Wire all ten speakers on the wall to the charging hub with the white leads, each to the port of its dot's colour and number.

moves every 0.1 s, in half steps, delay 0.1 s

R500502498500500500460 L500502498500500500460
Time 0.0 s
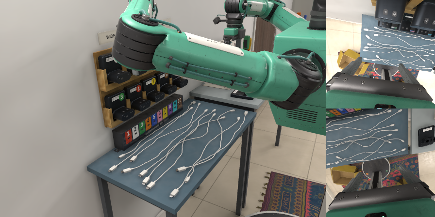C525 R575575543500600500558500582110e637534609 L483568485500600500558500581110e488527393

R498506502502500502460 L501508496502500502460
R493514509505500505460 L504518497505500505460
R485528520508500511460 L508534497510500511460
R480540531513500516470 L512548496513500516462
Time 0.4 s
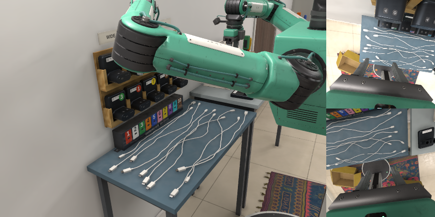C525 R574578545496600503558500581039e638535610 L484571485496600503558500581048e488529391

R474554542516500524500 L513564494515500522500
R469562549520500527500 L515576494518500528500
R465568554520500529500 L519582495520500529500e501528465
R466568556522500529500 L519582495522500529500e502526471
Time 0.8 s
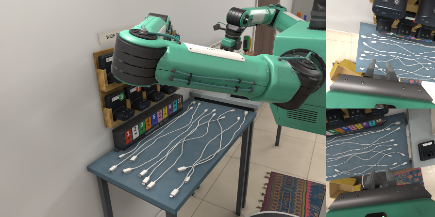C525 R569588554481597514558500582029e642541612 L487584484480597513558501581031e488533386

R466568556522500529500 L519580495522500527500
R467566553520500529500 L519580493520500527500
R469560549518500528500 L518574495518500526500
R474554544518500524500e531532504 L516564496517500522500
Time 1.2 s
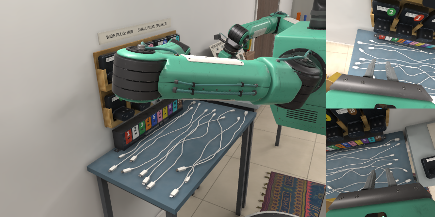C525 R562602565461588527558500582029e649550614 L491600484461588527558500582031e488540380

R479544533515500518500 L512550496515500518500
R483532525510500515500 L508540497510500515500
R488520516507500509500 L506526497505500509500
R495512509 L502514498503500504500
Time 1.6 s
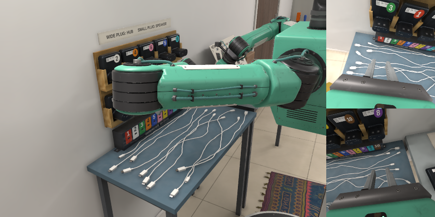C525 R558610573451579535558500582029e653557614 L494610483450579535558500582031e487549380

R496506501500500502500 L500506498
R498502498500500502500
hold
R500502498
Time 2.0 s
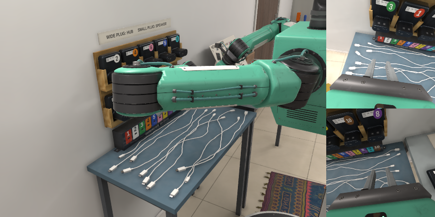C525 R558611573450579536558500582029e653558614 L494611483450579535558500582031e487549380

hold
hold
L500504498
R497502496 L497506496
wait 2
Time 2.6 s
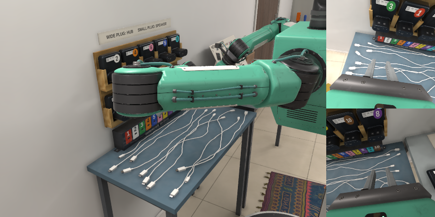C525 R557611573450579536558500582029e653558614 L494611483450579535558500582031e487549380

R500502498
hold
R500502498500500500497 L500502498500500500493
R502502498500504500500 L497502496500496502500
R508506499500510500500 L495504495502490502500
R519516503502518502500 L493512491502480502500
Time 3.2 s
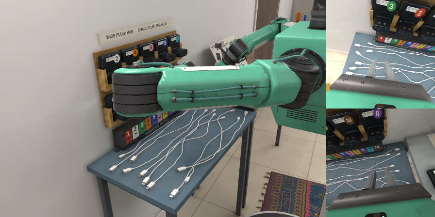C525 R558611573450579536559500581026e653558614 L494611483449579535557500582024e487549380

R529528508502526502500 L488522486500472502500e488500530
R542542510502534502500 L481534483500466502500e489508538
R550552513502536502500 L477542481502462502500e489516538
R556558512504538501500 L478548477500462502500
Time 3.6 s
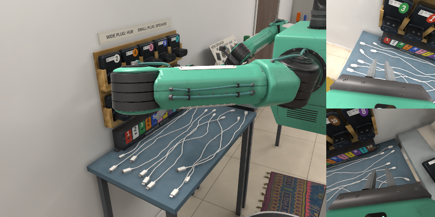C525 R564616575456578545572500569026e652561614 L491615481442578526541500591024e485551385

R557556514504538501500 L478544475501462504500
R556558512504538501500 L478548475501460504500
R554556512504538501500 L476548477500460502500
R556554510504538501500 L478548477500462502500
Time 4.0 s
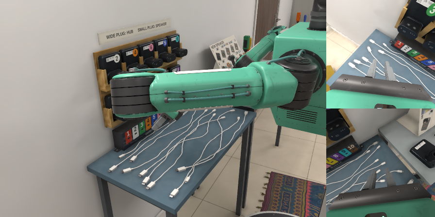C525 R575628578469576557588500547026e652569614 L487624476436576509513500599024e483556391

R556554510502540502500 L480546477500462502500
R556550508504538499500e503528495 L482544476501462504500
R556546508504538499500e498510498 L480542477499460504500
R556542508504538499500e490496499 L480542477498460502500
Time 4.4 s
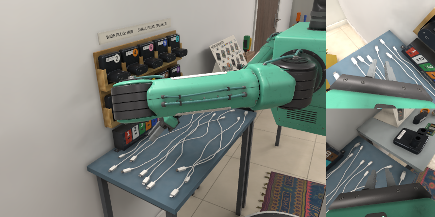C525 R587639580486574565598500521026e652577613 L483633472435575491485500599024e482563397

R556540508504538499500e488486504 L482542476500460502500
R556540508504538499500e486486502 L483538478500462502500
R552540507504536499500e494500501 L484536476498462502500e502516524
R545542503504532499500e504516497 L484534476498462502500e496502531
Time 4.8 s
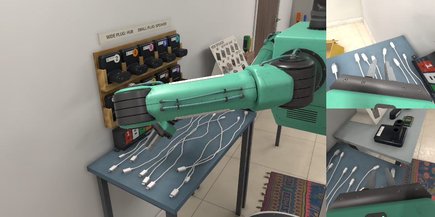C525 R601648582507572569600500490026e648576613 L478642466440574469455500589024e482570403

R537542503502528500500 L485534480498462502500e498502531
R524540500502520500500 L485534480498462502500e499510522
R512536500502512500500 L487536480498464502500e501518520
R506524499500506500500 L489538481498466502500e500510524
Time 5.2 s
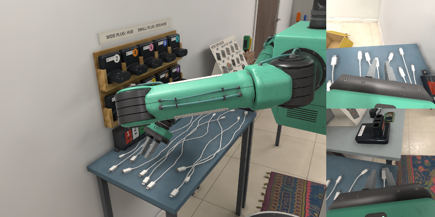C525 R607656583519571568596500474026e649580612 L476648463448572454434500575024e481571407

R502510498 L492538485498472502500e500504524
L495536491500480500500e501508520
L495534493500486500500e502514512
L497524496e501510508
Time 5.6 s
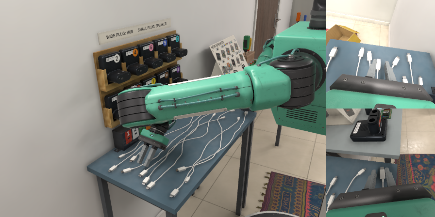C525 R608659583520571567596500471026e648582612 L474656460458571444420500560024e482573411

L500514498500498500500e499500508
Le499494506
hold
hold
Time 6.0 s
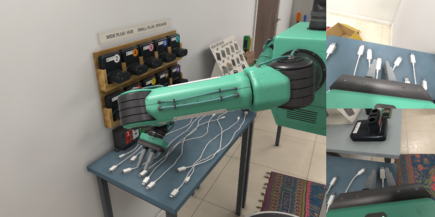C525 R608659583520571567596500471026e648582612 L474659460459571442418500557024e482575412

hold
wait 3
L502504498
L503506495
L505510493
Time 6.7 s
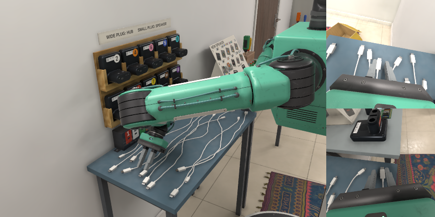C525 R608659583520571567596500471026e648582612 L474659459459571442418500557024e482575412

L503512493
L501514496
L500514498
L500514498
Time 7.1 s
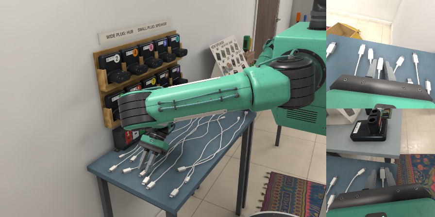C525 R608659583520571567596500471026e648582612 L475661459459571442418500557024e482576412

L500512498
L500512498
L500512498
L500512500
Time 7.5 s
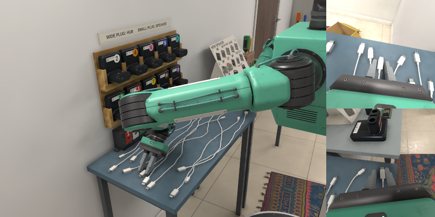C525 R608659583520571567596500471026e648582612 L474663459459571442418500557024e482577413

L500502498
hold
hold
hold
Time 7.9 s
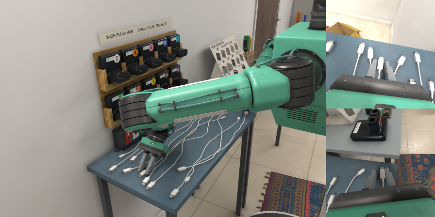C525 R608659583520571567596500471026e648582612 L474663459459571442418500557024e482577413

hold
hold
L500502500500500500477
hold
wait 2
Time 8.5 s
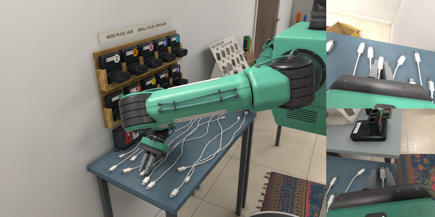C525 R608659583520571567596500471026e648582612 L474663459459571442418500557015e482577413

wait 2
L502490500500502500500
L505474505500508500500
L511458523500516500500
L520452541500526500500
L529454560500534500500
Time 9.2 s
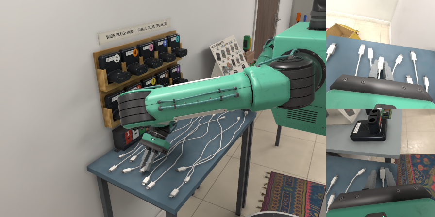C525 R608659583520571567596500471026e648582612 L476658461456571445422500562015e482574413

L535462574500538502500
L538470581500538502500
L539474587500538500500
L539478589500538500500
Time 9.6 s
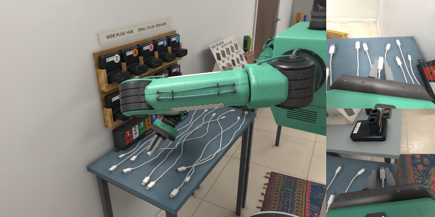C525 R608659583520571567596500471026e648582612 L484649478441570460443500582015e482569427

L539480589500540500500
L540480591500540500500
L538480593502540500500
L534482596502538500500
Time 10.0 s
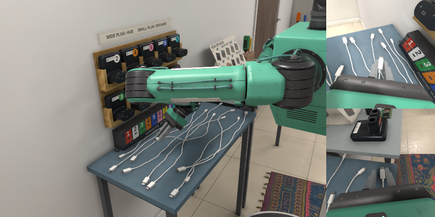C525 R608659583520571567596500471026e648582612 L491645495433570475465500594015e484566437

L534484596500538500500
L532488596500540500500
L532492596502540500500
L528498595502540500500
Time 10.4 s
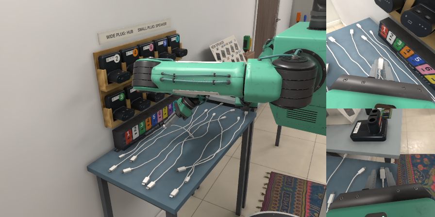C525 R608659583520571567596500471026e648582612 L498641516429570495493500600015e488563451

L528504595500540498500
L524510597500540500500
L522516596502538500500
L520520594502540500500
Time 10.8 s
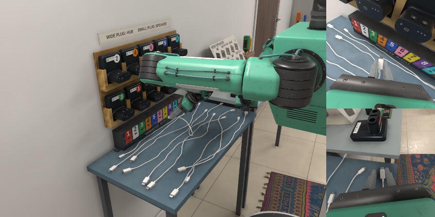C525 R608659583520571567596500471026e648582612 L505642539431570517525500597015e495562463

L518524592502538500500
L512524583502534500500
L505524574500530500500
L498520557500522500500
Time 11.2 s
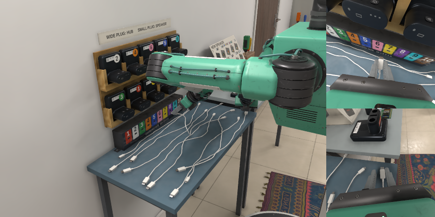C525 R608659583520571567596500471026e648582612 L508646556437570533546500589015e498564469

L496516539502514500500
L497510521502508500500
L497506507
L498502500
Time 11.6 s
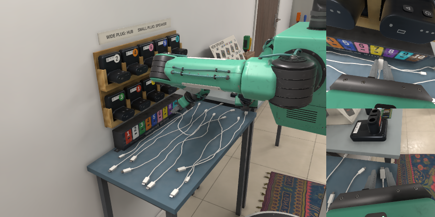C525 R608659583520571567596500471026e648582612 L507649566441570540557500582015e501566472

hold
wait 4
L499500496
hold
hold
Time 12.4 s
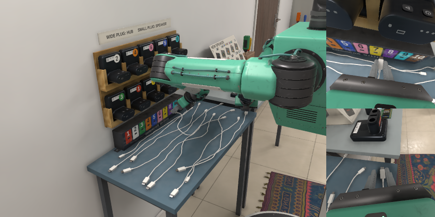C525 R608659583520571567596500471026e648582612 L507649566441570541557500582015e501566472

L502500498
hold
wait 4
L504508512
L508516527
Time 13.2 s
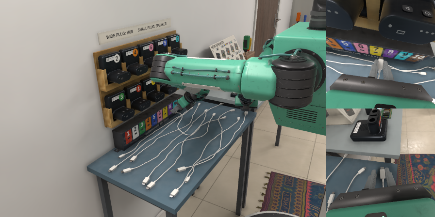C525 R608659583520571567596500471026e648582612 L507649566441570541557500582015e501566472

L511520533
L506516527
L501510518
L493504509
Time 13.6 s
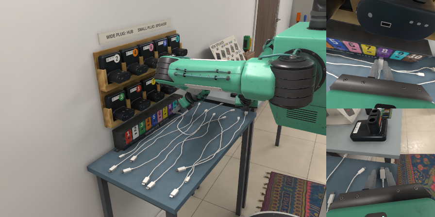C525 R608659583520571567596500471026e648582612 L509652572441570540557500582015e505569477

L491502507
L489500508
L485500508
L481500509
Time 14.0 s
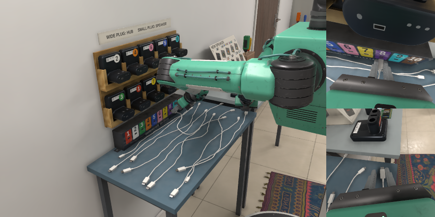C525 R608659583520571567596500471026e648582612 L507653575441570540557500582015e506570478

L477502511
L472502514
L473502512502500502500
hold
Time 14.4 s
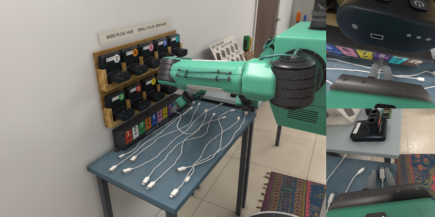C525 R608658583520571567596500471026e648582612 L505653576442571540557500582015e506570478

hold
L490500501
L499500496
L501500496
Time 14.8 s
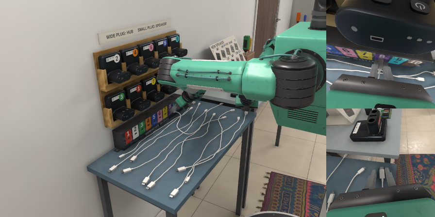C525 R608659583520571567596500471026e648582612 L505652576443571540557500582015e506570478

L501500496
hold
hold
hold
hold
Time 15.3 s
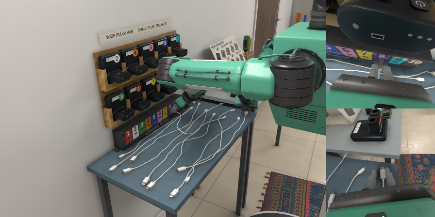C525 R608659583520571567596500471026e648582612 L505653576442570541557500582015e506570478

R501502492
R500502488
R500506488
R501510492502500500500
R501512496
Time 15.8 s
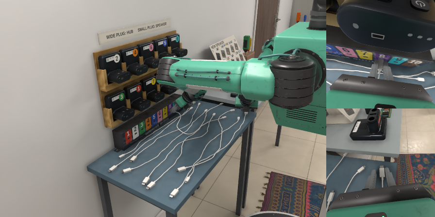C525 R608659582520571567596500471026e647583611 L505653576442570541557500582015e506570478

R502512498
R502512498
R500512498
R499510496
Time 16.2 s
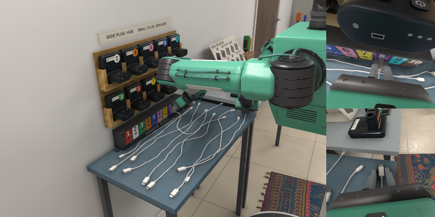C525 R608662582520571568596500471026e646585611 L505653576442570541557500582015e506570478

R501510496
R502510498
R500512498
R500500498 L502500498500500500500
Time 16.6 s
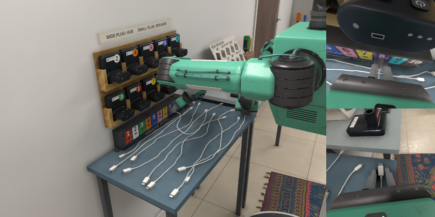C525 R608663581520570568596500471026e646585611 L505653576442570541557500582015e506570478

hold
hold
hold
hold
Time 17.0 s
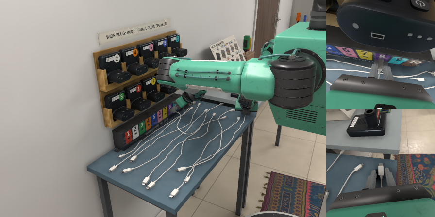C525 R608663581520571568596500471026e646585611 L505653576442570541557500582015e506570478

hold
R500500498500500500473
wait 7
R502500498
hold
hold
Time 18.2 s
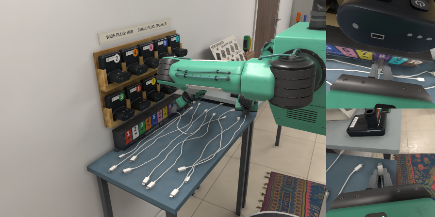C525 R608663582520571568596500471015e646585611 L505653576442570541557500582015e506570478

R500488498500498500500 L500500498500500500512
R496472499500494500500
R478458501500484500500
R458452502500476500500 L501500496
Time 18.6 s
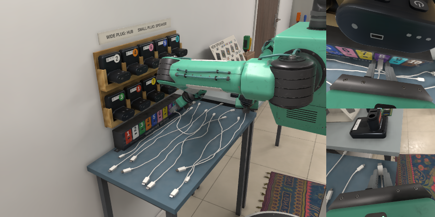C525 R606658582517571569597500476015e647582612 L505652576442570541557500582027e506570478

R438456503500468500500 L506492487502498500500
R424464505502464500500 L511484476500494500500
R414472507502462500500 L505478453500488500500
R408476507500462500500 L494480430500482500500
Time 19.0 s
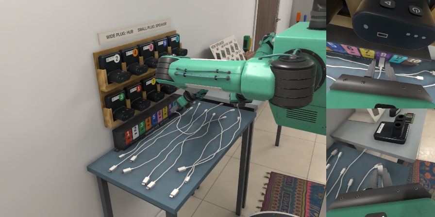C525 R594651583502571571600500497015e643577612 L507650573441570539555500584027e505569477

R406474506500462500500 L470488409500476500500
R404472506500460502500 L453498398500474500500
R404474504500460502500 L440506394500472500500
R404476504500462500500 L438510394500470500500
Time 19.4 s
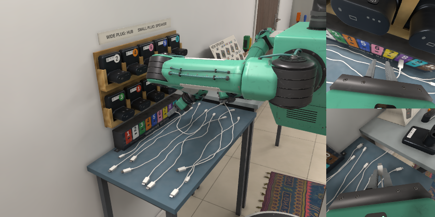C525 R574645585482571568597500526015e637570612 L500648554435570529540499592027e498565468

R404482504500462500500e484464500 L438512394500470500500
R406488506500460500500e483468496 L442510391500470500500
R408496505500460500500 L446506391500470500500
R411504503500462502500 L449502390498470500500
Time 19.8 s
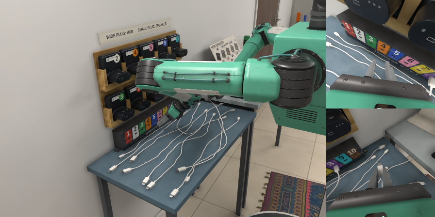C525 R553642586464571561586499551015e632564612 L488650532430570515520499598027e490565454

R413512503500462502500 L451502388498470500500
R418520504500462500500 L453500388500470500500
R426524503498466500500 L453500386500470500500
R435526499498472500500 L453500388500470500500
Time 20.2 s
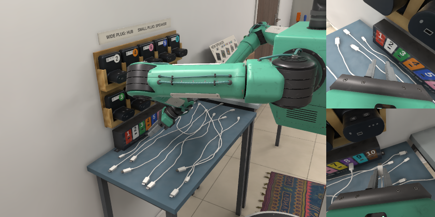C525 R535645588449570549569499573015e627562611 L477650509429570499498499600027e484564439

R449524497500480500500 L451500388500470500500
R463518497500486500500 L451502388500470500500
R479510497500492500500 L451508390500472500500
R492506497 L454514396498472498500
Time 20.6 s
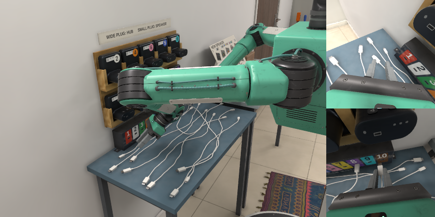C525 R525649588442571541558500581015e623563609 L467650486431571484477499597027e481563421

L458520407500474498500
L464526422500478500500
L476530447500484500500
L485532470500490500500
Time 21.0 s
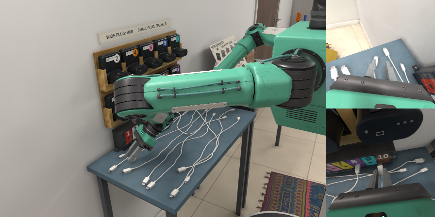C525 R525649588442571541558500582015e622564609 L459654468435571473461500592027e481564407

L494524487500494500500
L497514494
hold
hold
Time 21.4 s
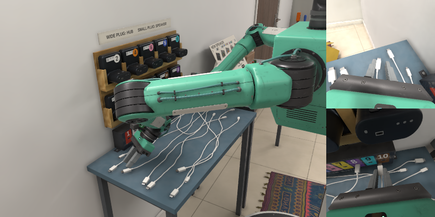C525 R525649588442571541558500582015e622564609 L457658465436571470457500590027e481566406

hold
hold
hold
L502502500
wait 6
R486508484 L501508494
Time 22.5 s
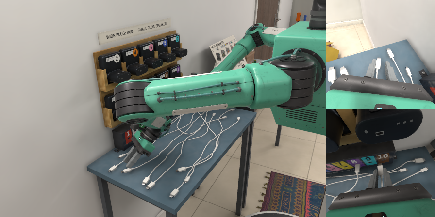C525 R525649588442571541558500582015e622564609 L458658466436571470458500591027e481567407

R474514474e468508489 L503512490
R470518472e461508485 L501518490
R474514477e470504488 L501520494
R482510487 L502520498
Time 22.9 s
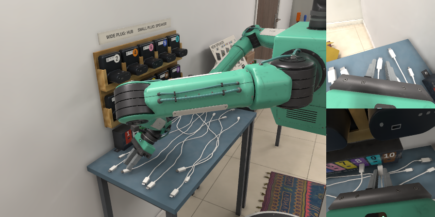C525 R520652584442571541558500582015e616565607 L458660464436571470458500591027e481568406

R487504496 L500516498
R488502502 L500512498
R486500504 L500510498
R485500508
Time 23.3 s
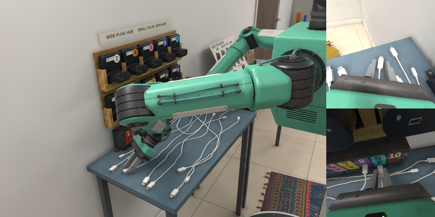C525 R517653583442571541558500582015e613566606 L458663464436571470457500591027e481570407

R483498511
R480498513 L500504498
R476498518
R478500517
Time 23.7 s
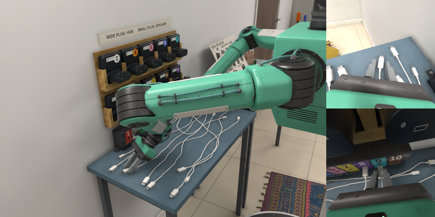C525 R515653584443572540558500582015e612566605 L458663464436571470458500591027e481570407

hold
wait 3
L496506501
L494508501
hold
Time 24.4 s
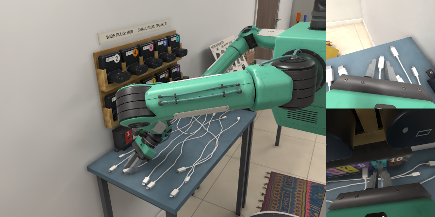C525 R515653584443572539557500582015e612566605 L458663464436571470458500591027e481570407

hold
R490500503 L494508501500500500473
R500500498
R501500496
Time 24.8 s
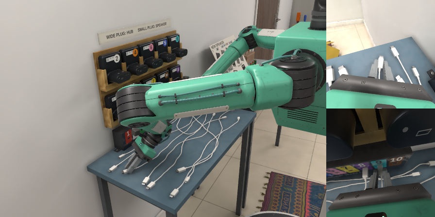C525 R515653584443572540557500582015e612566605 L458663464436571469457501590015e481570407

hold
hold
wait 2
R500502498500500500500
hold
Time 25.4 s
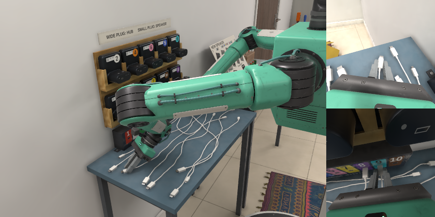C525 R515653584442571540557500582015e612566605 L458663464436571469457501590015e481570408

hold
hold
R500502498500500500531 L498490500
L500470502502502500500
L507440505500506502500
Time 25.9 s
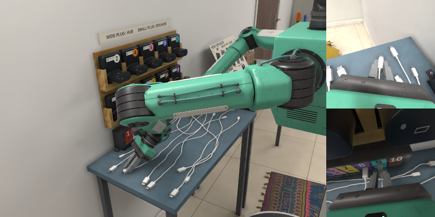C525 R515653584442571540557501582015e612567605 L458663464436571470457500590015e481570407

R504498497 L516418512500512502500
R513488492502502500500 L528406526500518500500
R525480490502506502500 L540406541500522500500
R538474500502512502500 L554414553498524502500
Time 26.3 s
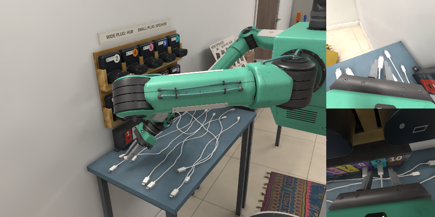C525 R516652584442571541558500582046e613566606 L461647468434571476465500594015e481561404

R549476519502520502500 L562426564498528502500
R556484548502528502500 L568440575498532502500
R559496574502534502500 L570452581500532502500e501464563
R560506590503538504500 L570466589500532500500
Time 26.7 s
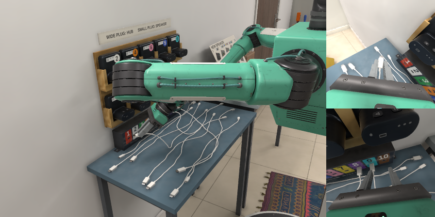C525 R525647588447569549568500573046e619565608 L473631481429570489485500599015e481553410

R559510598505540503500 L569480595500532500500
R557512599505540503500e540504510 L563498600500532500500
R555510597505540503500e531500508 L560512602502532498500
R545514588504540501500 L552524606502530498500
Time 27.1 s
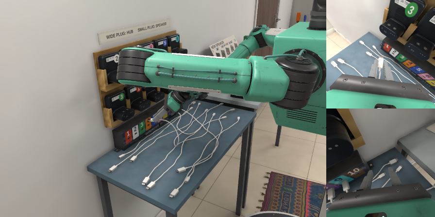C525 R538649609462567563586501551046e629566611 L488626501428569505508501600015e482549427

R532518580504538499500 L544538605500530498500
R510522565502534500500 L536548606500532498500
R491526548500528500500 L530554605502532498500
R477524526500520500500 L523560600502532498500
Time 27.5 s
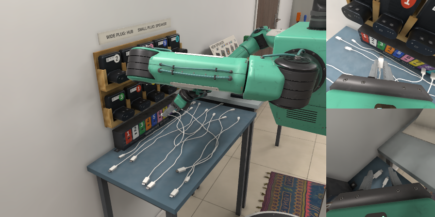C525 R544653626480566573596500526046e629568611 L497632524432570520530501596015e486554444

R471520510500512500500 L519562598502532500500
R478514501 L511556589502528500500
R490506499 L505548576502522500500
L498536557500516500500
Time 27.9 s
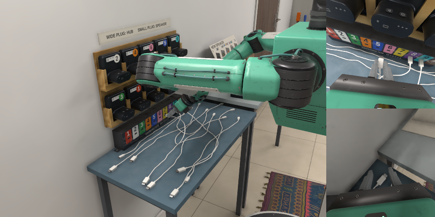C525 R539657630488566574599500516046e622572608 L501644545439571535549500587015e491562457

L494524539500512500500
L493512521
L495506507502502500500
hold
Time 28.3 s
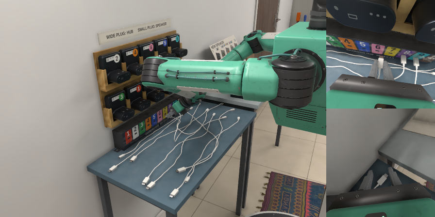C525 R539657630487566574599500516046e622572608 L501650555442571540557500582015e494565462

hold
hold
hold
hold
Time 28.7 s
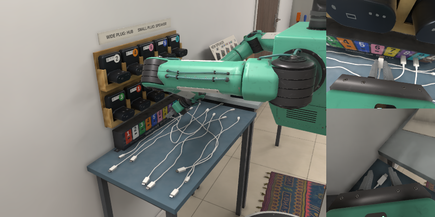C525 R539657630487566574599500517046e622572608 L501650555442571540557500582015e494566462

L499498496
L501498496
hold
hold
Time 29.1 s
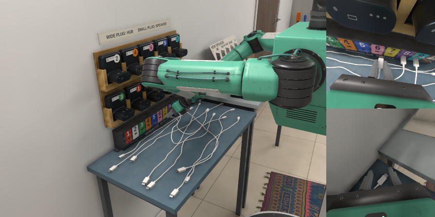C525 R539657630487566574599500517046e622572608 L500650555442571540557500582015e494565461

hold
hold
hold
hold
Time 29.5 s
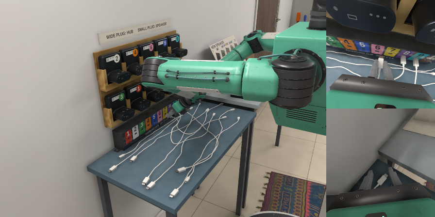C525 R539657630487566574599500517046e622572608 L501650555442571540557500582015e494565461

hold
R498500498
hold
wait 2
L506506513
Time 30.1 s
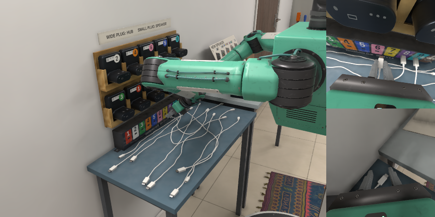C525 R539657630487566574599500517046e621572608 L501650555442571540557500582015e494565461

L510512529
L513514534
L508510529
L503508520500502502500
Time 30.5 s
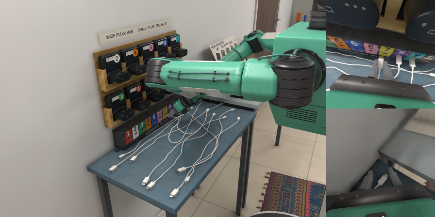C525 R539657630487566574599500517046e621572608 L502652561442571540557500582015e497568466

L496504511
L491502507500500500500
L489500508
L487500508
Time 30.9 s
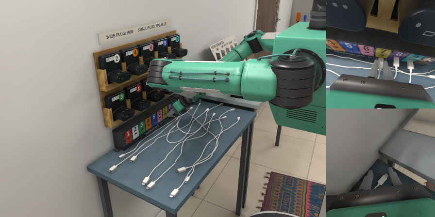C525 R539657630487566574599500517046e621572608 L501653564442571540557500582015e498569468

L483500509
L479502509
L477502509
R500502498 L479502507
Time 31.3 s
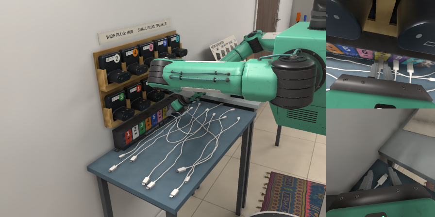C525 R539657630487566574599500517046e621572608 L499652565443571540557500582015e499569469

hold
hold
hold
L492500501
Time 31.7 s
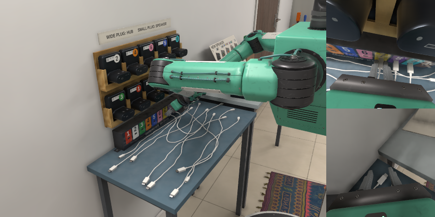C525 R539657630487566574599500517046e622572608 L499652565443572540557500582015e499569469

L499500496
L501500496
hold
hold
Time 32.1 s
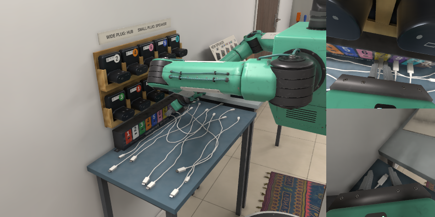C525 R539657630487566574599500517046e621572608 L499652565442571540557500582015e499569469

hold
hold
hold
hold
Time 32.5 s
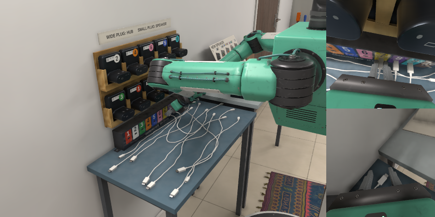C525 R539657630487566574599500517046e621572608 L499652565442571540557500582015e499569469

hold
hold
hold
hold
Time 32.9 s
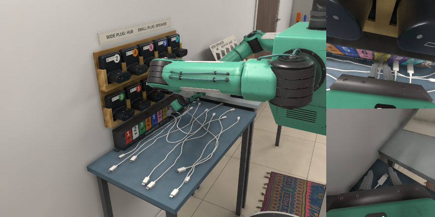C525 R539657630487566574599500517046e622572608 L499652565442571540557500582015e499569469

L501500496500500500515
hold
hold
hold
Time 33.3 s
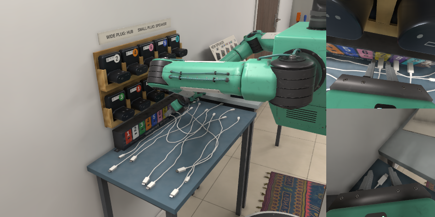C525 R539657630487566574599500517046e621572608 L499652565442571540557500582030e499569468

L501498496
L508492489500496500500
L513484478500492500500
L512478460500486500500
L499476441500478502500
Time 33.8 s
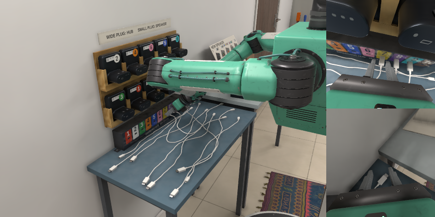C525 R539657630487566574599500517046e621572608 L501650562441571538554500584030e498568468

L483484426500468502500
L467496416502462500500
L459504411502462500500
L456506405500462502500
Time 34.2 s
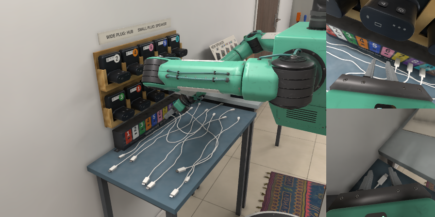C525 R539657630487566574599500517046e621572608 L497647547433570524533500594030e495566463

L463506402498460502500
L469506399500460502500
L475504399501462504500
L479502396501462504500
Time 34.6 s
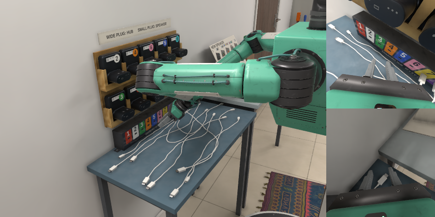C525 R539657630487566574599500517046e622572608 L489648527428569505506500600030e490567453

L479502398498460502500
L473504401498460500500
L469506410500460500500
L461506415500460500500
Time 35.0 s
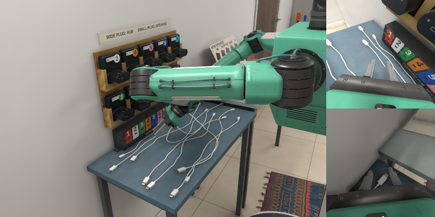C525 R539657630487566574599500517046e622572608 L484648506429568484478500598030e486568443

L454508422500462498500
L447512429500462498500
L442516438502462498500
L444518448502464498500
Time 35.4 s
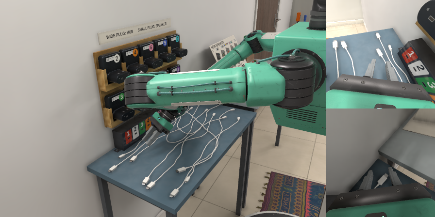C525 R539657630487566574599500517046e622572608 L474650491437569465452500588030e483570432

L449520459502468498500
L458524474502472500500
L468524491502480500500
L480522501502488500500
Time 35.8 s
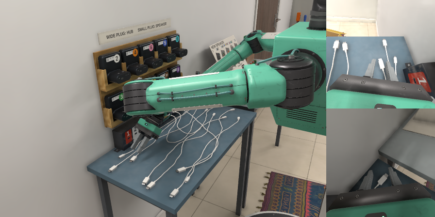C525 R539657630487566574599500517046e622572608 L464655483447570453433500575030e483573428

L488514504500494500500
L496508501
L500504500
L500502500502500500500
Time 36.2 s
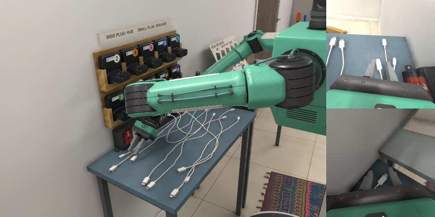C525 R539657630487566574599500517046e622572608 L462657484449570450430500572030e483575430

L500502498
hold
hold
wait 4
L502502498500496500500
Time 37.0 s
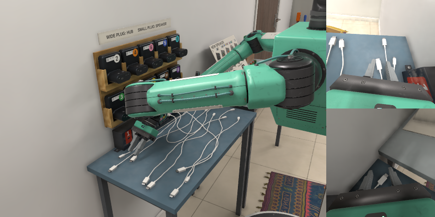C525 R539657630487566574599500517046e622572608 L462657484449571451430500572030e483575429

L501506496500494500500
L501510496500492500500
L501514496500492500500
L502518498500494500500
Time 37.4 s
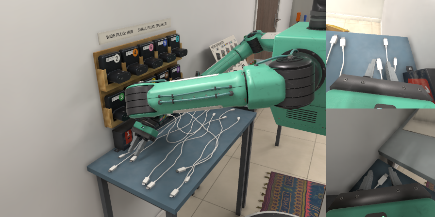C525 R539657630487566574599500517046e622572608 L462658484452571448427500568030e484576430

L500520498500496500500
L499520496
L499516496
L502512498
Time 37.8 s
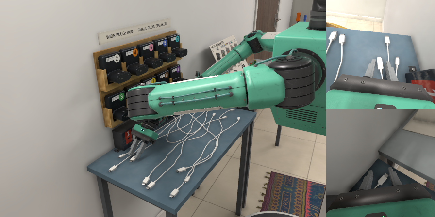C525 R539657630487566574599500517046e622572608 L462662484453570447425500566030e484579432

L500510498
hold
L500504498
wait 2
L500504498500500500470
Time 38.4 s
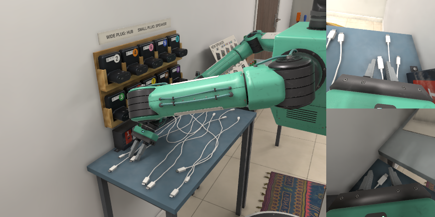C525 R539657630487566574599500517046e622572608 L462663484453570447425500566030e485580432

hold
hold
hold
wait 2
L503490492502502502500
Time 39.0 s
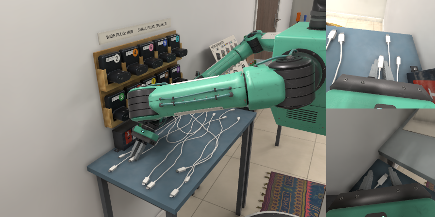C525 R539657630487566574599500517046e622572608 L462663484453570446425501566015e485580432

L508472487500506502500
L520448485500516500500
L533430491500524500500
L541422504500532500500
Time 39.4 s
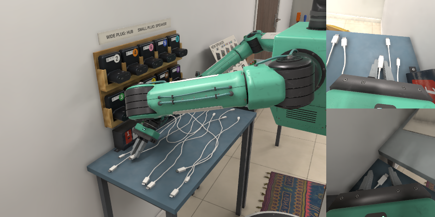C525 R539657630487566574599500517046e622572608 L464658482450570449429500571015e483576428

L545426518498538500500
L547434528498540500500
L548438535500540500500
L549444541500538500500
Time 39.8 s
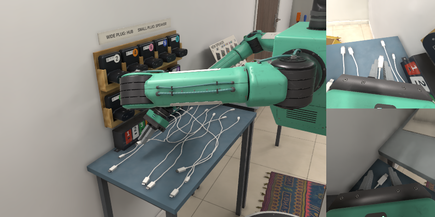C525 R539657630487566574599500517046e622572608 L473642485438570464450500587015e482565425

L549448545500538500500
L550454549500540500500
L549462556500540500500
L544482564500540500500
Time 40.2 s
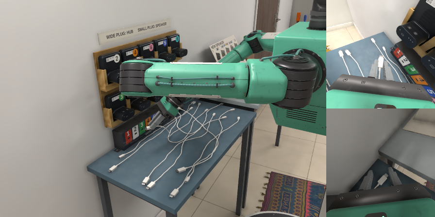C525 R539657630487566574599500517046e622572608 L485630497430570486480500598015e482556430

L537504571500540500500
L527526577500540500500
L522538578502540498500
L518546578502540498500
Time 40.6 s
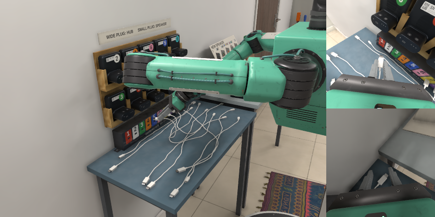C525 R539657630487566574599500517046e622572608 L491630510428570503506501600015e484556437

L516550579500540498500
L512550581500540500500
L508550580502540500500
L505546572502536500500
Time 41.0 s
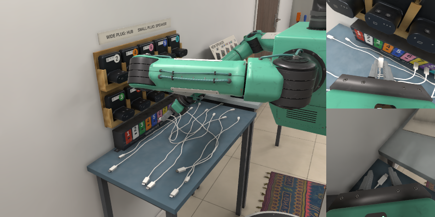C525 R539657630487566574599500517046e621572608 L494640528433571523534501594015e486560445

L501542564502530500500
L497534551500524498500
L496522539500516498500
L495512521502508500500
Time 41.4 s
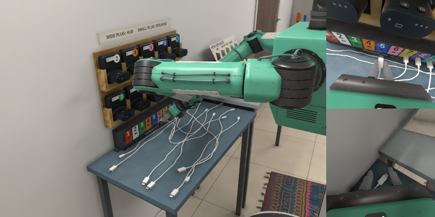C525 R539657630487566574599500517046e622572608 L495648542440571538554501584015e488564450

L499506508502504500500
hold
hold
hold
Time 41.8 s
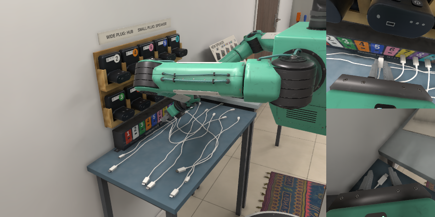C525 R539657630487566574599500517046e622572608 L494650545442571541557500582015e489565451

hold
hold
hold
hold
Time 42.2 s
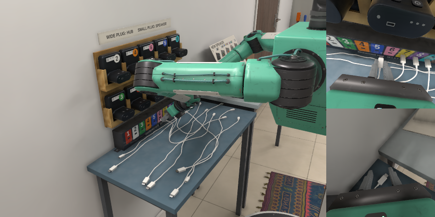C525 R539657630487566574599500517046e622572608 L494650545442571540557500582015e489565451

hold
hold
hold
hold
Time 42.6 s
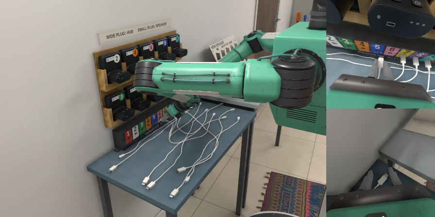C525 R539657630487566574599500517046e622572608 L494650545442571540557500582015e489565451

L500502498
hold
hold
hold
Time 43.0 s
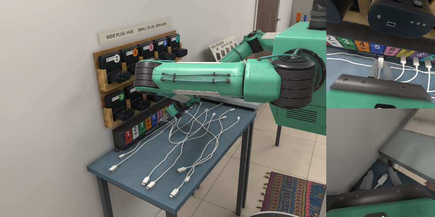C525 R539657630487566574599500517046e622572608 L494650545442571540557500582015e489565451

hold
hold
hold
hold
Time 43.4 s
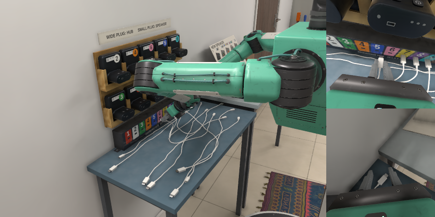C525 R539657630487566574599500517046e622572608 L494650545442571540557500582015e489565451

L506506513
L510512529
L511514533
L506510527
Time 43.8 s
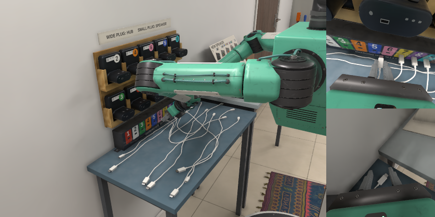C525 R539657630487566574599500517046e622572608 L495651548442571540557500582015e490566454

L501506518
L498504512
L491502507
L489502506
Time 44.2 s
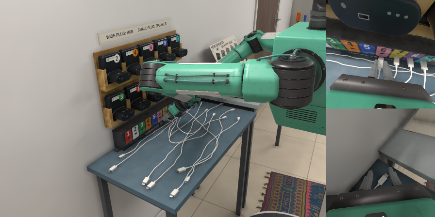C525 R539657630487566574599500517046e622572608 L496653553442571540557500582015e492568458

L485502506
L483500509
L477502509
L473502512
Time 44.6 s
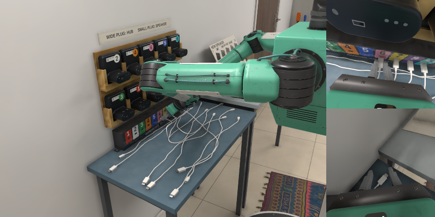C525 R539657630487566574599500517046e622572608 L494653555443571540557500582015e493568459

L475502512
L475502510
hold
hold
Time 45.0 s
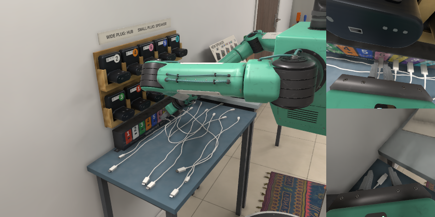C525 R539657630487566574599500517046e622572608 L493652555443572540558500582015e493568459

hold
L492502501
L499502496
L501502496
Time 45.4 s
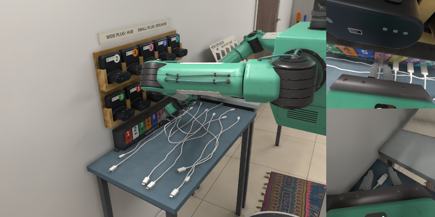C525 R539657630487566574599500517046e622572608 L493652555443572540558500582015e493568459

L501500496
hold
hold
hold
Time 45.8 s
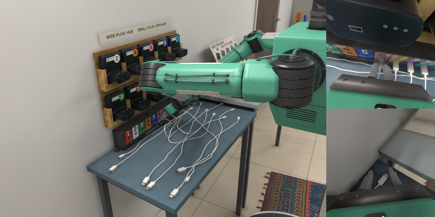C525 R539657630487566574599500517046e621572608 L493653555442571541558500582015e492568459

hold
R501502490502502500500
R501504482502504500500
R500508476500504500500
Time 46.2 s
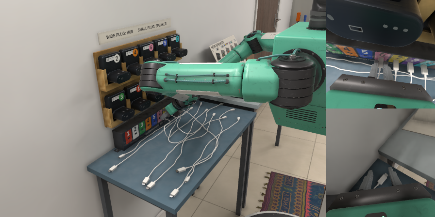C525 R539658629488566575599500516046e621572608 L493653555442571541558500582015e493568459

R501512478500504500500
R501516482
R501518490502502500500
R501516496
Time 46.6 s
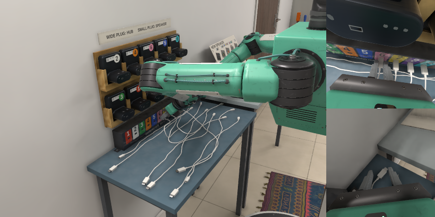C525 R539661626490565575599500513046e618575607 L493653555442571541558500582015e493568459

R501514496
R499510496
R500508498
R500504498
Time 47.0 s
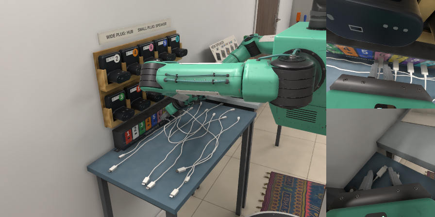C525 R539663625490565575599500513046e618576606 L493653555442571541558500582015e493568459

hold
hold
R502502498
R502504498
hold
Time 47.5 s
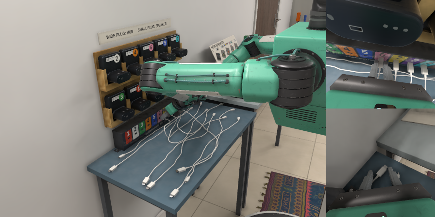C525 R539664625490565575599500513046e618577606 L493653555442571541558500582015e493568459

hold
R500502498500500500460
R500502498500500500460
R502502498500500500462
hold
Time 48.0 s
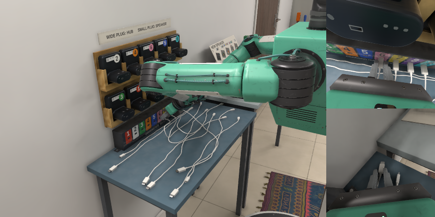C525 R539664625490565575599500513011e617577606 L493653555442571541558500582015e493568459

hold
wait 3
R500500498
hold
hold
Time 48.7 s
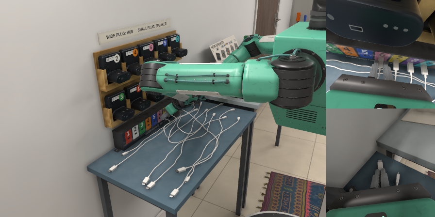C525 R539664625490565575599500513004e618577606 L493653555442571541557500582015e493568459

hold
R500500498500500500526
hold
hold
hold
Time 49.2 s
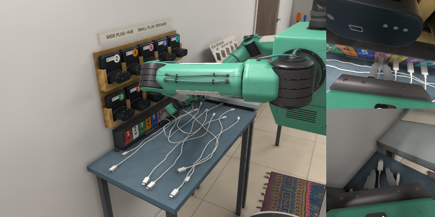C525 R539664625490565575599500513030e618577606 L493653555442571541557500582015e493568459

R500500500
R499502508500498500500
R500502516
R501502522498496500500
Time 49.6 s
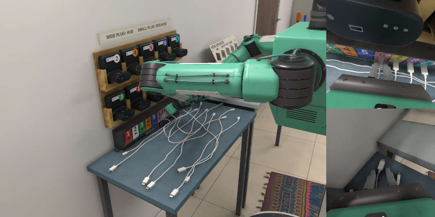C525 R539664626489565575599500514030e618577606 L493653555442571541558500582015e493568459

R499502520498496498500
R500502514
R501502506502498500500
hold
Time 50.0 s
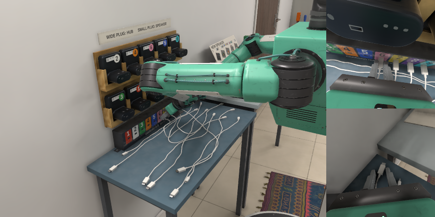C525 R539664629488566574599500516030e619576607 L493653555442571541558500582015e493568459

hold
R501502510500504500500
R505502518500506500500
R504502514
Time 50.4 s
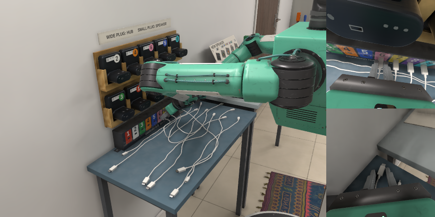C525 R539664631488566574599500515030e620576607 L493653555442571541558500582015e493568459

hold
hold
R500502500500502500470
hold
hold
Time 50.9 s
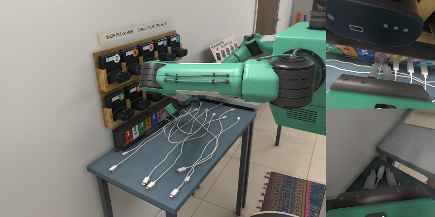C525 R539664632489566574599500514024e620576607 L493653555442571541558500582015e493568459

hold
hold
hold
R507490495500498500500 L501500496500500500515
R515478490500494500500
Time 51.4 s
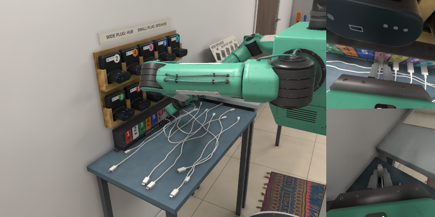C525 R539664632490566574599500514015e620576607 L493653555442571541557500582015e493568459

R518464473502484500500
R520462455502474498500 L501498496
R516464441500466500500 L506492489500496500500
R510468432500464500500 L511482480500494502500
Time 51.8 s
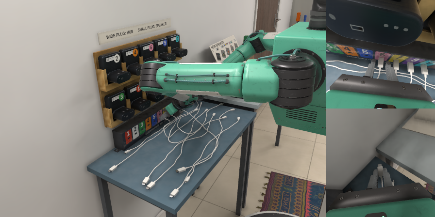C525 R543658627482566573597500524015e626571610 L493652555442571541557500582030e493568458

R505472426500462500500 L506472459500486502500
R499474423500462498500 L493464436500478502500
R493472424500462498500 L472464417502470502500
R487472427500462500500 L454470406502466502500
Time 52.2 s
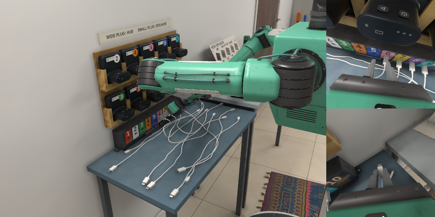C525 R544651613463566565587500550015e634567612 L493647547438570535549501587030e491565455

R477478441500462500500 L443480399500462502500
R471486454500466500500e504482501 L439488400500462502500
R467500470500470500500e498484500 L437498400500464502500
R467512479500472500500 L436502398500464502500
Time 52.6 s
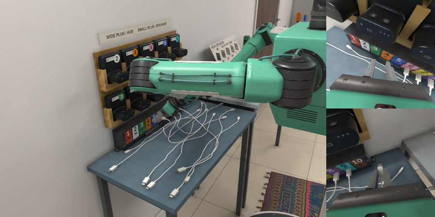C525 R540646600447566553571499571015e636563613 L483642527430569518525500597030e486562443

R467518485500478500500 L440508398500464502500
R472518486500486500500 L442514397498464502500
R480510491500492500500 L444518397498464502500
R491504495 L446522395501464504500
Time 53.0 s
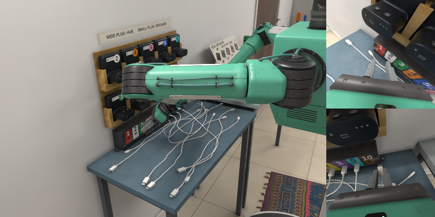C525 R533649597440566544559499581015e633564612 L470643506427568500500500600030e482562429

L450526396501464504500
L450526396498464502500
L451528398498464502500
L449528400500464502500
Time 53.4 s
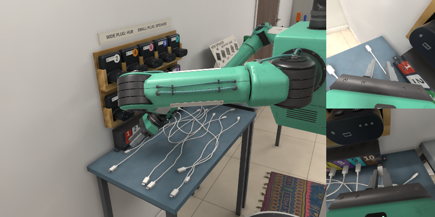C525 R532650596439566543557499582015e632564612 L459648485428567480474500597030e481565417

R500502498 L450526410500464502500
L452522424500466502500
L459516457500474500500
L466514489500482500500
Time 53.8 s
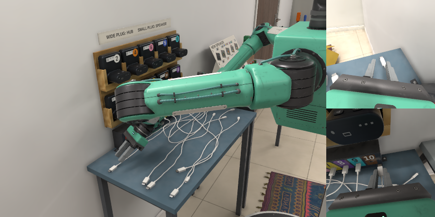C525 R532650596439566543557499582015e632564612 L449653466434565463450500587030e481568408

L478518513500488500500
L487522520500492500500
L492516515500496500500
L497508507
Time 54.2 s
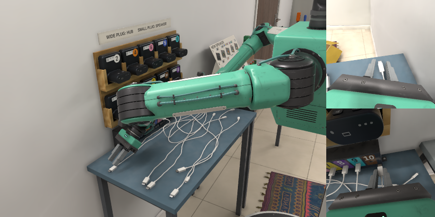C525 R532650597439566543557499582015e632564612 L443656467439566456441500581030e481571413

hold
hold
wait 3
R502500498
L502502500
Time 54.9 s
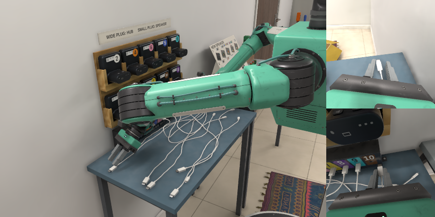C525 R532650597439566543557499582015e632564612 L443657468439565455441500581030e481572414

hold
hold
hold
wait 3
R486506488500500502500 L499506496500496500500
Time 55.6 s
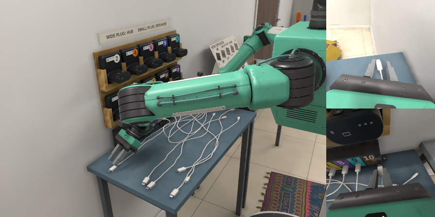C525 R532650597439566543557499582015e632564612 L443657468439566455441500581030e482572415

R472512478 L499510496
R468514474 L498516498500496500500
R473510480 L498518498500496500500
R480506489498500500500 L500518498
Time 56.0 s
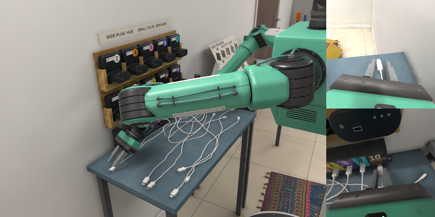C525 R527652593438566543557500582015e627566611 L443659468440565453439500579030e482573416

R486504498 L500518498
R488502504 L500516498
R489500506 L500514498
R485498508 L500510498
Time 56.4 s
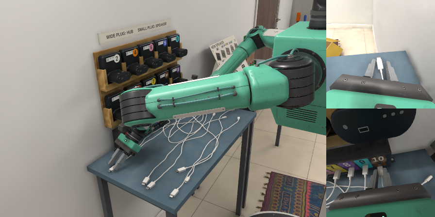C525 R523653593438566543557501582015e624567610 L442663468441565453438500579030e482576417

R483498509 L502508498
R481500511
R478500513
R478500513
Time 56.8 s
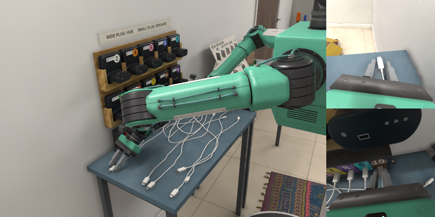C525 R522652594439567542557501582015e623566609 L443663468441565453438500579030e482576418

L498506500
hold
hold
R494500503 L498504500502500500470
R502500500
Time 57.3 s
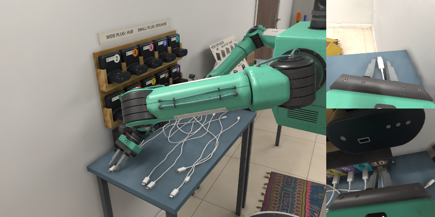C525 R521652595439567542558501582015e622566609 L443663468441565453438500579028e482576417

R502500498
hold
L497504496
hold
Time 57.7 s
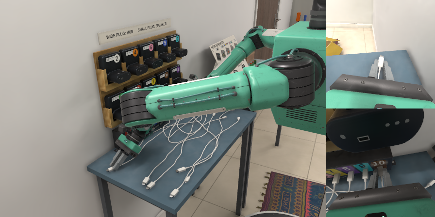C525 R521652595438566542557501582015e623567609 L443663468441566453438500578015e482576417

hold
hold
R502500498502500500510 L507496491500502500500
R502500498502500500509 L520484487500506500500
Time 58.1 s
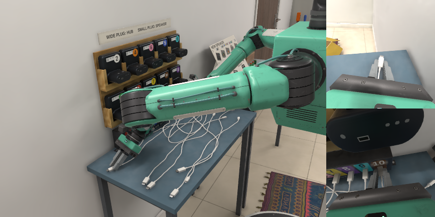C525 R521653595438566542557501582017e623567609 L443663468441566453438500579015e482576417

L544468485500512500500
R503498495 L565458486500520500500
R511492492500502500500 L582454496500528500500
R520484487500506500500e509484505 L594454504500534500500e497458480
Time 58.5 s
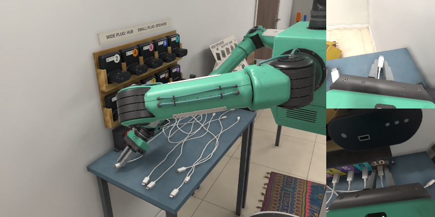C525 R522652594439566543558500582024e623567609 L456655466435566463450500587015e481570409

R538478484498514498500 L601454513500536500500e497462490
R557474486498522498500 L602458519500536498500
R569480490497530496500 L603460525500536498500
R570488498497534496500 L601462530500538498500
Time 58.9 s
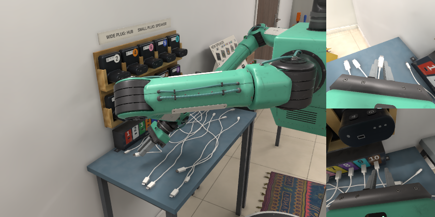C525 R531647592445567549567501575024e626564610 L474646470428566479472500596015e481565407

R571498502495536497500 L596464534500536498500
R572502506495538497500 L585468542500534498500
R571502504495538495500 L563480557500532500500
R571500504495538497500 L537494571500530500500
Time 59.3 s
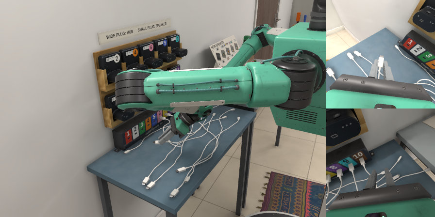C525 R546646593461570559584501555024e630565612 L494639478426567498497500600015e481562414

R575498499495538497500e525498506 L514510593500532500500
R580494496495538497500e527494506 L500518609500538500500
R582490496495538497500 L491526615500540502500
R584490494494538499500 L485528615502540502500
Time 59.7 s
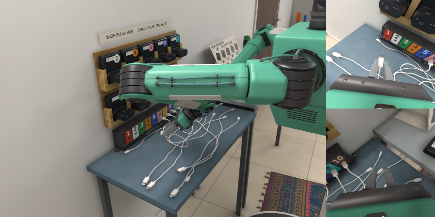C525 R562645593480573565595500530024e635566612 L496640499427567516522501598015e482561427

R584488492494536499500 L480528612502538502500
R582488492494536499500 L478528608502536500500
R570492494496532499500 L476526597502532500500
R554496496498526498500 L476524582502526500500
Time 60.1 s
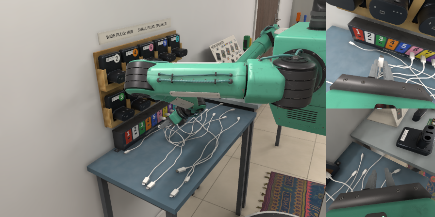C525 R580642592497577564600501504024e643566614 L492646522433566535546501589015e484561437

R538500496498520498500 L478520560502518500500
R522502499498514500500 L481514539502512500500
R510502499498508500500 L487508520
R504502497500504500500 L493504507500502500500
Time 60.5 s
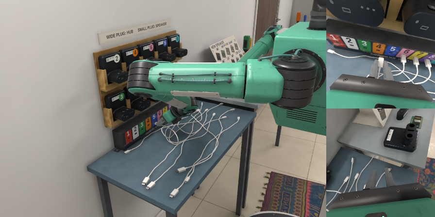C525 R587642592505578563600500491024e648567614 L488650534438566543557500582015e485563442

hold
hold
L500502498
hold
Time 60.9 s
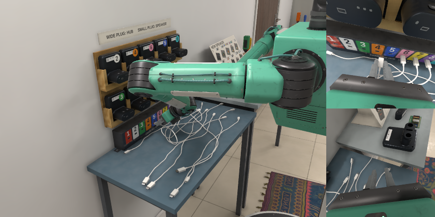C525 R587643592506578563599500490024e648567614 L487650535438566543557500582015e485563442

hold
hold
hold
hold
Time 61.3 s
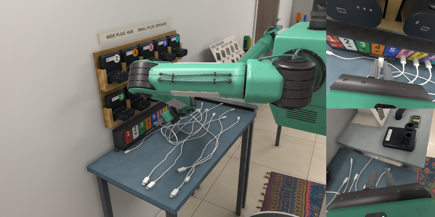C525 R587643592506578563599500490024e648567614 L487650535438566543557500582015e485563442

hold
hold
hold
hold
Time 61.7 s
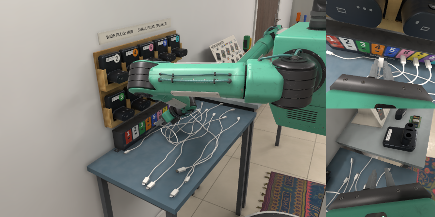C525 R587643592506578563599500490024e648567614 L487650535438566543557500582015e485563442

hold
hold
hold
hold
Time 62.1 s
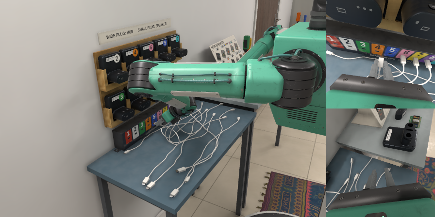C525 R587643592506578563599500490024e648567614 L487650535438566543557500582015e485563442

hold
hold
L506506515
L513512530
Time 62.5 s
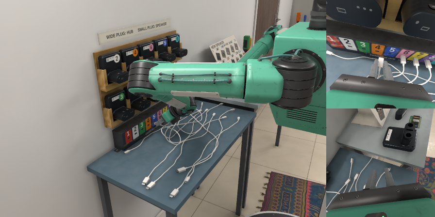C525 R587643592506578563599500490024e648567614 L487650535438566543557500582015e485563442

L513514536
L508512529
L501508518
L497504510
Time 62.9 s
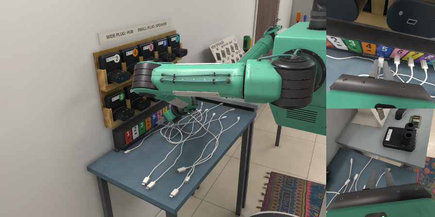C525 R587643592506578563599500490024e648567614 L490652542438566543557500582015e488566449

L491500507
L489500508
L485500508
L483500509
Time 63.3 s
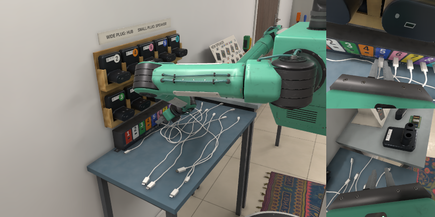C525 R587643592506578563599500490024e648567614 L488652544438566543557500582015e488566450

L477502511
L476502514
L477502511
hold
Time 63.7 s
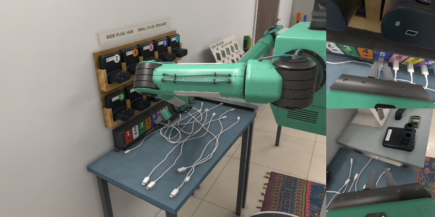C525 R587642591506578563599501490024e648567614 L486652545439567542557500582015e489566450

L483502507503500504500
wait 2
L492500501
L500500498
L501500496
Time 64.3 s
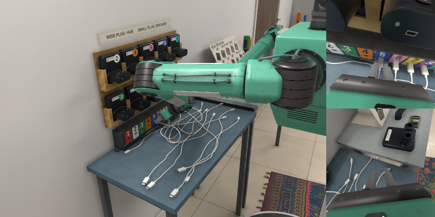C525 R587642592506578563599501490024e648567614 L486652545439566542557500582015e489566450

hold
hold
L502500498500500500526
hold
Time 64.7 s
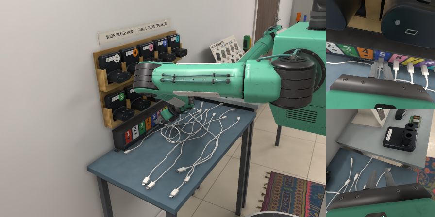C525 R587643592506578563599500490024e648567614 L486652545438566543557500582015e488566450

hold
hold
L501498496
L508492489
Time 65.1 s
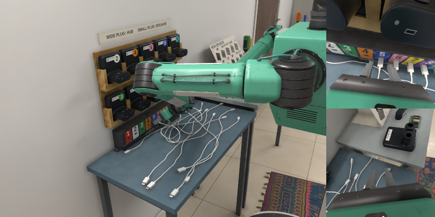C525 R587643592506578563599500490024e648567614 L486652545438566543557500582041e489566450

L513484480500496500500e500484502
L511480464500486500500e497478496
L503480449502478500500
L482492436500472500500
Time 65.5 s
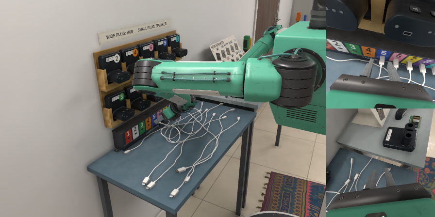C525 R587642592506578563599500490024e648567614 L488649541436566540553500585041e488564449

L463498429500466500500
L448508425500460500500
L445512427500460500500
L445510427500462500500
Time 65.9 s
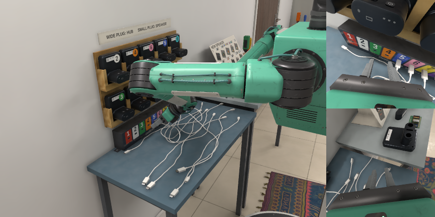C525 R587642592506578563599500490024e648567614 L482648527429566524532500595041e486564443

L449506427500462500500
L452504424500460500500
L454506422500460502500
L454512424500462502500
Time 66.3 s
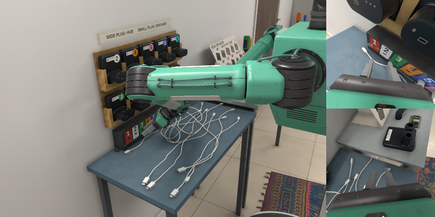C525 R587643592506578563599500490024e648567614 L471649512425566503504500600041e484566436

L455518430500464500500
L458524448500468500500
L463528465500472500500
L473526492500480500500
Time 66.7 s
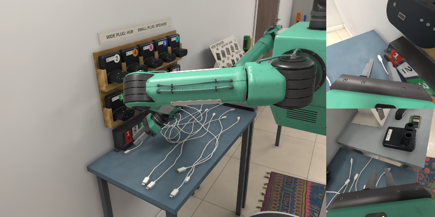C525 R587642592506578563599500490024e648567614 L461653498426565484478500598041e483569431

L481522509500488500500
L490514512500494500500
L495508507
hold
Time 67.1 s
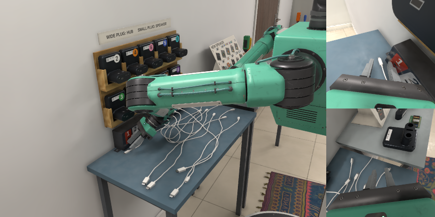C525 R587643592506578563599500490024e648567614 L457657499428565476468500595041e484573434

hold
hold
hold
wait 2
L503506504
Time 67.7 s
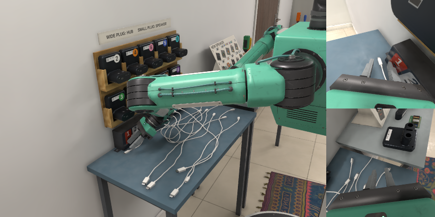C525 R587642592506578563599500490024e648567614 L457657499428565475467500595041e484573434

L507510509
L510516511
L507518509
L505520505
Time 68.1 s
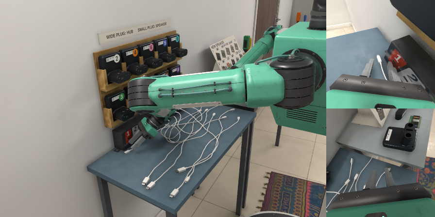C525 R587643592506578563599500490024e648567614 L458659501428565476468500595041e485574436

L502518502
L500518498
L500514498
L500512498
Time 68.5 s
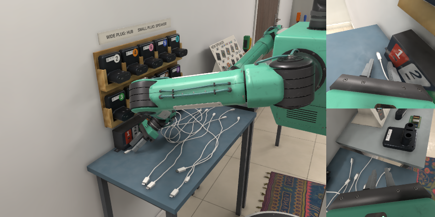C525 R587643592506578563599500490024e648567614 L459662501428565476468500595041e485576438

L500508498
hold
L500504498
L503504495502496500500
L507504491502494498500
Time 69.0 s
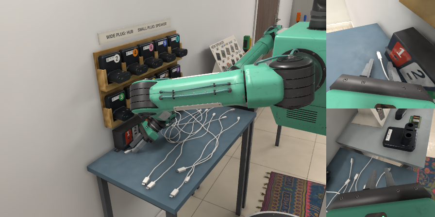C525 R587643592506578563599500490024e648567614 L459663501428565476468500595041e486577438

L514504486500490498500
L520504483500488500500
L520504483500486500500
L518504485500488498500
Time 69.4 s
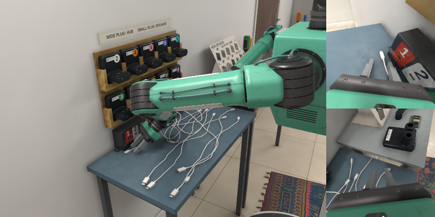C525 R587643592506578563599500490024e648567614 L461663499430565471462500592041e486578438

L516504487500490498500
L513504490
L509504493502496500500
hold
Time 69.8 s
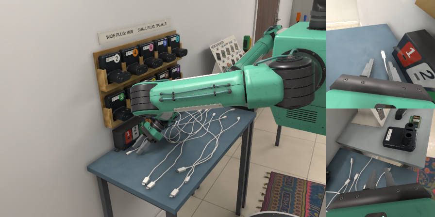C525 R587643592506578563599500490024e648567614 L463663497432565467456500590041e486579438

hold
L504504497500498498500
hold
hold
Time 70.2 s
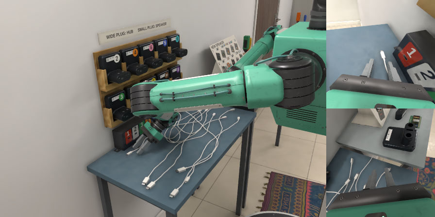C525 R587643592506578563599500490024e648567614 L464663497432565466455500589041e486579438

hold
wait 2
L497504490
L490504485
L483504478
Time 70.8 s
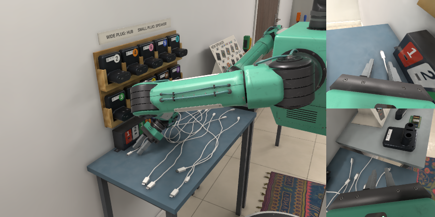C525 R587643592506578563599500490024e648567614 L464663497433566466455500589041e486579438

L478504477
L483504482
L490504489
hold
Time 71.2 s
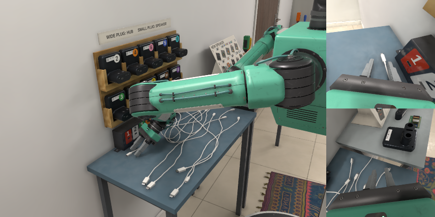C525 R587642592506578563599500490024e648567614 L461663493433566466455500589041e485578435

hold
hold
L493504493
L490504487
L490504489
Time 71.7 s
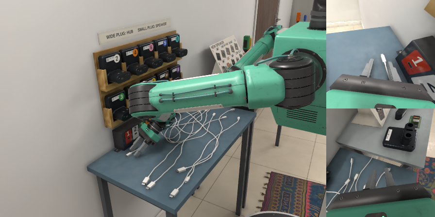C525 R587643592506578563599500490024e648567614 L461663493433566466454500589041e485578434

hold
hold
L496504499500502500460
hold
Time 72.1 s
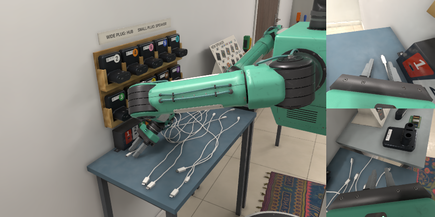C525 R587642592506578563599500490024e648567614 L460663492433566466454500589041e485578433

L496504499
hold
hold
hold
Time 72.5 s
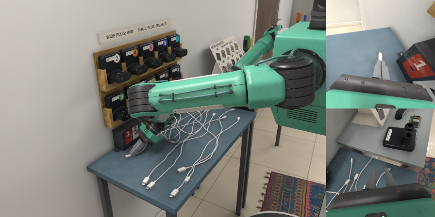C525 R587642592506578563599500490024e648567614 L459663491433566466455501589001e485578433

L500504500502500500522
hold
hold
L501504496500500500500
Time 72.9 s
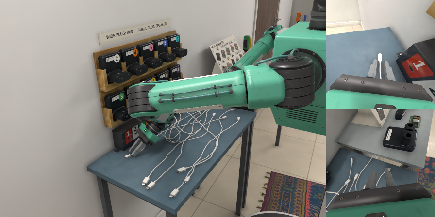C525 R587643592506578563599500490024e648567614 L459663492433566466455500589023e485578433

hold
L497504492500496500500
L490504489500492500500
L484504486500488500500
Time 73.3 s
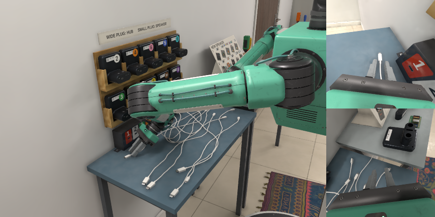C525 R587643592506578563599500490024e648567614 L459663492433566466454500589023e485578433

L482504487500488500500
L484504488500490500500
L488504490500494500500
hold
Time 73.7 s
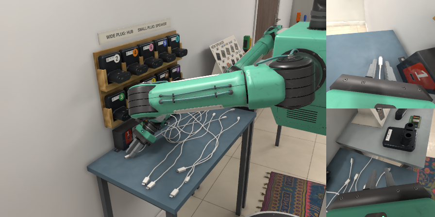C525 R587643592506578563599500490024e648567614 L456663490436566460447500585023e485578433

hold
hold
L497504496
L495504495
hold
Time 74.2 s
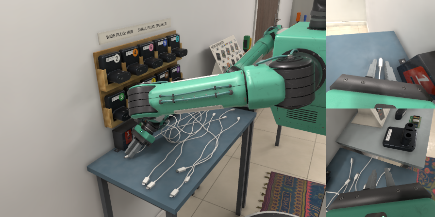C525 R587643592506578563599500490024e648567614 L455663489437566459446500584023e485578433

hold
hold
L498504498500500500477
hold
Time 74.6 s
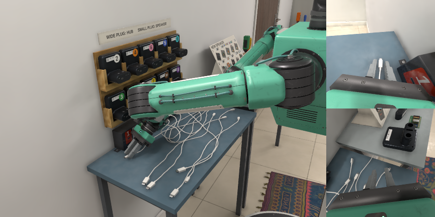C525 R587643592506578563599500490024e648567614 L455663489437566459446500584022e485578433

hold
hold
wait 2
L507492491502502500500
L518480485502506500500
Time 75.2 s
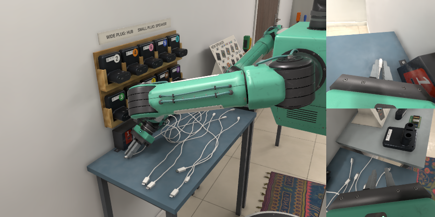C525 R587643592506578563599500490024e648567614 L455663488437566459446500584010e484578432

L539464488502514500500
L560452497500522500500
L583450514500530498500
L593452531500534498500
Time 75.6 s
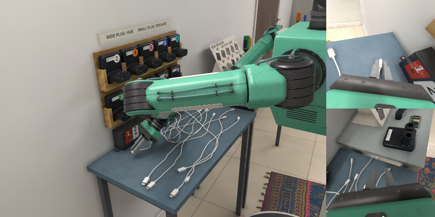C525 R587642592506578563599500490024e648567614 L465655487432566468457500590010e483573428

L597458544500536498500
L598462550500534498500
L597464554500534498500
L595462557502536498500
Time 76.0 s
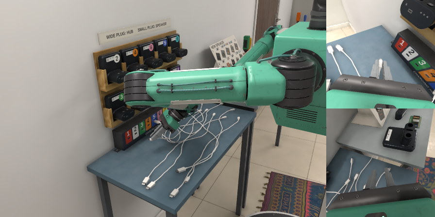C525 R587643592506578563599500490024e648567614 L487645498427567488484500599010e484567434

L590458564502536500500
L581454571500536500500
L565450581500538500500
L550446592500538500500
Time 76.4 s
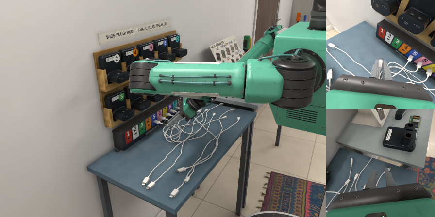C525 R587643592506578563599500490024e648567614 L503636511427568506508500600010e486563444

L535444600500538500500
L523444604502538502500
L516446607502536502500
L511454603502534502500
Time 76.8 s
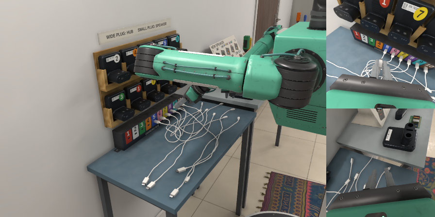C525 R587643592506578563599500490024e648567614 L510624533430567526534500594010e490554454

L506462598502532502500
L500474585502528502500
L495486563502520502500
L493498546502514502500
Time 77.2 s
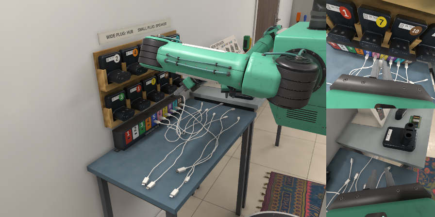C525 R587643592506578563599500490024e648567614 L511617553436566540553500585010e494549460

L494502525502508500500
L495504509
hold
L500502498
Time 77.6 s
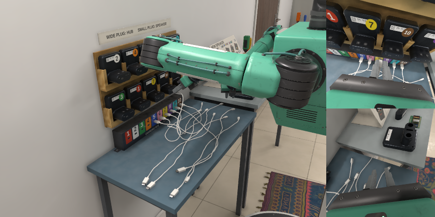C525 R587643592506578563599500490024e648567614 L510617558439566544557499582010e495549462

hold
hold
hold
hold
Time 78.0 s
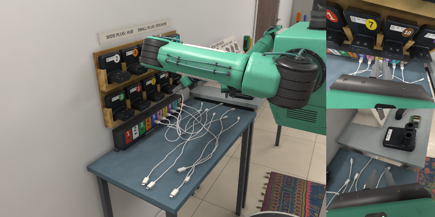C525 R587643592506578563599500490024e648567614 L510617558438566544557499582010e495549462

hold
hold
hold
hold
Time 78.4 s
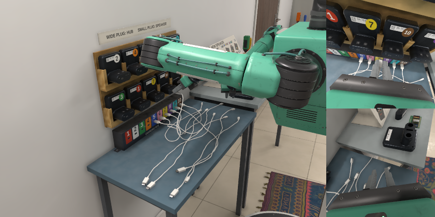C525 R587643592506578563599500490024e648567614 L510617558438566544557499582010e495549462

hold
hold
hold
hold
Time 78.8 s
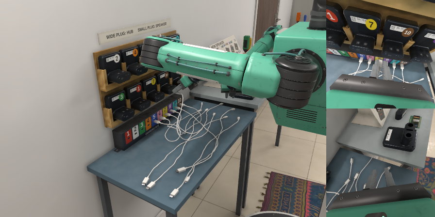C525 R587643592506578563599500490024e648567614 L510617558438566544557499582010e495549462

hold
hold
hold
hold
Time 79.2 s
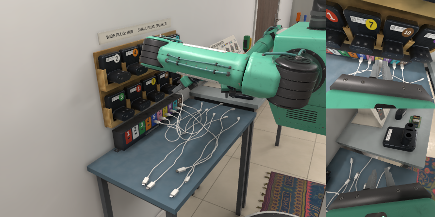C525 R587643592506578563599500490024e648567614 L510617558438566544557499582010e495549462

L506508513
L510514529498500502500
L511516535
L505512532
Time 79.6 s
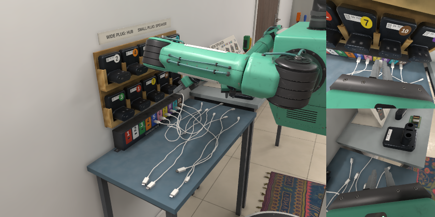C525 R587643592506578563599500490024e648567614 L511619562438566543557501582010e496550465

L497508521
L494506513
L491502507
L489500508
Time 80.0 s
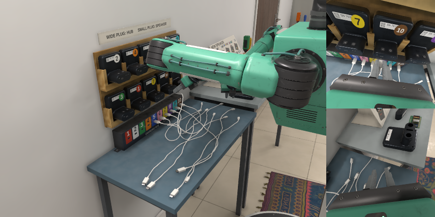C525 R587643592506578563599500490024e648567614 L510621567438565543557501582010e499552469

L485500506
L485502506
L481502507
L477502509
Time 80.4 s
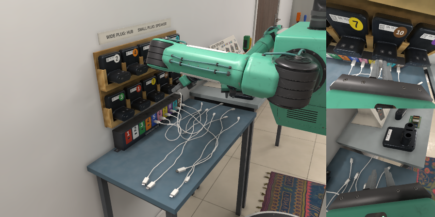C525 R587642592506578563599501490024e648567614 L509620568438566543557501582010e499552469

L477502509
hold
hold
hold
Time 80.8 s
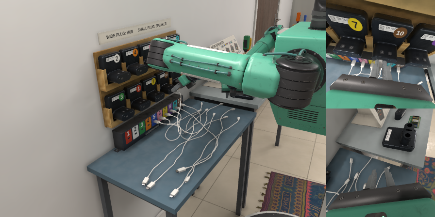C525 R587642591506578563599501490024e648567614 L508620569439567542558501582010e499552469

hold
hold
hold
hold
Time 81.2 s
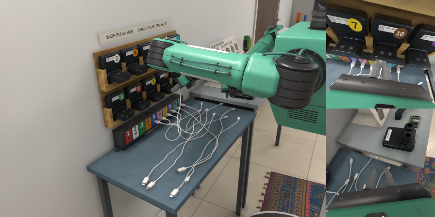C525 R587642592506578563599501490024e648567614 L508620569439567543558501582010e499552469

L481504505
L479502505
hold
hold
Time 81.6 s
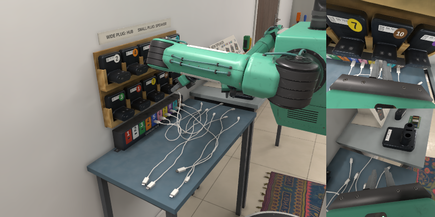C525 R587642591506578563599501490024e648567614 L508620569439567543558501582010e499552469

hold
hold
hold
L479504507508496511500
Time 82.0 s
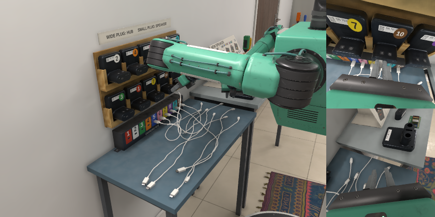C525 R587642592506578563599501490024e648567614 L508620569439567543558501582010e499552469

L479504507513494516500
L479504505510502513500
L479504505502510502500
L477502505493508491500
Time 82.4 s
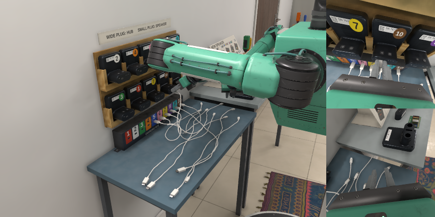C525 R587642592506578563599501490024e648567614 L508620569436562546559500581010e499553470

L477500505487502484500
L479502507492490489500
L479502509498484500500
L479504507505492509500
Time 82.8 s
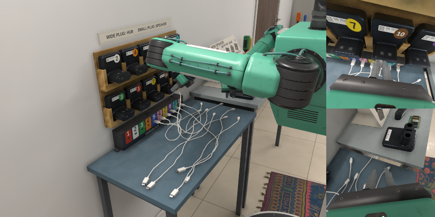C525 R587642591506578563599501490024e648567614 L508620569442571539556501583010e499551469

L479504507510502513500
L479504505510504511500
hold
hold
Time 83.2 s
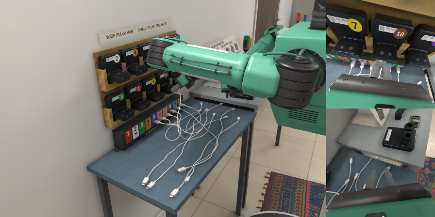C525 R587642591506578563599501490024e648567614 L508620569439567543558500581010e499552469

hold
hold
hold
hold
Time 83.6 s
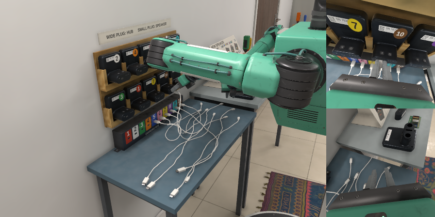C525 R587642591506578563599501490024e648567614 L508620569439567543558500581010e499552469

L479502505498498498500
L477502505495498495500
L477502505497498496500
hold
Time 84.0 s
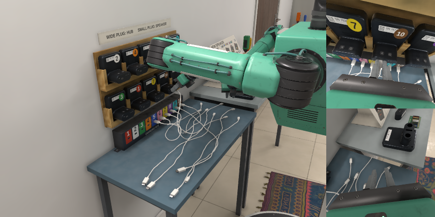C525 R587642592506578563599501490024e648567614 L508620569442570541558500582010e499551469

hold
hold
hold
hold
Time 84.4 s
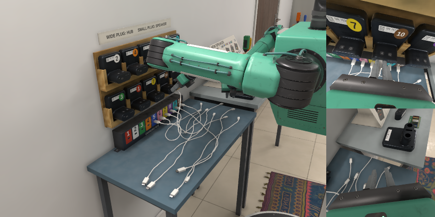C525 R587642591506578563599501490024e648567614 L508620569442571541558500582010e499551469

hold
L475504508
L471504508
hold
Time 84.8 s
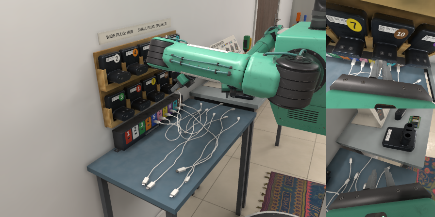C525 R587642591506578563599501490024e648567614 L508620569442571541558500582010e499551469

hold
hold
hold
hold
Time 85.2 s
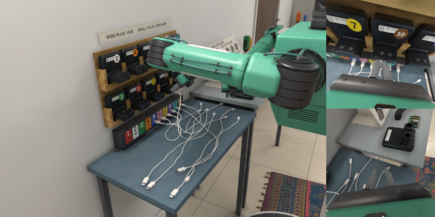C525 R587642591506578563599501490024e648567614 L508620569443571541558500582010e499551469

hold
L469504509
L467504509
hold
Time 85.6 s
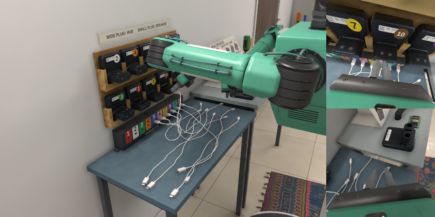C525 R587642591506578563599501490024e648567614 L508620569443571541558500582010e499551469

hold
hold
hold
hold
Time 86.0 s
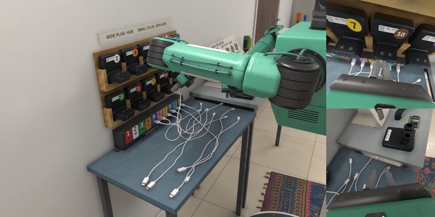C525 R587642591506578563599501490024e648567614 L508620569443571541558500582010e499551469

L467504511508496513500
L467504511513494518500
L465504509510502515500
L465504509503510504500
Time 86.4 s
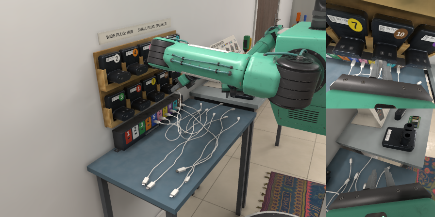C525 R587642591506578563599501490024e648567614 L508620569439566543558500581010e499552469

L465502509495508493500
L465500509488500486500
R494504501 L465500511491490491500
L467502511500482502500
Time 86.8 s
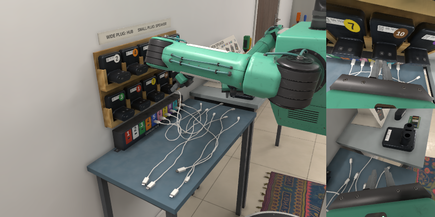C525 R587642591506578563599501490024e648567614 L508620569448575540561500580010e498551467

L467504511508490511500
L467504511512500514500
L467504509510504513500
hold
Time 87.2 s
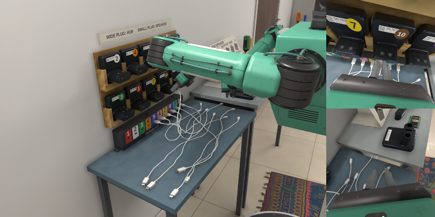C525 R587642591506578563599501490024e648567614 L508620569444572540558500582010e499551469

hold
L487504496
L505502481505498507500
L516502469503498508500
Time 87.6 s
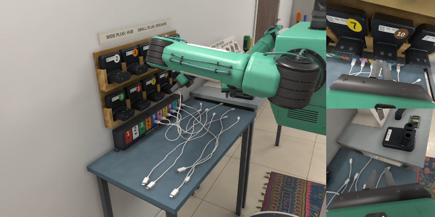C525 R587642592506578563599501490024e648567614 L507620568442571541558500581010e498550468

L523498464503498504500
L524494454500498502500
L521490448498496502500
L503486465501498504500
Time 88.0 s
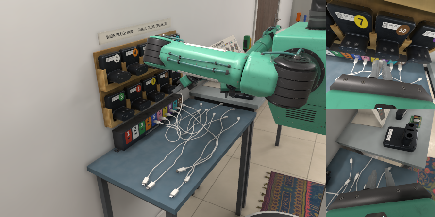C525 R587642592506578563599500490024e647567614 L510619563440567543558500581010e497549466

L493496483501500504500
L492498489
L494496489
hold
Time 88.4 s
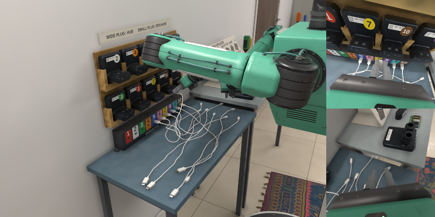C525 R587643592506578563599500490024e648567614 L510618559438566543558501582010e496547463

L499498494
hold
hold
hold
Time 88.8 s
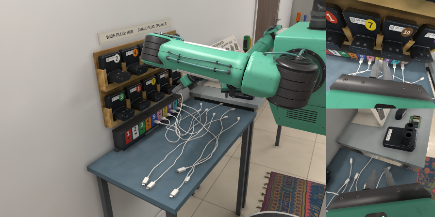C525 R587642592506578563599500490024e648567614 L509617558438566543558501582010e496547463

hold
hold
hold
hold
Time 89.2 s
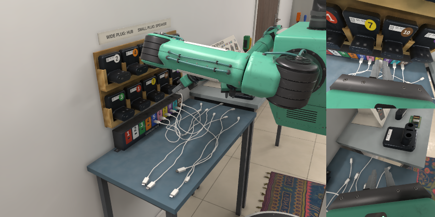C525 R587642592506578563599500490024e648567614 L509617558438566543558501582010e496547463

hold
hold
hold
hold
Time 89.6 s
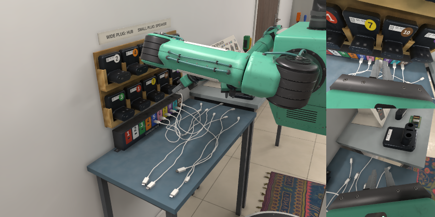C525 R587642592506578563599500490024e648567614 L509617558438566543558501582010e496547463

hold
L504508514502500500500
L508514529
L509516535502500500500
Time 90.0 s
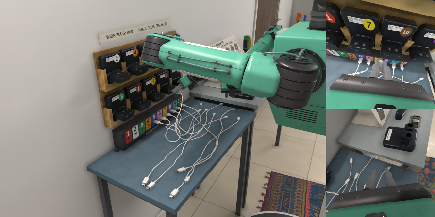C525 R587642592506578563599500490024e648567614 L510618560438565544558500582010e496548464

L506512529
L499508518
L494502513
L489500508
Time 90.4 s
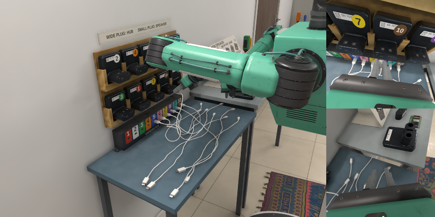C525 R587643592506578563599500490024e648567614 L510620566438565544558500582010e499550469

L487500508
L485502508
L481502509
L473502512
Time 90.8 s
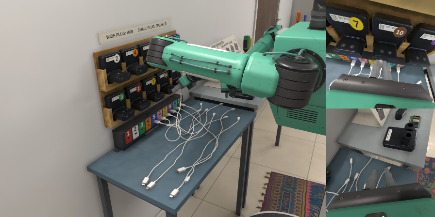C525 R587642591506578563599501490024e648567614 L509620568439566544558500582010e499551469

L468502517
L470502517
hold
hold
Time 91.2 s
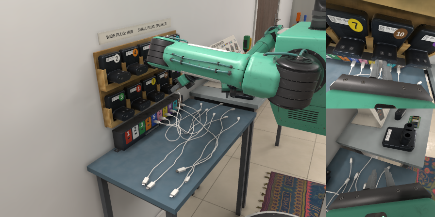C525 R587642591506578563599501490024e648567614 L507620569439567543558500582010e499551469

L488502504
L499500496
L503500495
hold
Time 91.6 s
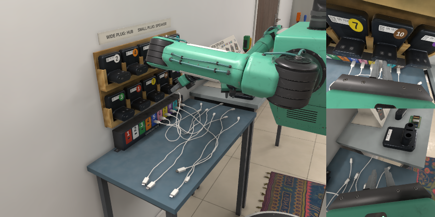C525 R587643592506578563599500490024e648567614 L507620569438566544558500582010e499551469

hold
hold
hold
L501500496
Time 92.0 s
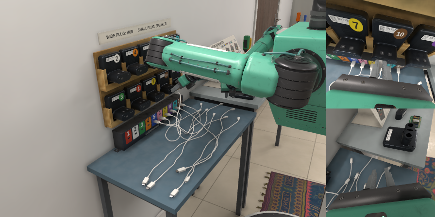C525 R587642592506578563599500490024e648567614 L508620569438565544558500582010e499551469

L501498494
hold
L501498496
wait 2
R502500498500500500494 L501498496500500500516
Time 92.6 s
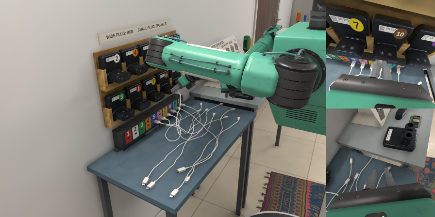C525 R587643592506578563599500490024e648567614 L508620568438565544558500582010e499550469

hold
L501500496
hold
L505498493
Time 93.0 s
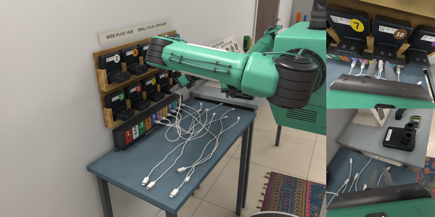C525 R587642592506578563599500490018e648567614 L508620568438566544558500582026e499550469

L514488486500496500500
R495500497500502500500 L521484465500492500500
R490500499500504500500 L525488438500484500500
R476506503500510500500 L517502411500478498500
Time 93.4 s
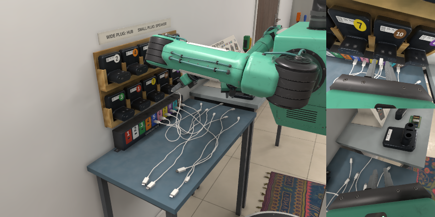C525 R587642592506578562599500489018e647567614 L510618565437566542555500583026e499549468

R461516508500516500500 L508520392500472498500
R441524511500520500500 L499536383500468498500
R425530515500526500500 L495546382500468498500
R417530516500530500500 L493552384498468498500
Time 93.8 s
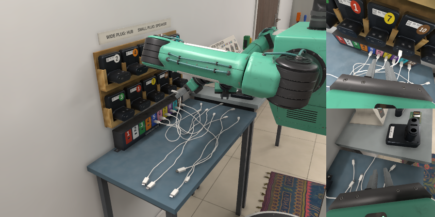C525 R577646594514578561597500477018e634571612 L513622541431566528536499593026e494551460

R415524516500530500500 L493554384498466498500
R425522513500526500500 L497554383500466498500
R441528511500520500500 L499552385500468498500e488526475
R458534506502514502500 L501552383499468496500e491512477
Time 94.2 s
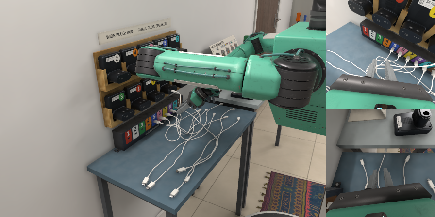C525 R562651598526578557591499459018e622575608 L512631521427567513517499599026e490556455

R476532503502508502500 L503548384499466496500
R490526499500504500500 L503546382500466498500
R498514498 L503544380500466498500
L503540380500468498500e486510462
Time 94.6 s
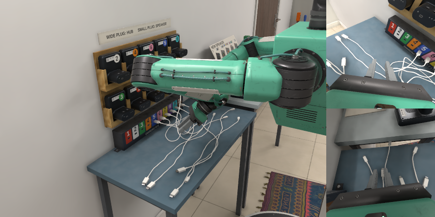C525 R556657599531578555588500452018e615579605 L512641497427569496494499600026e487562447

R502502498 L503540380499468496500e488504459
L500540391500470498500
L500542405500472498500
L500542429500478498500
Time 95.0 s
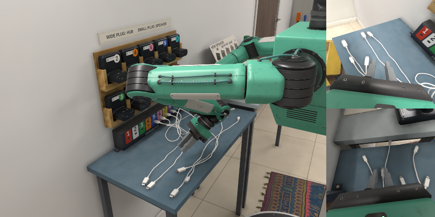C525 R556658599530578555588500452018e615579605 L512649473431570480471499596026e484566437

L500540456500486498500
L501532478500492498500
L501520490
L500510498500498500500
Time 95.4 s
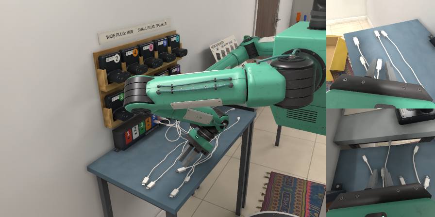C525 R556658599530578555588500452018e615579605 L512657462435571472460500592026e483572430

hold
hold
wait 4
L500504498
hold
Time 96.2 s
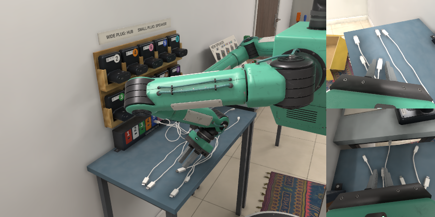C525 R556658599530578555588500452018e615579605 L512658462435571472459500591026e483573430

hold
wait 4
L498502498500502500500
L496506499500504500500
L495512497500506500500
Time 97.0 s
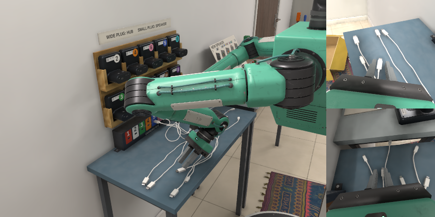C525 R556658599530578555588500452018e615579605 L512658462435571472460500592026e483573430

L497516496
L498518498
L500518498
L500516498
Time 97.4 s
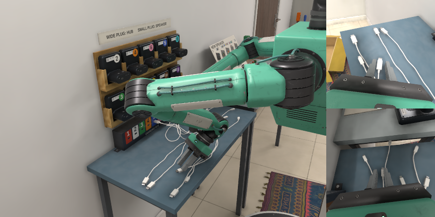C525 R556658599530578555588500452018e615579605 L511661462434571473462500593026e483574430

L500514498
L500510498
L500508498
hold
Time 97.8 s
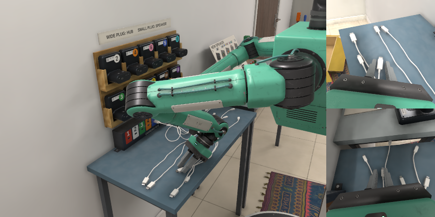C525 R556658599530578555588500452018e615579605 L511663462434571473462500593026e484575431

hold
hold
L500504498502502500474
hold
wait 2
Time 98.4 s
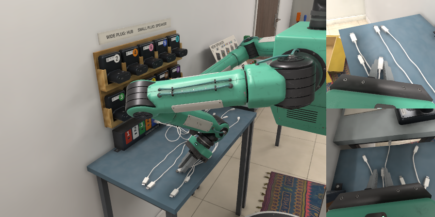C525 R556658599530578555588500452018e615579605 L511663462434571474463500593015e484575431

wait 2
L498490500500502500500
L494472503500506500500
L481456509500514500500
L464452517500524500500
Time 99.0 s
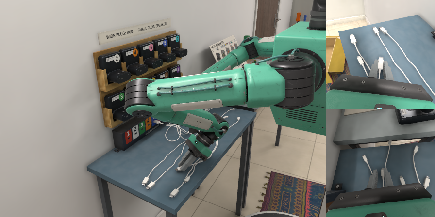C525 R556658599530578555588500452018e615579605 L511660463434571475465500594015e483573430

L446458528500532500500
L435466536500536502500
L427474543502538502500
L426476547502540500500e497464440
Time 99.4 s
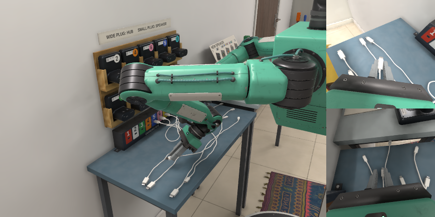C525 R556658599530578555588500452018e615579605 L501651468430571490485500599015e482560425

Re500492502 L424476550500540500500e496490418
L424478550500540500500e498500415
L422480550502540500500e503504423
L420488550502540500500e503508425
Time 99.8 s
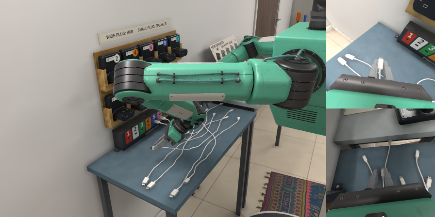C525 R555658599530578555588500452018e615578605 L485646479430571510514500599015e481555410

L420498544500540500500e505508439
L421508540500540500500e507518448
L433518536502534500500e504526461
Re502492502 L446518532502528500500e504528473
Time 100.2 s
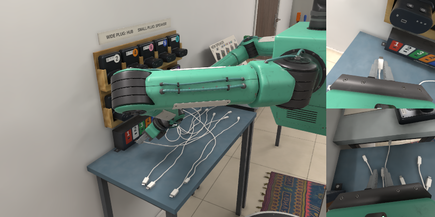C525 R556658599530578555588500452018e615579605 L468645489436571529541501591015e482558397

L464520528502522500500e501518494
L479522521500516500500e499510506
R500500498 L492514513500510500500e499506508
L499508506e499500506
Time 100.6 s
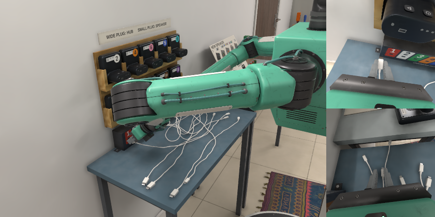C525 R555658599530578555588500452018e615578605 L459649495441571540556500583015e482562395

hold
hold
hold
hold
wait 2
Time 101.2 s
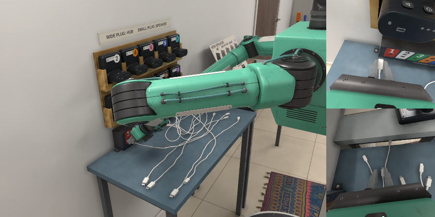C525 R555658599530578555588500452018e615578605 L459649496442571541558500582015e482563395

L506508513
L511514531
L511516535
L506514529
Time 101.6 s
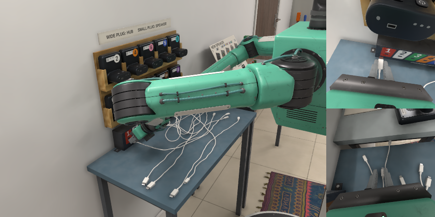C525 R555658599530578555588500452018e615578605 L460651501442571541558500582015e482564399

L501510518502500500500
L496504513
L491500507
L489500508
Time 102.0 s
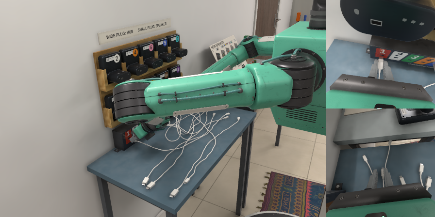C525 R555658599530578555588500452018e615578605 L460653505442571541558499582015e481566404

L485502508
L483502511
L479502511
L474502514
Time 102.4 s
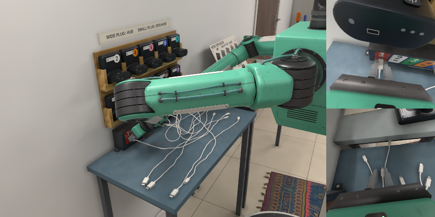C525 R556658599530578555588500452018e615578605 L459652506443571541558499582015e481565405

L474502514
hold
hold
hold
L492502503
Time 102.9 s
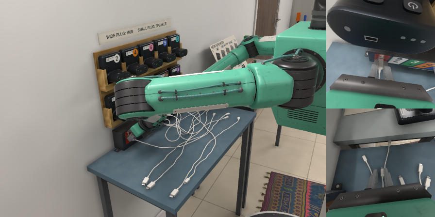C525 R556658599530578555588500452018e615578605 L458652507443572540558500582015e481565407

L500502498
L501500496
L502500498
L502500498
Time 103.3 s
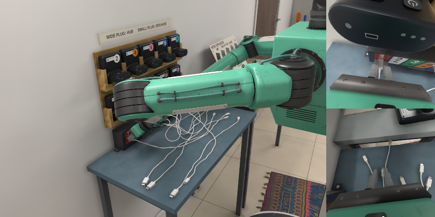C525 R555658599530578555588500452018e615578605 L458652507442571541558500582015e481566406

hold
L502500498500500500510
L502500498500500500509
hold
hold
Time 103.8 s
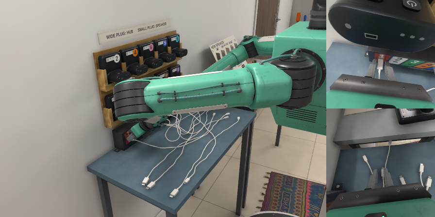C525 R555658599530578555588500452018e615578605 L458652507442571541558500582024e481565406

L501500496
L509494491500496500500
L517484481500490500500
L526478468500482500500
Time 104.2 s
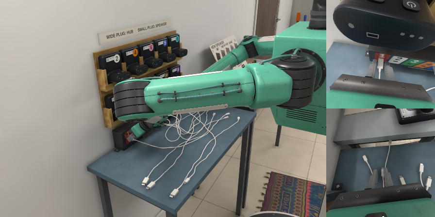C525 R555658599530578555588500452018e615578605 L458652506442571540557500582024e481565405

L528480455500472500500e501492490
Re507502503 L521488448500464500500e500496498
L515496449500460500500e499500508
L509504452500460500500e499508508
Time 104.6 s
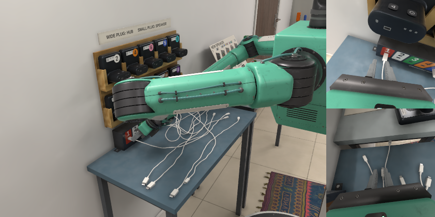C525 R555658599530578555588500452018e615578605 L463647498436571529541500591024e481564403

L507506454500460500500
L505510453500458500500
L505510455500458500500
L508508456500458500500
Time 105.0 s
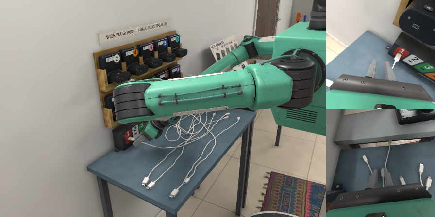C525 R555658599530578555588500452018e615579605 L465648488430571509512499599024e481567404

L510508456500458500500
L510506456500460500500
L511506454500460500500
L513504454500460500500
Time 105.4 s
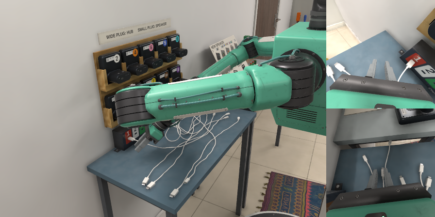C525 R555658599530578555588500452018e615579605 L467649478431571485479499598024e481571406

L516504455500458500500
L518502455500458500500
L518502455500460500500
L517502453500460500500e499492504
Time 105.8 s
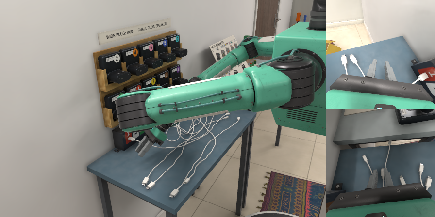C525 R555658599530578555588500452018e615579605 L470650470437571468454499589024e482574406

L517502453500460500500e497480507
L517502453500458500500e496470511
L519506451500458498500e499482504
L517508453500460498500e498480500
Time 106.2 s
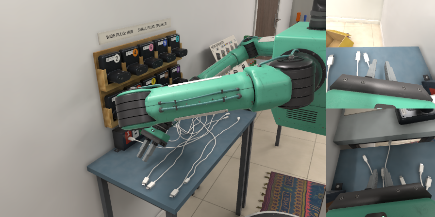C525 R555658599530578555588500452018e615579605 L474650461449571451430499572024e481571407

L517512453500460498500e499488494
L514518459500464500500e501502492
L513524466500468500500e503514490
L509530476500476500500e502516498
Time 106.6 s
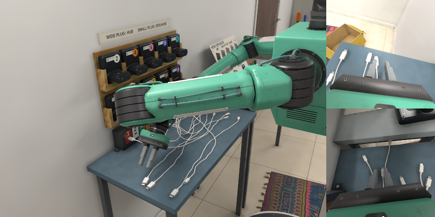C525 R555658599530578555588500452018e615578605 L477652452465571439413500549024e481570405

L506530485500484500500
L503522493500492500500
L502512498500496500500
hold
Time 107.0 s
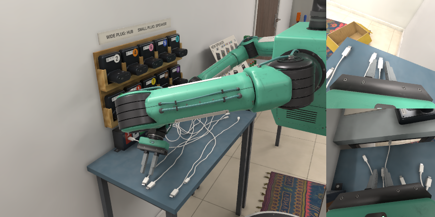C525 R555658599530578555588500452018e615579605 L479657449474571434407500537024e482573405

hold
hold
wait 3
L495506495502500500503
L493510493
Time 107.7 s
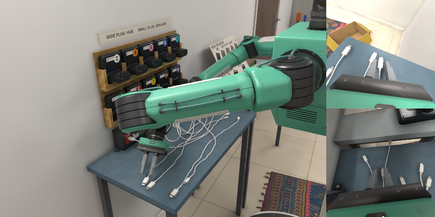C525 R555658599530578555588500452018e615579605 L479658449474571434407500537026e482573405

L493514493500500500500
L495518495
L497520496
L500518498
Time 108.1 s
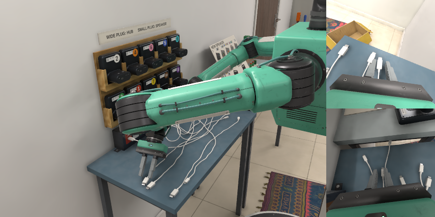C525 R555658599530578555588500452018e615579605 L477660448474571434407500537027e482574405

L502514498
L502512498
L500510498
L500508498
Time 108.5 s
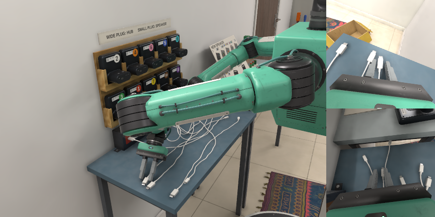C525 R555658599530578555588500452018e615579605 L477663448474571434407500537027e482576406

hold
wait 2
L500506498500500500473
hold
L498504498
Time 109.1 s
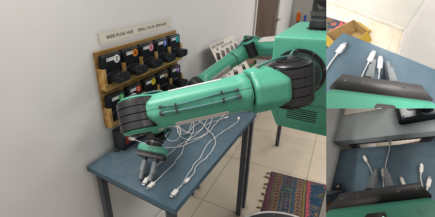C525 R556658599530578555588500452018e615579605 L478663448474571434407500537020e482576406

hold
hold
hold
L500490498502502500500
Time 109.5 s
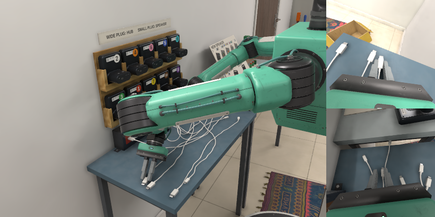C525 R556658599530578555588500452018e615579605 L478663448474571434407500537015e482576406

L500474502500508500500
L501456510500516500500
L503450520500524500500
L505456532500530500500
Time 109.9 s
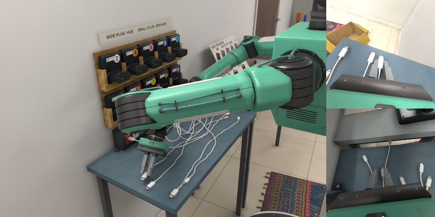C525 R555658599530578555588500452018e615579605 L478657450469571437410500544015e482573405

L506466542500536500500
L507476547500538500500
L507484549500538500500
L508488551500538502500
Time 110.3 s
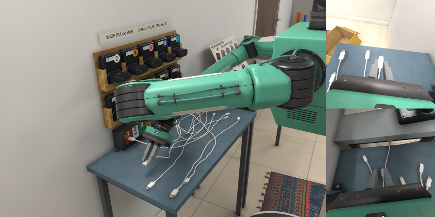C525 R555658599530578555588500452018e615579605 L479650459454571447425500566015e481568409

L506488552500538502500
L508486555500538500500
L506484558502538500500
L507482560502538500500
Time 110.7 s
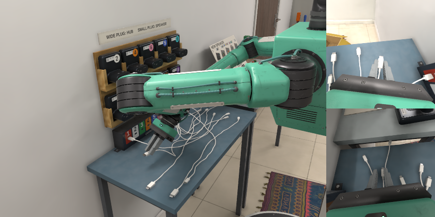C525 R555658599530578555588500452018e615579605 L480647471441571461445500584015e481565416

L506482558500538500500
L507480560500538500500
L507480560500538500500
L505480560502538500500
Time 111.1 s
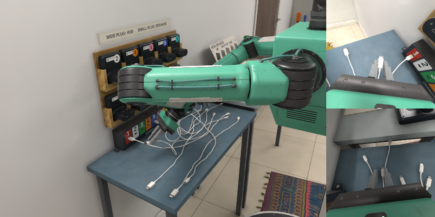C525 R555658599530578555588500452018e615579605 L482642484433571479470500595015e481561422

L505482560500540500500
L504488558500540500500
L503492558502538500500e505476523
L502500556502538500500e505480519
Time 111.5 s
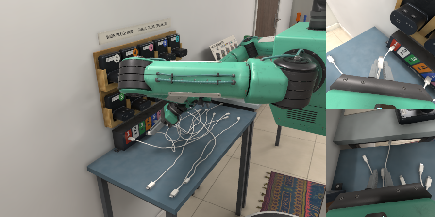C525 R555658599530578555588500452018e615579605 L483639497429571499498500600015e482556426

L502506554500538500500
L500516553500538500500
L498520553502538500500
L497526551502538500500
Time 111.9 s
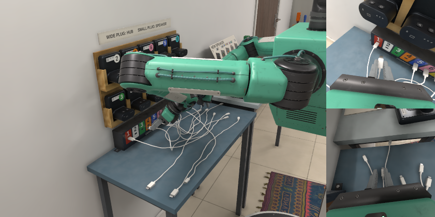C525 R555658599530578555588500452018e615579605 L483640509432571518526500597015e482554429

L497530551500538500500
L495530549500534500500
L494528543502528500500
L493522533502520500500
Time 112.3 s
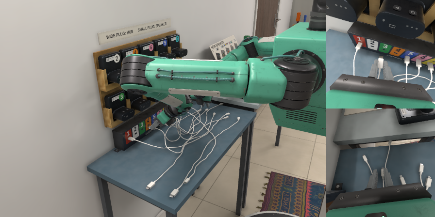C525 R555658599530578555588500452018e615579605 L482646520439571535549500587015e483556431

L492518527500514500500
L494510517500508500500
L497504507
L498500500502502500500
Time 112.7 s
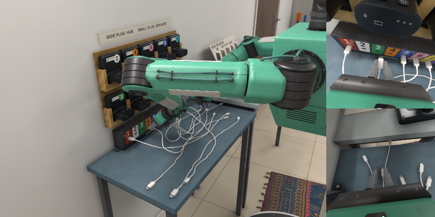C525 R555658599530578555588500452018e615579605 L480649525442571540557500582015e483558433

hold
hold
hold
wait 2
R504500501500504502500 L506508513
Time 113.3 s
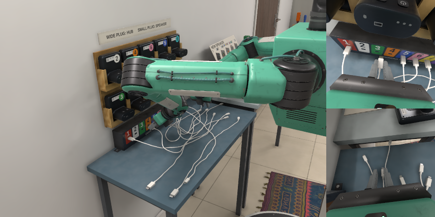C525 R555658599530578555588500452018e615579605 L480649525442571541558499582015e483558432

R511500504500508502500 L512514529498500500500
R518500510500512500500 L513516534
R522500511502516500500 L509514531
R524500513502518500500 L503510520
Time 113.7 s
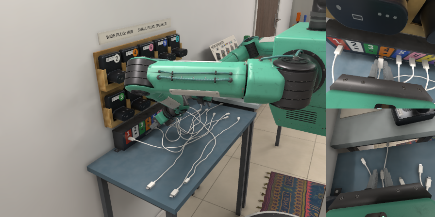C525 R558658601533578553584500446018e616579605 L482652531442571540558500582015e484560438

R524500511500518500500 L497504510
R524500511500516500500 L493500507
R522502511500514500500 L489502508
R520504511500514500500 L485502508
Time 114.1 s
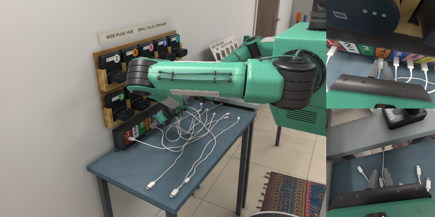C525 R563658603540578549577500437018e620579607 L481653534442571540558500582015e485561441

R518504510500514500500 L483500509
R515504508500512500500 L479500509
R515506508500512500500 L475500512
R513510508500510500500 L475502512
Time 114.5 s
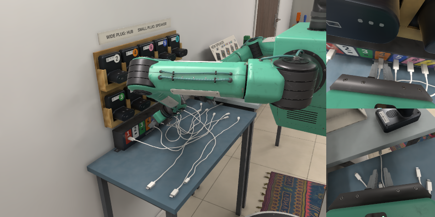C525 R567658606544578545571500430018e622580607 L479653536443572540558500582015e485561441

R511512508500508500500 L481502509503498504500
R507514507500508500500 L483502507
R505518503
R502518502
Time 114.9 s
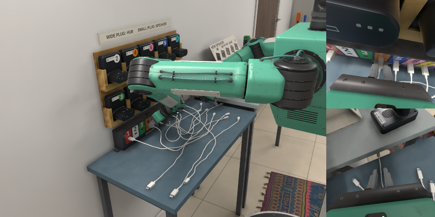C525 R569661607547578542566501425018e624581608 L479653536443572540558500582015e485561442

R500516500500502500500
R498514500
R498512498
hold
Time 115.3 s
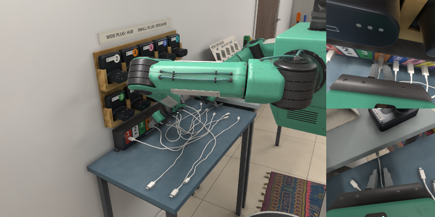C525 R569663607547578541565500424018e624583607 L479653536443572540558500582015e485561442

R498504500
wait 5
R496504501
R494504501
hold
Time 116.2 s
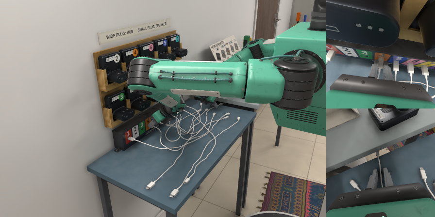C525 R569664608547578541565500424018e624583607 L479653536443572540558500582015e485561442

hold
hold
R498504500500500500482 L492502501e501492508
L500502498e501494506
L501502496
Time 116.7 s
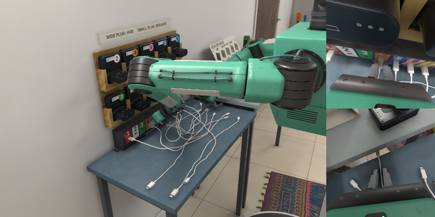C525 R569664608547578541565500424001e623583607 L479653536443571540558500582015e485560442

hold
L501500496
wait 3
R501498494
R500494486500498500500
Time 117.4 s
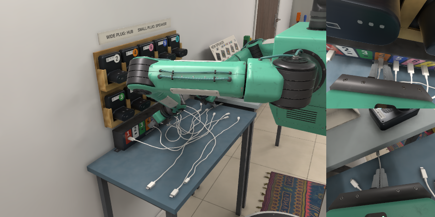C525 R569664608548578541565500424001e623583607 L479653536442571541557500582015e485561442

R496488472500496500500
R490484459500494500500
R480490448500492500500e477490493
R476498447502490500500e460480490
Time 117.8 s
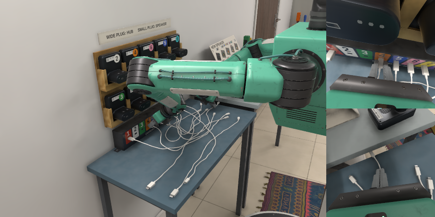C525 R568662603546578542567500426001e622582607 L479653536442571541557500582015e485561442

R475506451502492500500e460486488
R478508461500494500500
R484512472
R489512479
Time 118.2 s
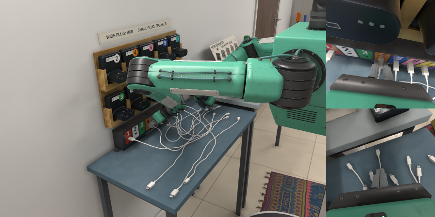C525 R562662593544578545572500430001e613581603 L479653536442571541557500582015e485561442

R494508489
R497504492
hold
hold
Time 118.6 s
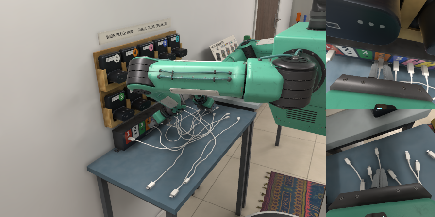C525 R561664591544578545572500430001e612582603 L479653536442571541557500582015e485561442

R500500498
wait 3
R502500498500500500519
hold
hold
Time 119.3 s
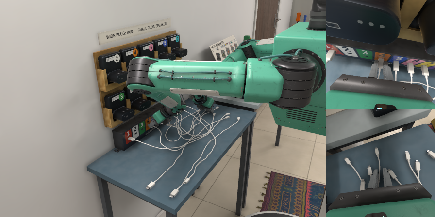C525 R561664591544578545572500430019e612582603 L479653536442571541557500582015e485561442

hold
R500498498
R500492498
R496484503500496500500
R490476514500492500500
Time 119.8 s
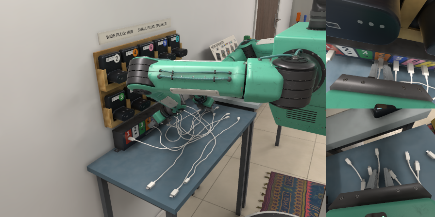C525 R561663591544578545572500431019e612582603 L479653536442571541557500582015e485561442

R485476522500488500500
R482482527502488500500
R483490525502488500500
R487496518500490500500
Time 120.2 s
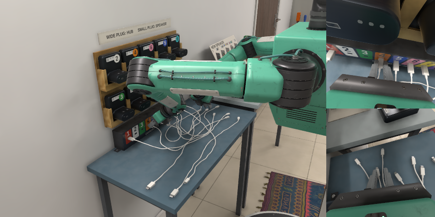C525 R557658597539578549578500437019e612577604 L479653536442571541557500582015e485561442

R492500511500494500500
R497500507
hold
R500500498
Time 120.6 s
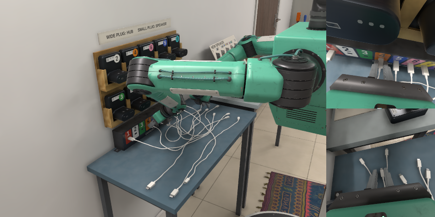C525 R556658599538578550580500440019e612577604 L479653536442571541557500582015e485561442

hold
hold
hold
hold
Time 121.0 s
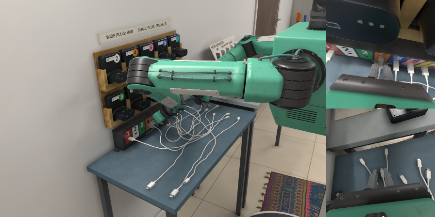C525 R556658599538578550580500440019e612577604 L479653536442571541557500582015e485561442

R501498496
R503498495
hold
hold
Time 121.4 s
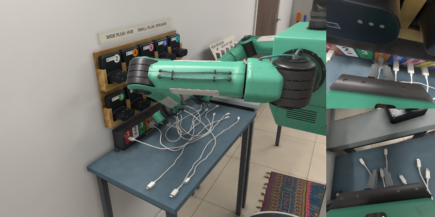C525 R557658599538578550580500440019e612577604 L479653536442571541557500582015e485561442

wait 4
R504498501500502500500
R509500509500504500500
R514500514500508502500
R516502516500510502500
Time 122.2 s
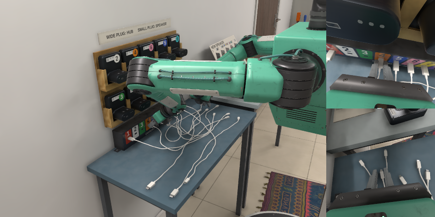C525 R558658600539578549578500438019e613577604 L479653536442571541557500582015e485561442

R514506516500510500500
R512510514500508500500
R509514509500506500500
R507516503
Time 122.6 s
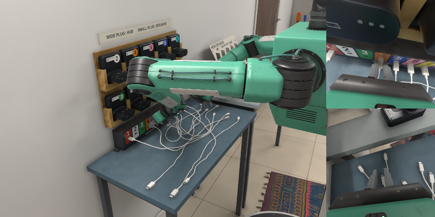C525 R561659604542578546574500433019e616577606 L479653536442571541557500582015e485561442

R504516499
R502514500
R500510498
R500506498
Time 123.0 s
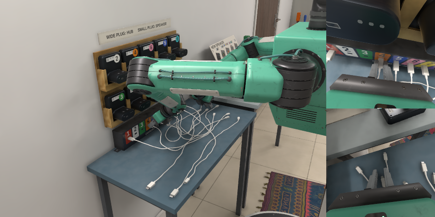C525 R561663605542578546574500432019e616579605 L479653536442571541557500582015e485561442

R500504498
hold
R496500501
R490500503
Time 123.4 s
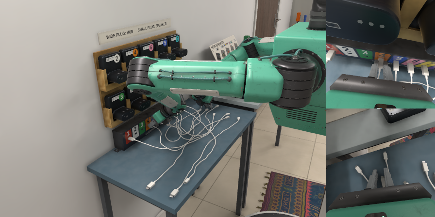C525 R561663605542578546574500432019e616579605 L479653536442571541557500582015e485561442

R484502490
R480502475
R479504465
R481504466
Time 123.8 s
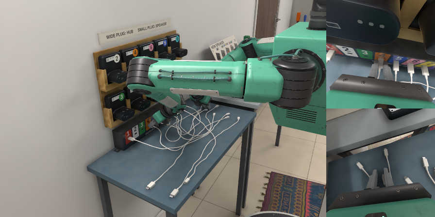C525 R557663602542578546574500432019e612580603 L479653536442571541557500582015e485561442

R488506475500502500500
R496506488
R501506496500500500500
hold
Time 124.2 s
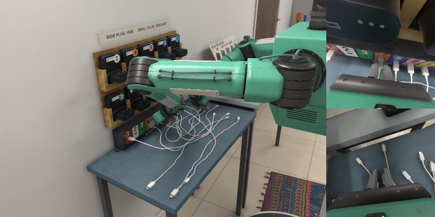C525 R555663599543578546573500432019e610581602 L479653536442571541557500582015e485561442

hold
R499500496
R499492494498498502500
R496484488496496503500
R494480485495494505500
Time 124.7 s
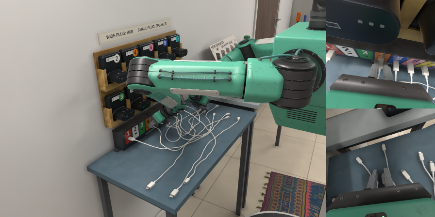C525 R555663599542578546574500432019e610581602 L479653536442571541557500582015e485561442

R491482481495492505500
R491488483495490505500
R494494485497492505500
R494498487497494505500
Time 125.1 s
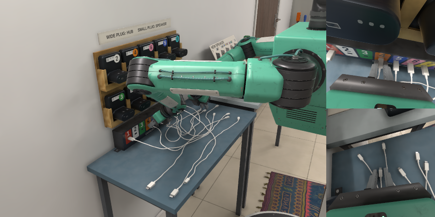C525 R553659595536581545578500437019e611578603 L479653536442571541557500582015e485561442

R494498489496494503500
R497500490
R499500494
hold
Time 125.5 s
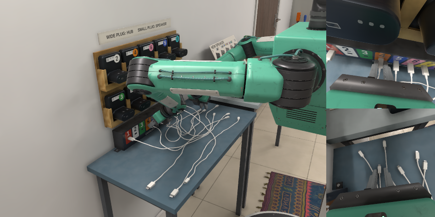C525 R552659594534583545580500440019e611578603 L479653536442571541557500582015e485561442

hold
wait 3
R505500505500502500500
R508500513500504500500
R511502519500508502500
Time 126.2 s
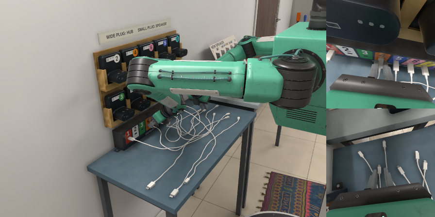C525 R553659595534583544579500439019e612578604 L479653536442571541557500582015e485561442

R513504518500508502500
R513510516500506500500
R507516509500504500500
R503518504
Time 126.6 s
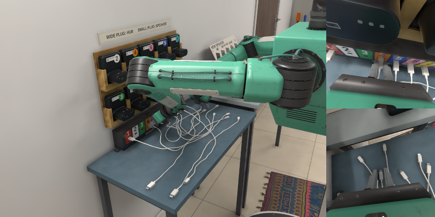C525 R555660599536583542576500435019e615578605 L479653536442571541557500582015e485561442

R500516500
R500512498
R501508496
R502504498
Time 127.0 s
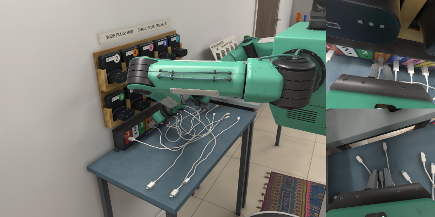C525 R555663599536583542576500435019e614580604 L479653536442571541557500582015e485561442

R499502496
R497502492502500498500
R492502487
R490502485504498497500
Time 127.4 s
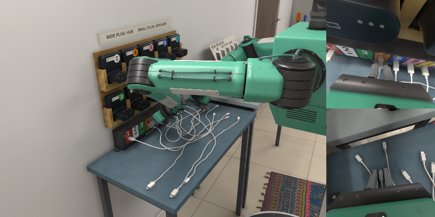C525 R555664598537583543576500435019e614580604 L479653536442571541557500582015e485561442

R490502485
R492502489
R497502492500498500500
hold
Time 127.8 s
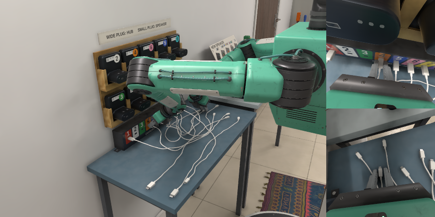C525 R553664597537581544577500436019e611581602 L479653536442571540557500582015e485561442

hold
hold
R499502494498500500480
hold
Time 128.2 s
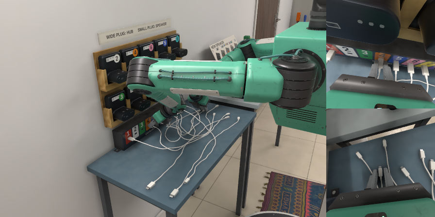C525 R553664597537581545577500436016e611581602 L479653536442571541557500582015e485561442

R499502496
hold
hold
hold
L500500498
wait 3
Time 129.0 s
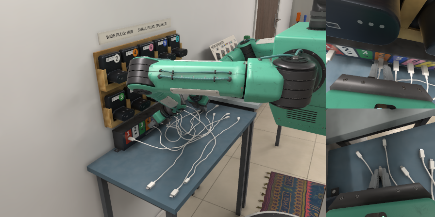C525 R553664596537582544577500436010e610581602 L479653536442571540557500582015e485561442

R508488497500496500500 L500500498500500500510
R516474496500490500500 L500500498500500500509
R519462491500482502500
R520458483500472502500 L503500495
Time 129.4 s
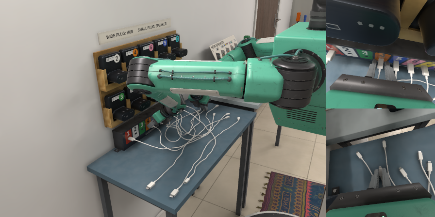C525 R554662596535582546579500439010e612579604 L478652536442571540557500582024e485560442

R512460474500464500500 L510494488500498500500
R505464465498462498500 L517486477500492500500
R494466456498462500500 L520480461500484500500
R485462450500460500500 L520478442500474500500
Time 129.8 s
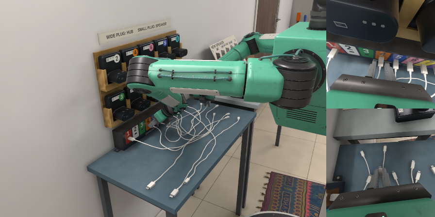C525 R557653591523582552591500459010e617573607 L480651534441571539555500583024e485560441

R478456445500460500500 L514486429500468500500
R473450441500460500500 L505496422500464500500
R469446438500460500500 L496504420500460500500
R464442437500460500500 L492506420500460500500
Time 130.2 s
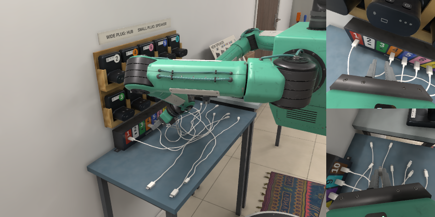C525 R552643579505583556600500491010e613566606 L483648519434571523533500594024e484559436

R458442435500460500500 L492508418500460500500
R454442436502460500500 L494510418500460502500
R451444439502458500500 L496508418500460502500
R447448443500460500500 L498506415500462500500
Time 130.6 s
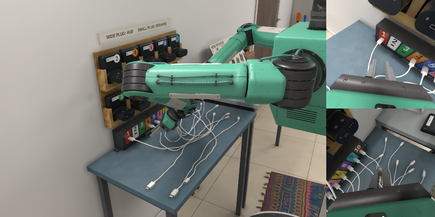C525 R543630566488582556598500521010e605559602 L482649502429571503505500600024e482563430

R442454446500460500500 L500504415500462500500
R438460450502460502500 L501504413500460500500
R433466455502458502500 L503502413500460500500
R430472462500458502500 L505502410498460500500
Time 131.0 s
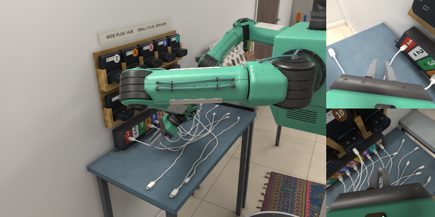C525 R532622557474582551589500545010e600554599 L482649487431571486480500598024e481564424

R424480467500460500500 L507502410498460500500e498504462
R423486471500462500500 L505502412500462500500
R426492477500464502500 L503502413500462500500
R433502482500468502500 L505506412500460500500
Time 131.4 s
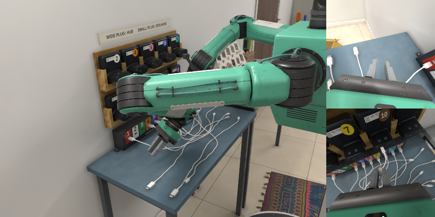C525 R517617550460582542572500569010e595550595 L483649468437570467453500588024e481566414

R444508488500476500500 L504508417500460500500
R456510492500484500500 L502512421500462500500
R475508496 L502518429500466500500
R490506497500496502500 L504524443500472500500
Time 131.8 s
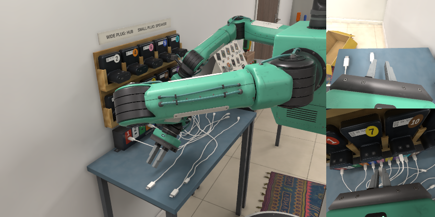C525 R504617547453582534559500581010e592551593 L483651451449571451430500572024e482568402

L502530461500478500500
L501532478500486500500
L501524490500492500500
L499512496
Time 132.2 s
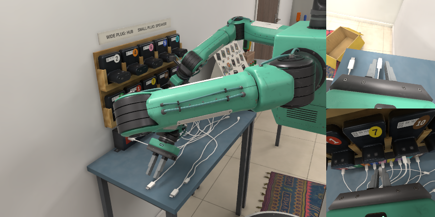C525 R503618547452581533557500582010e592552593 L484656442458571443420500559024e483572397

hold
hold
hold
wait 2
R486508488 L497510496500500500503
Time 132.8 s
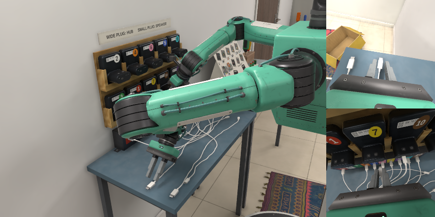C525 R503618547452581533557500582010e592552593 L484657442459570442419500558024e483572397

R472514478 L495516495
R468516476 L495522495
R473512482 L497522496
R479508493 L500520498
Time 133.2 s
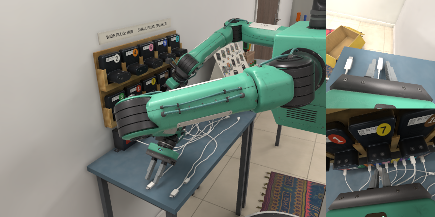C525 R498620544452581533557500582010e587553590 L483660441459570442419500558027e483574398

R482506499 L500518500
R486502504 L500514500
R487502506 L500512498
R485500510
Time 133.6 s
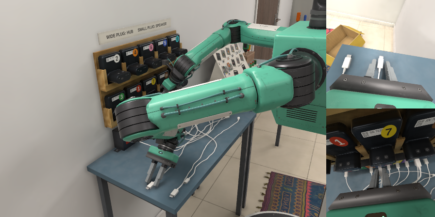C525 R494621544452581533557500582010e585554588 L483663442459570442419500558027e483575399

R483502511
R480502515
R475502520 L500506498
R475504520502500502500
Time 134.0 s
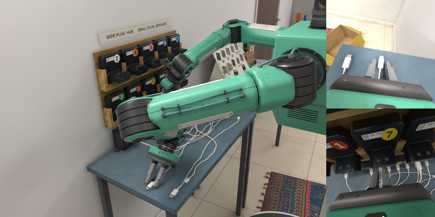C525 R493621545453582532557500582010e585554587 L483663441458570442419500558027e483576399

R478504517
hold
hold
R493502505 L496506499502500498473
R501500496
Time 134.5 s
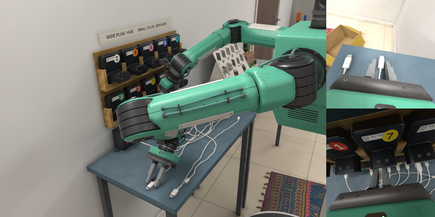C525 R492621546454583532557500582010e585554587 L484663441458570442419500558027e483576399

R503500495 L496506501
hold
hold
hold
R499502496
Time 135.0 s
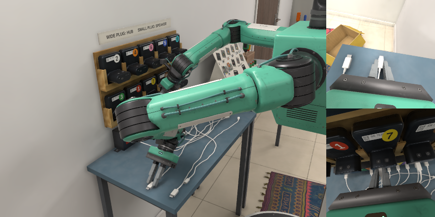C525 R493621546452581533557500582010e585554587 L483663441459571442419500558015e483575398

hold
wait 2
R499500496500500500511 L498490500500502500500
L498472502500506500500
R502500498 L498454512500516500500
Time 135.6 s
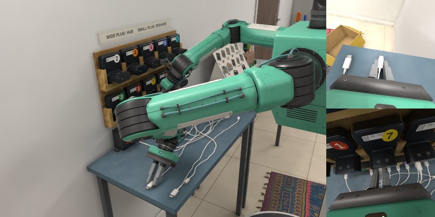C525 R493621545452581533557500582020e585554587 L483662442458571443419500559015e483575398

R504500497 L496446525500524500500
R512492496500502500500 L494450539500532500500
R521482495500506500500 L491462550500536500500e494466525
R541468506502512502500 L488474558500538502500e492470531
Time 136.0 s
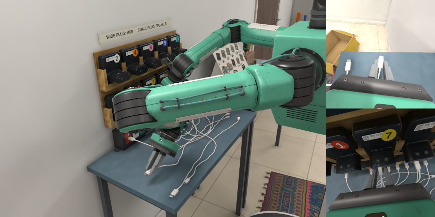C525 R495619545453581534559500581021e586553588 L482650450447571453435500576015e482567400

R558460524503520504500 L489480560500540502500e495474533
R570462552503526504500 L489482562500540502500e496478531
R576474574505530503500 L491484564500540500500e496474529
R578494590505534503500e565484543 L490484566500538500500
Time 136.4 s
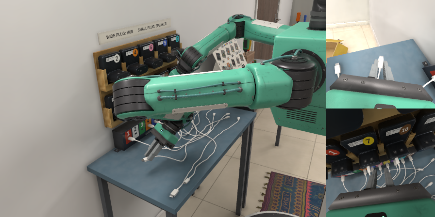C525 R507612553456580542569500572021e592549593 L480647461436570468455500589015e481564405

R573508594505534503500 L490482568500538500500
R568524593504534501500 L488480569502540500500
R568540589506534501500 L490482568502540500500
R565552585506532501500 L490480570502540500500
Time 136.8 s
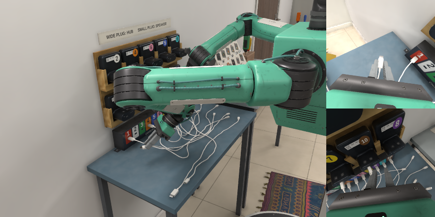C525 R522615572466577554585500553021e605548601 L477642476430570487482500598015e481559410

R561560582506532501500 L492484570500540500500
R560568578506532501500 L494490568500540500500
R555572573506530501500 L493498566502538500500
R555574571504530501500 L495508561502538500500
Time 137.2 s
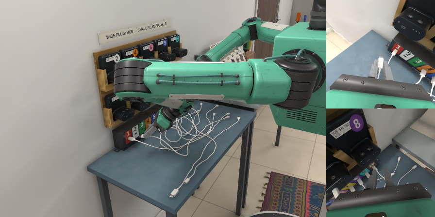C525 R535628590479575563595500532021e615555606 L476639491429570508511500599015e481554414

R555576571504530501500 L497516559500540500500
R553578569506530501500 L498526557500540500500
R550578567506528501500 L498530555502538500500
R549572570504528499500 L495532551502534500500
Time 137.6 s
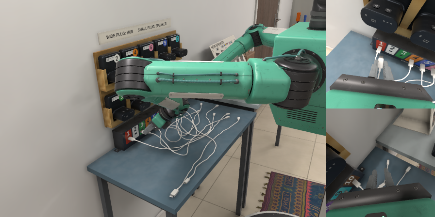C525 R546644605493572569599500511021e621564609 L475643504434571527538500592015e481554417

R547562570504528499500 L497530545500528500500
R531542560502524500500 L495526537500522500500
R513522545502520502500 L494520529500516498500
R492514525500514502500 L496512517
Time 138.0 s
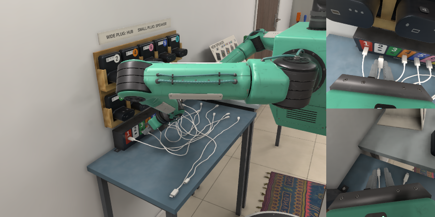C525 R554655619506571570600499492021e625571610 L474649514441571539555500583015e481557420

R479516509500508500500 L499506506502504500500
R482512501
R490506497
hold
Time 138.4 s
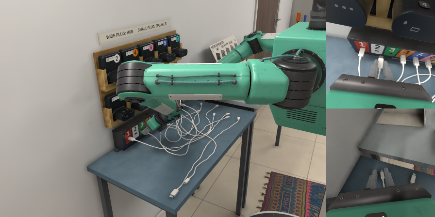C525 R551658621510571570599499486021e621573608 L473650515442571541558500582015e481558421

hold
R499500496500502500500
hold
hold
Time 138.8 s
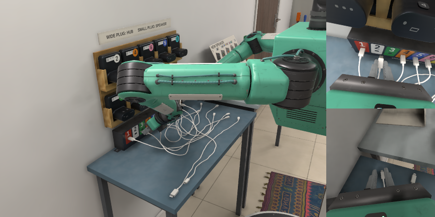C525 R551658621510571570599500486021e621573608 L474650515442571541558500582015e481558421

hold
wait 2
R501502494 L506508513
R503506490 L510512529498500500500
R503514490502500502500 L511514535
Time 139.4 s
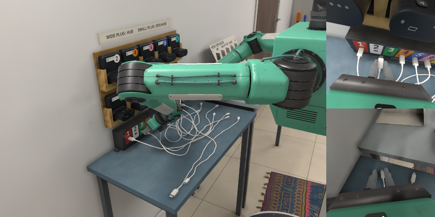C525 R551658621510571570599500486021e621573608 L474651517442571541558500582015e481558422

R503518492 L507512531e506502542
R501518492 L501508520
R501516494 L496504511
R501514496 L491502507
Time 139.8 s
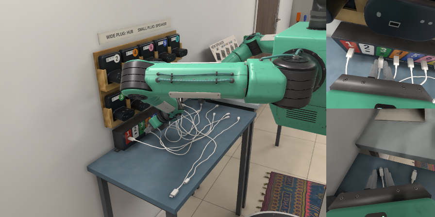C525 R551662619510571570599500486021e620575607 L475652523442571540557501582015e482560430

R502510500 L489500508
R500508500 L485500508
R500506500 L483502509
R500504498 L477502511
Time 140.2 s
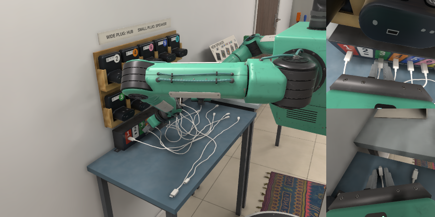C525 R551664619510570570599500486021e620577607 L473652525443571540558500582015e483560431

L474502514
L473502512
L479502509
hold
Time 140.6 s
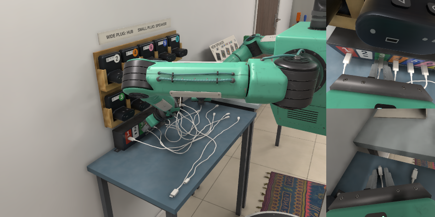C525 R551664619510570570599501486021e620577607 L472652526443572540558500582015e483559432

hold
hold
hold
R494506503
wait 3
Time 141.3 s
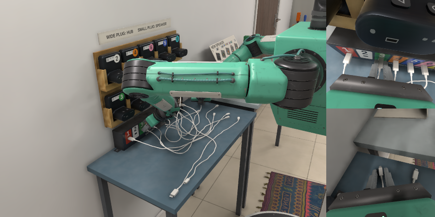C525 R551664620510570570599501486021e619577607 L472652526443572540558500582015e483559432

L490502503
L500500498
L501500496
hold
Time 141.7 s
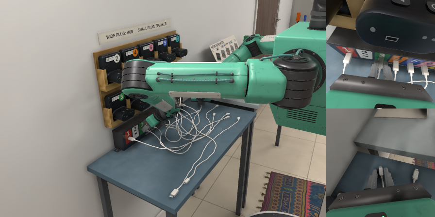C525 R551664620510570570599500486020e619577607 L472652526443571540558501582015e483560432

hold
R498506500
R498508500
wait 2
R498508500500498500479
hold
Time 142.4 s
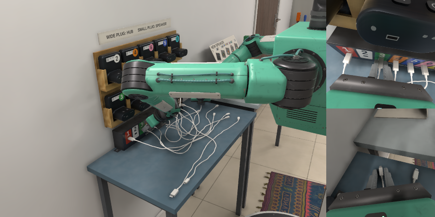C525 R551664620510570571599500485020e619577607 L472652526442571540558500582015e483560431

hold
R502508500498500500500
hold
hold
L500502498500500500500
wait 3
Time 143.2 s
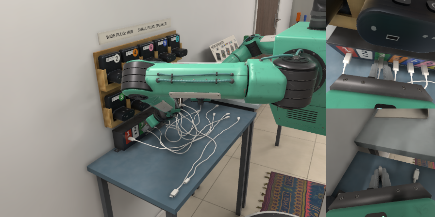C525 R551664620510570570599500486010e619577607 L472652526443571541558500582015e483560431

R507498493500498500500 L500502498500500500511
R515488482500494500500
R523468462500490500500
R524452444500486500500 L503498495
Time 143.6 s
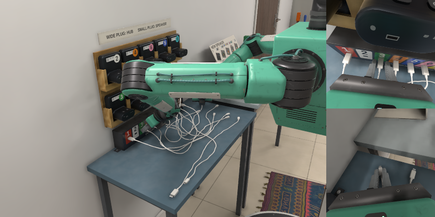C525 R553661616507570571600500490010e622575608 L472653526443571540558500582026e483560431

R516438427500480498500 L508490489500496500500
R504428417500476498500 L517484477500492500500
R493424414498474500500 L524480458500484502500
R485424415498474500500 L529480439500476502500
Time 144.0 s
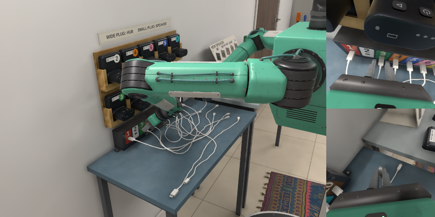C525 R555649602497571570600500504010e625570610 L474650523441571538555501584026e482559430

R480424416498474498500 L527486425500468500500
R476422417498472498500 L522494416500464500500
R474422417498472498500 L517504413500462500500
R472424417498472498500 L513508413500462500500
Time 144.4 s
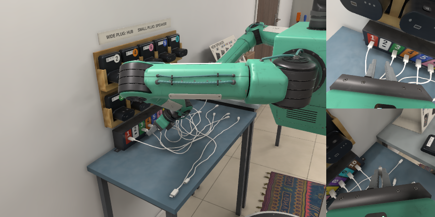C525 R551632585483572567597500524010e622562609 L479647507433571524534501594026e482559425

R466424420498472500500 L514510415500462500500
R461422425500470500500 L516510415500460500500
R453418430500470500500 L522510416500460500500e500514488
R448418435500472500500 L524508416500462500500
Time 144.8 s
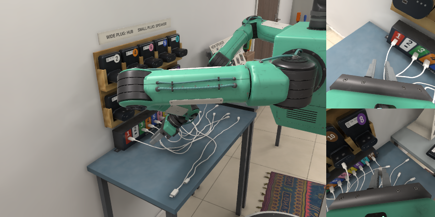C525 R543615569470573562590500544010e615553606 L483649490429571504506500600026e481563419

R441418442500472500500 L526504415500462500500
R436418449502472500500 L530504415500462500500
R432418453502472502500 L532502416500462500500
R429420456502472502500 L534502418498462500500
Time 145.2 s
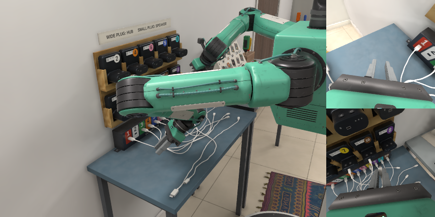C525 R531598558458573555579499561010e607542601 L489649472431571485479500598026e481566414

R425422460500472502500 L536502416498460500500
R424424465501474504500 L536502416500460500500
R427438468503476504500 L534504414500462500500
R433452473502480502500 L532504414500462500500e504510459
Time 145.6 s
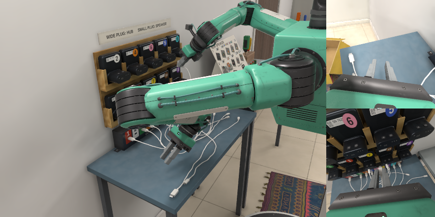C525 R515582550447571546566500575010e602534597 L496649455438571466453500588026e482571407

R445472482500484502500e487486484 L530510415500462500500e504494469
R458486490500488502500 L529512421500462500500e504494473
R475498496 L525518434500468500500
R490504497500498500500 L520526444500472500500
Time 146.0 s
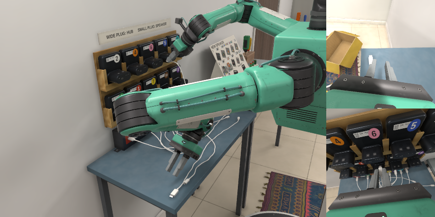C525 R505576547442571541557500582010e598531593 L503651439449571451431500572026e482571399

R495504497 L513530462500478500500
L507530477500486500500
R500502498 L503522490500492500500
L501514496
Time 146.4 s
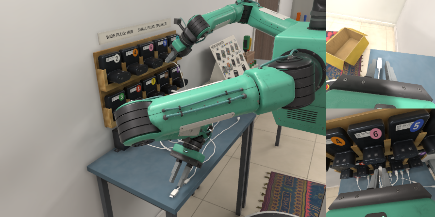C525 R504576547442571541557500582010e598531592 L505656431456570445422500562026e484575394

hold
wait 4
R501500496
R501500494
hold
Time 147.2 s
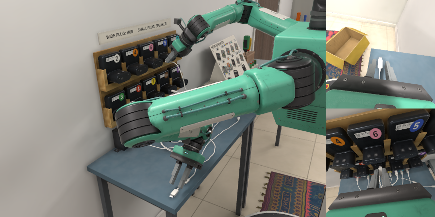C525 R504576547442571541557500582010e598531592 L505657431456570444421500561026e484576394

hold
hold
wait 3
R486508488 L495506497500500498500
R473514480 L493512495
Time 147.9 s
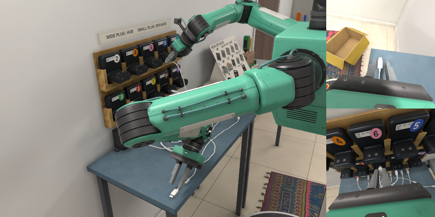C525 R504576547442571541557500582010e598531592 L505657431456570444421500561026e484576394

R468516476 L493518493
R471512482 L495522495
R476508491 L497520496
R480506501 L500518498
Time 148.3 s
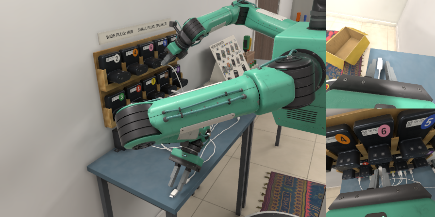C525 R498579543442571541557500582010e592533589 L504660431457571444421501561026e484577393

R485504506 L500516498
R487502506 L500514498
R485500508 L500512498
R483500511 L500510498
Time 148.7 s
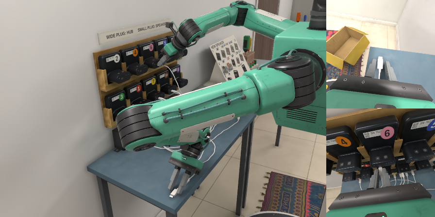C525 R495579544442571541557500582010e591533588 L504663431457571444421501561026e484579394

R478502515
R475502520
R477502520
hold
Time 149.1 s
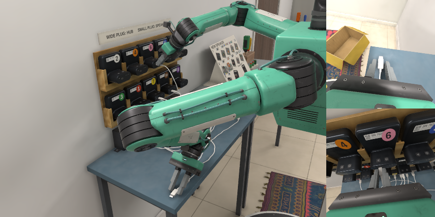C525 R493579545443572539557500582010e590534587 L504663430457571444421500561026e484579394

hold
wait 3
L492508503
L491508505
hold
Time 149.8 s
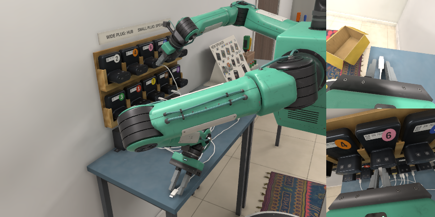C525 R493579545443573539557500582010e590534587 L504663430457571444421500561027e484579394

hold
R491502505 L492508503502500500475
R502502498
R503502495
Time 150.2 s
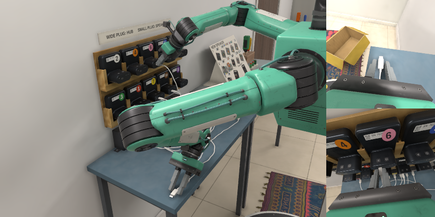C525 R493579545443572539557500582010e590534587 L504663430457571444421501561022e484579394

hold
R499500494
hold
hold
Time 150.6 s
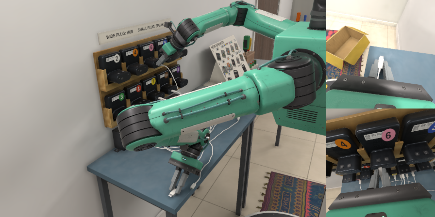C525 R494579545442571541557500582010e590534588 L504663431457571444421501561015e484579394

R499500496
hold
hold
R499500496500500500515 L494494503500504500500
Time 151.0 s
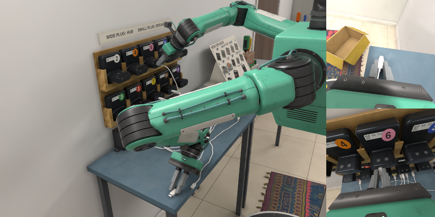C525 R494579545442571541557500582010e590534587 L504663431457571444421501561015e484579394

L491478507500508500500
L486462516500516500500
R502500498 L482456529500524500500
R509494493500502500500 L474460542500532500500
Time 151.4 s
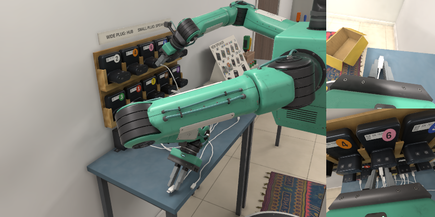C525 R493579545442571540557500582025e590533587 L502659433454571446425501566015e484576394

R523488489500506500500 L467466553500536502500
R543486488500512500500 L466474558500538502500
R561492491500520500500 L465480562500538500500e493462533
R578512505500528498500 L465482564500540500500
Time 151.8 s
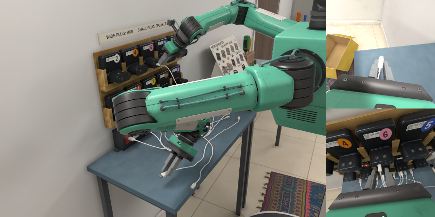C525 R498577543444571543561500580025e591531587 L496651444442570459443500582015e482569398

R586538520500536498500 L463484566500540500500
R588560532498538498500 L464486568502538500500
R584572536498538498500 L464488570502538500500
R580580539497540496500e517518518 L466488570500538500500
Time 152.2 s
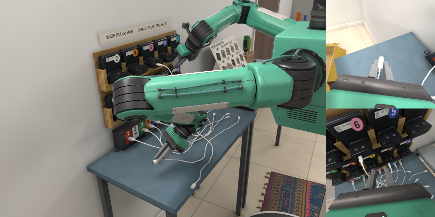C525 R516583547455571554577501564025e595532590 L488647458433570477468501595015e481562404

R576584537497540496500e514504510 L466488570500538500500
R574582538498540498500e516496510 L464488570502538500500
R574584538498540498500e514504512 L464490570502538500500
R572584538498540498500e512506510 L467496567502538500500
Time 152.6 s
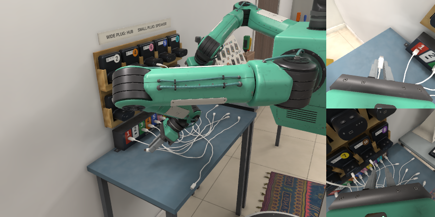C525 R532599555473573563592500539025e597534593 L481644473429571496496501600015e481557407

R574586538498538498500e514510512 L467498567502538500500
R574584538498538498500e517526518 L467504565500538500500
R574582538496540499500 L469508563500538500500e500502498
R572580538496540501500 L472514559502538500500e501520490
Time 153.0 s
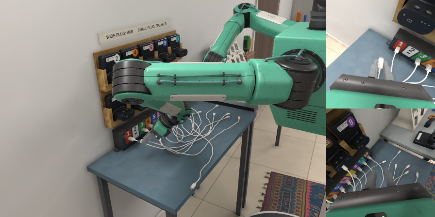C525 R548617564492574566599500512025e600538596 L474644488431571516523501597015e481553409

R574580538498538500500 L473520552502538500500e501520492
R576576535498538500500 L477520548502534500500e499516494
R578574535498538500500 L482522541500528498500e497526494
R576574535498538500500 L487520532500520498500
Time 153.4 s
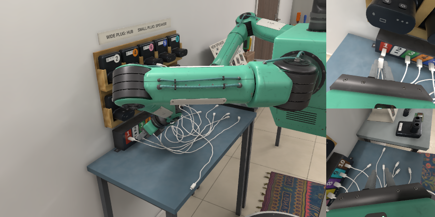C525 R563633572510576564599500484025e607550602 L468647500438571533548500588015e481557407

R574578534496538501500 L490520526502514500500
R563572529498534500500 L494510517502508500500
R550564521498528500500e543550516 L499506506500504500500
R532552511498520500500e532540511 L500502500
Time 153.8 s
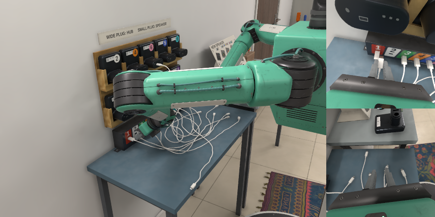C525 R578649580527577558591500458025e616560607 L466650506442571540557500582015e481561408

R519540505500512500500e519526507
R506524501500506500500
R500510498
R500504498 L500502498
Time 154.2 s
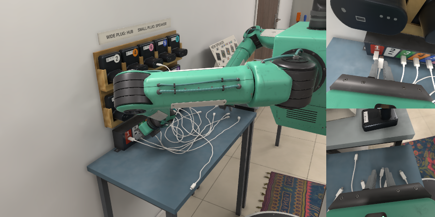C525 R583657582533578554586500448025e619567608 L466650506443571540558500582015e481561408

hold
hold
hold
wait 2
L503500495
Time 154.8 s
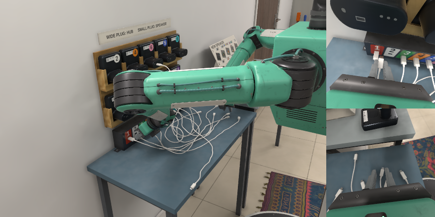C525 R583658582533578554586500448025e620567608 L466650506443571540558500582015e481561408

L505498493
hold
hold
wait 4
R492496499500500500509 L506506515
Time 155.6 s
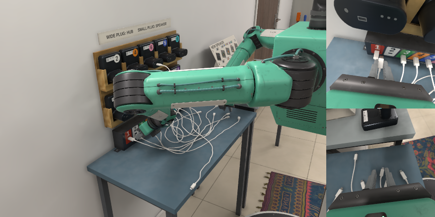C525 R583658582533578554586500448025e619567608 L467650506443571540558500582015e481561408

R480492503500496502500 L511512531
R461490512500494502500 L511514535
R444490518502490500500 L506512529
R423494526502486500500 L501508520
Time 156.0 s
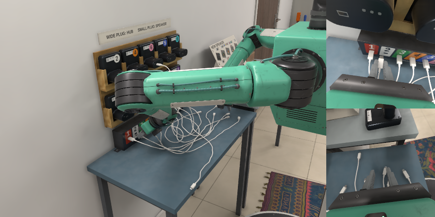C525 R579656583531578554587500450034e618566608 L468652511442571540558500582015e481562413

R411500527500484500500 L496506511
R407502530500486500500 L491502507502500500500
R411500527500486500500 L489500508
R422500522500488502500 L485500508
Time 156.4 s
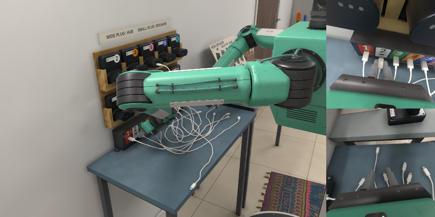C525 R562656589526578558591500459034e610565604 L468653514443571541558500582015e481563417

R436502518500490502500 L483500511
R453508513500492500500 L480502513
R469512507 L476502516
R484512502
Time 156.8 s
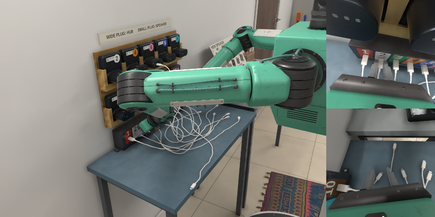C525 R548656593521578559594500466034e603565601 L465652516443571540557500582015e481563418

R492508501500498500500 L481502511
hold
hold
R498504500
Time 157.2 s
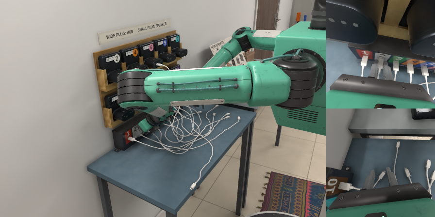C525 R546657594521578560594500467034e602566600 L465652516443572540557500582015e481563418

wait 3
R496504503 L481502511
R496506503
hold
R496504501
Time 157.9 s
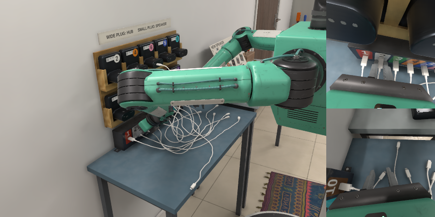C525 R546658594521578560594500467034e602566600 L465652516443572540557500582015e481563419

hold
hold
L491502505
L500502500
L502500498
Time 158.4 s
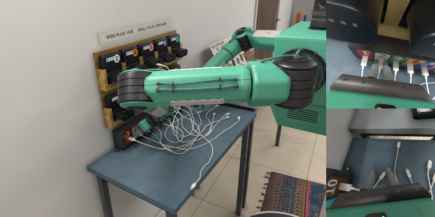C525 R546658594521578559594500467034e602566600 L465652516443572540557500582015e481563418

hold
hold
R501504494500502502504 L502500500500502500513
R499508490 L504500497500500500500
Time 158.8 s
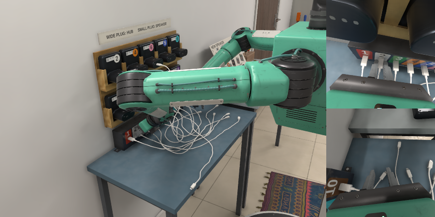C525 R545658594521578559594500467034e602566600 L465652516443571540557500582015e481563418

R499514490500502500500 L511492492500498500500
R499518492 L521484481500494500500e499484496
R503518492 L537474462500484500500e499480490
R503514493 L548466444502474502500e498484486
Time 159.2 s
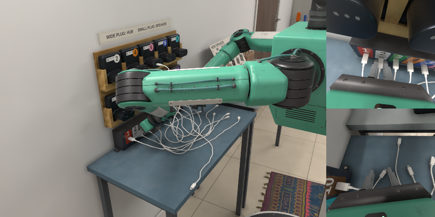C525 R545661593522578559594500466038e601568599 L467652514442572538555500584017e481563418

R501512496e498502498 L551482434500466500500
R498512498 L543498433500462498500
R498510500 L539506436500460498500
L541512433500460498500
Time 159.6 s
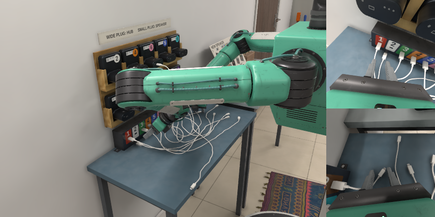C525 R545664593521578559594500466038e600569598 L477647501435572523533499595028e481561415

R500504498 L541512433500460498500
L540510431499460496500
L542510431499460496500
L542508431498462498500
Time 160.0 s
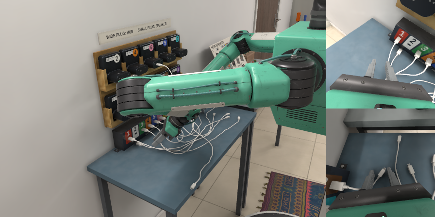C525 R545664593521578559594500466038e599570598 L486649488432574504504499600028e481566415

L546506431500462498500
L548504430500460498500
L550504428499460496500e501516494
L552504428499460496500e501502504
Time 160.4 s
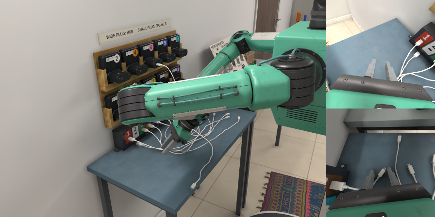C525 R545664593521578559594500466038e599570598 L497650472436575482473499596028e482573412

L554502425500460498500e499494504
L552502428500460498500e499490506
L552504428502460498500e498490498
L550506428502460498500e499492496
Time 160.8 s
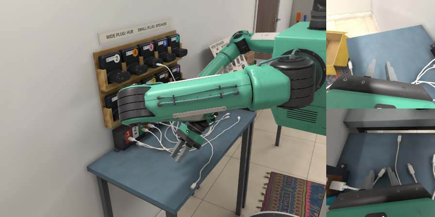C525 R545664593521578559594500466038e599570598 L507650458443576468450500586028e481572413

L550510430501460496500e500500486
L547512434502462498500
L542520443500466498500
L534526455500470498500
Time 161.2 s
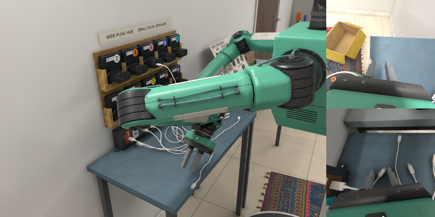C525 R545664593521578559594500466038e599570598 L517651444455577455428499569028e482573409

L522530470502478498500
L513530482502486498500
L506524489500492500500
L501514496500496500500
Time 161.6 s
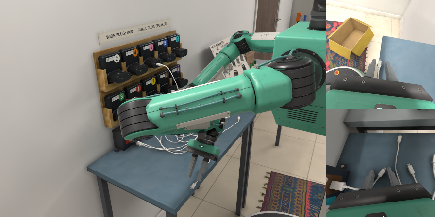C525 R545664593521578559594500466038e599570598 L522657439463578449418500558028e483579405

hold
hold
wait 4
R500504498500500500462 L496508499500500500496
L494516499
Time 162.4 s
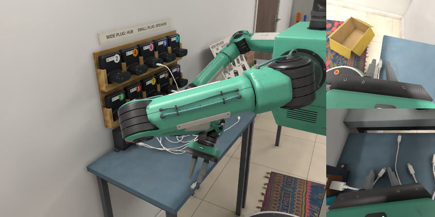C525 R545664593521578559594500466037e599570598 L522658439464578449418500557028e483580405

L496520499
L498522500
L498520500
L498518498
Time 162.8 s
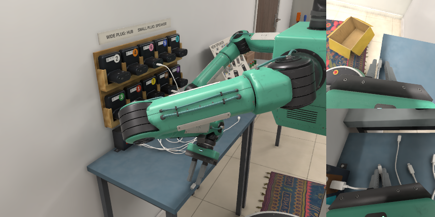C525 R545664592521578559594500466010e599570598 L521661439464578449418500557024e483581405

L500514498
L500510498
L500508500
hold
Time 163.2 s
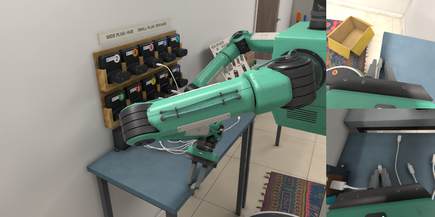C525 R545664592521578559594500466010e599570598 L521663439464578448418500557024e483582406

hold
R500502498
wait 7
R500502498500500500510 L500504500502500498476
R500502498500500500507
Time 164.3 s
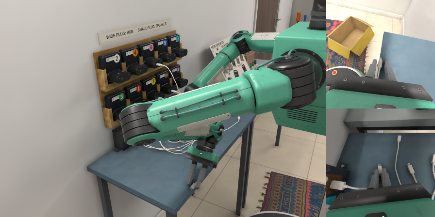C525 R545664592521578559594500466011e599570598 L521663439464577448418500557023e483583406

hold
hold
R500500500
R503502506
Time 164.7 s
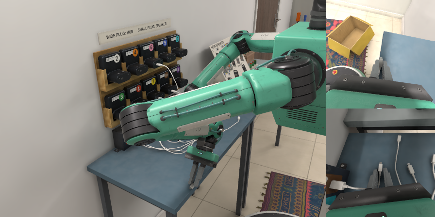C525 R545664592521578559594500466017e599570598 L521663439464578449418500557010e483582406

R503504510
R503504508
hold
hold
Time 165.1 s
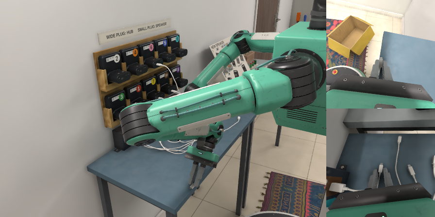C525 R545664593521578559594500466017e600570598 L521663439464578449418500557010e483582405

hold
R505504507500504500508
R510504513498508500500
R512504514496510501500
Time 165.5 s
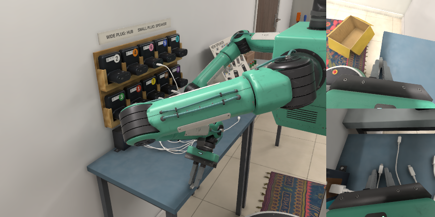C525 R546664594522578558593500464025e600570599 L521663439464578449418500557010e483582405

R512502514496508503500
R510502511498506502500
hold
R500502500
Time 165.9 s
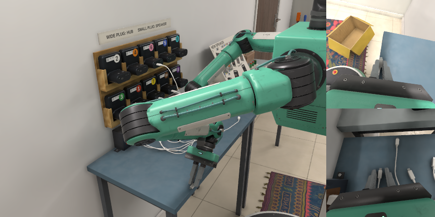C525 R548664597524580555591501459025e604570601 L521663439464578449418500557010e483582406

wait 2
R497502496502498498500
R495502493506494497500
R493502493
R495502493
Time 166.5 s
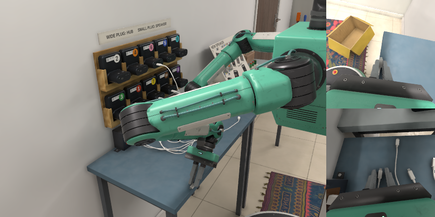C525 R548664597524578558592500461025e602570600 L521663439464578449418500557010e483582406

hold
hold
R497502494500500500475
hold
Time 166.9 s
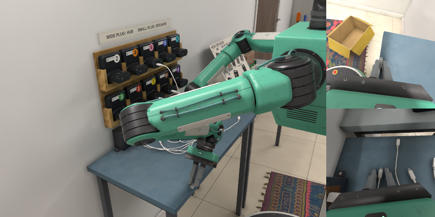C525 R547664597524578558592500462024e602570600 L521663439464578449418500557010e483582405

R499502496
hold
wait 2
R504490497500498500500
R507476495500494500500
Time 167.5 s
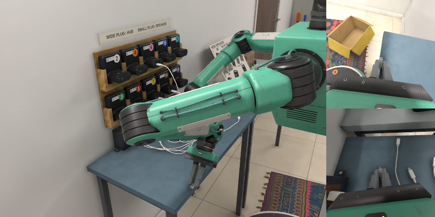C525 R547664596524578558592500462010e602570599 L521663439464578449418500557010e483582405

R514454486500486500500
R518436473500480500500
R522424458500472500500
R523420448500466500500
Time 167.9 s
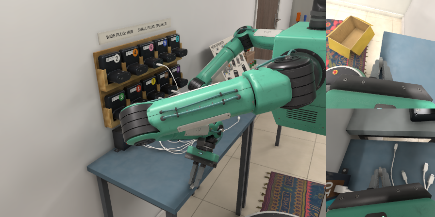C525 R550655593518578560596500470010e606564602 L521663439464578449418500557010e483582405

R522422444498462498500
R520424441498462498500
R516424441498464498500
R510420444500464498500
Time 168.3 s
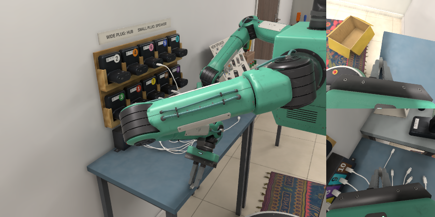C525 R554638582502579561600500497010e612552605 L521663439464578449418500557010e483582405

R501416449500464500500e522436501
R490414457500462500500e521434495
R473410468500462498500
R460408478500462498500
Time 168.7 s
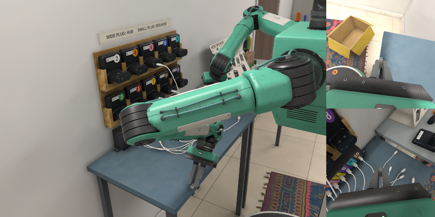C525 R555621572485579559597500524010e615540605 L521663439464578449418500557010e483582405

R450408487500464500500
R443408494500464502500
R436410501500462502500
R430414506502462500500
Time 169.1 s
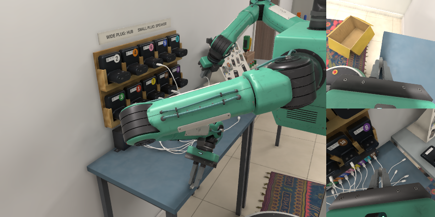C525 R545601569470579553587500549010e621529604 L521663439464578449418500557010e483582405

R426418507502462500500e521466495
R428426507500464502500e519472495
R434438506500468502500
R442454504502474502500
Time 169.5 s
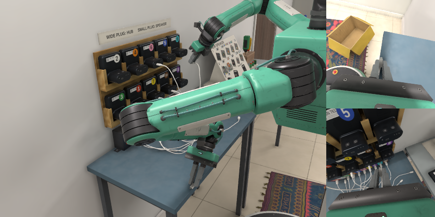C525 R530584571457579544571500571010e625522602 L521663439464578449418500557010e483582405

R454472501502480502500
R465488497500486502500
R479500497500492500500
R490502497500496500500
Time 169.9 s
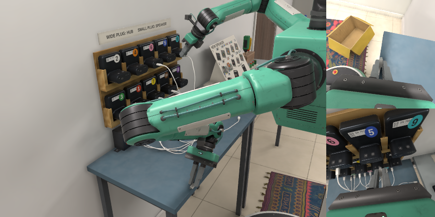C525 R520577572449578537559500581010e623522602 L521663439464578449418500557010e483582405

R495502497
hold
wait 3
R501500496
hold
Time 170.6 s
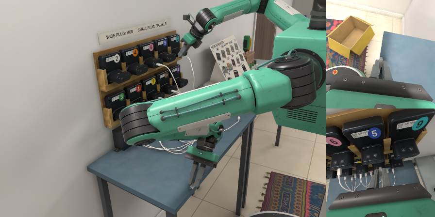C525 R519577572449578536558500582010e623522602 L521663439464578449418500557010e483582405

R501500496
hold
hold
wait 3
R486506486
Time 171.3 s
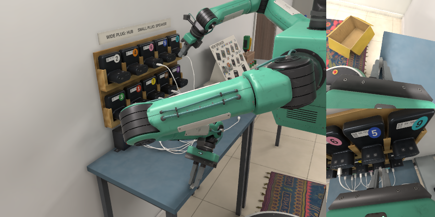C525 R519577571449578536558500582010e623522602 L521663439464578449418500557010e483582405

R470512476
R464516475
R469514480
R476508491
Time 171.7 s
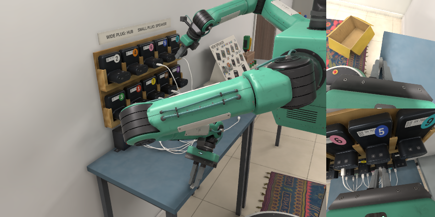C525 R515578568449578536558500582010e617522600 L521663439464578449418500557010e483582405

R482504499
R484502504
R485502506
R483500509
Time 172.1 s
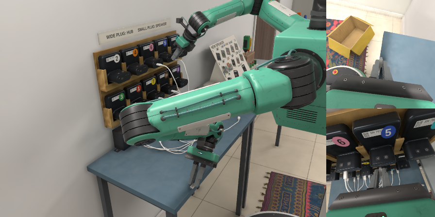C525 R511579568449578536558500582010e614523598 L521663439464578449418500557010e483582405

R481502511
R478504515
R473504520
R473504520
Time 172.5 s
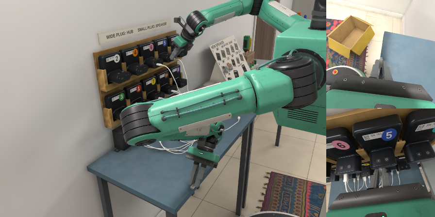C525 R509579569451580535558500582010e612523598 L522663439464578449418500557010e484582405

hold
hold
R491502505
R502500498
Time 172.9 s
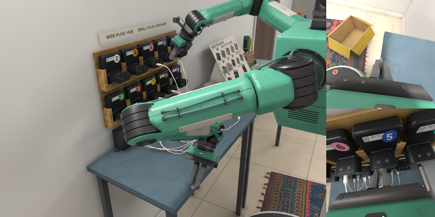C525 R508579569451580535558500582010e612524598 L522663438464578449418500557010e484582405

R503500495
hold
hold
hold
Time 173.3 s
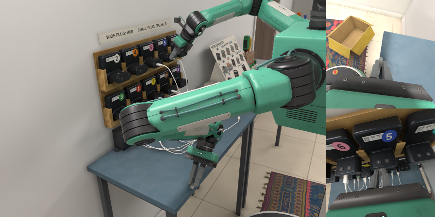C525 R508579569449578536558500582010e613523598 L521663439464578449418500557010e483582405

hold
hold
R499500496500500500511
hold
hold
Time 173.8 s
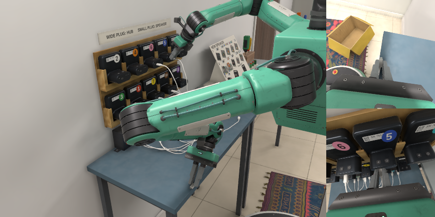C525 R509579569449578536558500582021e613523598 L521663439464578449418500557010e483582405

hold
R505498495e508488499
R517490491500504500500
R530482496500512500500
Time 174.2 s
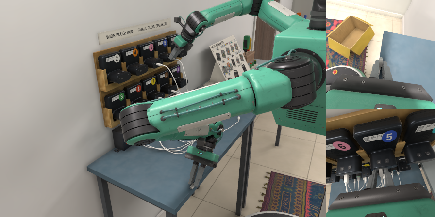C525 R509579569449578536558500582021e613522598 L521663439464578449418500557010e483582405

R543484506500520500500
R552496527502526500500
R560516548502534500500
R562536564500538500500
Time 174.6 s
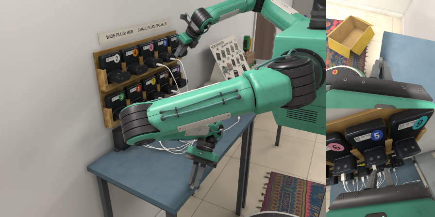C525 R517576571454578542568500574021e618519599 L521663439464578449418500557010e483582406

R561554568500540500500
R560562564500540500500
R559570558500540498500e525526519
R560576550498540498500e520526515
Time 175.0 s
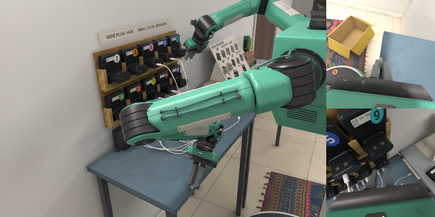C525 R530585585467578553586501552021e624524603 L521663439464578449418500557010e483582405

R561580544498540498500
R562582537500540498500
R562584533500540498500
R561584529498540500500
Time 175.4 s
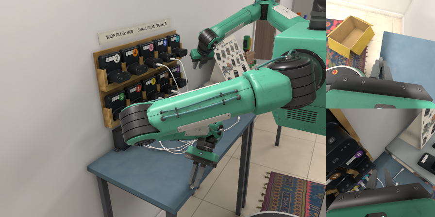C525 R543602595485579559597500525021e627531606 L521663439464578449418500557010e483582405

R559586528498540500500
R556586524500540500500
R554584522502540500500
R552584521502540500500e501540508
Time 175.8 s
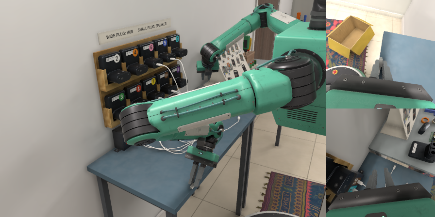C525 R556620601502580560600500496021e628541609 L521663439464578449418500557010e483582405

R548584521502540500500e499538506
R543584520502540500500
R541584518502540498500
R537580515502536498500
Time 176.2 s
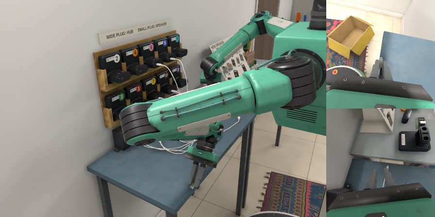C525 R566637606520579558594500467021e627550610 L521663439464578449418500557010e483582405

R530576512502532500500
R522566509502524500500
R513552504502516500500
R504536501500510500500
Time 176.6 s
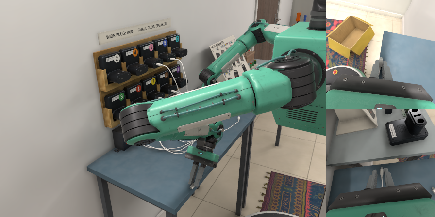C525 R573653609534578553584500446021e625560610 L521663439464578449418500557010e483582405

R502518498500506500500
R500508498
hold
hold
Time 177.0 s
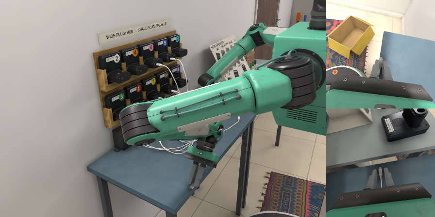C525 R574658609537578551581500441021e623563610 L521663439464578449418500557010e483582405

hold
hold
hold
R500498498
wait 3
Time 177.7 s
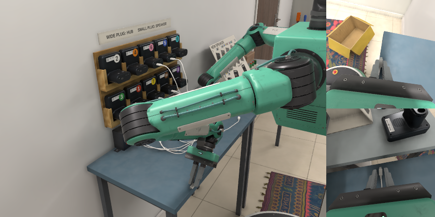C525 R573658609537578551581500442021e623563610 L521663439464578449418500557010e483582405

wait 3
R498506500
R498510502
R499516504500500502500
R498518502
R500518500
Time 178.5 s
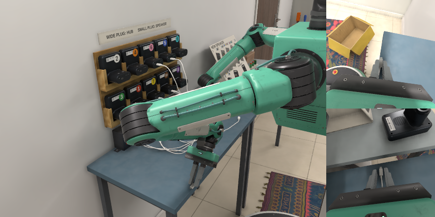C525 R573659610537578551581500442021e623564610 L521663439464578449418500557010e483582405

R500516498
R500514498
R500512498
R500510498
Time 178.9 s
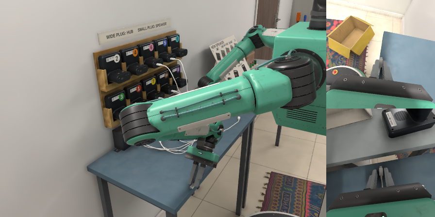C525 R573663610536578551581500442021e623566609 L521663439464578449418500557010e483582405

R500506498
R500504498
hold
hold
R500502498500500500479
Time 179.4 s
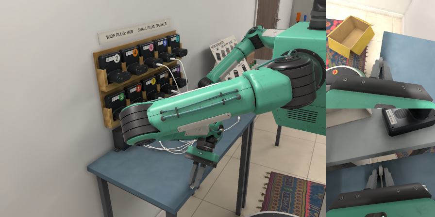C525 R573664610536578551581500442021e622567609 L521663439464578449418500557010e483582405

hold
hold
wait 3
R498488498500496500500
R497472496500490500500
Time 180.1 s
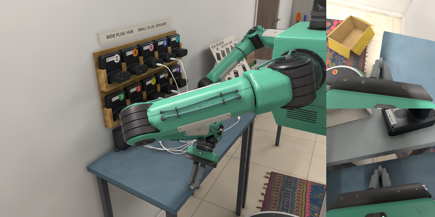C525 R573664610537578551581500441010e622567609 L521663439464578449418500557010e483582405

R491458495500482500500
R485452492500474500500e511460506
R478454491500468500500
R474460490502464500500
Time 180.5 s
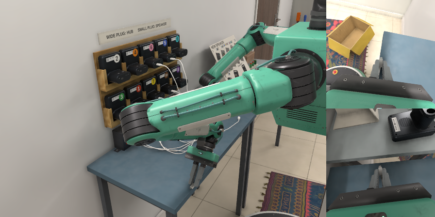C525 R571656610530578555588500452010e624561610 L521663439464578449418500557010e483582405

R472468488502462500500
R468472487500460500500e523494507
R468474487500460500500e525502506
R470474488500460500500
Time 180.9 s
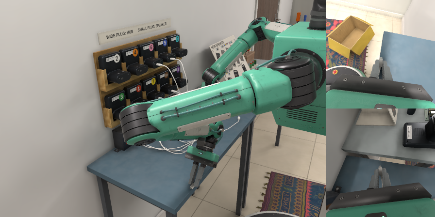C525 R566649607514578561597500478010e626557611 L521663439464578449418500557010e483582405

R468472487502460500500
R465468485500462500500
R465468485500462500500
R467466485500460500500
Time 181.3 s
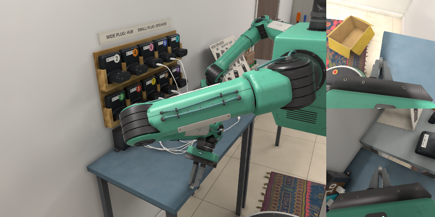C525 R559643605496578563600500506010e629554611 L521663439464578449418500557010e483583405

R467464483500460500500
R467460483500462500500
R465458483500462500500
R467458483500460500500e522468499
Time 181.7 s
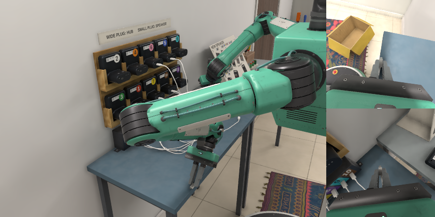C525 R552635602478578559594500534010e633549611 L521663439464578449418500557010e483583405

R469456480500460500500
R471454480500460500500
R471456482500462500500
R469458480500462500500
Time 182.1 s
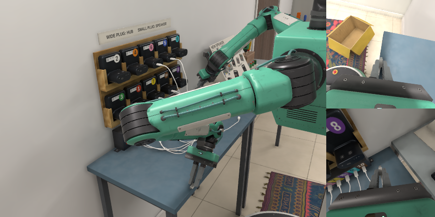C525 R546625598463578550580500560010e638542611 L521663439464578449418500557010e483582405

R471466482500468500500
R473476484500472502500
R474490486500478502500
R478500489500484500500
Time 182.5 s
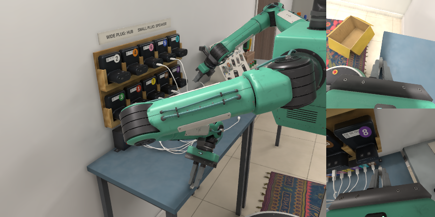C525 R539618595450577539562501579010e642539611 L521663439464578449418500557010e483582405

R485504492
R491504495500496500500
hold
hold
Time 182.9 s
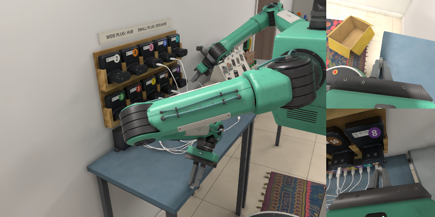C525 R536618594448578536558501582010e640539611 L521663439464578449418500557010e483582405

hold
hold
hold
R500502498
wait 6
R486508486502500500500
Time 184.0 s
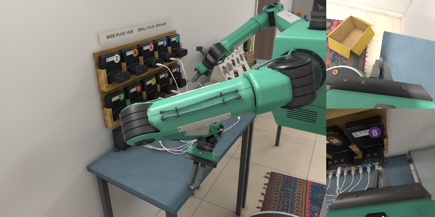C525 R536618594448578536557501582010e640539611 L521663439464578449418500557010e483582405

R472514476e458496492
R466516475502500498500
R471514482
R476510491
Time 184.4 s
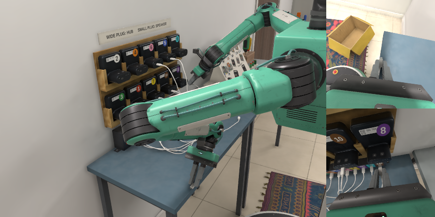C525 R531620590449578537557499582010e633539610 L521663439464578449418500557010e483582405

R482506499
R484502504
R487500506
R485500508
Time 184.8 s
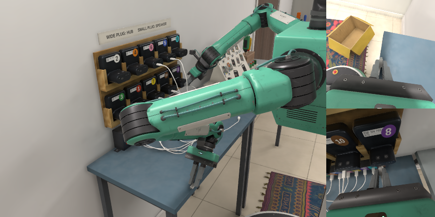C525 R527621590449578536557499582010e629539609 L521663439464578449418500557010e483582405

R481502511
R478502513
R474502516
R478502513
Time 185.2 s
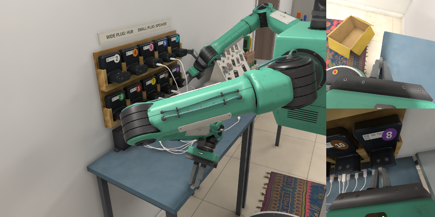C525 R525621592450579536557499582010e628539609 L521663439464578449418500557010e483582405

hold
hold
R493502505
R501502496
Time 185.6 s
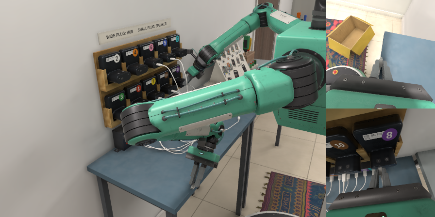C525 R525621592450579535557499582010e627539608 L522663439464578449418500557010e484582405

R503502493
hold
R501500496
hold
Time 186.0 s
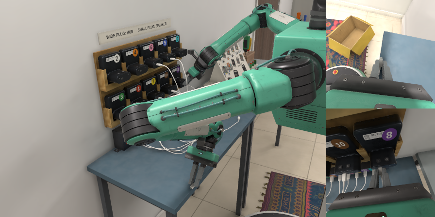C525 R526621591449578536557499582010e628540609 L521663439464578449418500557010e483582405

hold
hold
R500500498500500500515 L498490500500504500500
L499474508500506500500
L502456526502514500500
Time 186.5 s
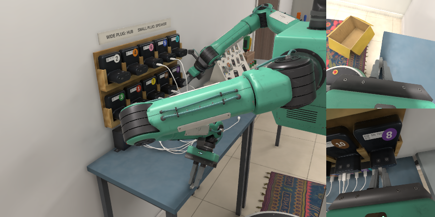C525 R526621591449578536557499582010e628540609 L521662439463578449419500559010e483581406

R504500497 L505444546500520500500e488454558
R511494492500504500500 L504436568500526500500e489430593
R521486489500508500500 L504434584500528500500e497410616
R536484487500516500500 L505438592500530500500e508404622
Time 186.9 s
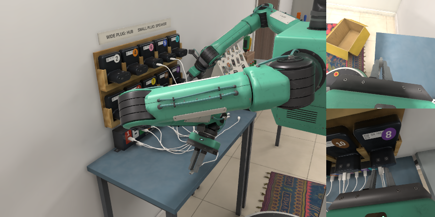C525 R527621591449578537558500581025e629539609 L521651448457578455427500569010e482573416

R551488488500526500500 L508440594500530500500e516408611
R558498494502532500500 L508442594500530500500e524422595
R557510500502536500500 L508442594500530500500e531414588
R555524504500538500500 L508442594500532500500e536416580
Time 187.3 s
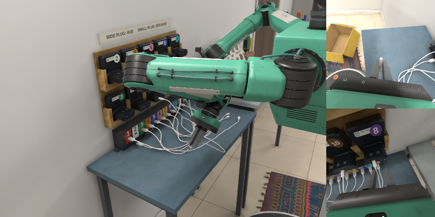C525 R536618589456578545571500571025e631538609 L523638469448578465444500583010e484555438

R553528506500540500500 L510440596502532500500e536430563
R551534505502540500500 L512440593502530500500
R549536501502538500500 L509438592500530500500e542432552
R548540497500538500500 L509436590500530500500e547416548
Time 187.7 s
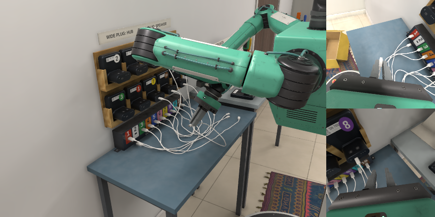C525 R548623591470577556588499548025e630541610 L525625489442578478464500593010e491540451

R550542495500540500500 L511434591502530500500e546430540
R549542491500540500500 L513434591502530500500
R547542487500538500500 L509434590500532500500
R546542483500538500500 L509434592500532502500
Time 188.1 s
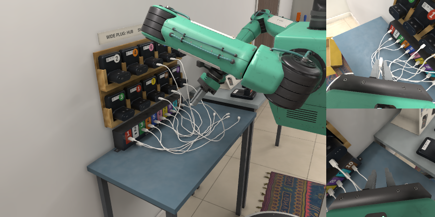C525 R558632590487577562598500521025e626547610 L527611509438578490485500599010e499526459

R548542481502538500500e484530498 L509434592502532502500
R548540481500540500500e486524498 L509434592502530500500
R546536481500540500500e492528499 L505436592502530500500
R544534481500538500500 L504440596502532500500
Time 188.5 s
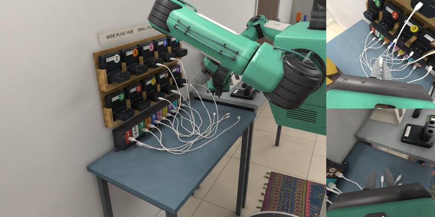C525 R568640587504577563600500494025e622554609 L529597528438578504507500600010e505519463

R546534481500538500500 L504444598500532502500
R544532483500538500500 L500444599500532502500
R542534486500538500500 L499448601502532500500e520504529
R534536487500534500500 L495454602502532500500e517514532
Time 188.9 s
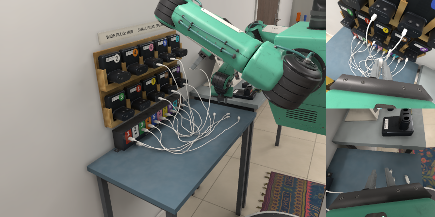C525 R577647584522577560594500466025e621561609 L530584550440578518530501596010e510516467

R529538488500528500500 L493462600502530500500
R519538493500520500500 L489474591502526502500
R512534496500514500500 L487484579502522502500
R505524495500508500500 L488496558502518500500
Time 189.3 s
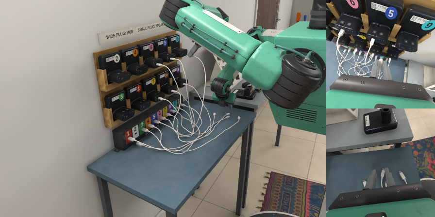C525 R583655582533577554585500447025e621568609 L528576571445578530549500587010e513519474

R501512496 L490504540502512500500
L493506519502508500500
R500500498500500500500 L497504507
hold
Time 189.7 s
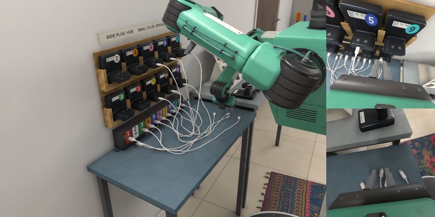C525 R584658582535577553583500444025e621570608 L526576581449578536557500582010e515522477

hold
hold
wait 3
L506506513
L510512529498500502500
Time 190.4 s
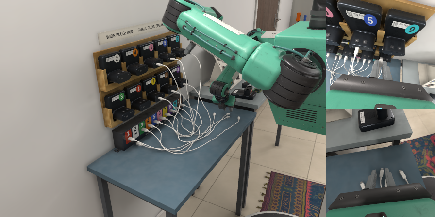C525 R584658582535577552583500444025e621570608 L526576581449578536557499582010e515523478

L511514535
L508512529
L501508520
L494504511
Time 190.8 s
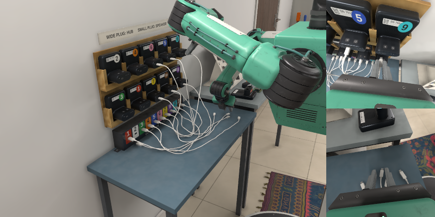C525 R584658582535577552583500444025e621570608 L528578588448578535557501582010e520525483

L491500507
L489500506
L485500506
L481500507
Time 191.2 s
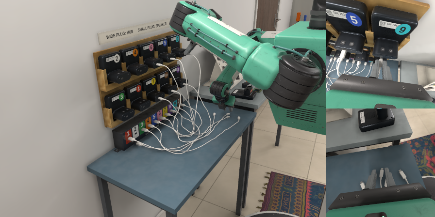C525 R584658582535577552583500444025e621570608 L526579591448578536557501582010e520526484

L479500509
L475500510
L475500510
hold
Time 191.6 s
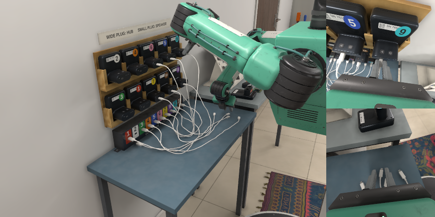C525 R584658581535577553583500444025e621570608 L524579592450579535558501582010e521528485

hold
L492500501
L501500496
L503500495
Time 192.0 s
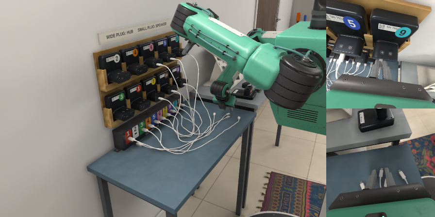C525 R584658582535577552583500444025e621570608 L524579592449578535558501582010e521528485

hold
hold
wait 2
L503498493
L505498493
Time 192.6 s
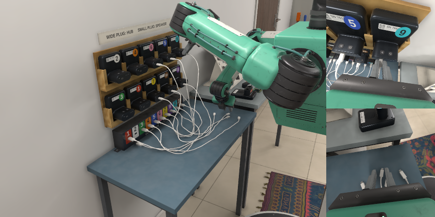C525 R584658582536577552583500444025e621570608 L524579592448578536557501582010e521527485

hold
L503498495
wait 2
L503498495500500500515
hold
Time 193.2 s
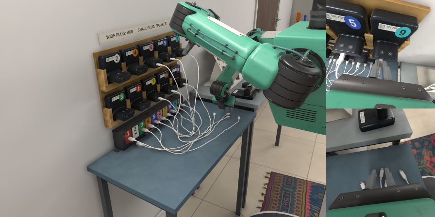C525 R584658582536577552583500444025e621570608 L524579592448578536557501582010e521527485

hold
hold
L503498492
L512490484
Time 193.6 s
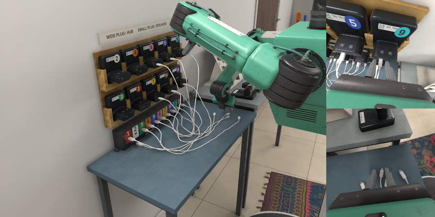C525 R584658582535577552583500444025e621570608 L525578591448578536557501582025e521526485

L521482463502500500500
L525482436
L521492412
L513506395
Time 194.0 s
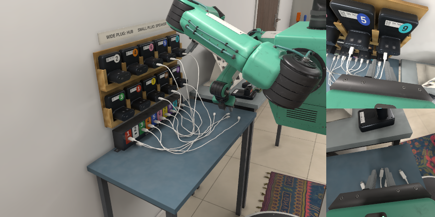C525 R584658582535577552583500444025e621570608 L529575582448577536558500582025e518522480

L505520386500500502500
L499530385
L496538387
L490546390
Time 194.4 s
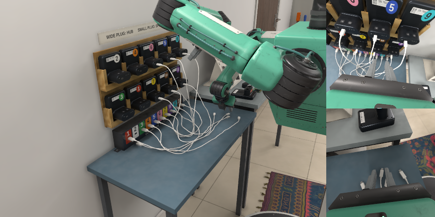C525 R584658582535577552583500444025e621570608 L530579560447576537558500582025e508518466

L488554393500498500500
L487560397
L482566404500500502500
L476572408
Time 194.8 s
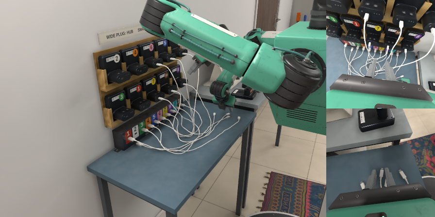C525 R584658582535577552583500444025e621570608 L528590538447576538557500582025e499520453

L470580418
L461582427500498502500
L452584434
L443584444500500502500
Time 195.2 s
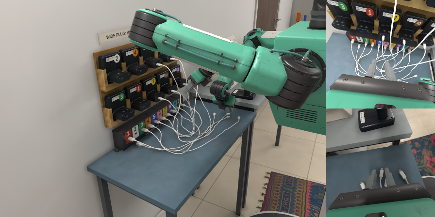C525 R584658582535577552583500444025e621570608 L521606522446575538557500582025e491528442

L432584453502500502500
L425582460e478544449
L420578467502500502500
L417576474501500504500
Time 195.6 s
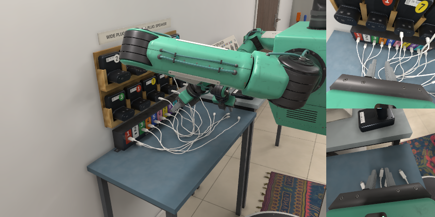C525 R584658582535577552583500444025e621570608 L506624513445574539557500582025e485539430

L414574480501500504500
L411574485503500504500
L412572491e490552461
L412572495502500502500e493560465
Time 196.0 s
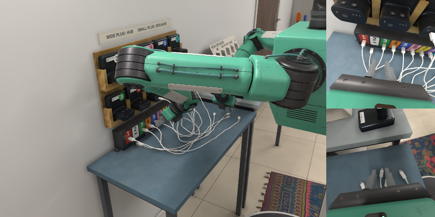C525 R584658582535577552583500444025e621570609 L488639510443572539557501582025e482548421

L417568500502500502500e497556480
Re502494502 L428562505502500502500e497540496
L443548510502500502500
L459536512
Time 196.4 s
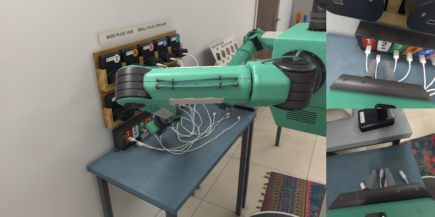C525 R584658582535577552583500444025e621569609 L470653511442571540557500582025e481561416

L475528508
L489514506e501514504
Le501516496
Re504498501 L500502498
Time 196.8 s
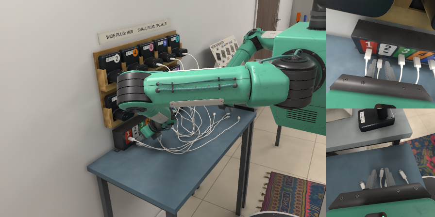C525 R584658582535577552583500444025e621570608 L467658512442571540557500582025e481564417

Le500500500
hold
hold
R502502498
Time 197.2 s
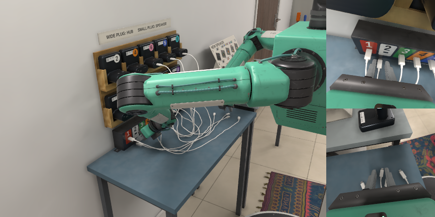C525 R584658582535577552583500444025e621569608 L467657512442571540557500582025e481565416

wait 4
L500502500
L498502500
hold
L500502498
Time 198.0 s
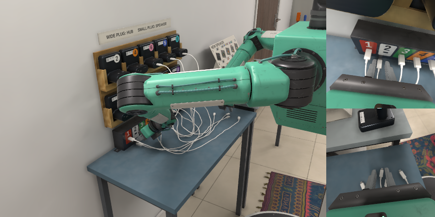C525 R584658582535577552583500444025e621569608 L466658512442571540557500582025e481565417

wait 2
L500508498
L498514498
L498520498
L498520500
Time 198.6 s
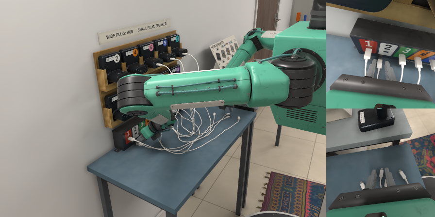C525 R584658582535577552583500444025e621569608 L466659512442571540557500582025e481566417

L500518500
L502516498
L500512498
L500508498
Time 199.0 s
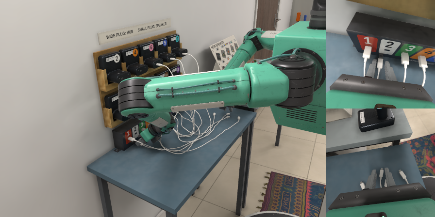C525 R584658582535577552583500444025e621569608 L466663513442571540557500582025e481569418

L500504498
L502504498
hold
hold
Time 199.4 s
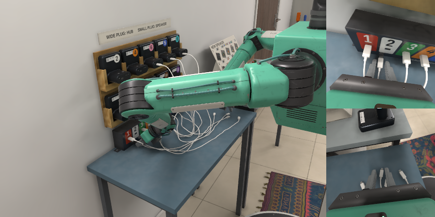C525 R584658582535577552583500444025e621569608 L466663513442571540557500582025e481570418

L500504498
hold
L500506498
hold
hold
L500506498502500500475
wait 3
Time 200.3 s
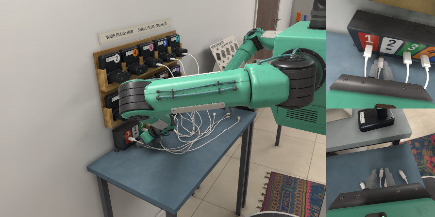C525 R584658581535577553583500444025e621569608 L466663512441570541557500582015e481570418

hold
hold
L508500497
L513494492
L516480486
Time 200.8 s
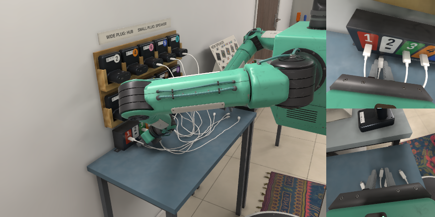C525 R584658582535577552583500444025e621569608 L467663512442570541557500582015e481570418

L518468483
L513460482e498466486
L508460485
L502466486
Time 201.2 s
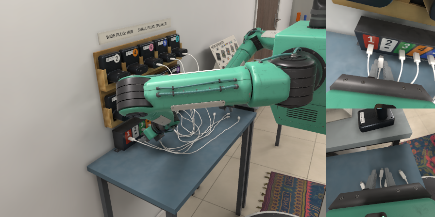C525 R584658582536577552583500444025e621569608 L470656509442570541557500582015e481566414

L496472486
L492476487
L490484487
L490494487
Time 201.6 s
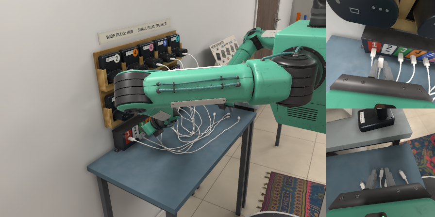C525 R584658582536577552583500444025e621569608 L469650507442570541557500582015e481561410

L490498489
hold
L497502496
hold
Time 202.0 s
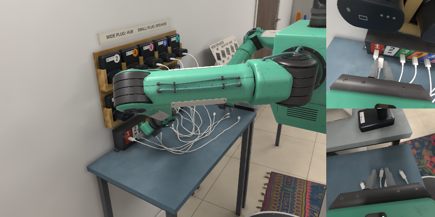C525 R584658582535577552583500444025e621569608 L468649505442570541557500582015e481560408

hold
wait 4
R500504500500502500500 L504508514
R502506500500504500500 L510512529
R502514502500506502500 L511514535498500500500
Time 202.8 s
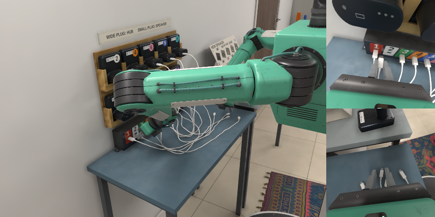C525 R584658582536577552582500443025e621569608 L468650507442570541557500582015e481561409

R502518502 L506512529
R500518500500502500500 L501508520
R500516498 L496504513
R500514498 L489502508
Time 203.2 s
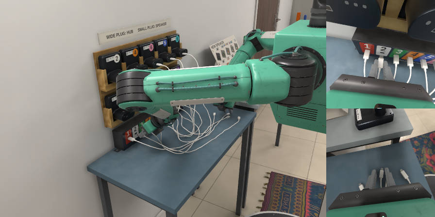C525 R584661582537578551581500441025e621571608 L469652513442571540557501582015e481563416

R500512498 L487502508
R500510498 L485502508
R500508498 L483502511
L481502511
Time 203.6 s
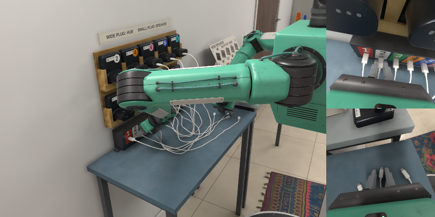C525 R584664582537578551581500441025e620572608 L466652515442571540557501582015e481563418

R500504498 L477502511
L481502509
L485502506502500502500
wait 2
L492502501
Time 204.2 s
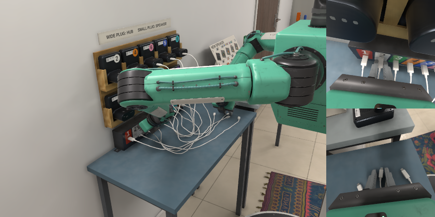C525 R584664582537577551581501441025e620573608 L465652516443571540558500582015e481562419

L500502498
L501502496
hold
hold
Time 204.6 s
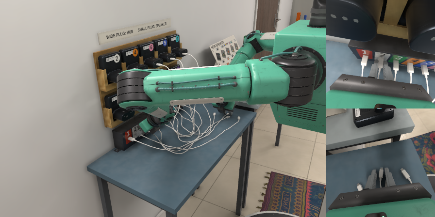C525 R584664582537577551581500441025e620572608 L465652516442570541558500582015e481563418

R500504498500500500475
hold
hold
hold
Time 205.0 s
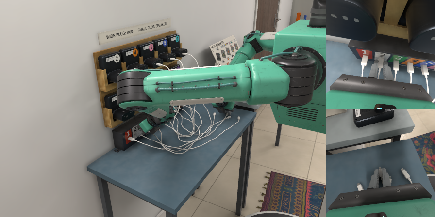C525 R584664582537577551581500441010e620573608 L465652516442570541558500582015e481563418

hold
hold
R500500498500500500500
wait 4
R502500498500500500510 L501500496500500500525
R502500498500500500505
hold
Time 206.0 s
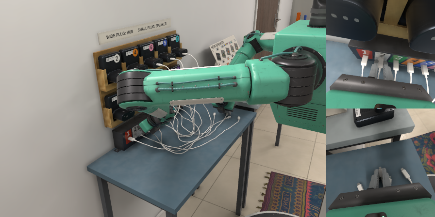C525 R584664582537577551581500441019e620572608 L465652516442570541558500582017e481563418

hold
R497502496 L500502500
R497504494
R497504494
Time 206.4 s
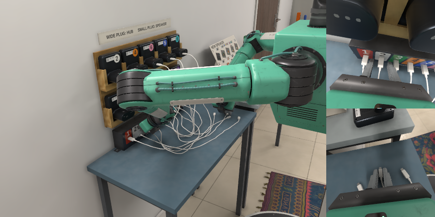C525 R584664582537578551581500442015e620572608 L465652516442570541558500582040e481563418

R499504494
hold
hold
R499504494498500502485
hold
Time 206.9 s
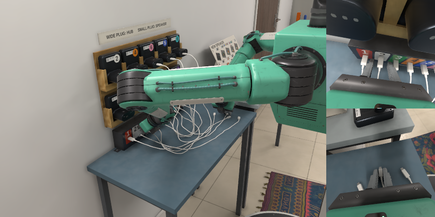C525 R584664582537577552581500441015e619573607 L465652516442570541558500582040e481563418

hold
hold
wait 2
R499490496500498500500
R499472490500492500500
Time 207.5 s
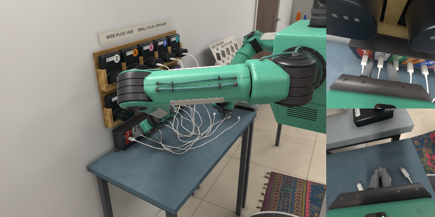C525 R584663581537577552581500442010e619572607 L465652516442570541558500582040e481563418

R495452477500484500500
R488440459500476500500 L501500496
R479438440500470500500 L506494489
R471440427498464500500 L515484480
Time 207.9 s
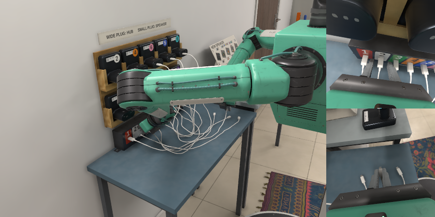C525 R582653576529578556588500453010e618568608 L466652516442570541558500582040e481563418

R462444419498462500500 L523472462500500498500
R455450414500462500500e418450462 L524464442e496482474
R447454413500462500500e408442449 L519462420498500498500e503470423
R441454414500464498500e410434440 L514462405497500496500e507474400
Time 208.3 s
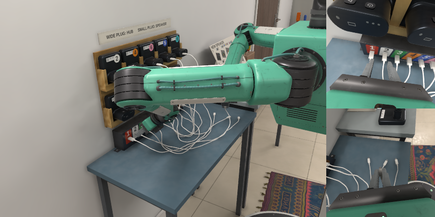C525 R574642559512578561598501479010e605561602 L470646507442571540557501582040e481559411

R435456417500464498500e418434435 L509462398e514492379
R430460419500464500500e428448436 L507470394497500496500e528500375
R424462422498466500500e443462442 L502474393e535504369
R420462425498466500500 L501474397e546506370
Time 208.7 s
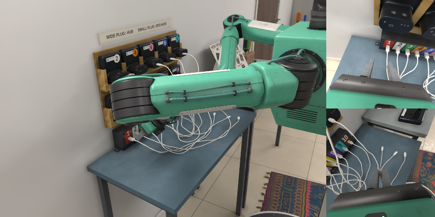C525 R559632542497578562600500505010e587549588 L472638485444573539558500582040e484557387

R417464429500466500500 L503474394500500498500
R413464432502466502500 L505474394e568508373
R410466436500464502500 L507474396e579514377
R404466441500464500500 L509474394
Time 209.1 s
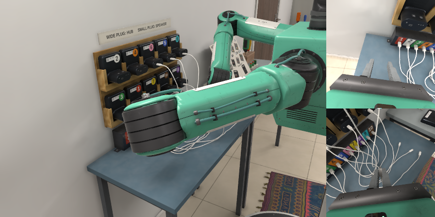C525 R542625528482578560596500529010e576543576 L473632464445574539558500582040e496558359

R400470450500464500500 L511474395500500502500
R395472459500462502500 L511474397
R391478474500462502500 L511476399503500504500
R391482490500462502500e497502496 L512478403
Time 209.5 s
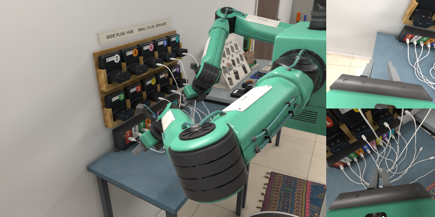C525 R518617518465578552583500556010e571538567 L476625439444572540558500582040e524563330

R392488508500462502500e506510513 L512482413503498504500
R396498521500462500500 L508486430
R405506530500468500500 L504494447502500502500
R420512532500474502500 L502500461
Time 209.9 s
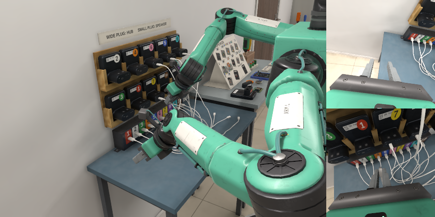C525 R499615520454578542567499574010e571540568 L478622425442571540557500582040e542565320

R441516525500482502500 L501504478
R460516516500488500500 L499504492
R477514507
R488510502500498500500
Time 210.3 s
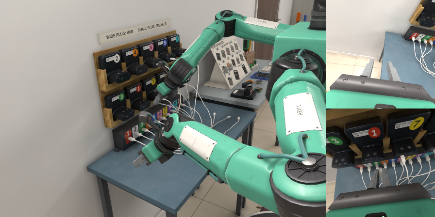C525 R488618524449578537558500582010e572543570 L479621421442571541558500582040e549565317

R496506499
L498504498
hold
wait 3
R498504500 L498506500
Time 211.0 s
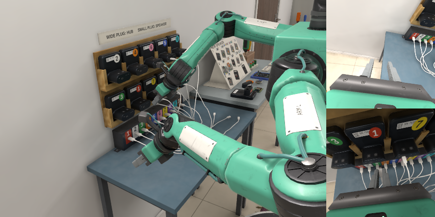C525 R487618524448577536557500582010e571543570 L479621421442571541558500582040e549565317

R496504501 L496506501
hold
hold
L498504500
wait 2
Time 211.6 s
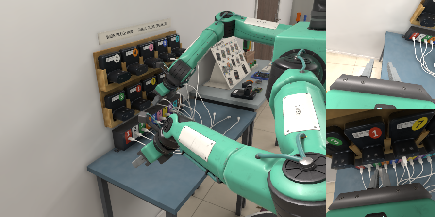C525 R487618524448577536558500582010e571543570 L478622421442571541558500582040e549565317

hold
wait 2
R484508490
R471514480
R466516477
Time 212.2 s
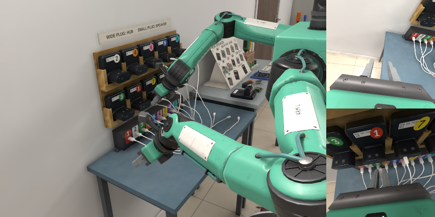C525 R485619523448578536558500582010e571543569 L478622422442571541558500582040e548565317

R471514482
R477510493
R482506501
R484504504
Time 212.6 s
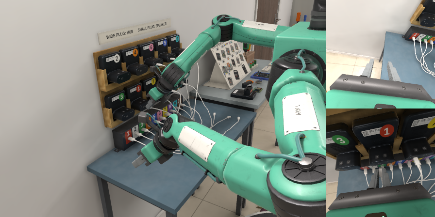C525 R480621521448577537558500582010e567546564 L478622421442571541558500582040e549565317

R485502506
R483502511
R480502513
R478504517
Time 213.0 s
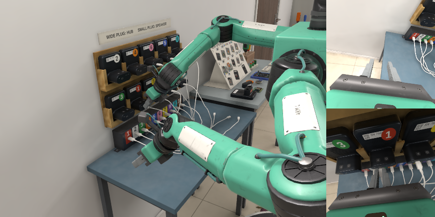C525 R477621522449578536557500582010e567547563 L478622421442571541558500582040e549565317

R475504520500500502500
R477504520
hold
R482504517
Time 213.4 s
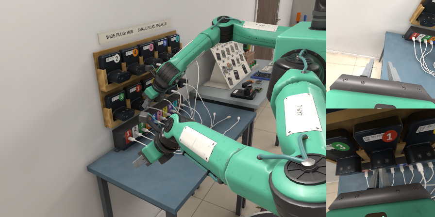C525 R476621523449579535557500582010e567548563 L479622421442570541558500582040e549565317

hold
R484504514
R491504507
R500504498
R502502498
hold
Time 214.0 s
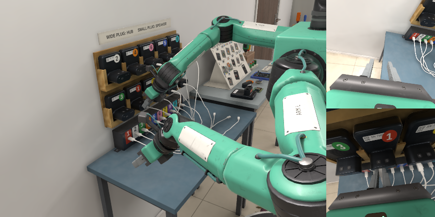C525 R476621523448578536557500582010e567547563 L478622421442571541558500582040e548565317

R500502498
hold
hold
hold
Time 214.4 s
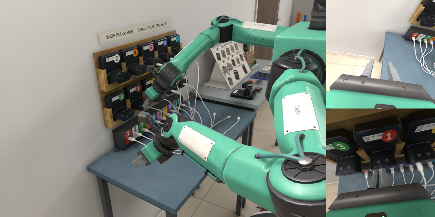C525 R476621522448577536558500582010e567547563 L478622421442571541558500582040e548565317

R500502498500500500514
hold
hold
R498504500
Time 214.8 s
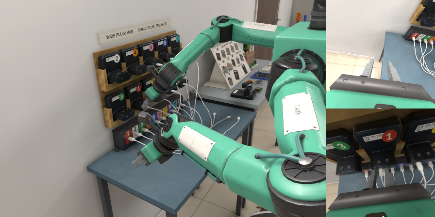C525 R476621522448577536557500582024e567547563 L478622421442571541558500582040e549565317

R504500497
R513494490500504498500
R532488483500510498500
R557488473500518500500
R581496472500528500500
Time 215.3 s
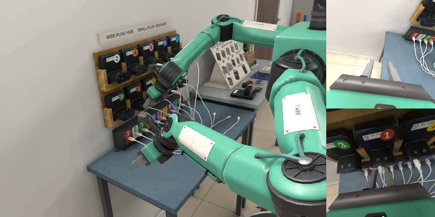C525 R480619521450578538560500580024e567545563 L478622421442571541558500582040e549565317

R597510474500534500500
R604524481500538498500
R608532490500538498500
R607536500500540498500
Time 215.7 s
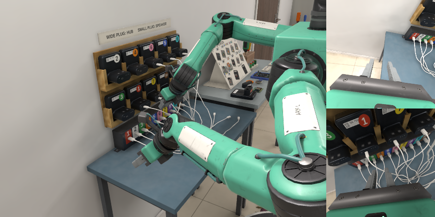C525 R499620515459578548576501564024e567544562 L478622421442571541558500582040e549565317

R607538513500540498500
R606540521500540498500
R606538531500540498500
R603536539498540498500e519496530
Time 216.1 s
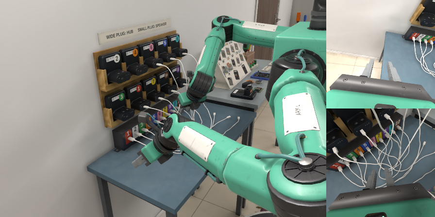C525 R522627517474578557591500541024e568548565 L478622421442571541558500582040e549565317

R600534548498540498500e523490533 Le504508499
R599532554500540498500e531502548
R598532560500538498500
R592532565498538498500
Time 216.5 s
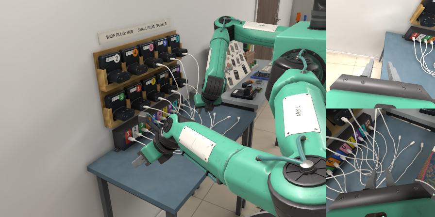C525 R543633527491579561599501514024e572549573 L478622421442571541557500582040e549566317

R589530570498538498500
R586530574500538498500
R580530575500538500500
R574530578502538500500
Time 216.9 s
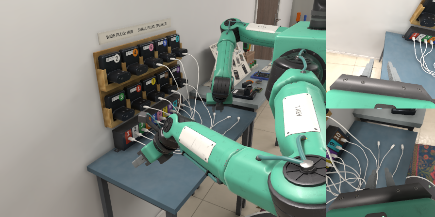C525 R563639541508580560599500487024e584554586 L478622421442571541558500582040e549566317

R569530581502538498500
R559534582502538498500
R548538582502538498500
R537542573502536500500
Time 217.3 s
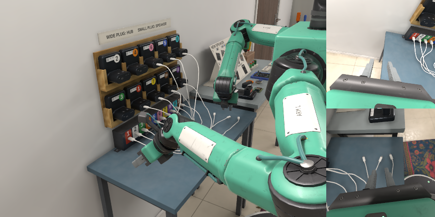C525 R578645558525579556592500460024e601557599 L478622421442571541558500582040e549566317

R525544559502530500500
R514544540504524497500e533532515
R505542523502518498500e517530508
R499532510500510500500
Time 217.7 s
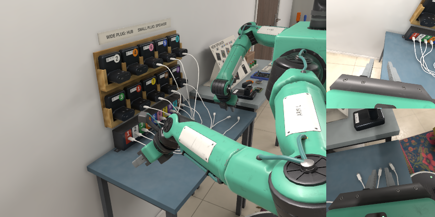C525 R584654571538578550580500440024e611563605 L478622421442571541558500582040e549566317

R497518505
R498508500
hold
hold
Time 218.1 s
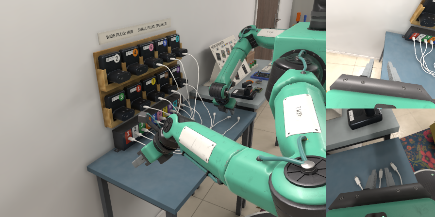C525 R584658573540578548577500437024e612565605 L478622421442571541558500582040e549566317

hold
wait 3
R494508499502500500500
R490514499
R490520499
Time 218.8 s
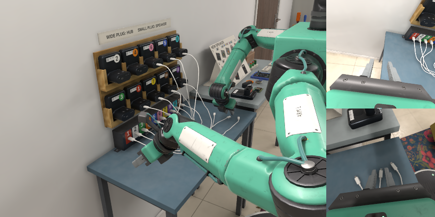C525 R584659573540578549577500437024e612566605 L478622421442571541558500582040e549566317

R494522501
R498520500
R498518500
R498514498
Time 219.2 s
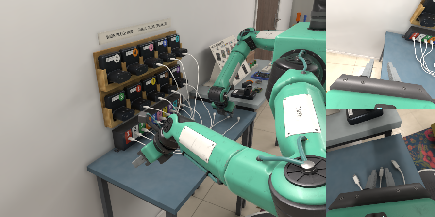C525 R583662573540578549577500437024e610568604 L478622421442571541558500582040e549566317

R498510498
R498506498
R498504500
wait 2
R498504500500500500476
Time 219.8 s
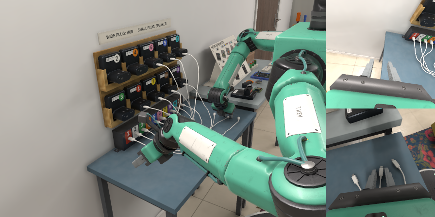C525 R583664573540578549577500437024e610569604 L478622421442571541558500582040e549566317

hold
hold
hold
hold
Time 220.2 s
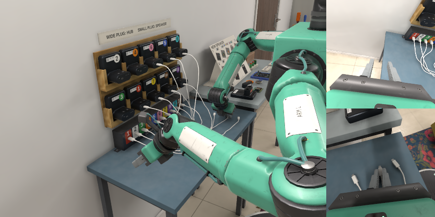C525 R583664573540578549577500437010e610569604 L478622421442571541558500582040e549566317

hold
R498490498500498500500
R497474490500492500500
R494460473502484500500
R491456451502476498500
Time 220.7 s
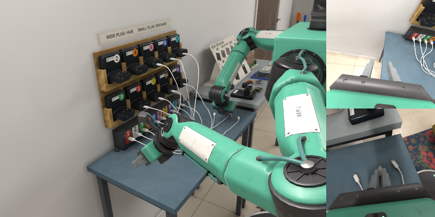C525 R583659570537578551581500441010e609567604 L478622422442571541558500582040e549566317

R475460429500468498500
R459466413500462498500
R442468409500460500500
R429466413500462500500
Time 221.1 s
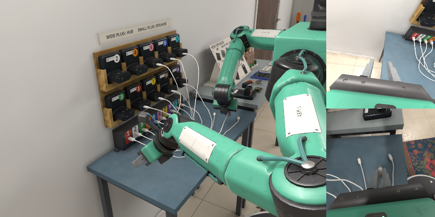C525 R577652556525577558592500461010e599565598 L478622421442571541557500582040e549566317

R420462421500462500500
R415460428500462500500e425446432
R411458432500464500500e428426424
R408456435500464500500e441432428
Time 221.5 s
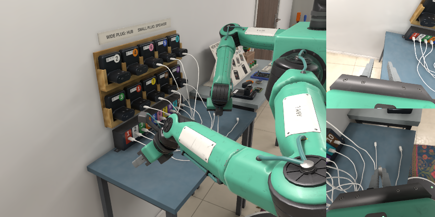C525 R560643540508577563599500488010e582559585 L478622422442571541558500582040e549566317

R404458437498464500500
R402458442498464498500
R401460446500464500500
R397460446500464500500
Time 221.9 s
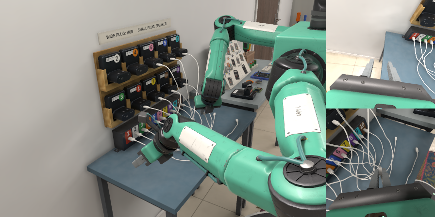C525 R540634527492578563599499514010e572548571 L478622421442571541558500582040e549566317

R395462447500464500500
R395464449500464500500
R394466451500462500500
R390470452498462500500e485494468
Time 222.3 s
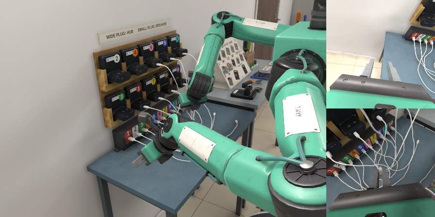C525 R519625517476577559592499539010e566543561 L478622421442571541557500582040e549566317

R388474456498462502500e486504472
R387478460500462502500
R385482462500460500500
R386488464498462500500
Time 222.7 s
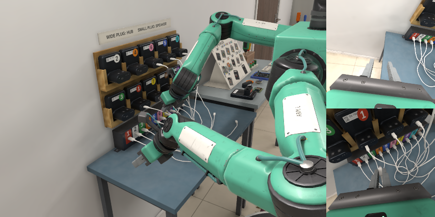C525 R493619506460578549576499565010e562542551 L478622421442571541557500582040e549566317

R395494471498466500500
R410502479500470502500
R431508488500478502500
R450512493498486500500
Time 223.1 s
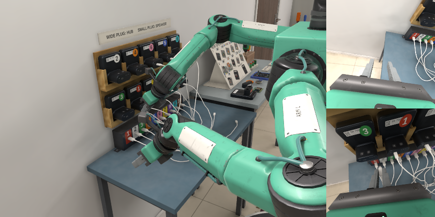C525 R475618502451578540562499579010e560544546 L478622421442571541558500582040e549566317

R471510498498492500500
R486508500
hold
hold
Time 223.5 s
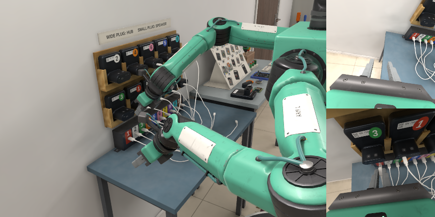C525 R470619501449578536558500582010e559547545 L478622421442571541558500582040e549566317

hold
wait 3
R486510490
R473514480
R468516476
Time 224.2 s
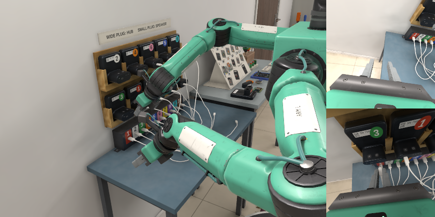C525 R469620500449578536558500582010e558547544 L478622421442571541558500582040e549566317

R471512482
R478508491
R484506498
R487504506
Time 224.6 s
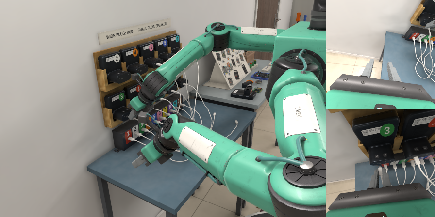C525 R463621497449578537558500582010e556551537 L478622421442571541558500582040e549566317

R487504508
R484502513
R482502515
R478504517
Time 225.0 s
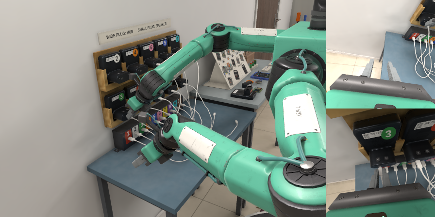C525 R461621498449578536558500582010e556552536 L478622421442571541558500582040e549566317

R475506522
R479506519
hold
hold
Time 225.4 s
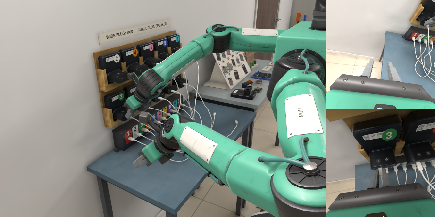C525 R460621499450579536558499582010e556553536 L479622421442570541557500582040e549566317

R491504507
R500504500
R504504497
hold
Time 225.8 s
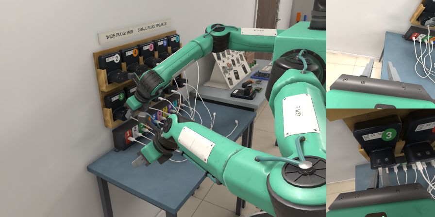C525 R460621499449578536558500582010e556552536 L478622421442571541558500582040e548566317

hold
hold
hold
hold
R498502498500500500511
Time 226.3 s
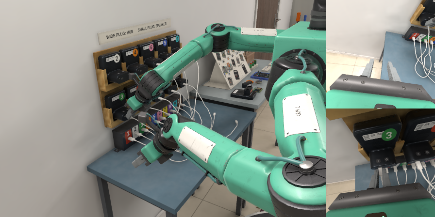C525 R461621499449578537558500582010e556552536 L478622421442571541558500582040e549566317

hold
hold
hold
R506500497
R515492494500502500500
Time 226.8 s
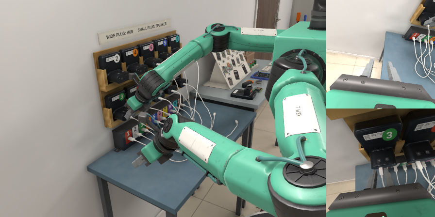C525 R461621499449578537558500582021e556552536 L478622421442571541558500582040e549566317

R537486492500508500500
R562486497500512500500
R586492506500518500500
R602502517500520498500
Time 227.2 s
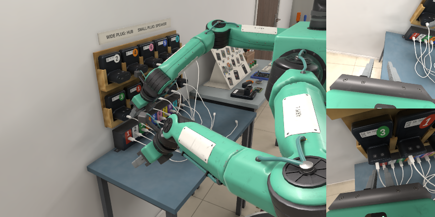C525 R469618497450578539562500579021e557548539 L478622421442571541558500582040e549566317

R609514528500522498500
R609522539500524498500
R607528543500524498500
R606532545500522498500
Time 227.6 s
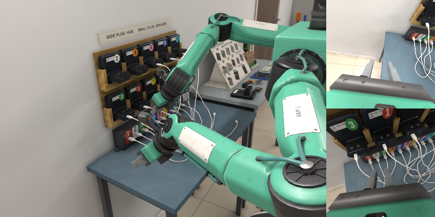C525 R491619502457578546573500569021e561543549 L478622421442571541558500582040e549566317

R602534550500522498500e524506555
R601536554500522498500
R599538556500522498500
R597538556500520498500
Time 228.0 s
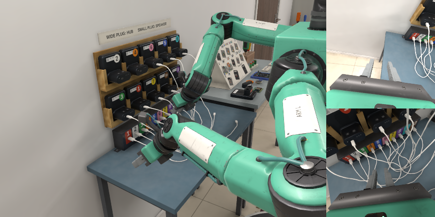C525 R513625512464578551582500557021e566543560 L478622421442571541558500582040e549566317

R596538559500520498500
R592538561500520498500
R591540566500520498500
R589542568500520498500
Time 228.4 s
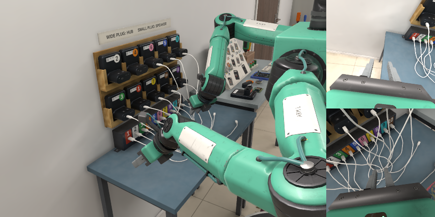C525 R533632525472578555590500544021e572546572 L478622421442571541558500582040e549566317

R585540570500522498500
R581538573500522500500
R578538577500520500500
R573538582500520498500
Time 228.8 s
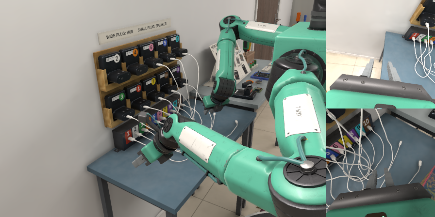C525 R551640539481579558595500531021e582550584 L478622421442571541558500582040e549566317

R563536588502522498500
R554534595502524500500
R539530601502526500500
R520526606502528500500e585514552
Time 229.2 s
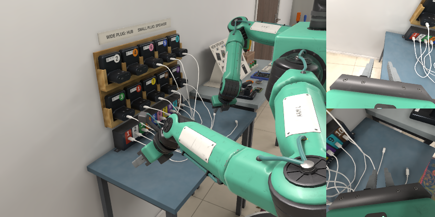C525 R566647558490579561599500515021e597553597 L478622421442571541558500582040e549566317

R503526601502526500500e577526543
R488528587502522500500
R483528561502518500500
R483532537502512500500e507520505
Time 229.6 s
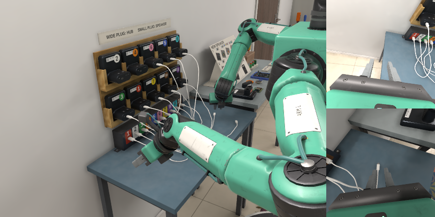C525 R568653579502578562600500497021e611557605 L479622422442571541558500582040e549566317

R490528516502506500500e511534504
R495518505500504500500e515532506
Re511514504
R498504500
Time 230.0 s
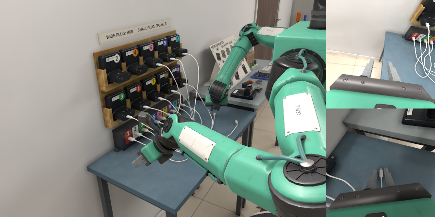C525 R566658584506578563600500490021e613563606 L478622421442571541558500582040e549565317

hold
hold
hold
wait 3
R495508497
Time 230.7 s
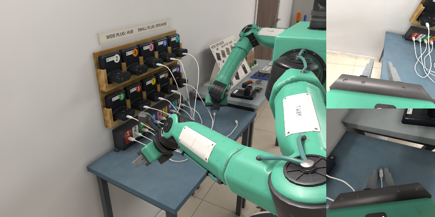C525 R566658584506578563600500490021e613564606 L478622421442571541558500582040e549566317

R495516495500502500500
R495522497
R498522498
R498520498
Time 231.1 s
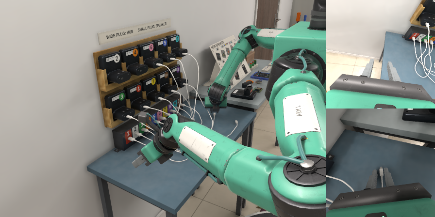C525 R565661583507578562599500489021e612566605 L478622421442571541558500582040e549566317

R498518498
R498514498
R498512498
hold
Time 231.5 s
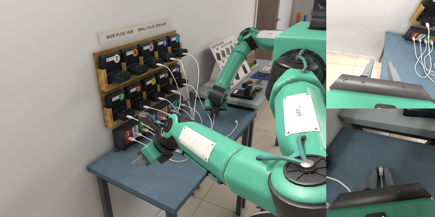C525 R565664583507578562599500489021e611568605 L478622421442571541558500582040e549566317

hold
hold
R498506500500500500479
hold
hold
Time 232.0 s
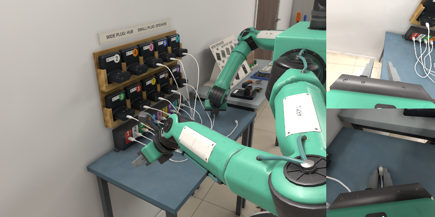C525 R565664583507578563599500489011e611568605 L478622421442571541558500582040e549566317

hold
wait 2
R509498491500498500500
R517486481500496500500
R525468464500492500500
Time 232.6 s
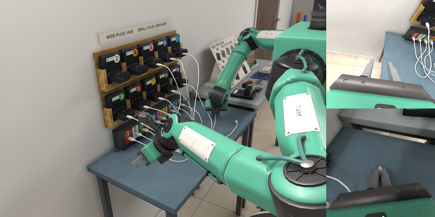C525 R566663582506578563600500490010e611568605 L478622421442571541558500582040e549566317

R525450450502488500500
R511432438502484498500
R492420432500480498500
R474414433500478498500
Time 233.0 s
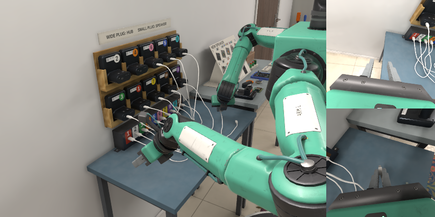C525 R570651571500577563600500500010e611563605 L478622421442571541558500582040e549566317

R462414437500478500500
R453416438500478500500
R447420441500476498500
R443422442500476498500
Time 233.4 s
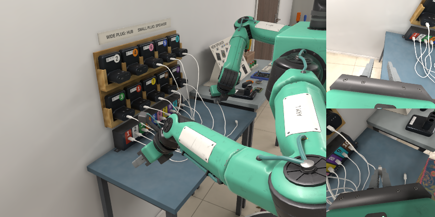C525 R562633558489578562599500517010e603553601 L478622421442571541557500582040e549566317

R439422442500476500500
R435422443500476500500
R431424445498474500500
R427426446498474500500
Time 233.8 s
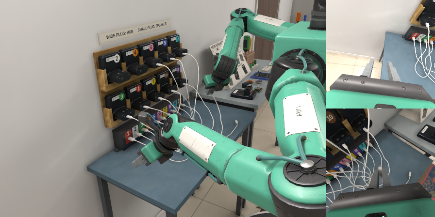C525 R550616546479578559594500534010e595542594 L478622421442571541558500582040e549566317

R426428448500474500500
R422430449500474500500
R418432451500474500500
R413434456500474500500
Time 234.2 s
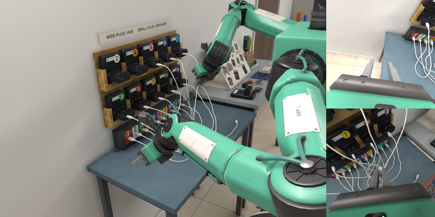C525 R534600536468578554586500551010e590533587 L478622421442571541558500582040e549566317

R410438463500472500500e485462468
R406440467500472502500
R403442470500474502500
R401448476500474500500
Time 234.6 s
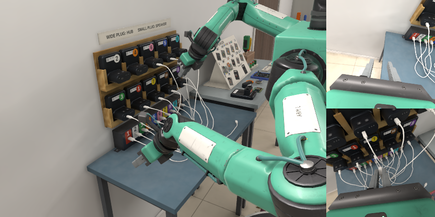C525 R515587528459578547575500567010e586526580 L478622421442571541558500582040e549566317

R400454480500474500500
R407464485500478502500
R420476490500482502500
R436492493500486502500
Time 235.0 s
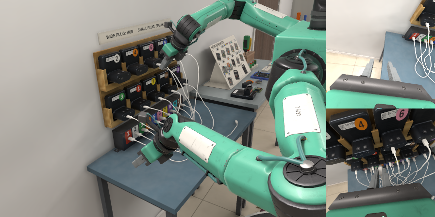C525 R496577524451578540562499578010e581524574 L478622421442571541557500582040e549566317

R451502499500490502500
R472506500500494500500
R488506500
R496506499
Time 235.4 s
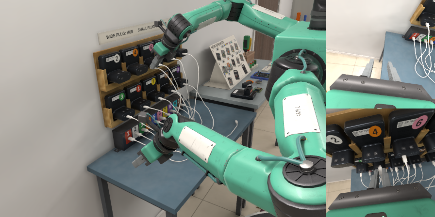C525 R487576524449578536557500582010e578526571 L478622421442571541558500582040e549566317

hold
hold
hold
hold
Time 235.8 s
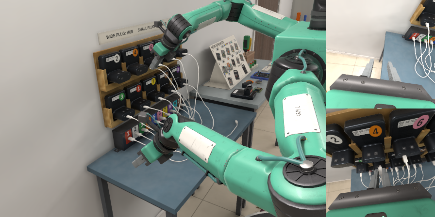C525 R487577524449578536557500582010e578526571 L478622421442571541558500582040e549566317

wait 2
R495504497
R484508490
R471512482
R467514479
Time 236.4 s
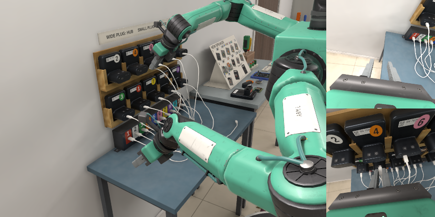C525 R486577523449578536557500582010e577526570 L478622421442571541558500582040e549566317

R469512482
R475508492
R480506501
R483504507
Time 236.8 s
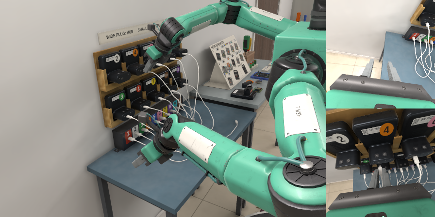C525 R480579520449578536557499582010e573528565 L478622421442571541557500582040e549566317

R485502508
R483502511
R482504513500500502500
R476504518500500502500
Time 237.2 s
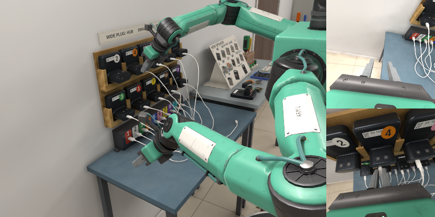C525 R478579521449578536557500582010e573529565 L478622421442571541558500582040e549566317

R471504522
hold
hold
hold
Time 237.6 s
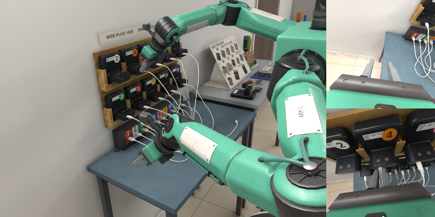C525 R477579522450579535557500582010e572530564 L479621421442570541558500582040e549566317

R489504508
R498502500
R502502498
hold
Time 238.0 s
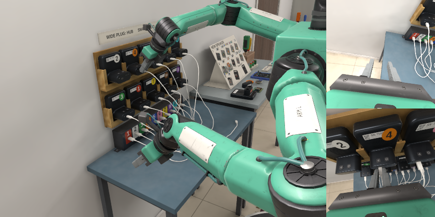C525 R477579522449578536557500582010e572529565 L478622421442571541558500582040e548566317

hold
hold
hold
hold
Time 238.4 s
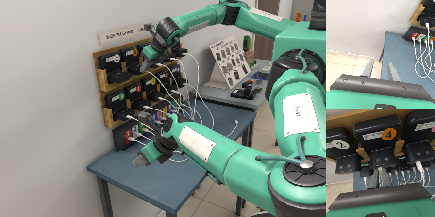C525 R477579522448578536557500582010e573529565 L478622421442571541558500582040e549566317

R497502496
hold
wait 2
R498502498500500500511
hold
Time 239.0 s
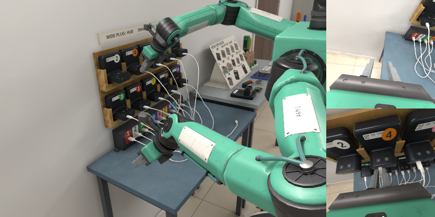C525 R477579522448577536557500582010e572529565 L478622421442571541558500582040e549566317

hold
hold
R505500495
R515492490500502500500
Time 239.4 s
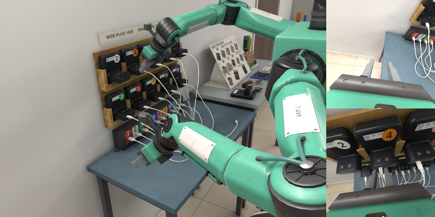C525 R477579522448577536557500582021e572529565 L478622421442571541558500582040e549566317

R532486487500506500500
R557488488500512500500
R580506494500516500500
R596528506500520500500
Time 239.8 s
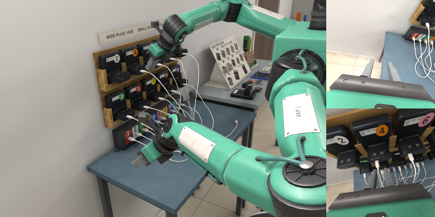C525 R486576519450577539562500579021e574526566 L478622421442571541558500582040e549566317

R600546518500522500500
R597558526500524500500
R593568531500524498500
R590574531502524498500
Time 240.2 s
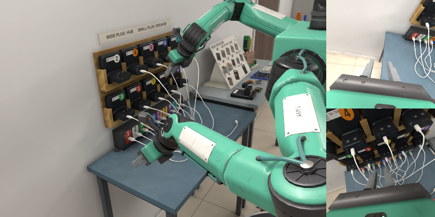C525 R507585523456577546573501568021e580525573 L478622421442571541558500582040e549566317

R588576532502524498500
R586576534500524498500
R584576534500522498500
R584576536500522498500
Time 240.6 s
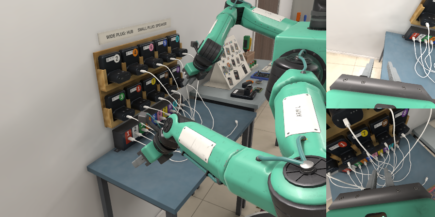C525 R526600530465577553584501555021e583530579 L478622421442571541558500582040e549566317

R582578534500522498500
R582578534500522500500
R582576536500522500500
R582574536500522498500
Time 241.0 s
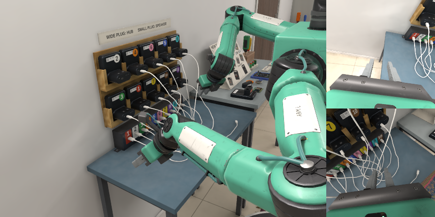C525 R546618538474577558592501540021e588541588 L478622421442571541558500582040e549566317

R584574538500522498500
R584572538500522498500
R584572538500522500500
R584572538500522500500
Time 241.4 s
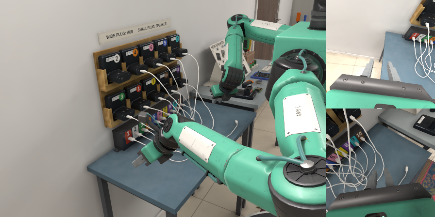C525 R562631546483578561596500526021e592550593 L478622421442571541558500582040e549566317

R584572538500522500500
R582572536500520498500
R573572532500520498500
R560568525500518500500
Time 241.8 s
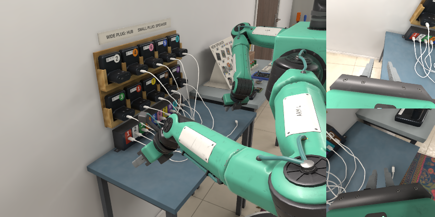C525 R580645553493578562599500511021e600561599 L478622421442571541558500582040e549566317

R543558520500514500500
R528548512500508500500
R513534506500506500500
R502520502
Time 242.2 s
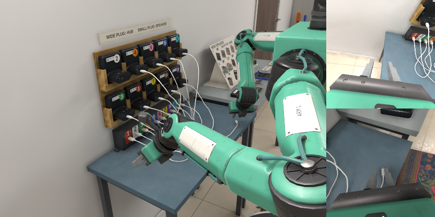C525 R589657557498578563600501502021e606570602 L478622421442571541558500582040e549566317

hold
hold
R498502498
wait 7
R498502500
hold
hold
R500508502500500498500
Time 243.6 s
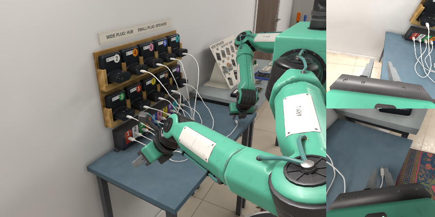C525 R589658557499578563600501501021e607572602 L478622421442571541558500582040e549566317

R501516504
R501520504502500498500
R500522502
R498520500
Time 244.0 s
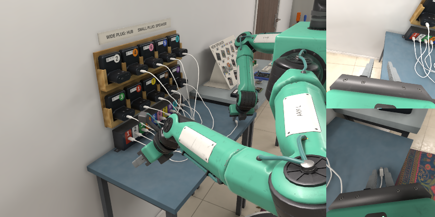C525 R589661558500577563600500501021e607573602 L478622421442571541558500582040e549566317

R498518498
R498514498
R498510498
R498506500
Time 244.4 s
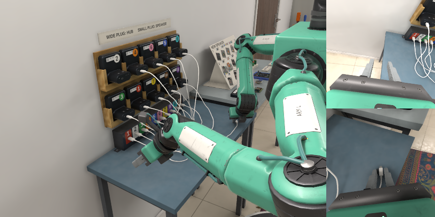C525 R589664558500577563600499501021e606575601 L478622421442571541558500582040e549566317

hold
R498506500
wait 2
R498506500498500500479
hold
R502506500500500498500
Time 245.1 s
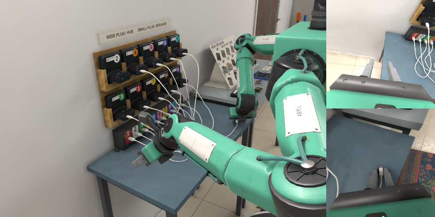C525 R589664558499577563600500501011e606575601 L478622421442571541558500582040e549566317

hold
hold
hold
R496490499500498498500
R489472496500496498500
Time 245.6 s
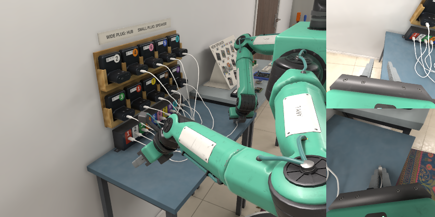C525 R589664558499577563600500502010e606576601 L478622421442571541558500582040e549566317

R472450488500492500500
R454438476500488500500
R434430465502484500500
R423428457502482500500
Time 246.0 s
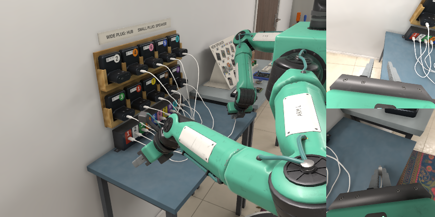C525 R582652555495577563600500509010e601567599 L478622421442571541558500582040e549566317

R416432452500480500500e447444467
R414434450500480500500e448442463
R414436450500480498500e452438463
R414436450500480498500e450416451
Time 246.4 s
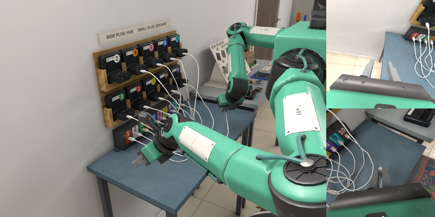C525 R568639546487577562598500521010e592558593 L478622421442571541558500582040e549565317

R416434450500480500500e456412448
R415430448500480500500
R418432449498482500500
R420432451498482500500
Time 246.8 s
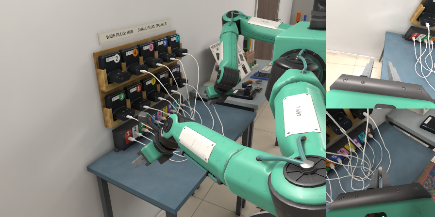C525 R550625535479577560594499535010e582543583 L478622421442571541557500582040e549566317

R420430451500480500500
R420428451500480500500
R420428449500480502500
R418428451500480502500
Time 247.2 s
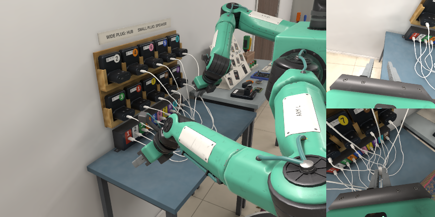C525 R534610525471578556588499547010e578534575 L478622421442571541558500582040e549566317

R418430453500480500500
R416432454498480500500
R412434454498478500500
R409438457500478500500
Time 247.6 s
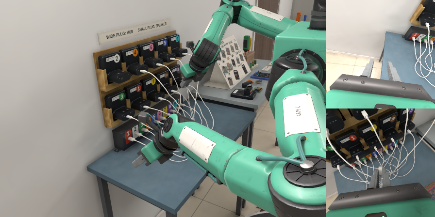C525 R517594515463578551581499559010e575527567 L478622421442571541557500582040e549566317

R405444459500478500500
R401450462500480502500
R396460467500480502500
R392468469500480500500e472518458
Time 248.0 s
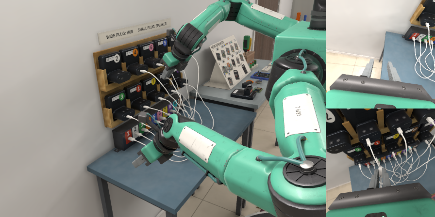C525 R497581507456578545571499571010e571523558 L478622421442571541557500582040e549566317

R399482476500480500500
R413494485498484502500
R432502492500488502500
R451510497500492500500
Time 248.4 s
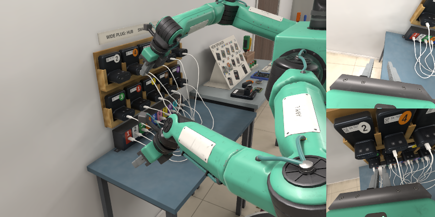C525 R477576502451578538561499580010e565527550 L478622421442571541557500582040e549566317

R472512500
R486508500
hold
hold
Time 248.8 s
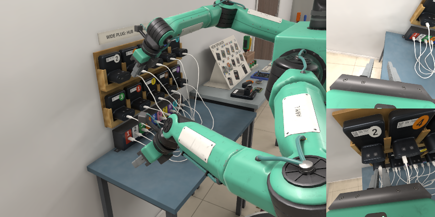C525 R470577501449578536558499582010e563529546 L478622421442571541558500582040e549566317

hold
hold
R498504500
R498506502
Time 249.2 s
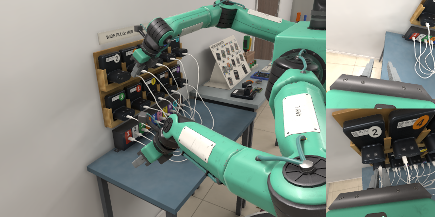C525 R470577501449578536558499582010e563529546 L478622421442571541558500582040e549566317

hold
hold
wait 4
R486506488
R472510478498500502500
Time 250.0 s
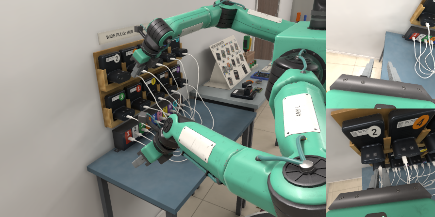C525 R470577501449578536558499582010e563529547 L478622421442571541558500582040e549566317

R468512474
R471510480
R478508489
R484506498
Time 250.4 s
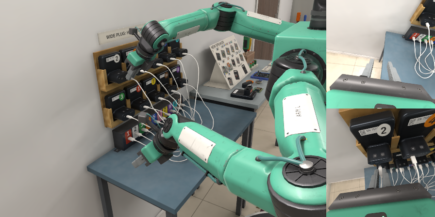C525 R465579497449578536558500582010e561532540 L478622421442571541557500582040e549566317

R484504504
R485502508
R484502513
R482502515
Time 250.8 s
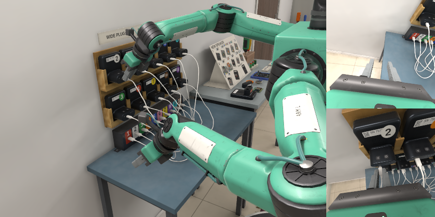C525 R462579498449578536558501582010e560533538 L478622421442571541558500582040e549566317

R478504517
R475504522
R475504520
R478504517503500504500
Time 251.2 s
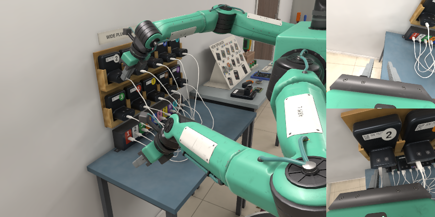C525 R460579499450579535558500582010e559534538 L479622421442570541557500582040e549566317

hold
hold
hold
R491504507
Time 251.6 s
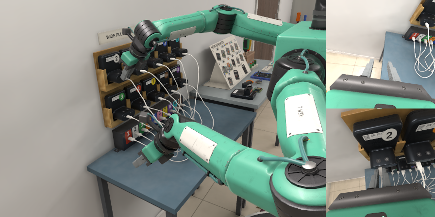C525 R460579499450579535557500582010e559534537 L479622421442570541558500582040e548566317

R500502498
R501502496
hold
R502502498
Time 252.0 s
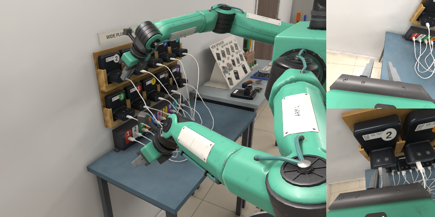C525 R460579499449578536558500582010e559533538 L478622422442571541558500582040e548566318

hold
hold
R498502500500500500530
hold
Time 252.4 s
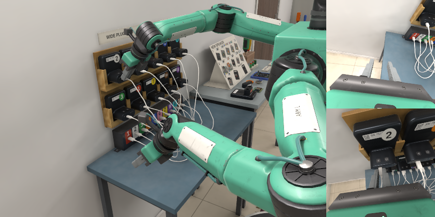C525 R461579499448578536558500582010e560533538 L478622421442571541558500582040e549566317

hold
hold
R502500498
R509492493
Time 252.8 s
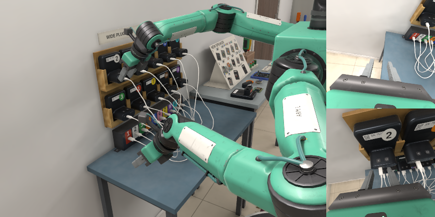C525 R461579498448578536558500582040e560533538 L478622421442571541558500582040e549566317

R524482482
R544470469
R560464457
R577472444
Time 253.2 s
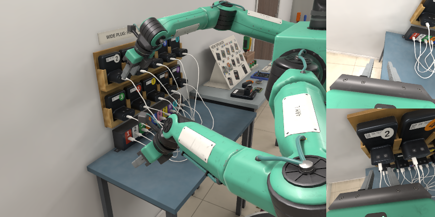C525 R466575495448578536558500582040e561529539 L478622421442571541558500582040e549566317

R582484439
R577492444
R564496454500500498500e505486495
R548500467
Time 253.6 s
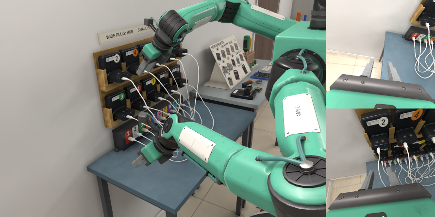C525 R484569482448577536557500582040e564522539 L478622421442571541558500582040e549566317

R531502477
R516502487
hold
hold
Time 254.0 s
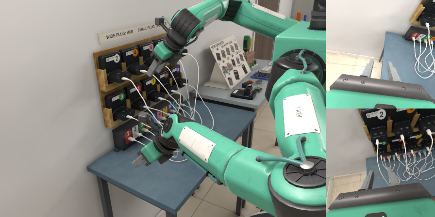C525 R490569478448578536557500582040e564521538 L478622421442571541558500582040e549566317

hold
R498504500
hold
hold
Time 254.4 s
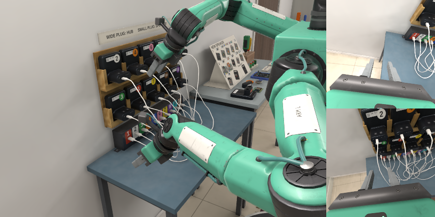C525 R491569478449578536557500582040e564521538 L478622421442571541558500582040e549566317

hold
hold
R498502500
hold
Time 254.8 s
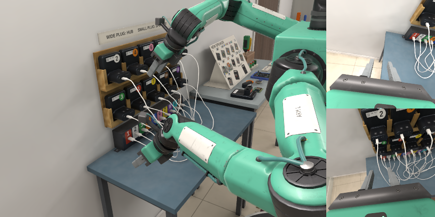C525 R491569478449578536557500582040e564521538 L478622421442571541558500582040e549566317

hold
hold
hold
hold
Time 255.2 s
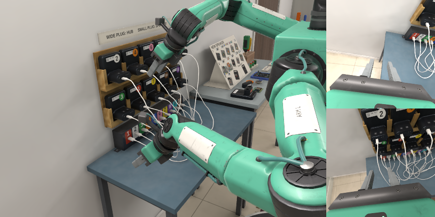C525 R491569478449578536557500582040e564521538 L478622421442571541558500582040e549566317

done
